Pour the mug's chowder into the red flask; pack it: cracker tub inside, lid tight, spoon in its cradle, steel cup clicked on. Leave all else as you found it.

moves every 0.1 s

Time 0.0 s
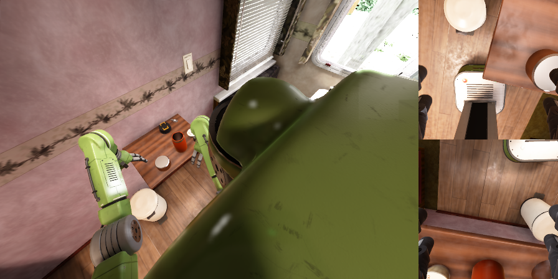C556 R490674342500600500445500416126t518426647i518574647m482574647r482426647e518630272 L403662313500600500555500583126t518574647i518426647m482426647r482574647e437615245 E443556

R500499499 L500499499
hold
Re500507501
L501500498
hold
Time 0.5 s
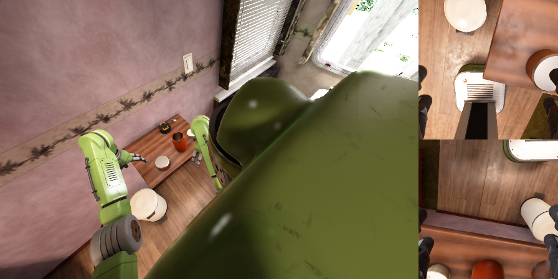C556 R490674342500600500445500416126t518426647i518574647m482574647r482426647e518630272 L403662313500600500555500583126t518574647i518426647m482426647r482574647e437615245 E443556

Re500508501
hold
hold
Re500507501
Re500507501
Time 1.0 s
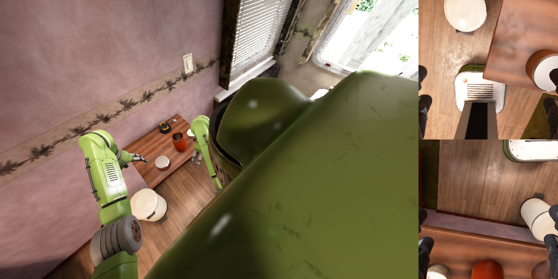C556 R490674342500600500445500416126t518426647i518574647m482574647r482426647e518632273 L403662313500600500555500583126t518574647i518426647m482426647r482574647e437615245 E443556

Re500507501 B500499499
Re500506501 B498494491
Re499506502 Le500499500 B495484477
B491473460
B488463446
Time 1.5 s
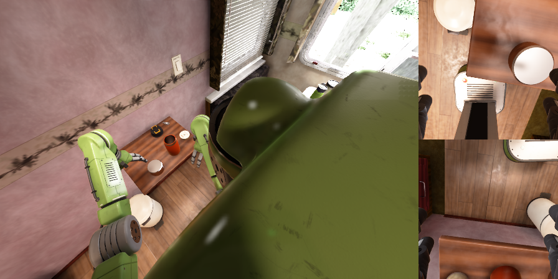C556 R492673343501600501445501416126t518426647i518574647m482574647r482426647e519633274 L405661314501600500555499583126t518574647i518426647m482426647r482574647e438614245 E443557

R507502504 B485456435
B483450428
B482448424
B482449425
B483452428
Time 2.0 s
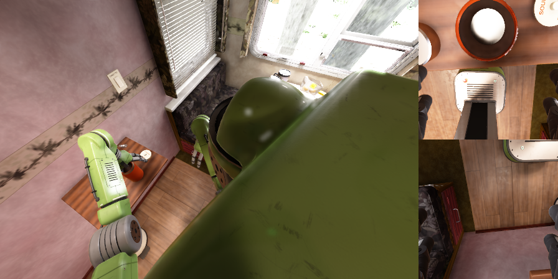C557 R490674341500600499445500416126t518426647i518574647m482574647r482426647e518632271 L404661312500600499555501583126t518574647i518426647m482426647r482574647e437614244 E443556

B485457436
B488464447
B491474461
B495484477
hold
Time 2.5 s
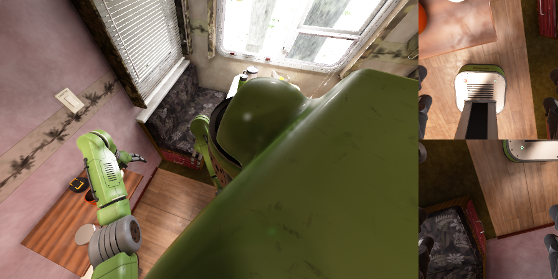C557 R489674341500600499445499416126t518426647i518574647m482574647r482426647e516632271 L402661312500600499555501583126t518574647i518426647m482426647r482574647e435614243 E443556

hold
hold
hold
hold
hold
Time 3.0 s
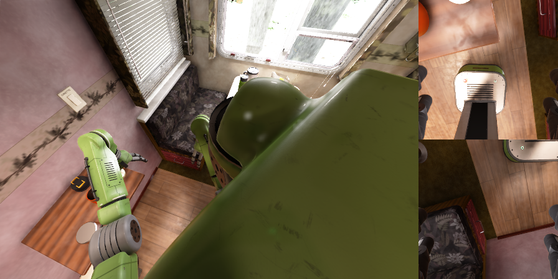C556 R491674342500600500445500416126t518426647i518574647m482574647r482426647e519633274 L404661313500600500555500583126t518574647i518426647m482426647r482574647e438614246 E443556

L503499500 E505500
E525499
E556497
E591495
E619494
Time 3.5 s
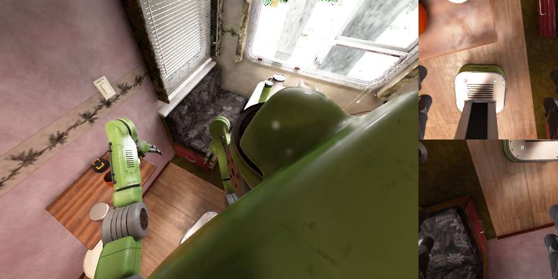C556 R509674341500600500431500427126t518426647i518574647m482574647r482426647e525633269 L419661328500600500569500573126t518574647i518426647m482426647r482574647e440614255 E453556

L500499499 E633493
E630493
E610494
E576496
hold
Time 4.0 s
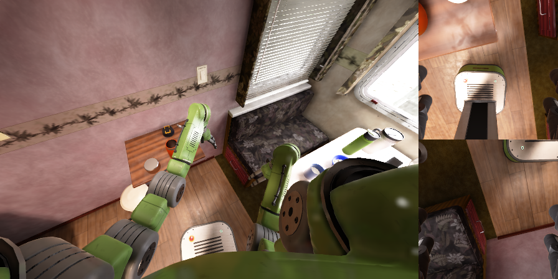C554 R572675313500600500402500483126t518426647i518574647m482574647r482426647e541633245 L491662356500600500598500517126t518574647i518426647m482426647r482574647e465615285 E490554

hold
hold
R499499499
hold
hold
R498500500501501500500 L498500498501500500500t500499500i500501500m500501500r500499500
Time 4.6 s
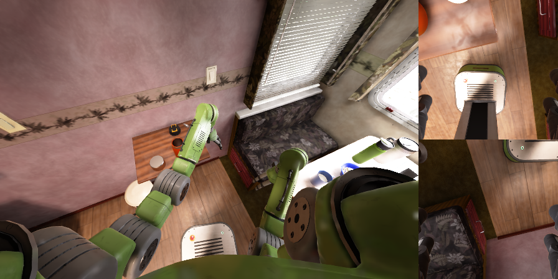C554 R575675310500600500401500486126t518426647i518574647m482574647r482426647e542633244 L496662356500600500599500514126t518574647i518426647m482426647r482574647e467615286 E492554

R494500505504505503500t500506500i500494500m500494500r500506500 L495502494504499501500t500494500i500506500m500506500r500494500
R488501513507511507500t500512500i500489500m500489500r500511500 L491505489509499502500t500488500i500512500m500512500r500488500
R481502523512519512500t500511500i500489500m500489500r500511500 L486508484514499503500t500489500i500511500m500511500r500489500
R477503532517525515500t500509499i500489499m500489499r500511499 L482509480517498504500t500491500i500511500m500511500r500489500
R476502537519528516500t500506500i500496500m500496500r500504500 L480510478519498504500t500494500i500504500m500504500r500496500
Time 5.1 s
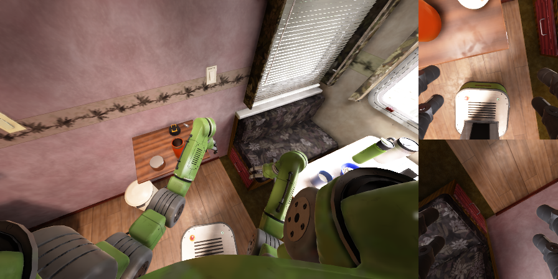C554 R568676319487598517402486509105t518439647i518560647m482560647r482440647e541634243 L491665351496598518599501516105t518560647i518440647m482440647r482560647e463624272 E492554

R477500539519527517500t500505500i500496500m500496500r500504500 L480511478520498504500i500504500m500504500r500496500
R479499539519526517500t500498501i500493501m500493501r500507501 L480512479520498504500t500496502i500516501m500516501r500484501
R482498539520525517500t500513502i500470499m500470499r500530499 L480512481519497505500t500504500i500501500m500501500r500499500
R485497539520524516500t500501500i500499500m500499500r500501500 L479512484519497505500t500500499i500500499m500500499r500500499
R487495539519523516500t500507500i500495500m500495500r500505500 L477512489520498504500i500494499m500494499r500506499
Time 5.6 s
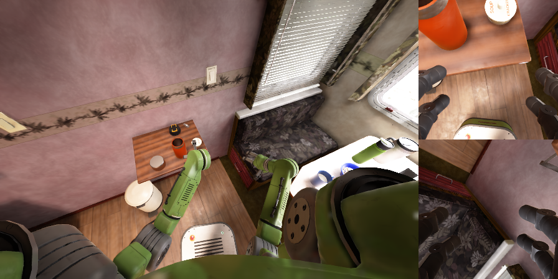C554 R557675343477578558426447542081t518448648i518545648m482545648r482455648e539637238 L479671342487584552598502521095t518558647i518446647m482446647r482554647e453637247 E492554

R490495538519522517500t500496498i500514499m500514499r500486499 L475512494520498504500
R491494538519521517500 L475512499520498505500i500498500m500498500r500502500
R494494536519520517500 L475512502520498505500
R496493536518519516500 L474512503520498504500i500499500m500499500
R498493534518519516500 L474512503520498504500
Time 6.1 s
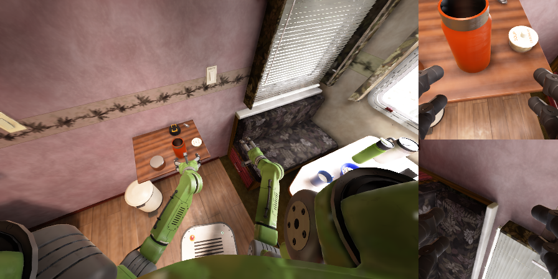C554 R554672362482553583458419542093t518445646i518555647m482555647r482445647e540639237 L467676343480563575597501525096t518556646i518444647m482444647r482556647e443640229 E492554

R499493532518517516500 L476511503520498504500
R500494524515514514500 L479510502517498504500
R501495516510510510500 L484508501513499503500
R501497508506505505500
L497501500503500501500
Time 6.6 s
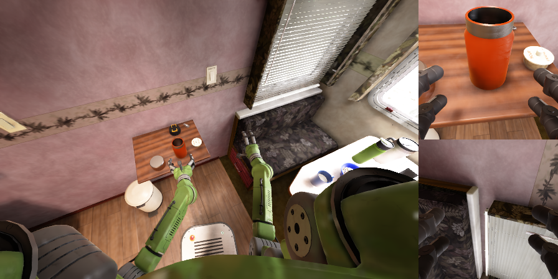C554 R555669373493530595484406529093t518445646i518555646m482555646r482445646e543641239 L458680345476541588596500527097t518556646i518444647m482444647r482556647e440641222 E492554

R500499500
hold
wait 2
R499499499 L499499499
R498498499 L499499498
hold
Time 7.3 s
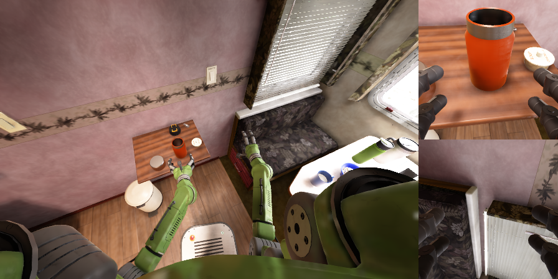C554 R554669373493530595484406529093t518445646i518555646m482555646r482445646e543641239 L458680345475541588596500527097t518556646i518444647m482444647r482556647e440641222 E492554

hold
hold
L498500506503500501500
L496501512506500501500
L495503519509500502500
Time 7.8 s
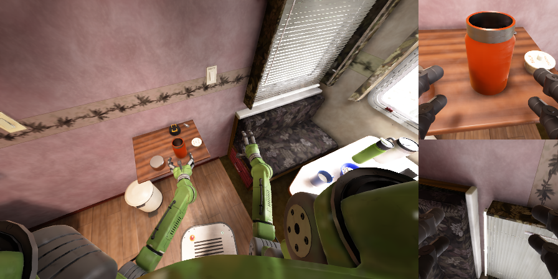C554 R554669374493530595484406529093t518445646i518555646m482555646r482445646e543641239 L457680347475537589596500527097t518556646i518444647m482444647r482556647e441642223 E492554

L494504523511499503500
L493504527513499504500
L492504527514500504500
L492504527513500504500
L493504525512500503500
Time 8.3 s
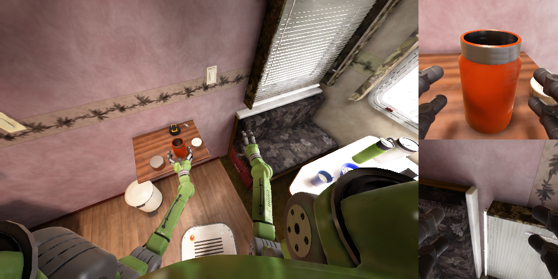C554 R554669373493530595484406529093t518445646i518555646m482555646r482445646e543641239 L453681361473515595596500528097t518556646i518444647m482444647r482556647e446645233 E492554

L495502521511500502500
L496502515508501502500
L498501508
L499500502502500501500
R500499498
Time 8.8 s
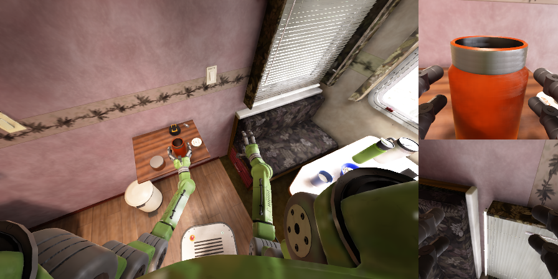C554 R554669373493530595484406529093t518445646i518555646m482555646r482445646e543641239 L452682368473503596596500527097t518556646i518444647m482444647r482556647e449645242 E492554

hold
Lt500497500i500502500m500502500r500498500
L499499500t500494500i500505500m500505500r500495500
L499499501t500495500
Li500505500m500505500r500495500
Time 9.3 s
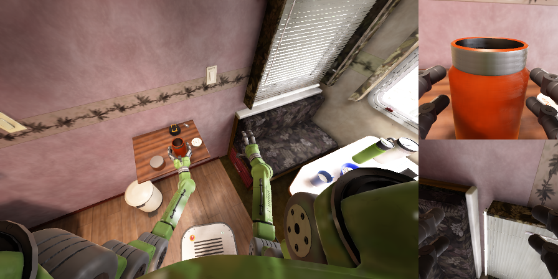C554 R554669373493530595484406529093t518445646i518555646m482555646r482445646e543641239 L452682368473503596596500527088t518551646i518447647m482447647r482552647e449645242 E492554

Lt500499500i500505500m500505500r500495500
Lt500499500i500505500m500505500r500495500
Lt500498500i500505500m500505500r500495500
Lt500496500i500505500m500505500r500495500
Lt500496500i500505500m500505500r500495500
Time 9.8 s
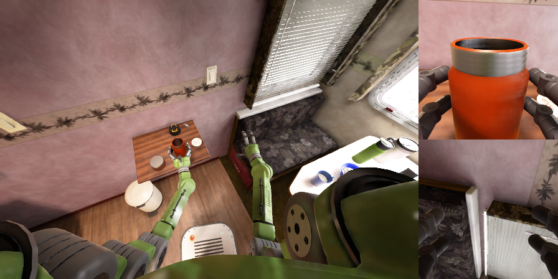C554 R554669373493530595484406529093t518445646i518555646m482555646r482445646e543641239 L452682369473503596596500527079t518549646i518454647m482453647r482547647e449645242 E492554

Lt500496500i500499500m500499500r500501500
Lt500496500i500499500m500499500
Lt500489499i500519498m500519498r500480498
Lt500475496i500540491m500540491r500461491
Lt500464492i500554482m500554482r500448483
L499498499i500552483m500552483
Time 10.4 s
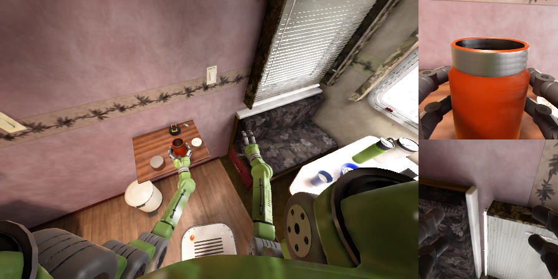C554 R554669373493530595484406529093t518445646i518555646m482555646r482445646e543641239 L451682369473503596596500527072t518545646i518457646m482456646r482545646e449645242 E492554

L500490499i500550483
L500481499m500550483
L501471499
L500468498
L503467494500501500500
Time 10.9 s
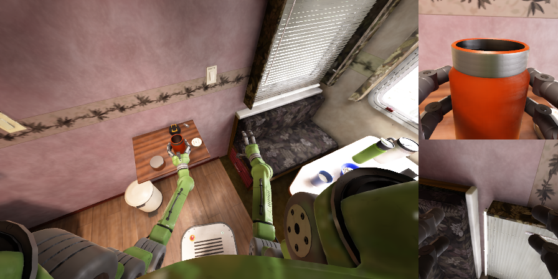C554 R554669373493530595484406529093t518445646i518555646m482555646r482445646e543641238 L452671368473503596596500527072t518545646i518457646m482457646r482544646e448645238 E492554

L507472488500502500500
L516482477501504500500
L523490468501505500500
L527495461501506500500
L527496460501507500500
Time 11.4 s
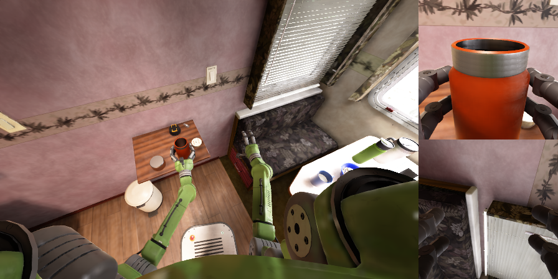C554 R554669373493530595484406529093t518445646i518555646m482555646r482445646e543641239 L462665354481503598598500519072t518545646i518457646m482457646r482544646e443644227 E492554

L524498464501506500500
L520498471500505500500
L512498483
hold
hold
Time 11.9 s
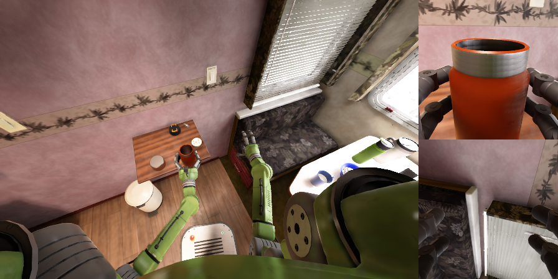C554 R554669373493530595484406529093t518445646i518555646m482555646r482445646e543641239 L469664345486503599599500514072t518545646i518457646m482457646r482544646e436642220 E492554

L500499500501500500500
hold
hold
R500499499500501500500
R499497501501501501500
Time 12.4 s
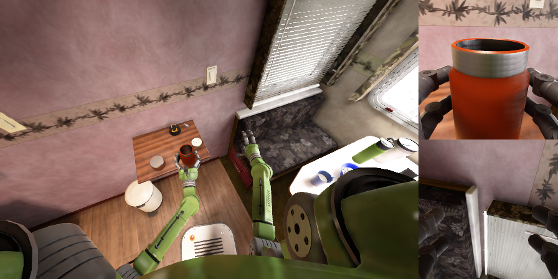C554 R554669374493530595484406529093t518445646i518555646m482555646r482445646e543641239 L469664345486503599599500514072t518545646i518457646m482457646r482544646e436642221 E492554

R498493507504502504500
R498487514508504508500
R498482520512507513500
R499479524515510517500
R501477525517513520500
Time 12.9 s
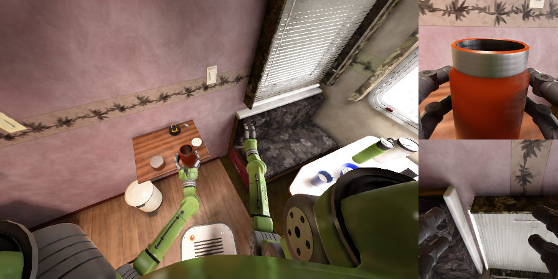C554 R554662382499514599503401514093t518445646i518555646m482555646r482445646e544642244 L469664345486503599599500514072t518545646i518457646m482457646r482544646e436642221 E492554

R503478524517514522500
R506482520516515523500
R508487516514516523500
R509494511511516521500
R508498506508514518500
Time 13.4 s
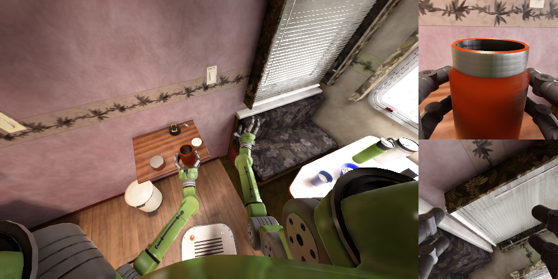C554 R558653392527492596543412481093t518445646i518555646m482555646r482445646e545643255 L469664345486503599599500514072t518545646i518457646m482457646r482544646e437642220 E492554

R506501503506511515500e498503514 Le500499500
R504502501504508510500
R502501500502505505500
hold
hold
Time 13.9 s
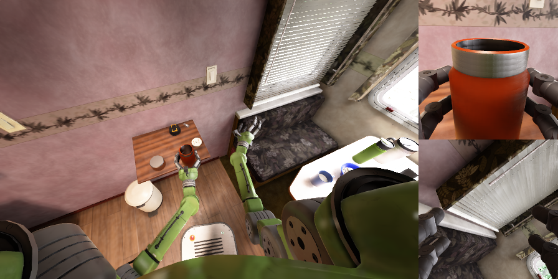C554 R560654393537492592551419472093t518445646i518555646m482555646r482445646e544643260 L469664344486503599599500514072t518545646i518457646m482457646r482544646e437642220 E492554

hold
hold
hold
R501499498
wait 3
B501500499
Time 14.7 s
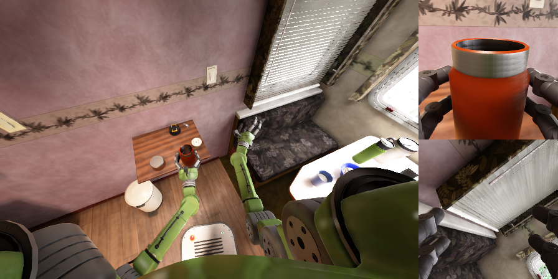C554 R560654393537492592551419472093t518445646i518555646m482555646r482445646e544643260 L469664345486503599599500514072t518545646i518457646m482457646r482544646e437642220 E492554

B503499493
B506496483
B510493472
B514490463
B518487455
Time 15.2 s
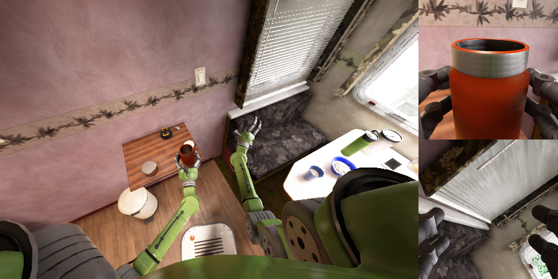C554 R560653393537491592551418472093t518445646i518555646m482555646r482445646e544644260 L469664345486503599599499514072t518545646i518457646m482457646r482544646e437642219 E492554

B520484447
B523482439
B525481432
B527479426
B528478421
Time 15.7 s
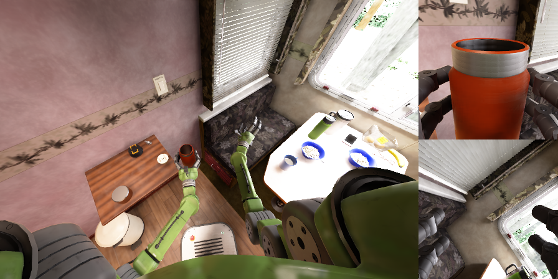C554 R560654393537492592551418472093t518445646i518555646m482555646r482445646e543643259 L469664345486503599599499514072t518545646i518457646m482457646r482544646e436642217 E492554

B530476417
B531476415
B531475414
B531475414
B531475415
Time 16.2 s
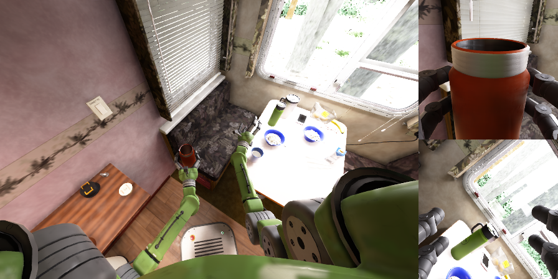C554 R560654393537492592551418472093t518445646i518555646m482555646r482445646e543643258 L469664344486503599599500514072t518545646i518457646m482457646r482544646e436642216 E492554

B530476417
B529477420
B527478424
B526480430
B523482436
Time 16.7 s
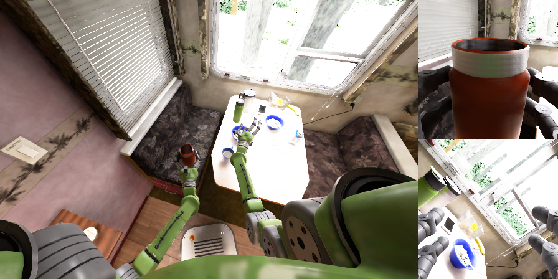C554 R560654392537492592551419472093t518445646i518555646m482555646r482445646e543643258 L469664344486503599599500514072t518545646i518457646m482457646r482544646e436641217 E492554

B521484443
B518486451
B515489460
B511492470
B508495480
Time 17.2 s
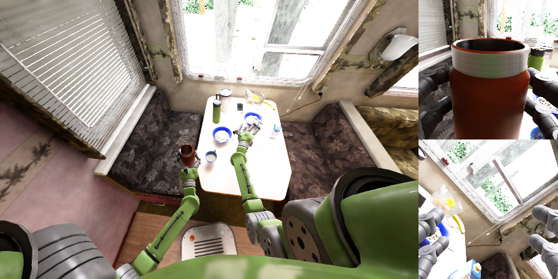C554 R560654392537492592551419472093t518445646i518555646m482555646r482445646e543643258 L468664344486503599599500514072t518545646i518457646m482457646r482544646e436641219 E492554

B504497489
R498498498
hold
hold
hold
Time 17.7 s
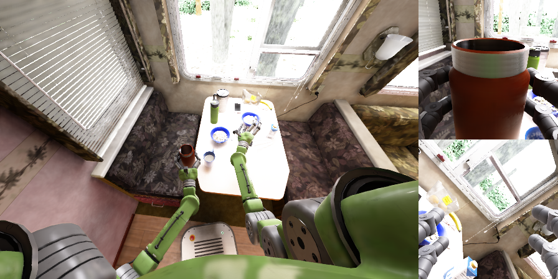C554 R560654393537492592551419472093t518445646i518555646m482555646r482445646e545644260 L469664344486503599599500514072t518545646i518457646m482457646r482544646e437642221 E492554

hold
R499501499499500501500 L500501500
R490503494493500507500 L497511499501503500500
R480507489487500514500 L493522498503506500500
R471513486483501517500 L491530497503509500500
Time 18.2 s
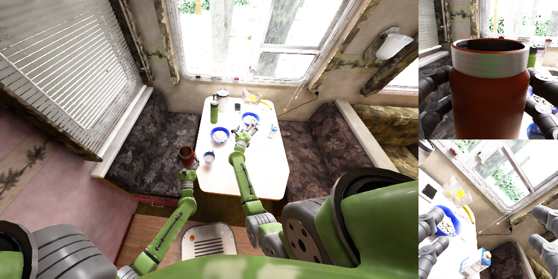C554 R555657390538507592561423481093t518445646i518555646m482555646r482445646e544642257 L467670344492500600600499508072t518545646i518457646m482457646r482544646e437642219 E492554

R469518486482501518500 L490532497503510500500
R469522487481502518500 L490531498502510500500
R470523488481503518500 L492528499502510500500
R470523488481503517500 L494523499502509500500
R470523488481504517500 L495519499501510500500
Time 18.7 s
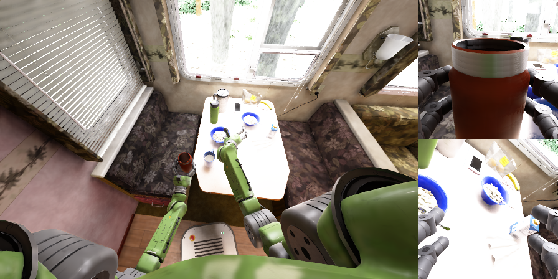C554 R539669384533547582582442500094t518445646i518555646m482555646r482445646e543639259 L463685344509496600600500491072t518545646i518457646m482457646r482544646e443644219 E492554

R470522488481505517500 L496512499500511501500
R470521487481506516500 L496507498500511501500
R470521487481506516500 L497504498500512500500
R471521488481507515500 L497502498499513500500
R471520489481508515500 L498500500499515501500
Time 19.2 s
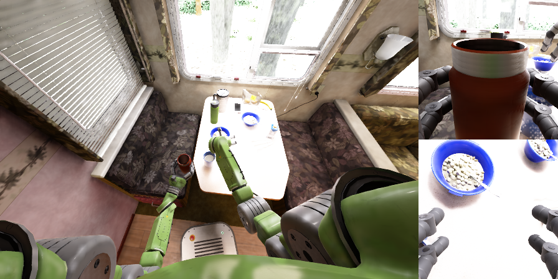C554 R523682377524578558595468505094t518445646i518555646m482555646r482445646e538635269 L462688344529497596596500471072t518545646i518457646m482457646r482544646e449644222 E492554

R470521488480508514500 L498501499498517501500
R470520488480508513500 L498500499498519501500
R469520488479509513500 L497500499498520501500
R469518487479509513500 L497500500498520501500
R469516488479509512500 L497500500498518501500
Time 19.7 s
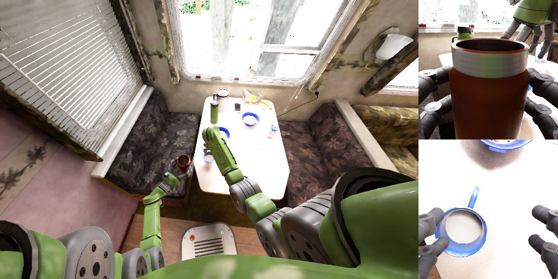C554 R508692371511596527599489498094t518445646i518555646m482555646r482445646e531629283 L461689343556501583583500444072t518545646i518457646m482457646r482544646e450645232 E492554

R474512489479510510500 L498499499499515501500
R480507492480509509500 L499498499499512501500
R489503495487506506500 L500498499500508501500
R497500497
hold
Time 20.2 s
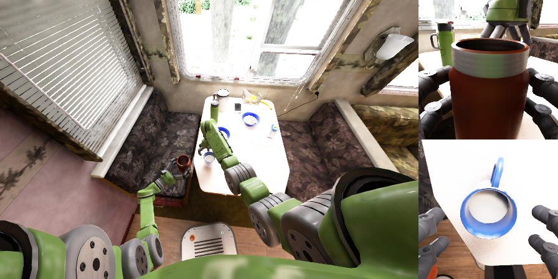C554 R499696367501600499599499487094t518445646i518555646m482555646r482445646e527623295 L461690342570503572572500430072t518545646i518457646m482457646r482544646e446645239 E492554

hold
hold
hold
L501498500
R502500501 L502498500
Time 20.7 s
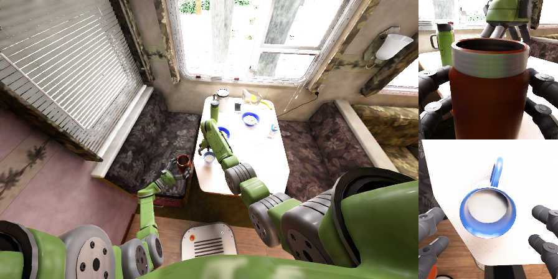C554 R499696367501600500599499488094t518445646i518555646m482555646r482445646e527623296 L461689343570503572572500430072t518545646i518457646m482457646r482544646e446646240 E492554

R502499500
hold
hold
hold
R500507497500500501500
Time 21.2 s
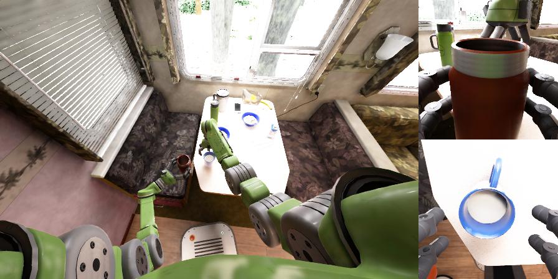C554 R499696367501600500599499488094t518445646i518555646m482555646r482445646e527623296 L461689343570503572572500430072t518545646i518457646m482457646r482544646e446646240 E492554

R499516495
R499523494
R499524496
R500526496
R500526498t500507500i500497500m500497500r500503500
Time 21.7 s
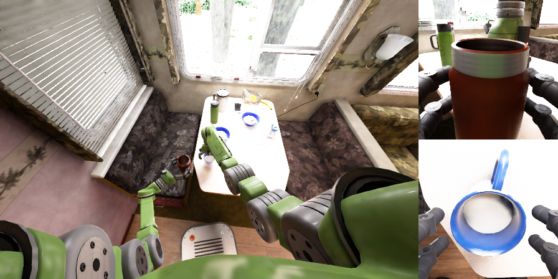C554 R499709365500600499599500488093t518446646i518555646m482555646r482445646e527625296 L461689343570503572572500430072t518545646i518457646m482457646r482544646e446646240 E492554

R501524498i500495500m500495500r500505500
R501519499i500495500m500495500r500505500
R501511499i500494501m500494501r500506501
Rt500515499i500475498m500475498r500525498
Rt500500501i500498500m500498500r500502500
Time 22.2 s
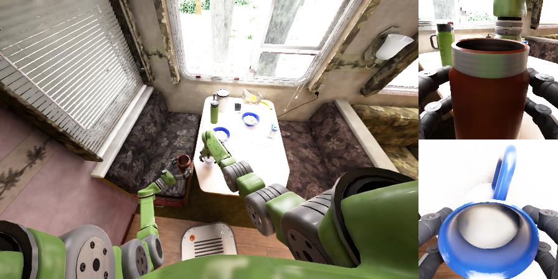C554 R499716365500600499599500488072t518456646i518543647m482543647r482457647e526624299 L461689343570503572572500430072t518545646i518457646m482457646r482544646e446646239 E492554

Rt500508500i500484498m500484498r500516498
Rt500494500i500508500m500510500r500490500
Ri500509500r500491500
Rt500494500i500510500m500512500r500489500
Rt500498500i500503500m500504500r500496500
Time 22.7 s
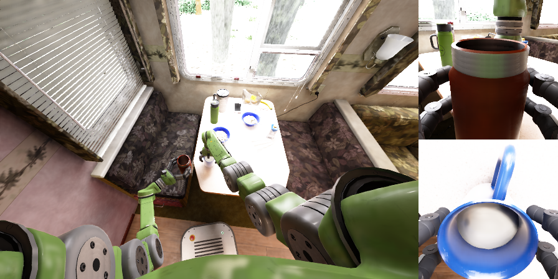C554 R499716365500600500599500488081t518452647i518549647m482548647r482452647e526625299 L461689343570503572572500430072t518545646i518457646m482457646r482544646e446646240 E492554

Rt500506500i500496500m500495500r500505500
Rt500506500m500495500r500505500
Rt500505500i500495500m500495500r500505500
Rt500504500i500495500m500495500r500505500
Rt500504500i500495500m500495500r500505500
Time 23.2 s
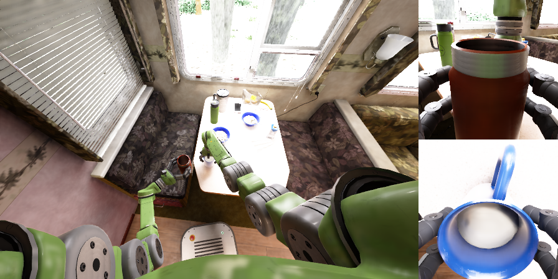C554 R499716365500600500599500488071t518457647i518544647m482543647r482457647e526625299 L461689343570503572572500430072t518545646i518457646m482457646r482544646e446646240 E492554

Rt500499500i500495500m500495500r500505500
Ri500499500m500495500r500505500
Rm500499500r500505500
Rt500507499i500490499m500491499r500509499
Rt500517498i500477496m500478496r500522496
Rt500525495i500465491m500466490r500534490
Rt500525495i500465491m500466490r500535490
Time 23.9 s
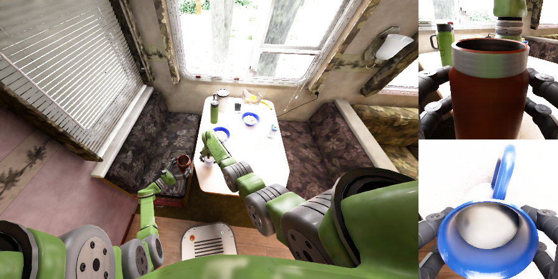C554 R499716365500600500599500488065t519459646i518541646m482538646r482462646e526625299 L461689343570503572572500430072t518545646i518457646m482457646r482544646e446646240 E492554

R501497499501500500500i500465491
R501491499r500533491
R498481499501498500500
R493467500501495500500
R487457499500492500500
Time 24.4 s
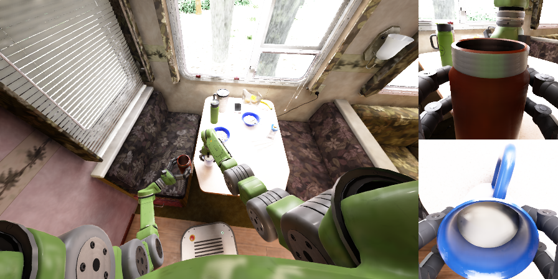C554 R498709365500600501600500491065t519460646i518541646m482537646r482463646e527625295 L461689342570503572572500430072t518545646i518457646m482457646r482544646e446645239 E492554

R477450500500490500500
R468448500500489500500
R460448500500488500500
R456449500501488500500
R455452499505488502500
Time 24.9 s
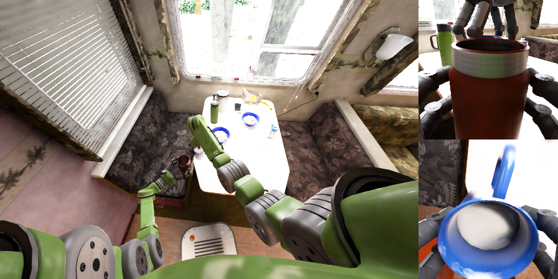C554 R481685366500600501600500510064t519460646i518541646m482537646r482463646e519618297 L461689343570503572572500430072t518545646i518457646m482457646r482544646e446646239 E492554

R457458497509489504500
R459468493514489505500
R462478491519488506500
R466487488521488506500
R473491488521490506500
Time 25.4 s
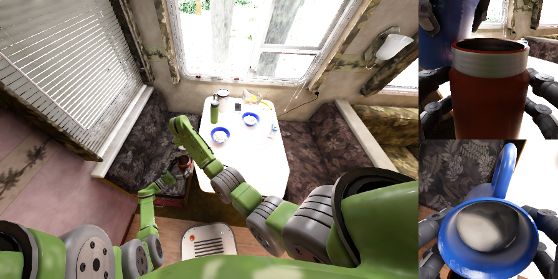C554 R460671364490596526595502531064t519460646i518541646m482537646r482463646e515620287 L461689343570503572572500430072t518545646i518457646m482457646r482544646e447645239 E492554

R483493489520492506500
R493495491517495506500
R499496494510497504500
hold
R501498500501500500500
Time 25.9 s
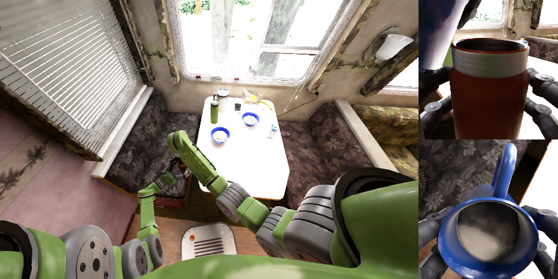C554 R455669361480587546592500539064t519460646i518541646m482537646r482463646e520627277 L461689343570503572572500430072t518545646i518457646m482457646r482544646e446646240 E492554

hold
hold
R501497498
hold
hold
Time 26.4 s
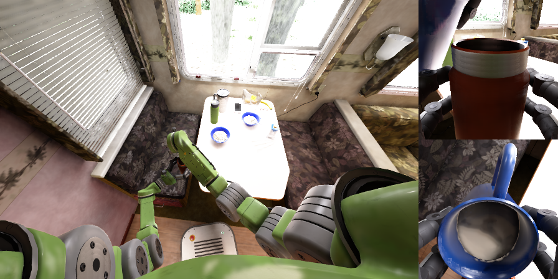C554 R455669361481587546592500539064t519460646i518541646m482537646r482463646e520627277 L461689343570503572572500430072t518545646i518457646m482457646r482544646e447646239 E492554

R502499496505500502500
R504500492511500504500
R505500489514500506500
R505496490516500507500
R504495492515500507500
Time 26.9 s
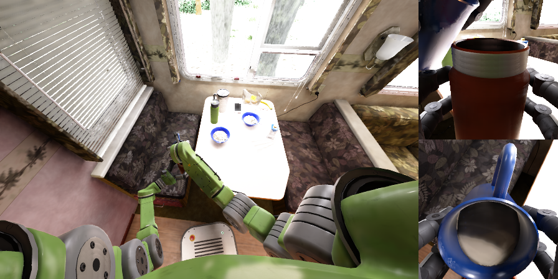C554 R456668358475576560592500539064t519460646i518540646m482537646r482463646e527633268 L461689343570503572572500430072t518545646i518457646m482457646r482544646e447646240 E492554

R503497494513500506500
R502498497512500505500
R501498498511500504500
R501498498509500504500
R502498497508500504500
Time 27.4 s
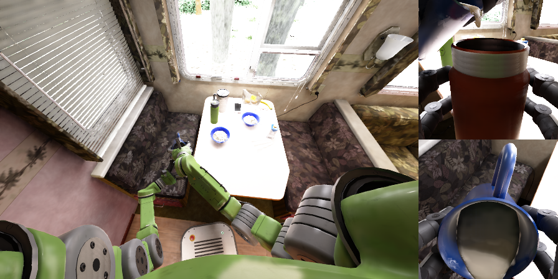C554 R456667358469560574592500539064t519460646i518541646m482537646r482463646e534637261 L461689343570503572572500430072t518545646i518457646m482457646r482544646e446645240 E492554

R502498497508500503500
R502497497508500503500
R502498497508500503500
R502497498508500503500i501465491m501468491r501532491
R501497497508500503500
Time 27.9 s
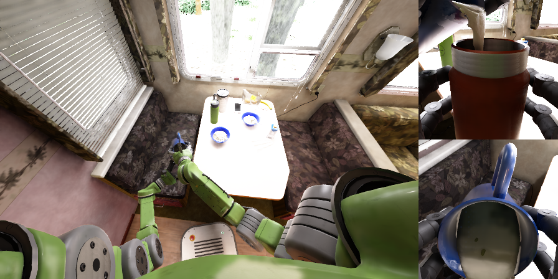C554 R456667357466548581592500539064t519460646i518541646m482537646r482463646e537639257 L461689343570503572572500430072t518545646i518457646m482457646r482544646e446646240 E492554

R501496497507500504500
R502497497507500504500
R502497497508500503500
R502498497508500503500
R502497497508500503500
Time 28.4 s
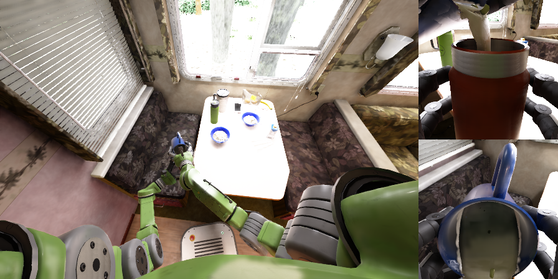C554 R457665357464535586592500539064t519460646i518540646m482537646r482463646e540641255 L461689343570503572572500430072t518545646i518457646m482457646r482544646e446646240 E492554

R502497497508500503500
R501497496507500503500
R501497497507500504500i501465491m501467491r501532491
R502497497508500504500i501465491m501467491r501532491
R502497497508500503500i501465491m501467491r501532491
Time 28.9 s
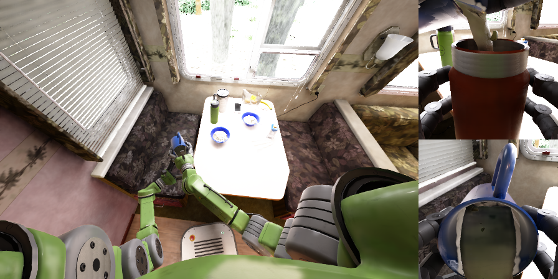C554 R457664356462522590592501539064t519460646i518540646m482537646r482463646e542643253 L461689343570503572572500430072t518545646i518457646m482457646r482544646e446646240 E492554

R502498496508500503500i501465491m501468491r501532491
R502498497507500503500i501465491m501468491r501532491
R502498497507500503500i501465491m501468491r501532491
R502497497508500503500i501465491m501468491r501532491
R502498496508500503500i501465491m501468491r501532491
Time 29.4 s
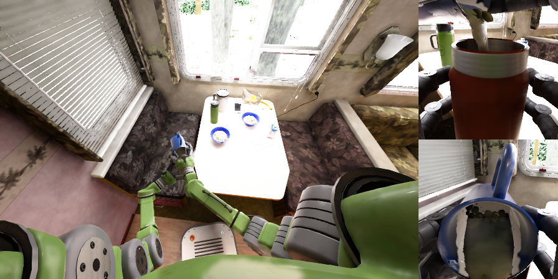C554 R457663355461508592592500539064t519460646i518540646m482537646r482463646e543644252 L461689343570503572572500430072t518545646i518457646m482457646r482544646e446646240 E492554

R502498496508500503500i501465491m501468491r501532491
R502498496507500503500i501465491m501468491r501532491
R502497496507500504500i501465491m501468491r501532491
R502496497508500504500i501465491m501468491r501532491
R502496497508500503500i502465491m502468491r502532491
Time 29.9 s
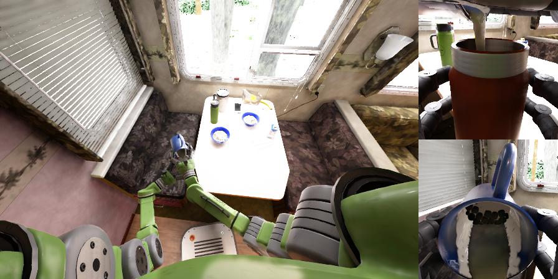C554 R458662354461496592592501539064t519460646i518540646m482537646r482463646e543645252 L461689343570503572572500430072t518545646i518457646m482457646r482544646e446646240 E492554

R501496497508500503500i502465491m502468491r502532491
R502497496508500503500i502465491m502468491r502532491
R502496495509500504500i502465491m502468491r502532491
R503496495510500504500t499524495i502465491m502468491r502532491
R502495495511500505500i502465491m502468491r502532491
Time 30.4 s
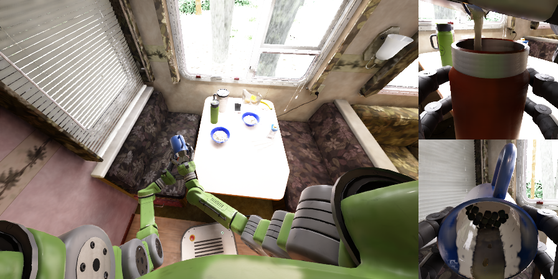C554 R459660352462478590592500539064t519460646i518540646m482537646r482463646e541645254 L461689343570503572572500430072t518545646i518457646m482457646r482544646e446646240 E492554

R503495494512501505500i502465491m502468491r502532491
R503494493513500505500i502465491m502468491r502532491
R503494493514500506500i502465491m502468491r502532491
R503493493514500506500i502465491m502468491r502532491
R502493494512500505500i502465491m502468491r502532491
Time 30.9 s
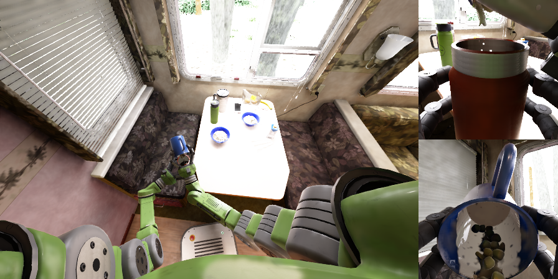C554 R460657349465455582592500539064t519460646i518540646m482537646r482463646e535645258 L461689343570503572572500430072t518545646i518457646m482457646r482544646e446646240 E492554

R502495496i502465491m502468491r502532491
R502497498503500501500i502465491m502468491r502532491
Ri502465491m502468491r502532491
Ri502465491m502468491r502532491
R501498499501500501500i502465491m502468491r502532491 Lt500462490i500553481m500553481r500446481
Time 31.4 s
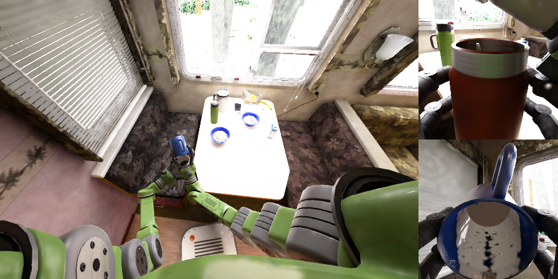C554 R460656348466449579592500539064t519460646i518540646m482537646r482463646e533644260 L461689343570503572572500430072t518545646i518457646m482457646r482544646e446646240 E492554

R501498498i502465491m502468491r502532491
Ri502465491m502468491r502532491
Ri502465491m502468491r502532491
R501499499501500500500i502465491m502468491r502532491
Ri502465491m502468491r502532491
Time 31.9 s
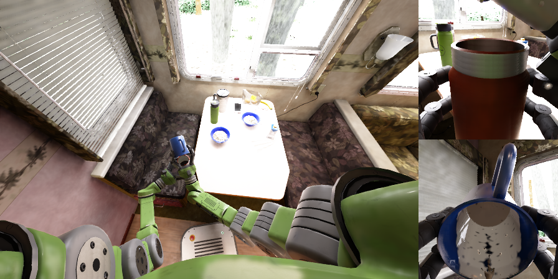C554 R460656348467448579592500539064t519460646i518540646m482537646r482463646e532644260 L461689343570503572572500430071t518544646i518457646m482457646r482544646e446646240 E492554

Ri502465491m502468491r502532491
R501498499i502465491m502468491r502532491
Ri502465491m502468491r502532491
R501499499499500500500i502465491m502468491r502532491
R500502502493501497500i502465491m502468491r502532491
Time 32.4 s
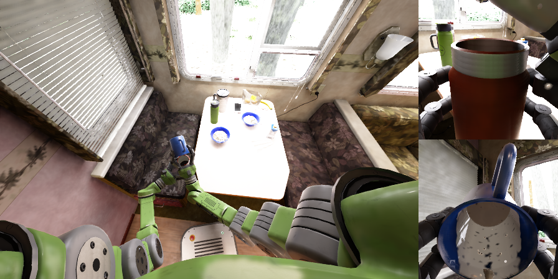C554 R460656348467448579592500539064t519460646i518540646m482537646r482463646e532644260 L461689343570503572572500430071t518544646i518457646m482457646r482544646e446646240 E492554

R499506506485501494500i502465491m502468491r502532491
R498508508478501491500i502465491m502468491r502532491
R498508509475500490500i502465491m502468491r502532491
R497506507475500489500i502465491m502468491r502532491
R497505507475500490500i502465491m502468491r502532491
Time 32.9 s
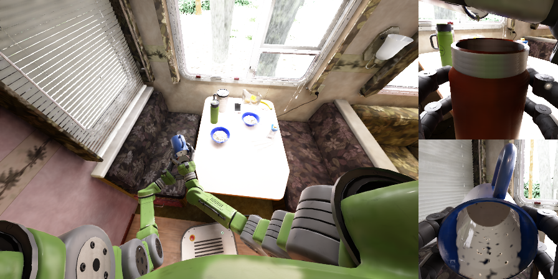C554 R459661353463485592593500537064t519460646i518540646m482537646r482463646e541645253 L461689343570503572572500430071t518544646i518457646m482457646r482544646e446646240 E492554

R496504506476499490500i502465491m502468491r502532491
R497503506476499491500i502465491m502468492r502532491
R497503505477499490500i502465491m502468492r502532491
R497503505474500489500i502465491m502468491r502532491
R497506505471500488500i502465491m502468491r502532491
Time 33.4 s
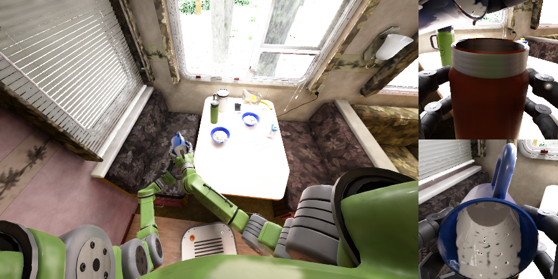C554 R457665357465530589593500537064t519460646i518540646m482537646r482463646e541642254 L461689343570503572572500430071t518544646i518457646m482457646r482544646e446646240 E492554

R497505504468499487500i502465491m502468491r502532491
R497504503468499486500i502465491m502468492r502532491
R496503505467499486500i502465491m502468492r502532491
R495504509466499486500i502465491m502468492r502532491
R498503511469501488500i502465491m502468491r502532491
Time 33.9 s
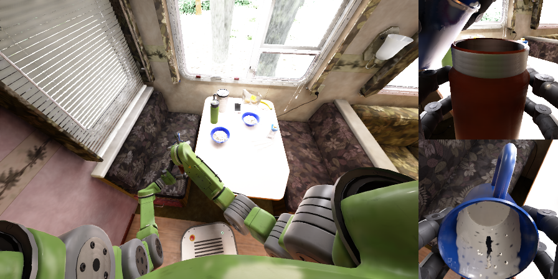C554 R455669360477580556592500538064t519460646i518540646m482537646r482463646e524631271 L461689343570503572572500430071t518544646i518457646m482457646r482544646e446646240 E492554

R503502510474503491500i502465491m502468491r502532491
R513503509478506493500i502465491m502468491r502532491
R523502509480509495500i502465491m502468492r502532491
R533506508480511495500i502465491m502468492r502532491
R539510507480512494500i502465491m502468491r502532491
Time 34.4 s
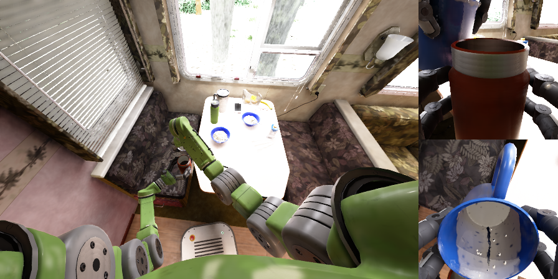C554 R462672363491597524596502529064t519460646i518540646m482537646r482463646e516619290 L461689343570503572572500430071t518544646i518457646m482457646r482544646e447645239 E492554

R542519505482512494500i502465491m502468491r502532491
R543530503487512495500i502465491m502468491r502532491
R545539501492511497500i502465491m502468492r502532491
R545543499497511499500i502465491m502468492r502532491
R543545498500512500500i502465491m502468491r502532491
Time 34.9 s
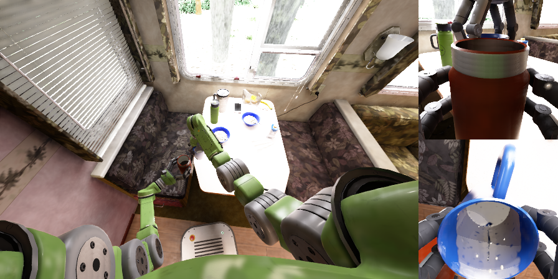C554 R485689365500600499600500506064t519460646i518540646m482537646r482463646e521619297 L461689342570503572572500430071t518544646i518457646m482457646r482544646e447645239 E492554

R539546498501512500500i502465491m502468491r502532491
R531544498501511500500i502465491m502468491r502532491 L501498499
R520542499501509500500i502465491m502468491r502532491
R510534499501507500500i502465491m502468491r502532491
R504522499i502465491m502468491r502532491
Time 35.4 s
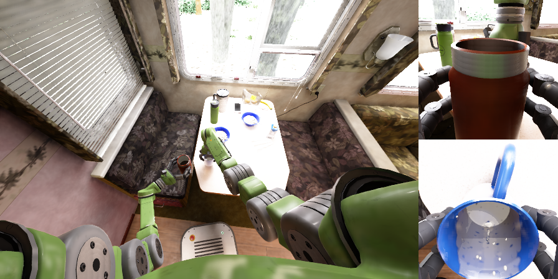C554 R499711365500600499599500488064t519460646i518540646m482537646r482463646e526625297 L461689343570503572572500430071t518544646i518457646m482457646r482544646e446645239 E492554

R500512499i502465491m502468491r502532491
R500507499500500500500i502465491m502468492r502532491
R500504498i502465491m502468492r502532491
Ri502465491m502468491r502532491
Ri502465491m502468491r502532491
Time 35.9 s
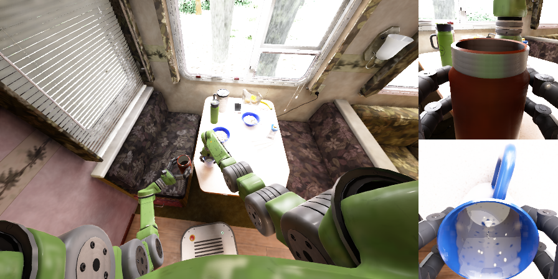C554 R499716365500600499599500487064t519460646i518541646m482537646r482464646e526625298 L461689343570503572572500430071t518544646i518457646m482457646r482544646e446645240 E492554

Ri502465491m502468491r502532491
Ri502465491m502468491r502532491
Ri502465491m502468491r502532491
R501501499t500513498i501480497m501481497r501519497 L501498499500498500500
R501502499t500501500i500498500m500498500r500502500 L502498499501494500500
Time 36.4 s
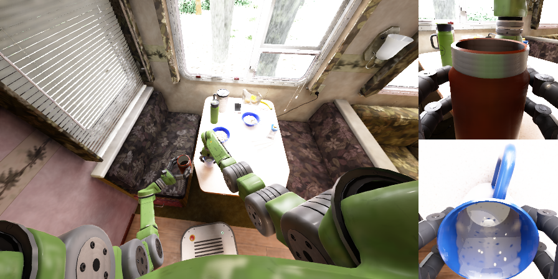C554 R499716365500600499599500488065t519460646i518541646m482537646r482463646e526625298 L461689343569503572572500431071t518544646i518457646m482457646r482544646e447646239 E492554

R501502499501500501500t500499500i500501500m500501500r500499500 L503498498501491500500
R501502499501501501500t500498500i500501500m500501500r500499500 L503497498502487499500
Rt500498500i500501500m500501500r500498500 L503497499502484499500
R501500499500501500500t500498500i500502500m500502500r500498500 L504498499502483499500
Rt500493500i500508500m500510500r500490500 L504497499502482499500
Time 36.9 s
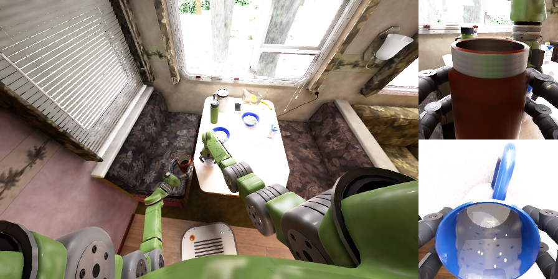C554 R499717365499600500599501486071t519456646i518544646m482540646r482460646e526625298 L462689343551500586586501449071t518544646i518457646m482457646r482544646e450645229 E492554

R500499499500501500500t500490500i500511500m500515500r500483500 L504497498502482499500
R501494499t500492500i500508500m500511500r500488500 L504497498502483499500
R501485499500499500500i500503500m500505500r500495500 L503497498502484499500
R501476500500497500500 L504497499502486499500
R501471500 L506496498501488500500
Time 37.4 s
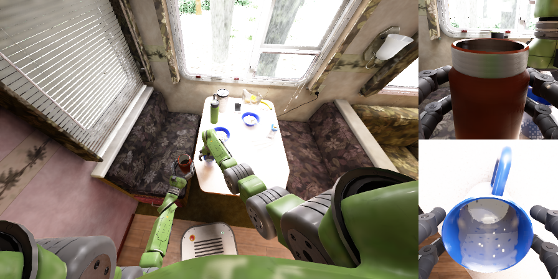C554 R499711365499600500599501487090t519447646i518553646m482553647r482447647e527625297 L463688343524497597597500476071t518544646i518457646m482457646r482544646e448644220 E492554

R503469496500504500500 L508493498500489500500
R508470487500513500500 L511489496500491499500
R515472477500524499500t500509500i500495500m500495500r500505500 L516484494500493499500
R522473467499535499500t500514500i500489500m500489500r500510500 L522477491499496500500
R526474461499543500500t500513500i500488500m500488500r500512500 L526473488498498500500
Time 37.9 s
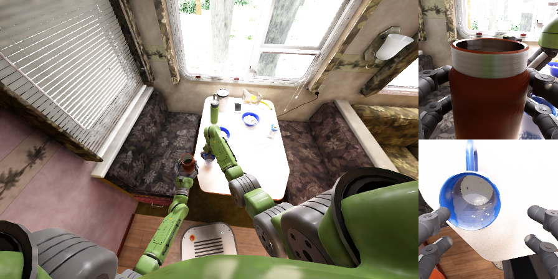C554 R503698359500600501594500465082t519452647i518550646m482551647r482449647e532629285 L468683342511497599599500489071t518544646i518457646m482457646r482544646e441643217 E492554

R527474459499546500500t500506500i500488500m500488500r500512500 L528470488
R527474459499546499500t500502500i500488500m500488500r500512500 L528470488498500500500
R527475460499546499500t500502500i500488500m500488500r500512500 L528470489498501501500
R526476461499544499500t500508500i500488500m500488500r500512500 L525474490498501501500
R523478465499540500500t500512500i500488500m500488500r500512500 L521478491498501500500
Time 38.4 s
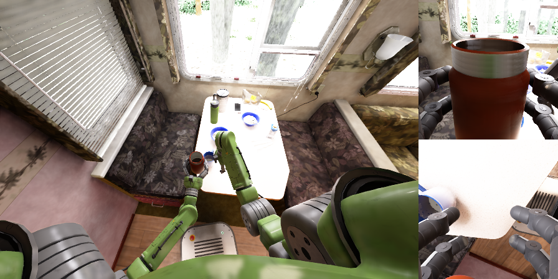C554 R516685340500600501541501409054t519462647i518532647m482532647r482468647e541633265 L482669337510501599599500490071t518544646i518457646m482457646r482544646e432641217 E492554

R517484473499530500500t500512500i500495500m500495500r500505500 L514485493
R510492485499516499500t500510500i500495500m500495500r500505500 L507492496
Rt500504499i500492498m500491498r500509498 L502497499
Rt500501500i500499500m500498500r500502500
R499500500499500500500t500504499i500495499m500495499r500505499
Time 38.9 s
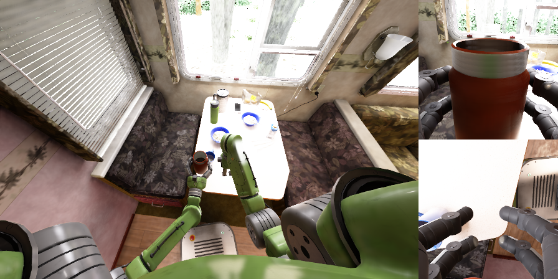C554 R522679331501600501508501400027t519477646i518520646m482519646r482480646e543633259 L487665335511503599599500489071t518544646i518457646m482457646r482544646e430640218 E492554

Rt500512496i500486495m500486495r500514495
Rt500501500i500499500m500499500r500501500
Ri500506502m500506502r500494502
Rr500491503
R500500497t500498501 L500498498
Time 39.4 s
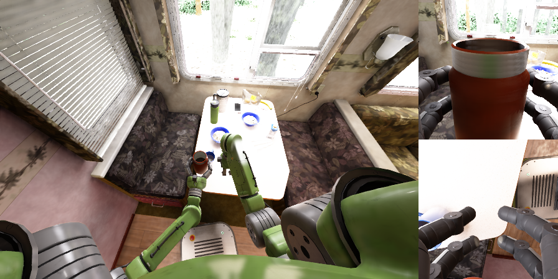C554 R522679331500600500508500400023t519480646i518519646m482518646r482481646e543633259 L487665335511503599599500489071t518544646i518457646m482457646r482544646e430640218 E492554

hold
L500498498
L500498498
hold
hold
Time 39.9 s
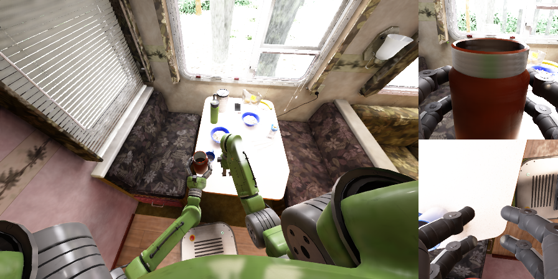C554 R522679331500600500508500400027t519478646i518521647m482521647r482479647e543633259 L486665334511503599599500489071t518544646i518457646m482457646r482544646e430640218 E492554

B500500503
B501501508
B502502515
B503503522
B504504528
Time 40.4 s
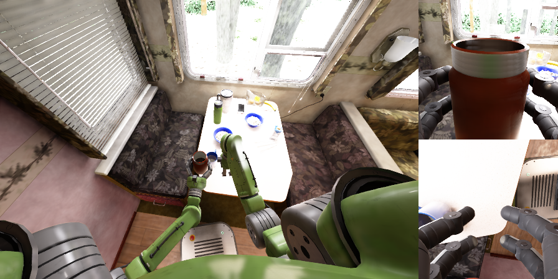C554 R521679331500600500508500400027t519478646i518522647m482521647r482479647e542633259 L486664335511503599599500489071t518544646i518457646m482457646r482544646e429640218 E492554

B505505534
B505506540
B506506547
B506507552
B507508557
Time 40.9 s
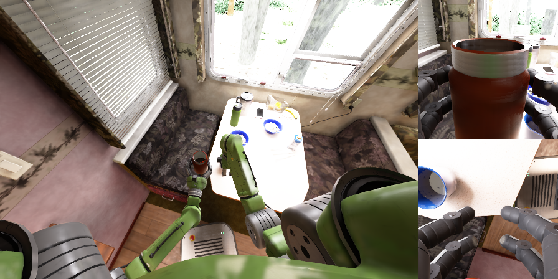C554 R522679331500600500508500400027t519478646i518522647m482521647r482479647e543633259 L486665334511503599599500489071t518544646i518457646m482457646r482544646e430640218 E492554

B508509562
B509509568
B509510572
B509510576
B510511579
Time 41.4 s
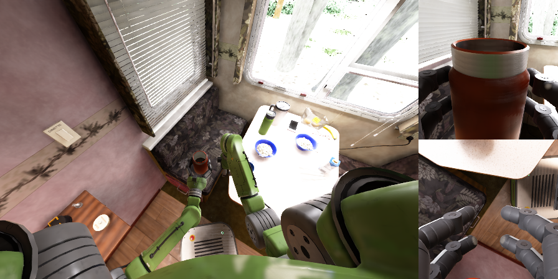C554 R521679331500600500508500400027t519478646i518522647m482521647r482479647e541633260 L486665334511503599599500489071t518544646i518457646m482457646r482544646e429640216 E492554

R500499498 B510511582
B511512584
B511512587
B511513588
B511513589
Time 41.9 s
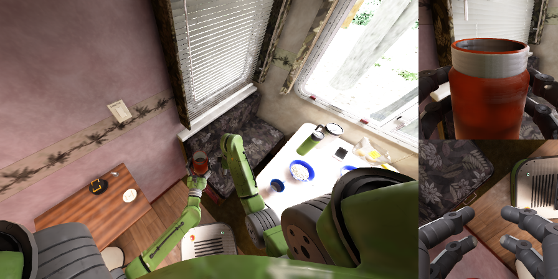C554 R522679331500600500508500400027t519478646i518522647m482521647r482479647e541633260 L486665334511503599599500489071t518544646i518457646m482457646r482544646e429640216 E492554

B511513590
B511512591
B511513590
B511513589
B511512588
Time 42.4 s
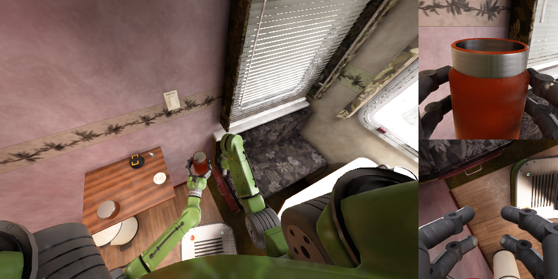C554 R522679331500600500508500400027t519478646i518522647m482521647r482479647e541633260 L486665334511503599599500489071t518544646i518457646m482457646r482544646e429640216 E492554

B510512586
B510512584
B510512581
B510510578
B509510574
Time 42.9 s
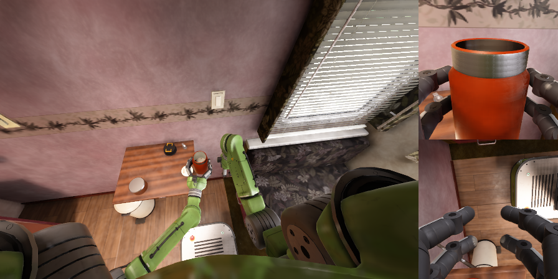C554 R522679331501600500508500400027t519478646i518522647m482521647r482479647e543633258 L487665334511503599599500489071t518544646i518457646m482457646r482544646e430640218 E492554

B509510570
B508509566
B508508561
B507507556
B507507550
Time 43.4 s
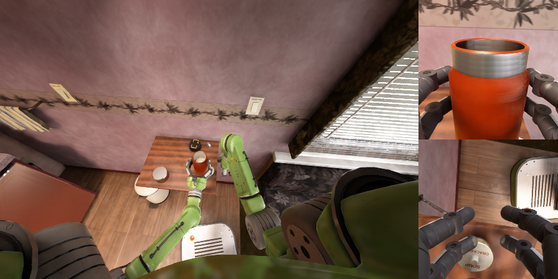C554 R522679331501600500508500400027t519478646i518522647m482521647r482479647e542633260 L487665334511503599599500489071t518544646i518457646m482457646r482544646e430640217 E492554

B506506544
B505505538
B504504532
B503504526
B502503520
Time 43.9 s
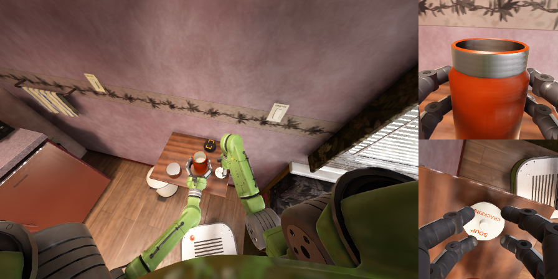C554 R522679331501600500508500400027t519478646i518522647m482521647r482479647e543633259 L487665334511503599599500489071t518544646i518457646m482457646r482544646e430640217 E492554

B502502513
hold
hold
hold
hold
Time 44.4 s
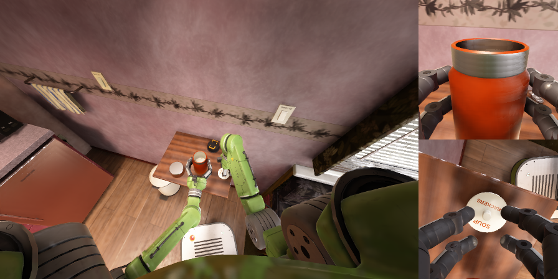C554 R522679331501600500508500400027t519478646i518522647m482521647r482479647e543633258 L486665334511503599599500489071t518544646i518457646m482457646r482544646e430640218 E492554

hold
hold
R502505499500501500500 L506507500
R504511500 L511517502501500500500
R505514500500501500500 L510525502
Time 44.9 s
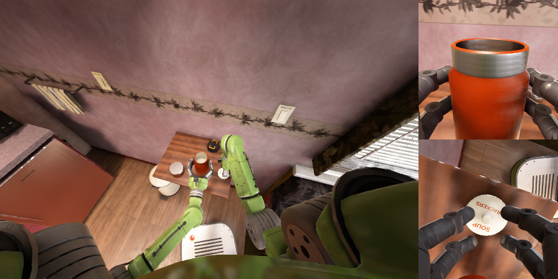C554 R523682331500600500507500400027t519478646i518522647m482521647r482479647e543633259 L489668335511502599599500489071t518544646i518457646m482457646r482544646e432641221 E492554

R505514501501501500500 L504527500
R504514500501502501500 L501526499
R503513499 L500523498
R502513499 L499517498
R500513499 L499510498
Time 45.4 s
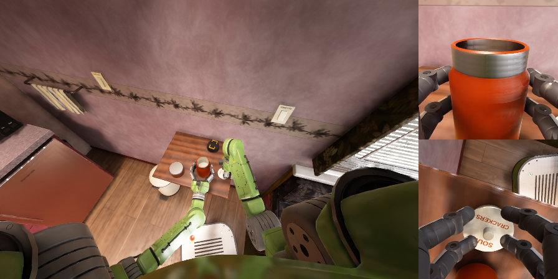C554 R524689331500600500505500400027t519478646i518522647m482521647r482479647e544636257 L490681335511502599599500489071t518544646i518457646m482457646r482544646e435643224 E492554

R500508499 L500504499
R500503499
hold
hold
hold
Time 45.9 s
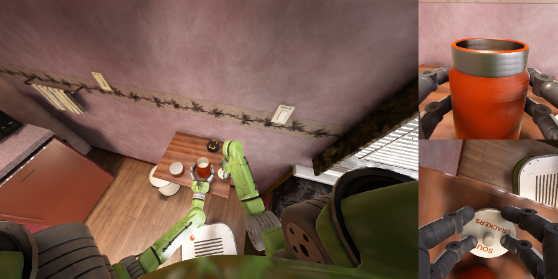C554 R524691332500600500505500400027t519478646i518522647m482521647r482479647e544636257 L490682336511502599599500489071t518544646i518457646m482457646r482544646e436643225 E492554

hold
hold
hold
hold
hold
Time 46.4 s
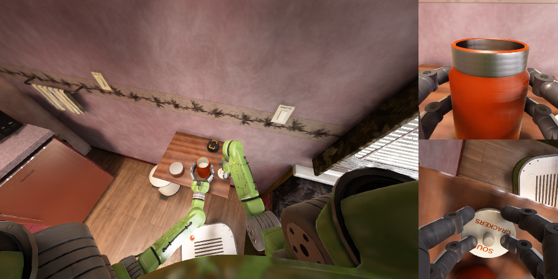C554 R524691332500600500505500400027t519478646i518522647m482521647r482479647e544636257 L490682336511502599599500489071t518544646i518457646m482457646r482544646e436643225 E492554

Rt500501500i500498500m500498500r500502500
R500500499500499499500t500505500i500495500m500495500r500505500
Ri500495500m500495500
R500500499500500500500t500505500i500495500m500495500r500505500
Rt500505500i500495500m500495500r500505500
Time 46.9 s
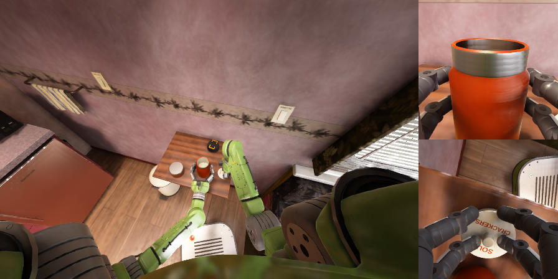C554 R524691332500600500506500400018t519483646i518517647m482517647r482483647e544636258 L490682336511502599599500489071t518544646i518457646m482457646r482544646e436643225 E492554

R500500499500501500500t500505500i500495500m500495500r500505500
Rt500505500i500498500m500495500r500505500
Rt500501500i500496499m500497499r500503499
Rt500503498i500491496m500493496r500508496
Rt500506496i500487494m500488494r500513494
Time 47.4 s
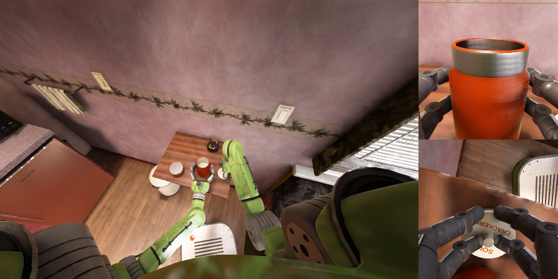C554 R524691332500600500505500400006t519489646i518512646m482513646r482487646e543636258 L490682336511502599599500489071t518544646i518457646m482457646r482544646e436643225 E492554

R499499499i500489495m500488495
R499492499
R499482499t500499500i500499500m500492497r500508497
R499467499t500497502i500504502m500497499r500503499
R499456499
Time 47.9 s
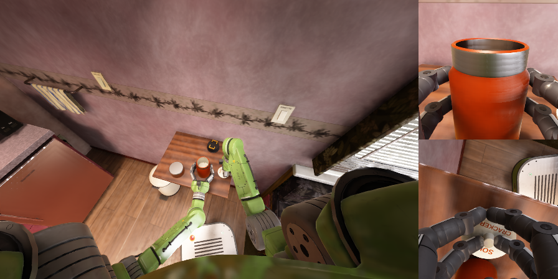C554 R524685331500600500505500400000t519491644i518506644m482513646r482487646e543635258 L490682336511502599599500489071t518544646i518457646m482457646r482544646e436643225 E492554

R498449499t500499500i500501500m500495498r500506498
R496448500t500504498i500495498m500489496r500511496
R488450501t500505498i500493497m500488495r500512495e496466510 Le499501500
R479455503m500488495e494460511 Le499501499
R467465505t499500500i500499500m500492497r500508497e490468515
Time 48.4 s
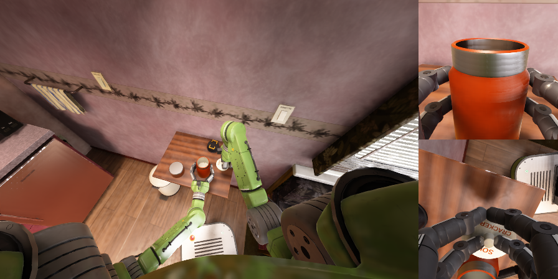C554 R521662332500600500505500400000t519492644i518505643m482513646r482488646e541621262 L490682336511502599599500489072t518544646i518457646m482457646r482544646e435644225 E492554

R457476506t500497501i500504501m500497499r500503499e486479520 Le500499500
R451488508e482488521
R452496508t500499500i500501500m500494498r500505498e481492519
R462502506t500504499i500495498m500489496r500511496e485495514
R475505503t500505498i500493497m500488495r500512495e490499508
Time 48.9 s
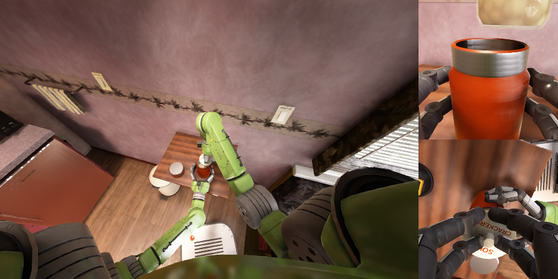C554 R497655336501600500505500400000t518491645i518507644m482513646r482487646e533614272 L490682335511502599599500489072t518544646i518457646m482457646r482544646e436644225 E492554

R488505500m500488495e496503503
Rt500500499i500499500m500492497r500508497e499503501
R500499499t500497501i500504502m500497499r500503499
hold
Rt500499501i500501501m500495498r500506498
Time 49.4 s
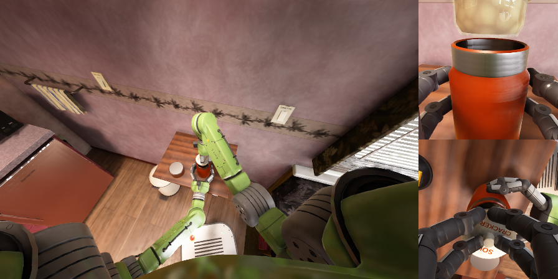C554 R494656337500600500505500400002t518490645i518508645m482513646r482487646e532614273 L490682335511502599599500489072t518544646i518457646m482457646r482544646e436644225 E492554

Rt500504499i500495498m500489496r500511496
R500500500t500505498i500493497m500488495r500512495
Ri500494497r500512495
R500499500t500500499i500500499m500492497r500508497
Rt500497501i500504501m500497499r500503499
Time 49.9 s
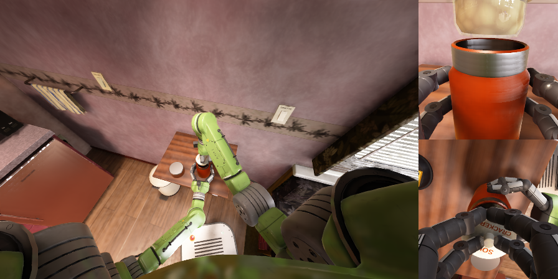C554 R494656337500600500505500400000t518492644i518505643m482513646r482488646e532614273 L490682335511502599599500489072t518544646i518457646m482457646r482544646e436644225 E492554

hold
Rt500499501i500501501m500494498r500505498
Rt500504499i500495498m500489496r500511496
R501501499t500505498i500493497m500488495r500512495
R502505498m500488495r500512495
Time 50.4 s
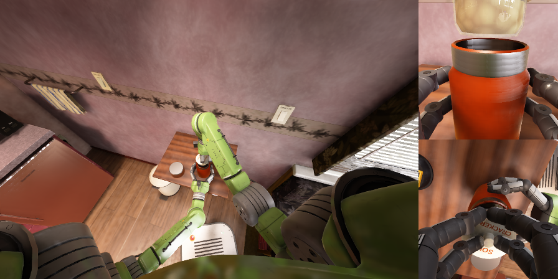C554 R494656337500600500505500400000t518492644i518506643m482513646r482488646e532614273 L490682335511502599599500489072t518544646i518457646m482457646r482544646e436644225 E492554

R503509498t500501499i500498499m500491496r500509496
R502514498t500497501i500504502m500497499r500503499
R500515499t500497501
R500515499t500499501i500502501m500495498r500505498
R500512499t500503499i500495498m500490496r500510496
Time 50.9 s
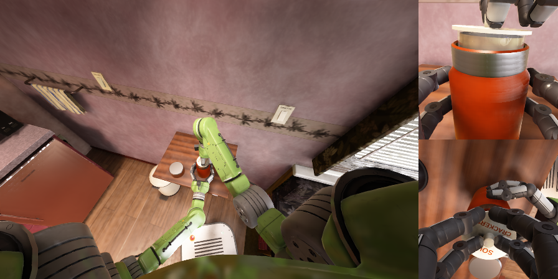C554 R495663337500600500505500400002t518490645i518508645m482513646r482487646e533618272 L490682335511502599599500489072t518544646i518457646m482457646r482544646e436644225 E492554

R500508499t500505498i500492497m500488495r500512495
R500504499i500494497r500512495
Rt500501500i500499500m500491497r500509497
Rt500497501i500504501m500497499r500503499
hold
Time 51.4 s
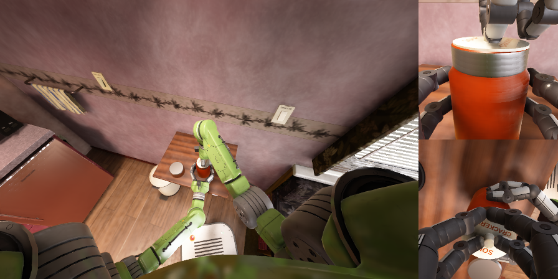C554 R495665337500600500505500400000t518491645i518506644m482513646r482488646e533620272 L490682336511502599599500489072t518544646i518457646m482457646r482544646e436644225 E492554

Rt500499500i500502500m500495498r500505498
Rt500504498i500496498m500490496r500510496
Rt500505498i500493497m500487495r500512495
hold
Rt500499500i500499500m500492497r500507497
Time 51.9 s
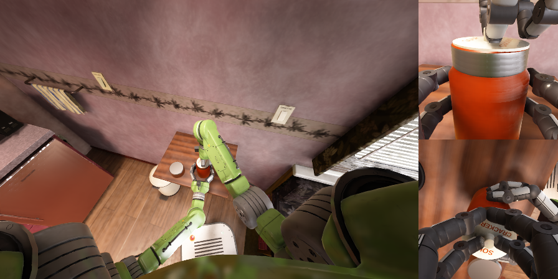C554 R495665337500600500505500400000t518492644i518505643m482513646r482488646e533620272 L490682336511502599599500489072t518544646i518457646m482457646r482544646e436644225 E492554

Rt500493501i500508502m500500499r500499499
Rt500488502i500514503m500506501r500492501
Ri500514503m500507501r500491501
Rm500508501r500491501
R501499499t500498501m500507501r500493501
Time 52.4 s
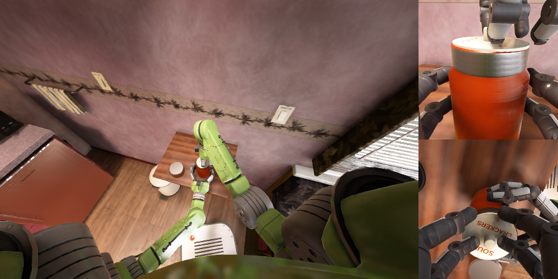C554 R495665337500600500505500400022t518480646i518519646m482518646r482481646e533620272 L490682335511502599599500489072t518544646i518457646m482457646r482544646e436644225 E492554

R501495499
R501489501500501500500t500497500i500503500m500506501r500494501
R503484511500511500500t500491500i500509500m500508500r500492500
R506485523500523500500t500486500i500514500m500511500r500489500
R508493533500531500500t500484500i500517500m500514500r500486500
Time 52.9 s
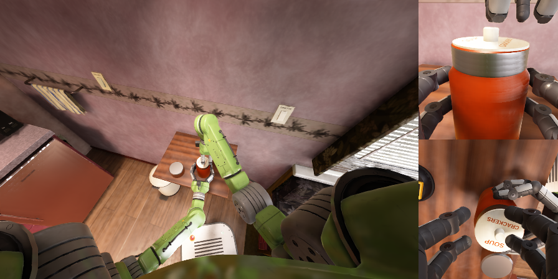C554 R496660342500600500489500401040t518471647i518528647m482529647r482470647e532617276 L490682336511502599599500489072t518544646i518457646m482457646r482544646e436644225 E492554

R509502537500532500500t500483500i500518500m500516500r500484500
R510510537501532499500t500484500i500517500m500517500r500484500
R510515535501532499500
R509520533501532500500
R508522532501532500500
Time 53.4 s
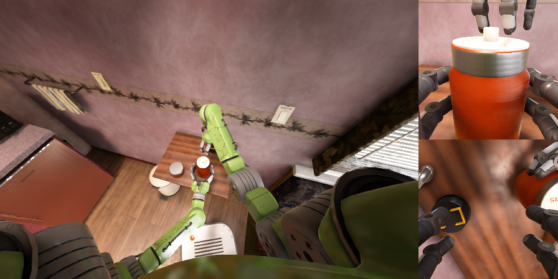C554 R501666360501600499437500422082t518451647i518549647m482549647r482451647e529619291 L490682335511502599599500489072t518544646i518457646m482457646r482544646e436644225 E492554

R508525530501532500500
R508526529502532500500
R507528527502531500500
R506529524501531500500
R505526518501532500500
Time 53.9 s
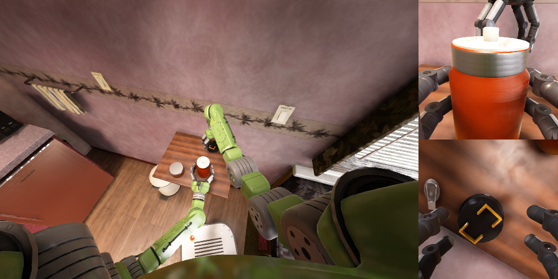C554 R505679375501600499405500468083t518450647i518550647m482550647r482451647e528619302 L490682335511502599599500489072t518544646i518457646m482457646r482544646e436644225 E492554

R503521512501531500500
R501513505502521500500
R500504501
hold
hold
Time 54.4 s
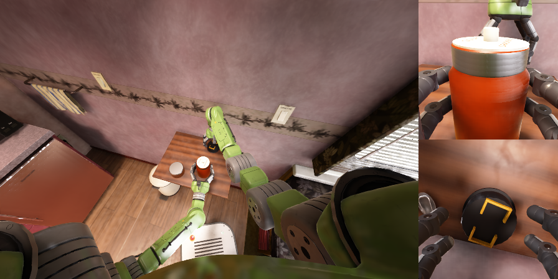C554 R506685379501600500400501498083t518450647i518550647m482550647r482451647e528619305 L490682335511502599599500489072t518544646i518457646m482457646r482544646e435644225 E492554

hold
hold
R500506504500500501500
R499512507
R499516506
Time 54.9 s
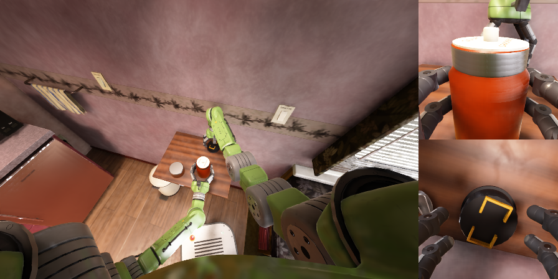C554 R505688380500600500400500497083t518450647i518550647m482550647r482451647e528618307 L490682335511502599599500489072t518544646i518457646m482457646r482544646e435644225 E492554

R500517502
R500517500
R500515499
R500508499
hold
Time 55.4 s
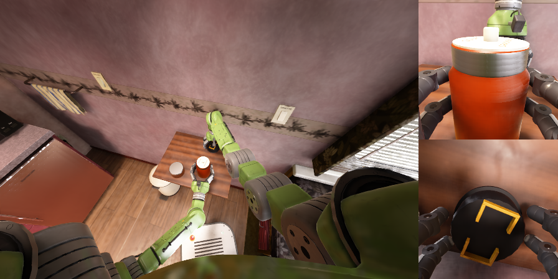C554 R505696381500600499400500497083t518450647i518550647m482550647r482451647e527618309 L490682335511502599599500489072t518544646i518457646m482457646r482544646e436644225 E492554

hold
hold
hold
Rt500504500i500497500m500498500r500502500
Rt500506500i500495500m500496500r500504500
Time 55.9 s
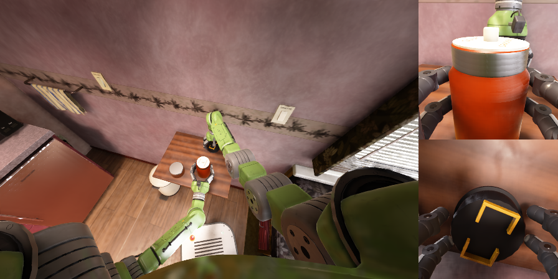C554 R505696381500600500400500497083t518450647i518550647m482550647r482451647e528618309 L490682335511502599599500489072t518544646i518457646m482457646r482544646e436644225 E492554

Rm500496500r500505500
Ri500495500m500496500r500505500
Ri500495500m500495500r500505500
Ri500495500r500505500
Rt500504500i500495500m500495500r500505500
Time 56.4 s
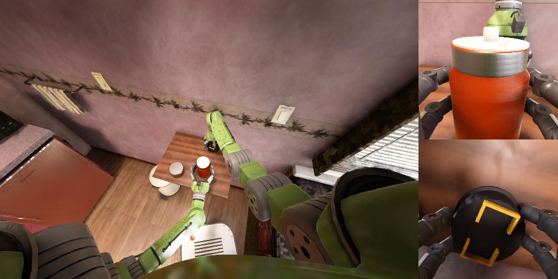C554 R505696381500600500400500497070t518456647i518542647m482543647r482457647e528618309 L490682335511502599599500489072t518544646i518457646m482457646r482544646e436644225 E492554

Ri500500499m500495500r500500499
Rt500500499i500501500m500500499
Rt500515498i500476496m500477496r500524496
Rt500532492i500454486m500455486r500546486
Rt500544484i500441472m500441472r500559472
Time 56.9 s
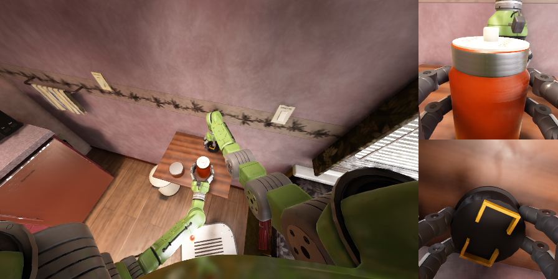C554 R505696381500600500400500497064t519459646i518540646m482540646r482460646e528618309 L490682335511502599599500489072t518544646i518457646m482457646r482544646e436644225 E492554

Rm500443473r500558473
R499495498t499542485m500443473
R499491496
R499488495
R499486494
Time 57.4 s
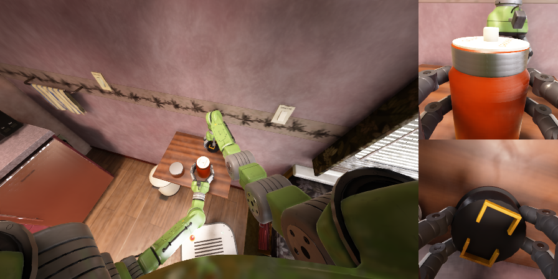C554 R505693380500600500400500497063t519461646i518540646m482540646r482461646e528619307 L490682335511502599599500489072t518544646i518457646m482457646r482544646e436644224 E492554

R498482492
R497478490500499500500
R496476489500495500500
R496475489500488500500
R496475488499474500500
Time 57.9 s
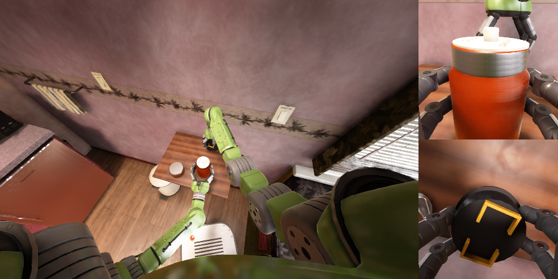C554 R503683376500600501401500490063t519461646i518540646m482540646r482461646e528621302 L490682335511502599599500489072t518544646i518457646m482457646r482544646e436644225 E492554

R496476487499460500500
R496476487500452500500
R496477486500450500500e499490491 Le500501500
R495477485500450499500
R495477484500450499500
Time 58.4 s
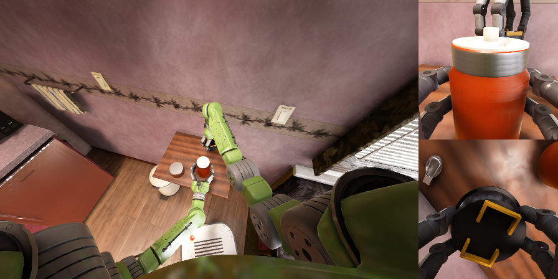C554 R501671370500600500438500422063t519461646i518540646m482540646r482461646e528618297 L490682335511502599599500489072t518544646i518457646m482457646r482544646e435644225 E492554

R494478483500450500500
R494479482499450500500
R494481481499450500500
R494482480500450500500
R493484478500450500500
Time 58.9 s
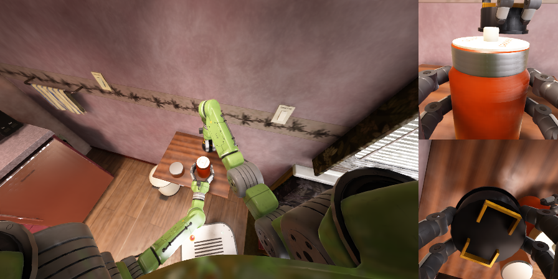C554 R499661362499600500512500401063t519461646i518540646m482540646r482461646e528613291 L490682335511502599599500489072t518544646i518457646m482457646r482544646e435644225 E492554

R492486477500450500500
R492489476500450499500
R492493475500450499500
R492497474499450500500
R492500474499451500500
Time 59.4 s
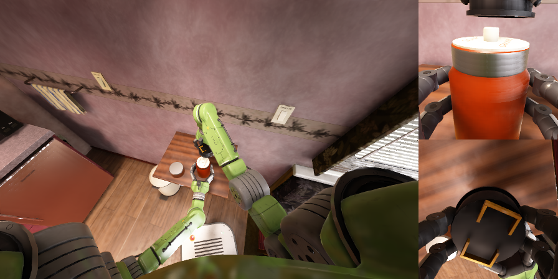C554 R495656350500600501585500447063t519461646i518540646m482540646r482461646e529609282 L490682335511502599599500489072t518544646i518457646m482457646r482544646e436644225 E492554

R492504475500451500500
R492507476500450500500
R493509480499450500500e503504488
R495509485499450500500e502506491
R497508489500451500500e502504493
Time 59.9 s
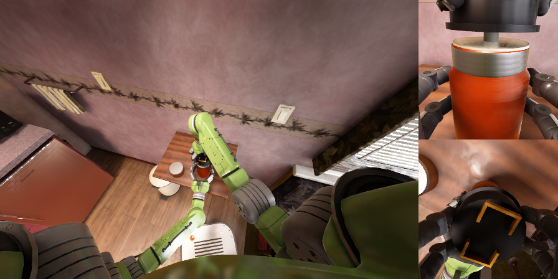C554 R490659339500600500592500540063t519461646i518540646m482540646r482461646e531609274 L490681336511502599599500489072t518544646i518457646m482457646r482544646e435644225 E492554

R498505492500454500500e502503495
R499503495500470500500e501503498
Re500503500 Le500499501
hold
hold
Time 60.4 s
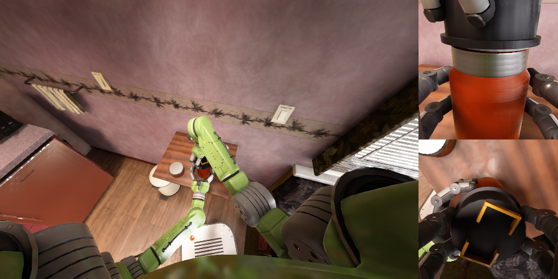C554 R490661337500600500566500575063t519461646i518540646m482540646r482461646e531611273 L490682336511502599599500489072t518544646i518457646m482457646r482544646e435644225 E492554

R500499498
hold
R500500498
R500502498i501443472m501442473r501557474
R500504498i501443472m501442473r501557474
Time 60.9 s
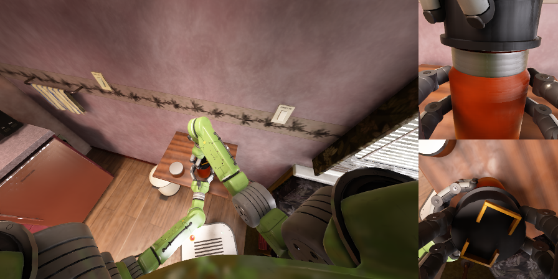C554 R490661336500600500566500575063t519461646i518540646m482540646r482461646e531611272 L490682335511502599599500489072t518544646i518457646m482457646r482544646e435644225 E492554

R500505499i501443472m501442473r501557474
R500505499i501443472m501442473r501557474
R500505499i501443472m501442473r501557474
R500505499i501443472m501442473r501557474
R500505499i501443472m501442473r501557474
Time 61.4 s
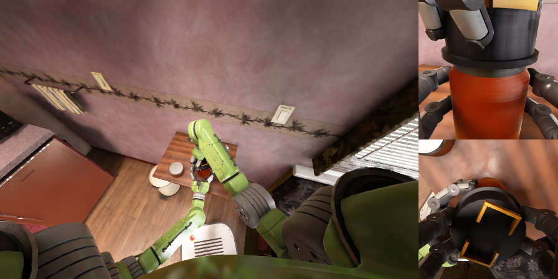C554 R490665336500600500566500575063t519461646i518540646m482540646r482461646e531613272 L490682335511502599599500489072t518544646i518457646m482457646r482544646e435644225 E492554

R500505499i501443472m501442473r501557474
Ri501443472m502443473r502557473
R500499500i502443472m502443473r502557473 L500499500
Ri502443472m502443473r502557473
Ri502443472m502443473r502557473
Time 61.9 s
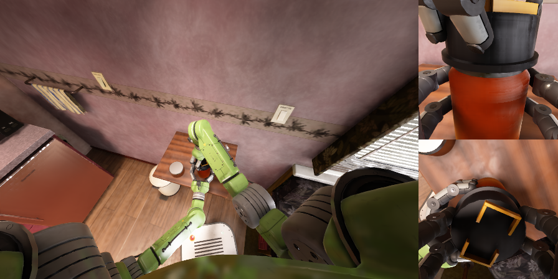C554 R490665336500600500566500575063t519461646i518539646m482540646r482461646e531613273 L490682336511502599599500489072t518544646i518457646m482457646r482544646e435644225 E492554

Ri502443472m502443473r502557474
Ri502443472m502443473r502557474
Ri502443472m502443473r502557474
R501500499500510500500i502443472m502443473r502557473
R501500500500532500500i502443472m502443473r502557473
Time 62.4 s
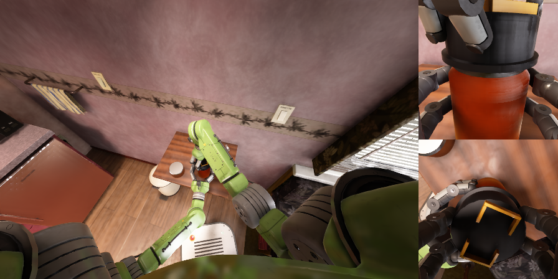C554 R490665336500600500569500572063t519461646i518539646m482540646r482461646e531613272 L490682336511502599599500489072t518544646i518457646m482457646r482544646e435644225 E492554

R501500500500550500500i502443472m502443473r502557474
R501500500500557500500i502443472m502443473r502557474
R501501500500559500500i502443472m502443473r502557474
R501501499500559500500i502443472m502443473r502557474
R501501499500559500500i502443472m502443473r502557474
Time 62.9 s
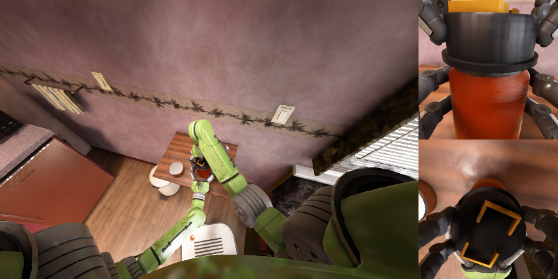C554 R490665336500600500599500484063t519461646i518539646m482540646r482461646e531618273 L490682336511502599599500489072t518544646i518457646m482457646r482544646e436644225 E492554

R501501500500559500500i502443472m502443473r502557474
R501501500500559500500i502443472m502443473r502557474
R501501499500559499500i502443472m502442473r502557474
R501501499500559500500i502443472m502442473r502557474
R501501499500559500500i502443472m502442473r502557474
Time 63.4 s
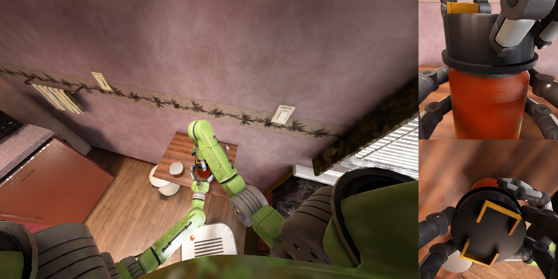C554 R490665336500600500546500411063t519461646i518539646m482540646r482461646e531623274 L490682336511502599599500489072t518544646i518457646m482457646r482544646e436644225 E492554

R502501499500559500500i502443472m502442473r502557474
R502501499500558500500i502443472m502443473r502557474
R502501499500559500500i502443472m502443473r502557474e500504502
R501501499500559500500t499541486i502443472m502442473r502557474e500500501
R501501499500559500500i502443472m502442473r502557474e500499501
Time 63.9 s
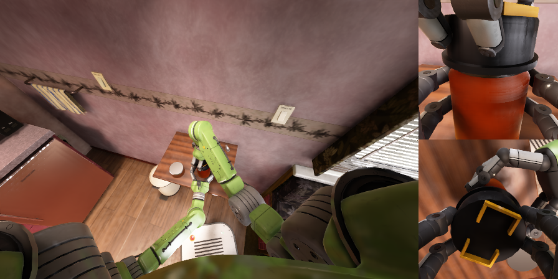C554 R490666336500600500438500421063t519461646i518539646m482540646r482461646e530626274 L490682335511502599599500489072t518544646i518457646m482457646r482544646e436644225 E492554

R501501499500558500500i502443472m502442473r502557474
R502500499500558500500i502443472m502442473r502557474e500500500 Le500501500
R501501499500559500500i502443472m502442473r502557474e501499500
R501501498500559500500i502443472m502442473r502557474e500499500
R501500498500559500500i502443472m502442473r502557474e500500500
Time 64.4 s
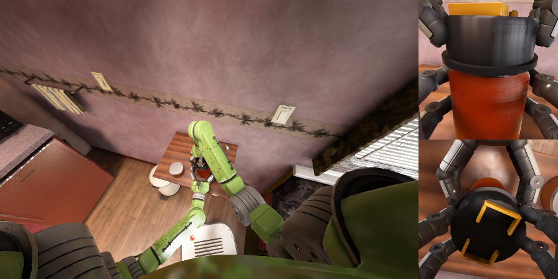C554 R490665336500600500401500513063t519461646i518539646m482540646r482461646e530626275 L490682335511502599599500489072t518544646i518457646m482457646r482544646e436644225 E492554

R501501499500559500500i502443472m502442473r502557474e500500500
R501501499500559500500i502443472m502442473r502557474
R501500499500558500500i502443472m503443473r503557474e500502501
R501500499500559500500i502443472m503443473r503557474e500501501
R501501499500559500500i503443472m503443473r503557474
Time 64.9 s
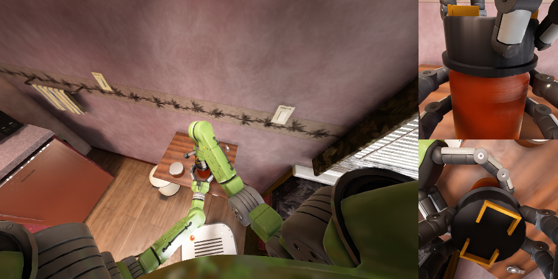C554 R490666336500600500461500592063t519461646i518539646m482540646r482461646e530627275 L490682335511502599599500489072t518544646i518457646m482457646r482544646e436644225 E492554

R501501499500559500500i503443472m503443473r503557474
R501501499500548500500t499524495i502464490m502465491r502535491
R501501500500527500500t500502500i500496500m500496500r500504500
Rt500499500i500501500m500501500r500499500
Rt500499500i500501500m500501500
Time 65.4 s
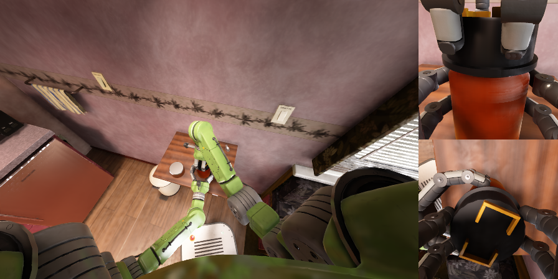C554 R490666336500600500525500597066t519458646i518540646m482540646r482459646e530630276 L490682336511502599599500489072t518544646i518457646m482457646r482544646e436644225 E492554

Rt500499500i500502500m500502500r500499500
Rt500499500i500502500m500502500
R501500499t500495500i500506500m500506500r500495500
Rt499495500i500506500m500505500r500494500
Rt499497500i500504500r500496500
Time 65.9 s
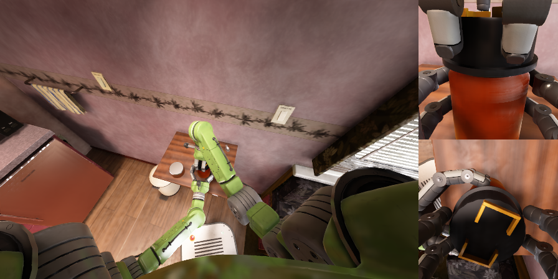C554 R490666336500600500525500597077t519453646i518546646m482546646r482454646e530630275 L490682335511502599599500489071t518544646i518457646m482457646r482544646e436644225 E492554

Ri500501500
R500499499500490500500
R500499499500470500500
R500499499500453500500e501490498 Le500501500
R500499498500446500500
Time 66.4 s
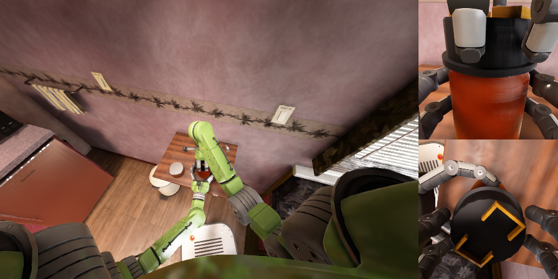C554 R490666336500600500488500599079t518452646i518547646m482547646r482453646e530628275 L490682335511502599599500489071t518544646i518457646m482457646r482544646e436644225 E492554

R500500498500445500500
R500500499500445500500
R500499499500446500500
R501499499500446500500
R501499499500445500500
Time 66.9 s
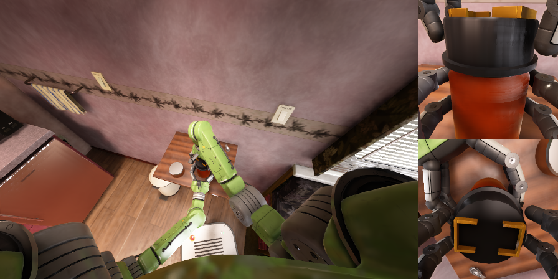C554 R490666336500600500417500555079t518452646i518547646m482547646r482453646e530623274 L490682335511502599599500489071t518544646i518457646m482457646r482544646e436644225 E492554

R500500499500445500500e502489497 Le500501500
R500499499500446500500
R500499498500446500500
R500499499500445501500
R500500499500445501500
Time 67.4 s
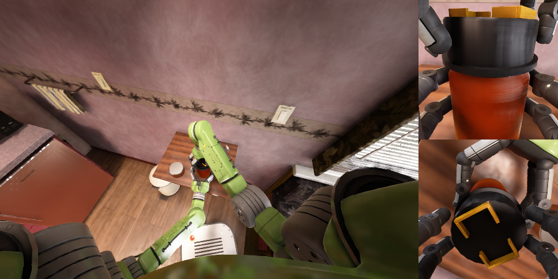C554 R490666336500600500407500462079t518452646i518547646m482547646r482453646e531618273 L490682335511502599599500489071t518544646i518457646m482457646r482544646e435644225 E492554

R501500499500445500500
R501499498501446500500
R500499499501446500500
R500499499500446500500
R500499499500445500500e500487500 Le499500500
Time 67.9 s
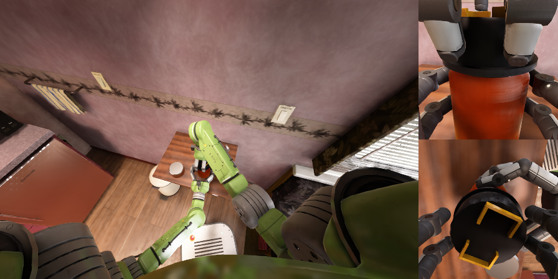C554 R490666336500600500479500402079t518452646i518547646m482547646r482453646e531614272 L490682335511502599599500489071t518544646i518457646m482457646r482544646e435644225 E492554

R501499499500445500500
R501500498500445500500e500495499
R500499499500446500500
R500499499500446500500e500502500 Le500500500
R500499499500445501500
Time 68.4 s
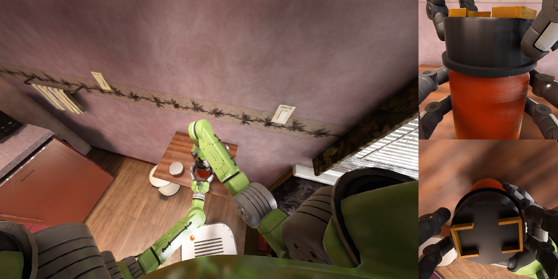C554 R490665336500600500575499434079t518452646i518547646m482547646r482453646e532611272 L490681335511502599599500489071t518544646i518457646m482457646r482544646e435644225 E492554

R500500498500445501500e500502499
R500499499501445500500
R500499499501455500500t500506500i500494500m500494500r500506500e500504500 Le500500500
R500499499500476500500
Ri500494500
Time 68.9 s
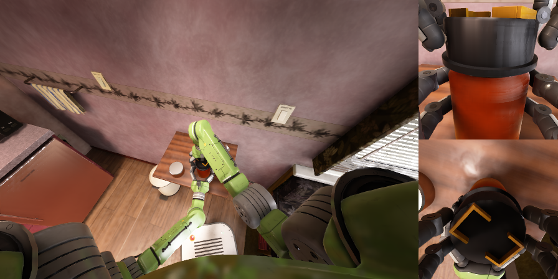C554 R490665336500600500600500508071t518457646i518543646m482543646r482456646e532612272 L490681335511502599599500489071t518544646i518457646m482457646r482544646e435644225 E492554

Rt500500501i500495500m500495500r500505500
R501500499500501500500t500505500i500492500m500492500r500508500
Rt500523496i500468493m500468493r500532493
R501499499500501500500t500539489i500449481m500449481r500552481
R500499499t500544484i500442473m500442473r500559472
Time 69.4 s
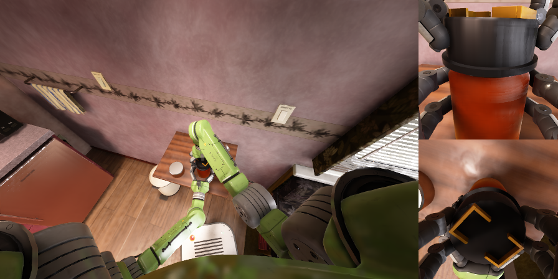C554 R490666336500600500600500507063t519460646i518539646m482539646r482459646e532612272 L490681335511502599599500489072t518544646i518457646m482457646r482544646e435644225 E492554

Ri500443473
Rr500558473
R501499499
R501499499500511500500t498541485
R501499499500532500500
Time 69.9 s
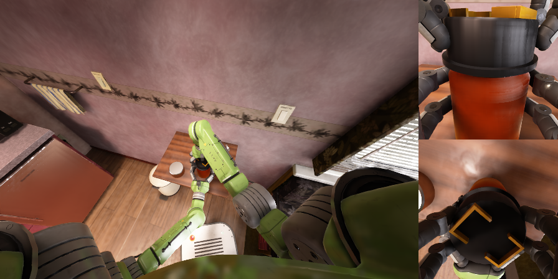C554 R490666336500600500600500506062t520461646i518539646m482539646r482460646e532612272 L490681335511502599599500489072t518544646i518457646m482457646r482544646e435644225 E492554

R501499499501550500500
R501499499501558500500
R501499499500559500500
R501499499500559500500
R500499499500558500500
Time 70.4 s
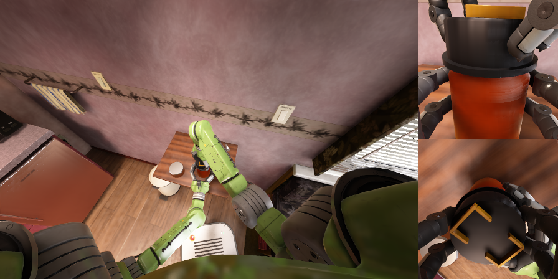C554 R490666336500600500559500419062t519461646i518539646m482539646r482460646e531617272 L490681335511502599599500489072t518544646i518457646m482457646r482544646e435644225 E492554

R500499499500558500500
R501499499500558500500
R501499499500559500500
R501499499500559499500
R501499499500558499500
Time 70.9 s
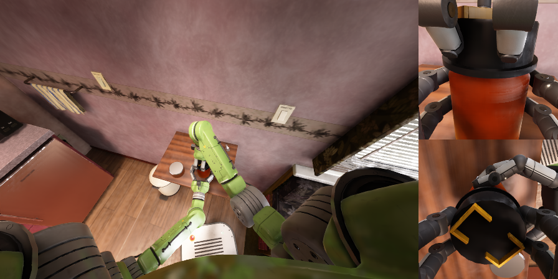C554 R490666336499600500471500404062t519461646i518539646m482539646r482460646e531622273 L490681335511502599599500489072t518544646i518457646m482457646r482544646e435644224 E492554

R501499499500558500500
R501499499500558500500
R501499499500559500500
R500499499500559500500e499503502
R501499499500558500500
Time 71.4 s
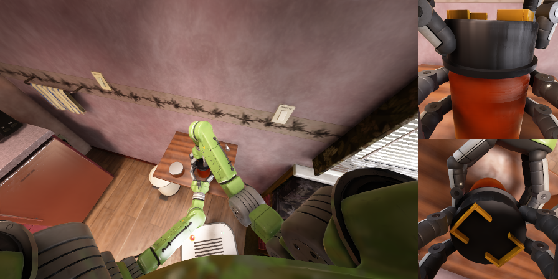C554 R490666336499600500403500476062t519461646i518539646m482539646r482460646e530627274 L490681335511502599599500489071t518544646i518457646m482457646r482544646e435644224 E492554

R501499499500558499500e499499502
R501499499500552499500e500497500 Le501500501
R501499499500538500500
R501499499500527500500
R501499499500523500500
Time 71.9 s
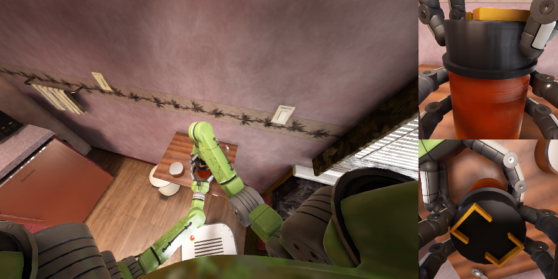C554 R490667336500600500420500561062t519461646i518539646m482539646r482460646e530628274 L490682335511502599599500489071t518544646i518457646m482457646r482544646e436644225 E492554

R501499499500522500500e500497500 Le500501501
R501499499500522500500
R501499499500522500500
R500499499500523500500
R500499499500521500500e499498501 Le501501503
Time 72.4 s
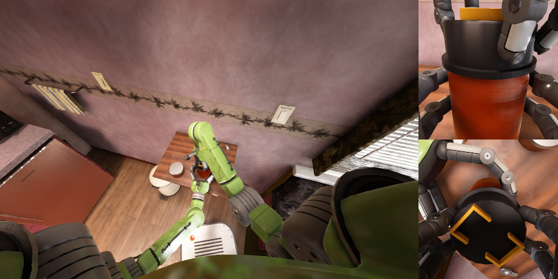C554 R490667336500600500447500585062t519461646i518539646m482539646r482460646e530628274 L490682335514502599599500486072t518544646i518456647m482456647r482543646e435644224 E492554

R501499499500517500500
R501500499500495500500e500501500 L500499499500499500500t500464491i501554479r501449482
Re499502500 L500499500
Li501555479m501556479
hold
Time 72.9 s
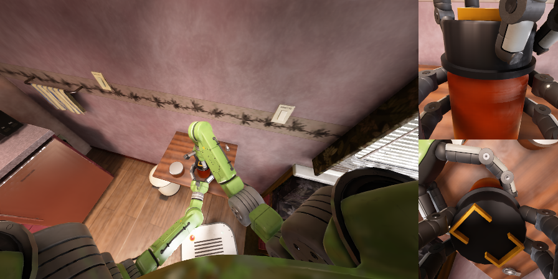C554 R490666336500600500447500585062t519461646i518539646m482539646r482460646e530627275 L490682335515502599599500485071t518543646i518456647m482455647r482543646e435644223 E492554

Li501554480m501554480
Rt499524494i501465490m501465490r501535490
Rt500502500i500496500m500496500r500504500
Rt500499500i500501500m500501500r500499500
Rt500499500i500501500m500501500r500499500
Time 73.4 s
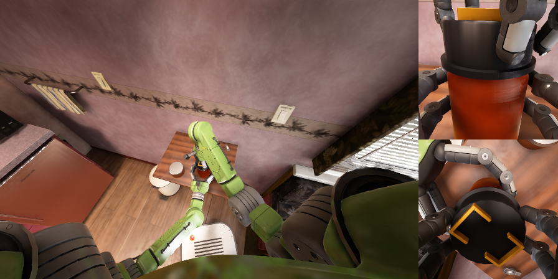C554 R490666336500600500447500585066t519459646i518541646m482541646r482458646e530627275 L490682335514502599599500486071t518543646i518456647m482455647r482543646e435644224 E492554

Rt500499500i500501500m500501500r500499500
Rt500499500i500501500m500501500r500499500
Rt500493500i500507500m500507500r500493500
Rt499492500i500508500m500508500r500492500
Rt499494500i500506500m500506500r500495500
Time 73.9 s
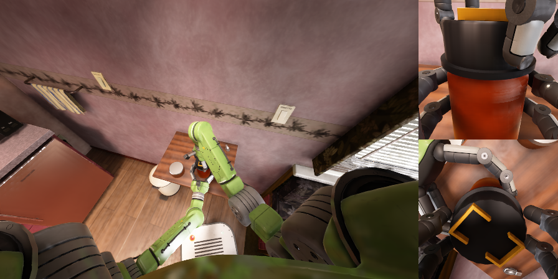C554 R490666336500600500448500585079t519452646i518547646m482547646r482452646e530627274 L490682335514502599599500486071t518543646i518456647m482455647r482543646e435644224 E492554

Rt499499500i500502500m500502500
R500494499
R500484499
R506479504500496500500e501482503 Le500499500
R518481515500487500500e504478506 Le500499501
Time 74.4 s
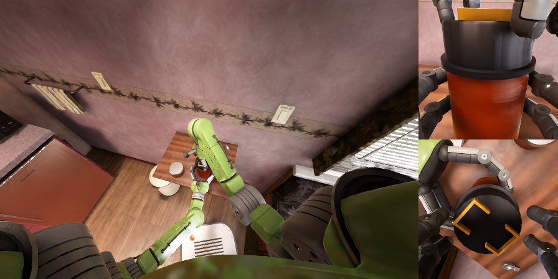C554 R491661337500600500446500584083t518451646i518549646m482549646r482450646e530623275 L490682335514502599599500486071t518543646i518456647m482456647r482543646e435644224 E492554

R529492525500479500500e507484511
R534505530500476500500e508494514
R534518529500476500500t500506500i500494500m500494500r500506500e508501513
R531525527501476500500t500512500i500489500m500489500r500511500
R529530525501476500500t500512500i500487500m500488500r500513500
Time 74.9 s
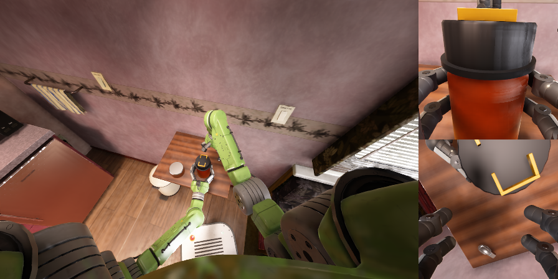C554 R506666351500600500418500557072t518457646i518544646m482544646r482455646e534620281 L490682335514502599599500486071t518543646i518456647m482455647r482543646e435644224 E492554

R528532524501475500500t500510500i500488500m500488500r500512500
R527534524501475500500t500511500i500488500m500488500r500512500
R527534523501476500500t500503500i500494500m500494500r500506500
R527534523501476500500t500516497i500476494m500476494r500524494
R528532524501476500500t500503500i500497500m500497500r500503500
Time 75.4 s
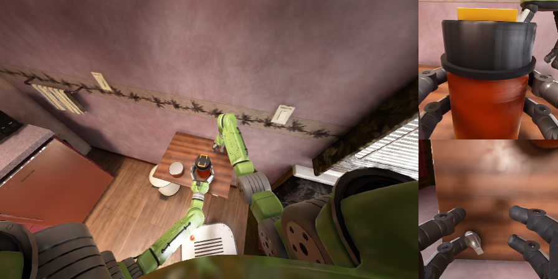C554 R520683363500600499401500516038t518472646i518526645m482526646r482474645e537623289 L490682335514502599599500486071t518543646i518456647m482455647r482543646e435644224 E492554

R527528524501476500500t500510498i500487497m500487497r500513497
R524520521501476500500t500496502i500508503m500508503r500492503
R517512515501480500500
R508505507501489500500i500508502m500508502r500492502
hold
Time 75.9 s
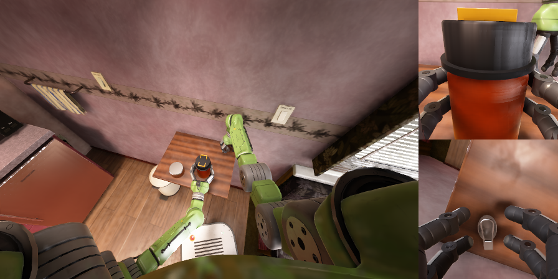C554 R530693373499600499402499481037t518473647i518526647m482526647r482474647e540622297 L490682335514502599599500486071t518543646i518456647m482455647r482543646e435644223 E492554

R500499498501500499500
hold
hold
R500506500501499500500
R501513501
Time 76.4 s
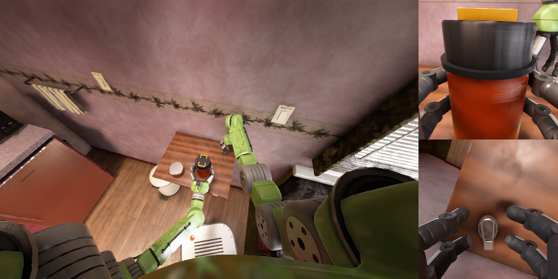C554 R531693373500600500402500481038t518473647i518527647m482527647r482473647e540622297 L490682335514502599599500486071t518543646i518456647m482455647r482543646e435644224 E492554

R501516501
R501514500
R500509499
hold
hold
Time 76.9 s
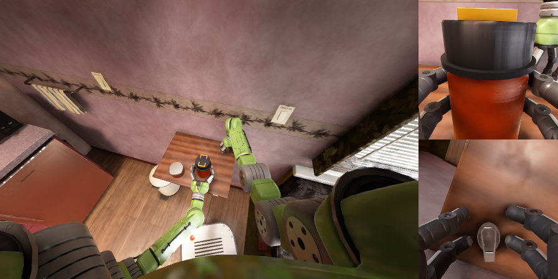C554 R531699373500600500402500480038t518473647i518527646m482527647r482473647e540623297 L490682335514502599599500486071t518543646i518456647m482455647r482543646e435644224 E492554

R500500498500499500500t500503500i500497500m500497500r500503500
Rt500509500i500492500m500492500r500508500
R500500499500499500500t500503500i500498500m500498500r500502500
Rt500505498i500493498m500493498r500507498
Rt500507498i500489497m500488497r500511497
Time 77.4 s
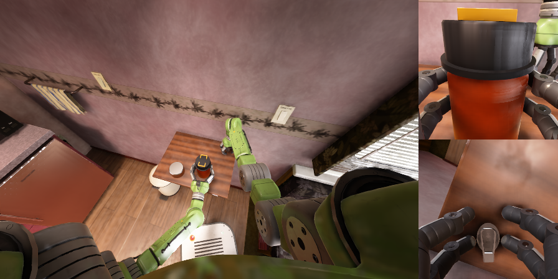C554 R531699373500600500402500479027t518479646i518522646m482522646r482478646e540623298 L490682335514502599599500486071t518543646i518456647m482455647r482543646e435644224 E492554

R500500499500501500500r500511497
Rm500492498
hold
hold
hold
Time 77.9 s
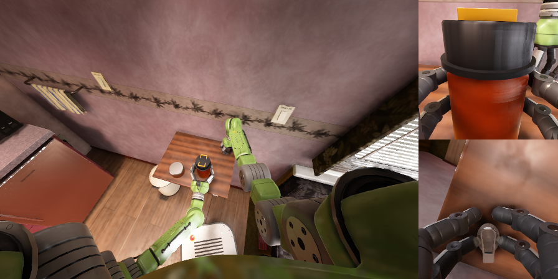C554 R531699373500600500402500480010t518486645i518512644m482519646r482481645e540623298 L490682335514502599599500486071t518543646i518456647m482455647r482543646e435644224 E492554

hold
hold
hold
hold
hold
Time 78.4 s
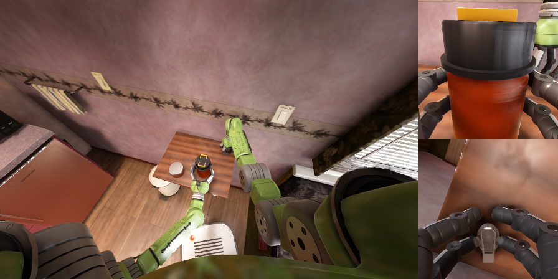C554 R531699373500600500402500480010t518486645i518512644m482519646r482481645e540623298 L490682335514502599599500486071t518543646i518456647m482455647r482543646e435644224 E492554

hold
hold
hold
hold
hold
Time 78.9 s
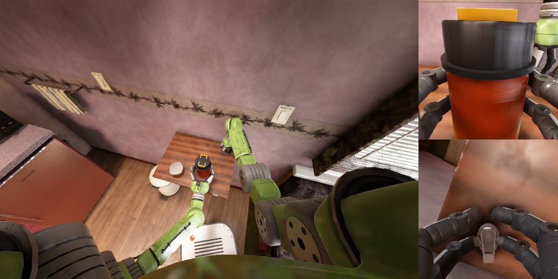C554 R531699373500600500402500480010t518486645i518512644m482519646r482481645e540623298 L490682335514502599599500486071t518543646i518456647m482455647r482543646e435644224 E492554

hold
hold
hold
hold
hold
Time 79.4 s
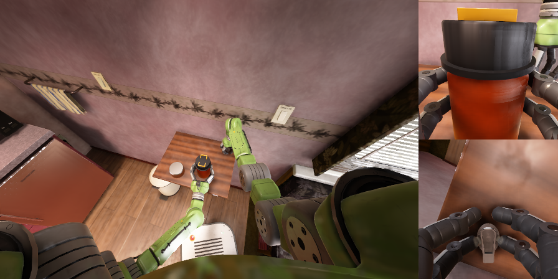C554 R531699373500600500402500480010t518486645i518512644m482519646r482481645e540623298 L490682335514502599599500486071t518543646i518456647m482455647r482543646e435644224 E492554

hold
hold
hold
Lt500464492m500554479r500448483
hold
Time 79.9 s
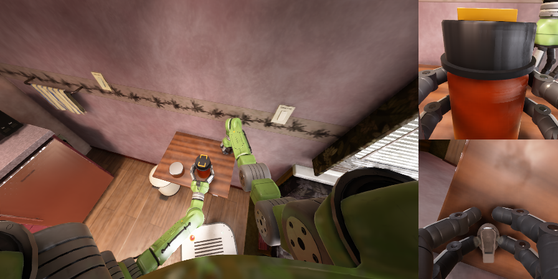C554 R531699373500600500402500480010t518486645i518512644m482519646r482481645e540623298 L490682335514502599599500486071t518543646i518456647m482456647r482543646e435644224 E492554

hold
hold
hold
hold
hold
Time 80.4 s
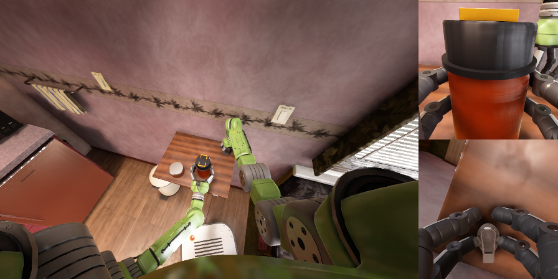C554 R531699373500600500402500480010t518486645i518512644m482519646r482481645e540623298 L490682335514502599599500486072t518544646i518456646m482456646r482544646e435644224 E492554

hold
hold
hold
hold
R498490497500502500500
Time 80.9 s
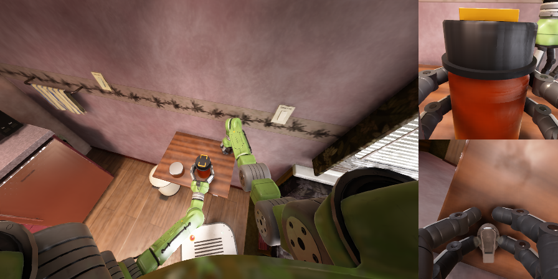C554 R531699373500600500402500480010t518486645i518512644m482519646r482481645e540623298 L490682335514502599599500486072t518544646i518456646m482456646r482544646e435644224 E492554

R495479494500504500500
R491465490500505500500
R488456486500506500500
R485452484500506500500
R483452482500505500500
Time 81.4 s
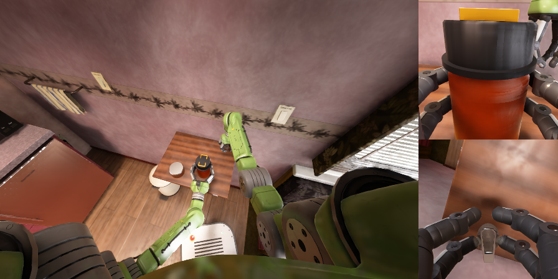C554 R527685369500600501401500488010t518486645i518512644m482519646r482481645e539622291 L490682335514502599599500486072t518544646i518456646m482456646r482544646e435644224 E492554

R481454480499505500500
R480455479499505500500
R477458476499506500500
R474463472499506500500
R470469469499505500500
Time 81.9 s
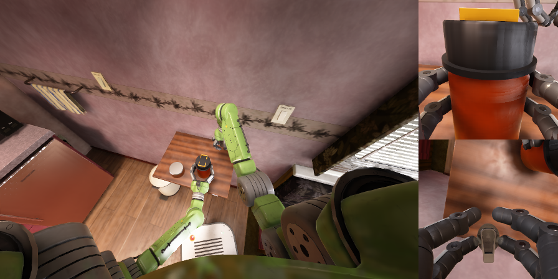C554 R515661357500600501400500498010t518486645i518512644m482519646r482481645e536617284 L490682335514502599599500486072t518544646i518456646m482456646r482544646e435644224 E492554

R467476466499505500500
R465485463499506500500
R464493462499506500500e494494479 Le500500500
R464501462499505500500e495497480
R466506463499505500500e496502482
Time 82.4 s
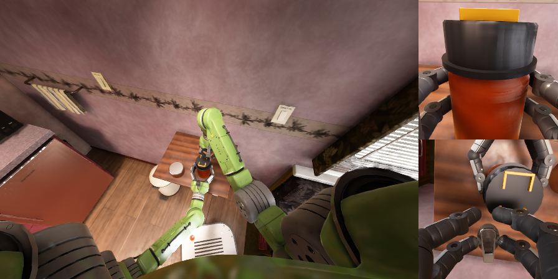C554 R497654339500600501400500508010t518486645i518512644m482519646r482481645e533614274 L490682335514502599599500486072t518544646i518456646m482456646r482544646e435644224 E492554

R473508470499505501500
R481506479500505501500
R491504489
hold
hold
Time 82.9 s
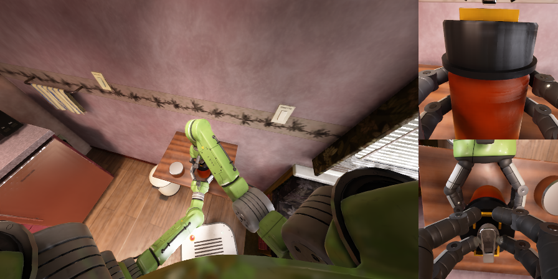C554 R489657330500600501401500514010t518486645i518512644m482519646r482481645e532617270 L490682335514502599599500486072t518544646i518456646m482456646r482544646e435644224 E492554

hold
hold
hold
R500499499500501500500
R500500499500504500500
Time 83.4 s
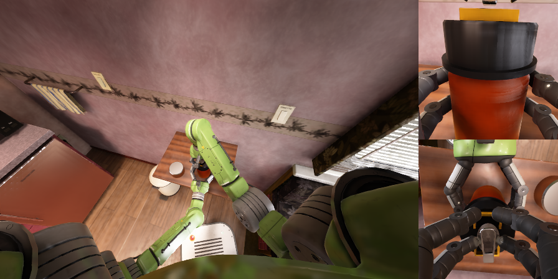C554 R489657331500600500401500514010t518486645i518512644m482519646r482481645e532617270 L490682335514502599599500486072t518544646i518456646m482456646r482544646e435644224 E492554

R500502499500507500500
R500504498500506500500
R501504498
R501504499
R501505499
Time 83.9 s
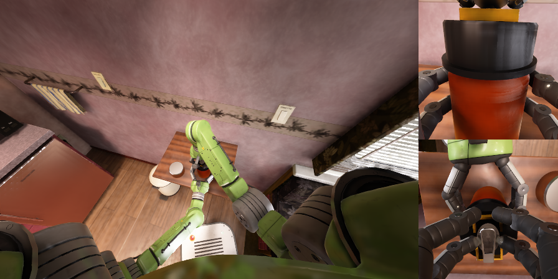C554 R489659330500600500402500521010t518486645i518512644m482519646r482481645e532618270 L490682335514502599599500486072t518544646i518456646m482456646r482544646e435644224 E492554

R500505499
R500505499
R500505499
R501505499
R501499499
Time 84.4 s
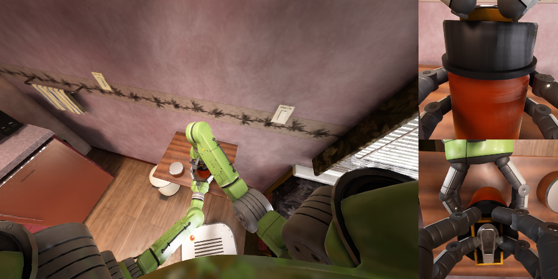C554 R489661331500600501402500521010t518486645i518512644m482518645r482480645e532620270 L490682336514502599599500486072t518544646i518456646m482456646r482544646e435644224 E492554

hold
hold
hold
hold
hold
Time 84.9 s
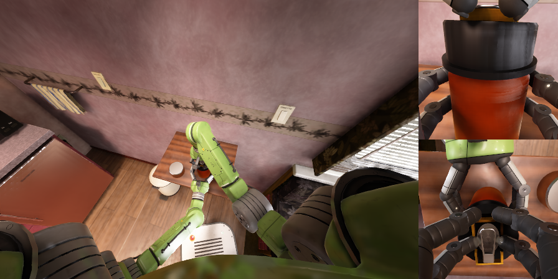C554 R489661330500600500402500521010t518486645i518512644m482519646r482481645e532619270 L490682335514502599599500486072t518544646i518457646m482456646r482544646e435644224 E492554

hold
Rr500507498
Rt500497500i500504501m500497499r500503499
Rt500491501i500511502m500504500r500497500
Rt500488502i500514503m500508501r500493501
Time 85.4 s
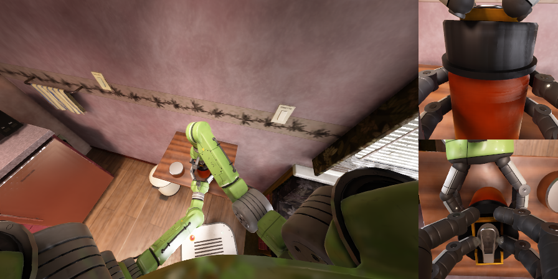C554 R489660331500600500402500521014t518484645i518514644m482519646r482480646e532619270 L490682335514502599599500486072t518544646i518457646m482456646r482544646e435644224 E492554

Ri500511502m500508501r500493501
Rm500507501r500494501
Rm500505501r500496501
Rr500496501
R500499499t500497500i500504500m500506501r500494501
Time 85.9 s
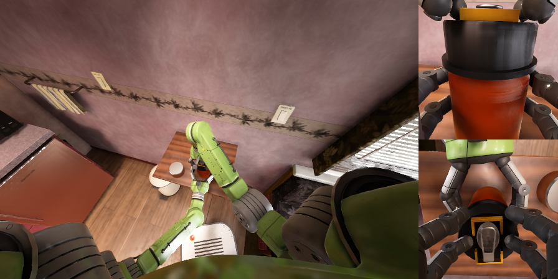C554 R489660331500600500402500521037t518473647i518526646m482527646r482474646e532619270 L490682335514502599599500486072t518544646i518457646m482456646r482544646e435644224 E492554

R500494499t500492500i500509500m500512500r500488500
R500488499i500508500m500512500r500487500
R500482498m500505500r500494500
R501481499m500499500r500501500e500482501 Le500500500
R501487499
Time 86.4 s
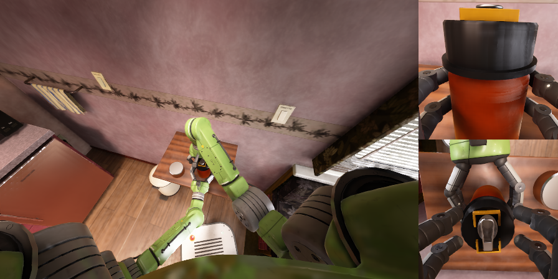C554 R489654330500600500402500521053t518466647i518535646m482537647r482463647e532615270 L490682335514502599599500486072t518544646i518457646m482456646r482544646e435644224 E492554

hold
hold
R498499499500499500500t500499500
R486495501500494500500t500494500i500506500m500505500r500494500
R472492504500489500500t500488500i500512500m500511500r500489500
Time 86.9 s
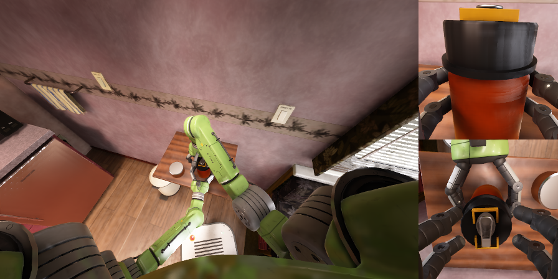C554 R488653331500600500402500520054t518465647i518535646m482536647r482465647e530613271 L490682335514502599599500486072t518544646i518457646m482456646r482544646e435644224 E492554

R460495507500486500500t500484500i500516500m500516500r500484500
R453503508500486500500t500484500i500517500m500516500r500484500
R453514508500486500500
R457524508500486501500i500506500
R463533506501486501500
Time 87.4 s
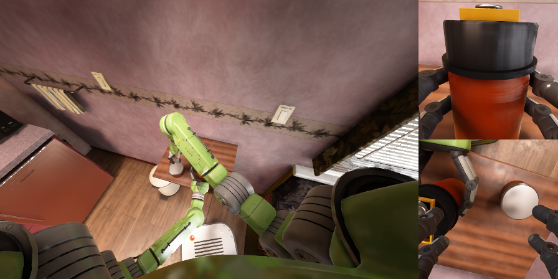C554 R465657335501600499400501494096t518444647i518556647m482555647r482445647e516611281 L490682335514502599599500486072t518544646i518457646m482457646r482544646e435644224 E492554

R468539505501486501500
R474544504501486501500
R478544504500486502500
R483540503501485502500
R487533502501486502500
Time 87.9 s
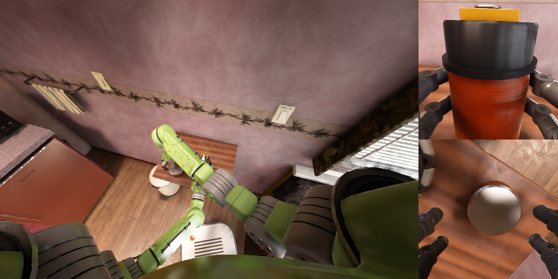C554 R452678338501600499405501469097t518444647i518556647m482556647r482444647e507616286 L490682335514502599599500486072t518544646i518457646m482457646r482544646e435644224 E492554

R494519500501491501500
R499507499
hold
hold
hold
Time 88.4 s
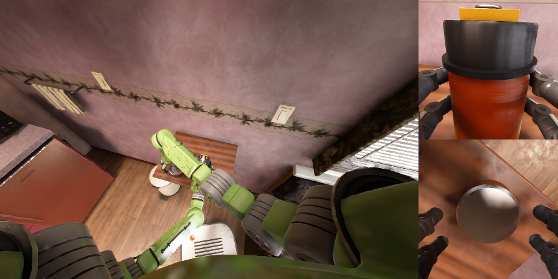C554 R450683338501600500408500461097t518444647i518556647m482556647r482444647e506617286 L490682335514502599599500486072t518544646i518457646m482457646r482544646e435644224 E492554

hold
hold
R502500500
hold
hold
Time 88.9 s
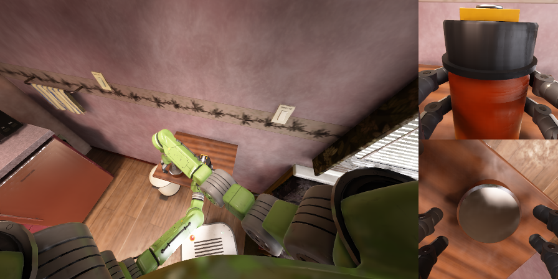C554 R450683338500600500408500461097t518444647i518556647m482556647r482444647e507617286 L490682335514502599599500486072t518544646i518457646m482457646r482544646e435644224 E492554

hold
R501505498
R501512498
R501517498500500501500
R500516499
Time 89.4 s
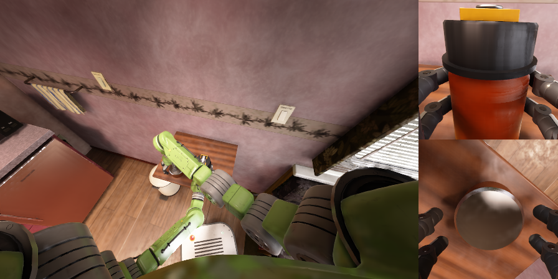C554 R450687338500600500408500461097t518444647i518556647m482556647r482444647e507618286 L490682335514502599599500486072t518544646i518457646m482457646r482544646e435644224 E492554

R501515499
R501512499
R501508499
hold
hold
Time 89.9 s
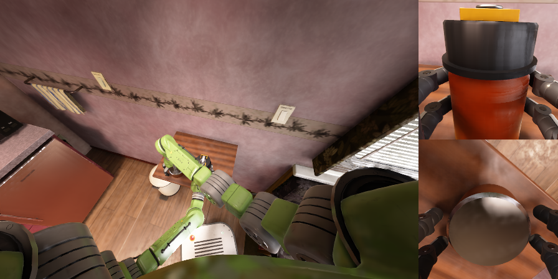C554 R450693338500600500408500461097t518444647i518556647m482556647r482444647e506620286 L490682335514502599599500486072t518544646i518457646m482457646r482544646e435644224 E492554

hold
Rt500506500i500496500m500496500r500504500
hold
Ri500496500
Ri500495500m500496500r500504500
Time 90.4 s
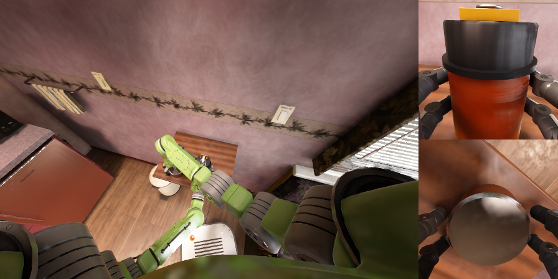C554 R450693338500600500408500461088t518449647i518553647m482552647r482447647e507620286 L490682335514502599599500486072t518544646i518457646m482457646r482544646e435644224 E492554

Ri500495500m500496500r500504500
Rt500501500i500495500m500496500r500504500
Rt500503500i500495500m500496500r500504500
Rt500503500i500495500m500496500r500504500
Rt500503500i500495500m500496500r500504500
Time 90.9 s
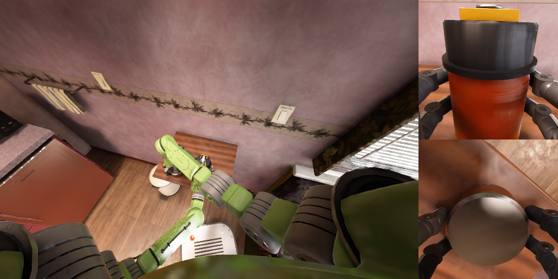C554 R450693338500600500408500461078t518452647i518546647m482547647r482453647e507620286 L490682335514502599599500486072t518544646i518457646m482457646r482544646e435644224 E492554

Rt500503500i500500499m500496500r500504500
Rt500503500i500501500m500496500r500499500
Rt500507499i500488499m500489499r500511499
Rt500524497i500462493m500464493r500536493
Rt500539490i500444480m500445479r500556480
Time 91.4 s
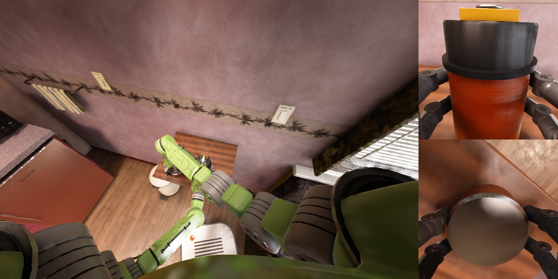C554 R450693338500600500408500461074t518454646i518544646m482544647r482455647e507620286 L490682335514502599599500486072t518544646i518457646m482457646r482544646e435644224 E492554

R502493499t500544487i500441475m500441474r500561475
R504483499
R507470499e505492497 Le500500500
R510459499
R513450499
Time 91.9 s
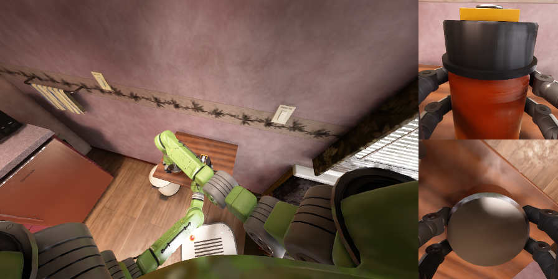C554 R452682338499600500408499461071t519456646i518543646m482542646r482456647e509617285 L490682335514502599599500486072t518544646i518457646m482457646r482544646e435644224 E492554

R514447499
R516448498500500499500
R519449498
R522451498
R526453498
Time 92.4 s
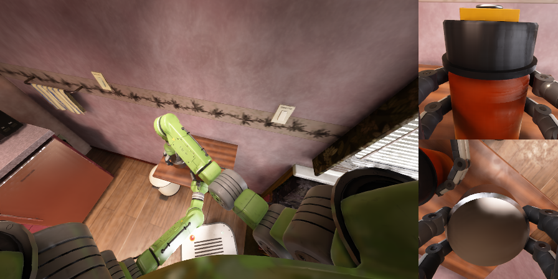C554 R460656338499600501408500461071t519456646i518543646m482542646r482456647e514610283 L490682335514502599599500486072t518544646i518457646m482457646r482544646e435644224 E492554

R534461498
R542471497
R548487497
R550503497e528501484
R545512497
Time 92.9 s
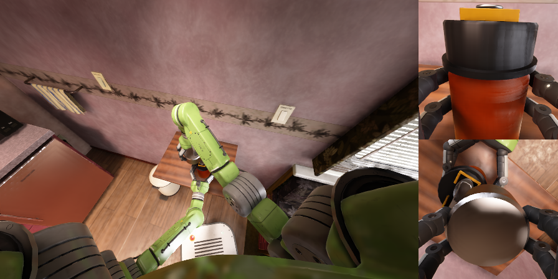C554 R478644337499600501408499461071t519456646i518543646m482542646r482456647e526605277 L490682335514502599599500486072t518544646i518457646m482457646r482544646e435644224 E492554

R534513497
R520509498e509509494
R509505498e503506498
Re500502500
hold
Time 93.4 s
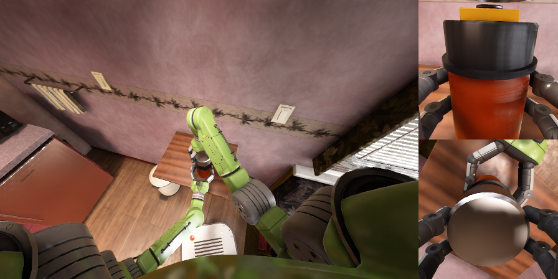C554 R490649336500600500408500461071t519456646i518543646m482542646r482456647e531608274 L490681335514502599599500486072t518544646i518457646m482457646r482544646e435644224 E492554

hold
hold
hold
hold
hold
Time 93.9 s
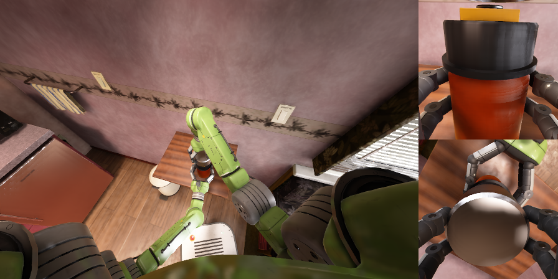C554 R490649336500600500408500461071t519456646i518543646m482542646r482456647e530608274 L490681335514502599599500486072t518544646i518457646m482457646r482544646e435644224 E492554

R499503499
R499508499
R499516499
R500521499
R501520499
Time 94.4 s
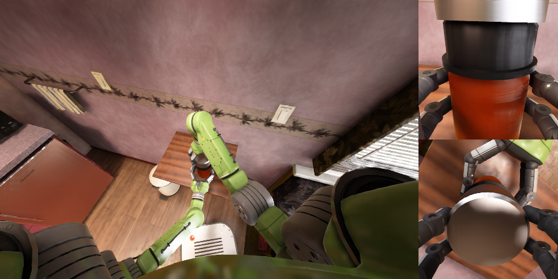C554 R490654336500600500408500461071t519456646i518543646m482542646r482456647e530612274 L490681335514502599599500486072t518544646i518457646m482457646r482544646e435644224 E492554

R501515499
R500508499
R500503499
Ri501442474m501442474r501560474
Ri501442474m501442474r501560474
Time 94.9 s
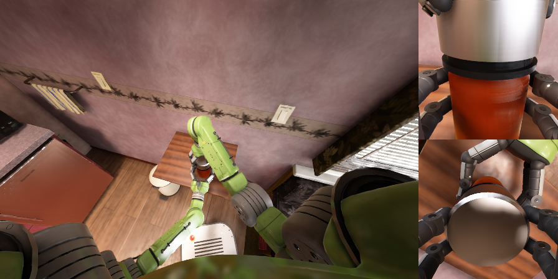C554 R490659336500600500408500461071t519456646i518543646m482542646r482456647e531615273 L490681335514502599599500486072t518544646i518457646m482457646r482544646e435644224 E492554

Ri501442474m501442474r501560474
R501502499i501442474m501442474r501560474
R501505499i501442474m501442474r501560474
R501506499i501442474m501442474r501560474
R500506499i501442474m501442474r501559474
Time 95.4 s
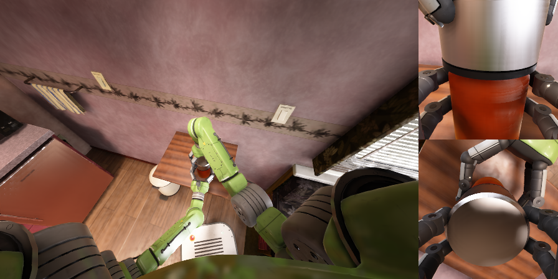C554 R490661336500600500408500461071t519456646i518543646m482542646r482456646e531616273 L490681335514502599599500486072t518544646i518457646m482457646r482544646e435644224 E492554

R501507498i501442475m501442475r501560475
R501510498i501442475m502442475r502560475
R500513499i502442475m502442475r502560475
R500516499
R501518499
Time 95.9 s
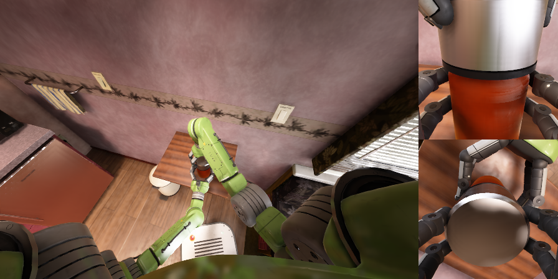C554 R489662337500600501408500462071t519456646i518542646m482542646r482456646e530617274 L490682336514502599599500486072t518544646i518457646m482456646r482544646e435644225 E492554

R501519499
R501519499
R501520499
hold
hold
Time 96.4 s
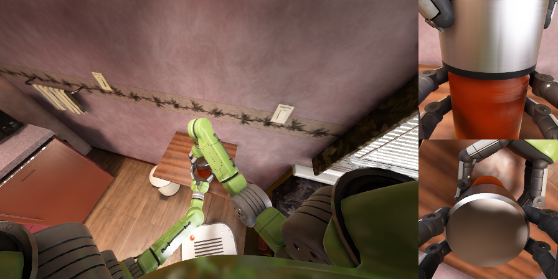C554 R489662337499600501408500462071t519455646i518542646m482542646r482456646e530617275 L490682336514502599599500486072t518544646i518457646m482456646r482544646e435644225 E492554

R500504501
R501506500
R500504500
R501500498 L500499499
R501499498
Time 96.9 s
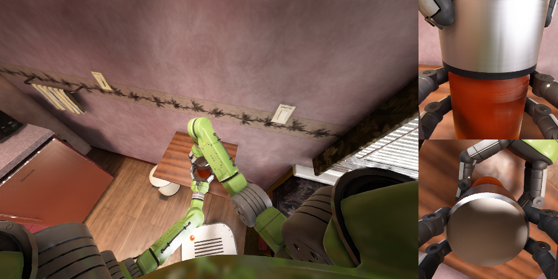C554 R490661336500600500408500462071t519456646i518542646m482542646r482456646e531616273 L490681335514502599599500486072t518544646i518457646m482457646r482544646e435644224 E492554

R501498499
hold
hold
hold
Rt499533493i500453485m500454485r500548485 Lt500471495i500541488m500542488r500457490
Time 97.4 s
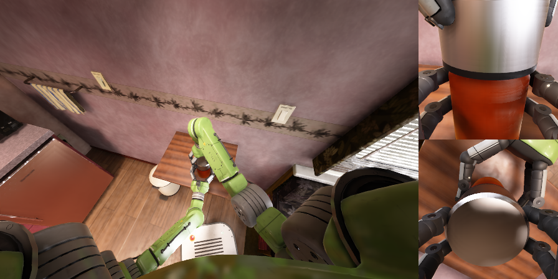C554 R490661336500600500408500461070t519456646i518542646m482542646r482456646e531616273 L490681335514502599599500486072t518544646i518457646m482457646r482544646e435644223 E492554

R500500499t500511499i500483498m500483498r500518498 Lt500490499i500515498m500515498r500485499
R500500499t500499500i500500501m500500501r500500501 Lt500501500i500500501m500499500r500500501
Rt500499500i500501500m500501500r500499500 Lt500501500i500499500m500499500r500501500
Rt500499500i500501500m500501500r500499500 Lt500501500i500499500m500499500r500501500
Rt500499500i500501500m500501500r500499500 L500500499t500502500i500499500m500499500r500501500
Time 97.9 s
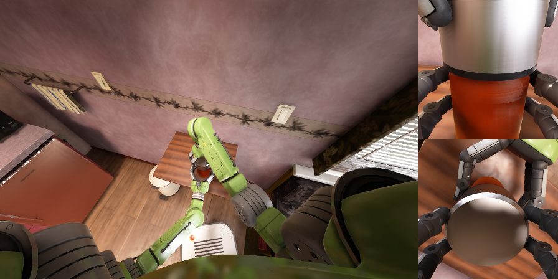C554 R490661336500600500408500461076t519453646i518545646m482544647r482453647e531616273 L490681335514502599599500486077t518547646i518454647m482454646r482547647e435644224 E492554

Rt500495500i500506500m500506500r500496500 Lt500505500i500495500m500495500r500504500
Rt499490500i500512500m500512500r500490500 Lt500509500i500490500m500490500r500510500
Rt499492500i500509500m500510500 Lt500506500i500492500m500492500r500508500
Rt499497501m500505500r500496500 Lr500504500
hold
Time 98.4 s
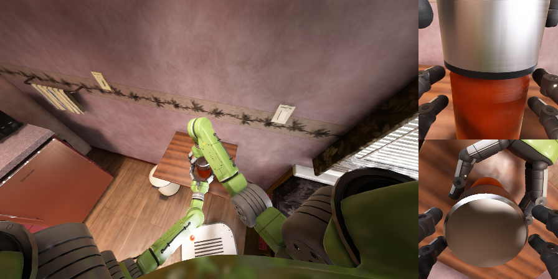C554 R490661336500600500408500461095t518443646i518555647m482555647r482444647e531616273 L490681335514502599599500486093t518555646i518446647m482445646r482555647e435644224 E492554

Rr500501500
Rt500501500
R501498499t500498500i500503500m500503500r500498500 L500499498t500501500i500499500m500499500r500501500
R501493499t500494500i500506500m500506500r500495500 L499498490499500500500t500507500i500493500m500493500r500506500
R500486499 L498497482497500500500t500508500i500492500m500492500r500508500
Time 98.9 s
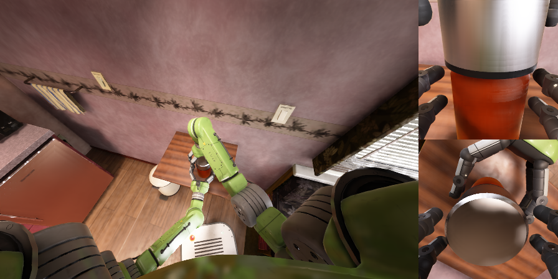C554 R490660336500600500408500461100t518442647i518558647m482558647r482442647e531616273 L490681334514503599599500486098t518557646i518443647m482443646r482557647e434644223 E492554

R500480499 L497497474495500501500
R500476498 L497496471495500501500
R503477500 L497495469495500501500
R506479503 L497495471495500501500
R513484508 L497496474495500501500
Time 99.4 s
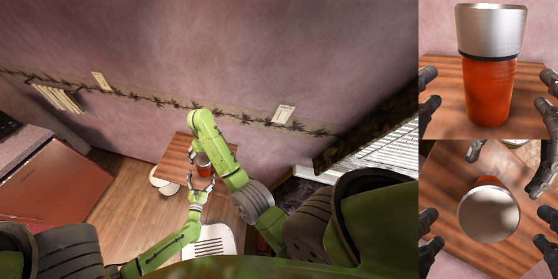C554 R491650337500600500408500461106t518439647i518561647m482561647r482440647e531610275 L488679320513512598599500487109t518563646i518438647m482437646r482563647e422640220 E492554

R519487512 L497497478496500501500
R521491512 L499498487
R519493510 L500499495499500500500
R512496506
hold
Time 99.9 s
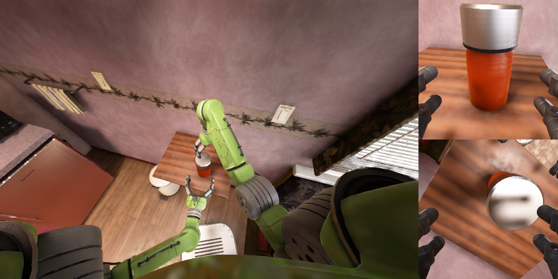C554 R499645342500600500408500461106t518439647i518561647m482561647r482440647e533606276 L487679314513517598599500487109t518563646i518438647m482437646r482563647e416638221 E492554

hold
hold
R500499499
L501500499
hold
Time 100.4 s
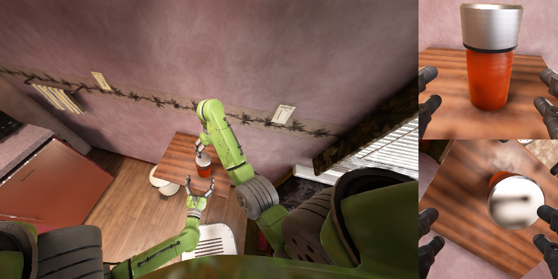C554 R500645342500600500408500461106t518439647i518561647m482561647r482440647e533606277 L487679314513516598599500487109t518563646i518438647m482437646r482563647e416638221 E492554

hold
hold
L501500499
hold
hold
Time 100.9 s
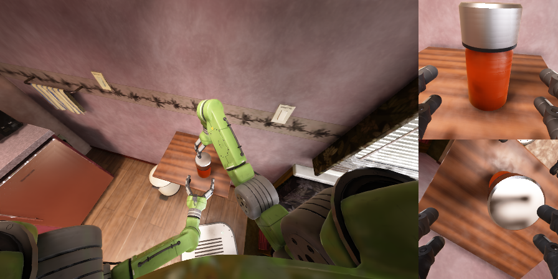C554 R500645342500600500408500461106t518439647i518561647m482561647r482440647e533606277 L487679314513516598599500487109t518563646i518438647m482437646r482563647e416638221 E492554

hold
hold
hold
hold
hold
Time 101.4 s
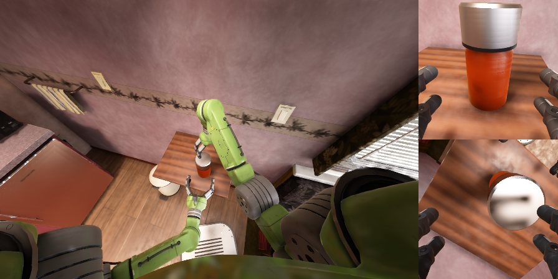C554 R500645342500600500408500461106t518439647i518561647m482561647r482440647e533606277 L487679314513516598599500487109t518563646i518438647m482437646r482563647e416638221 E492554

hold
hold
hold
hold
hold
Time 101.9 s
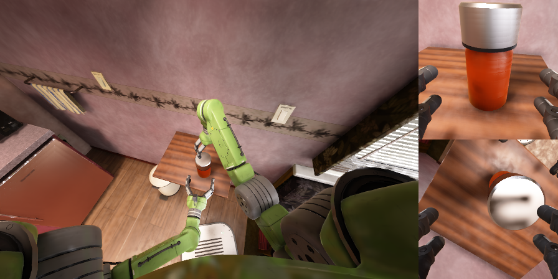C554 R500645342500600500408500461106t518439647i518561647m482561647r482440647e533606277 L487679314513516598599500487109t518563646i518438647m482437646r482563647e416638221 E492554

done
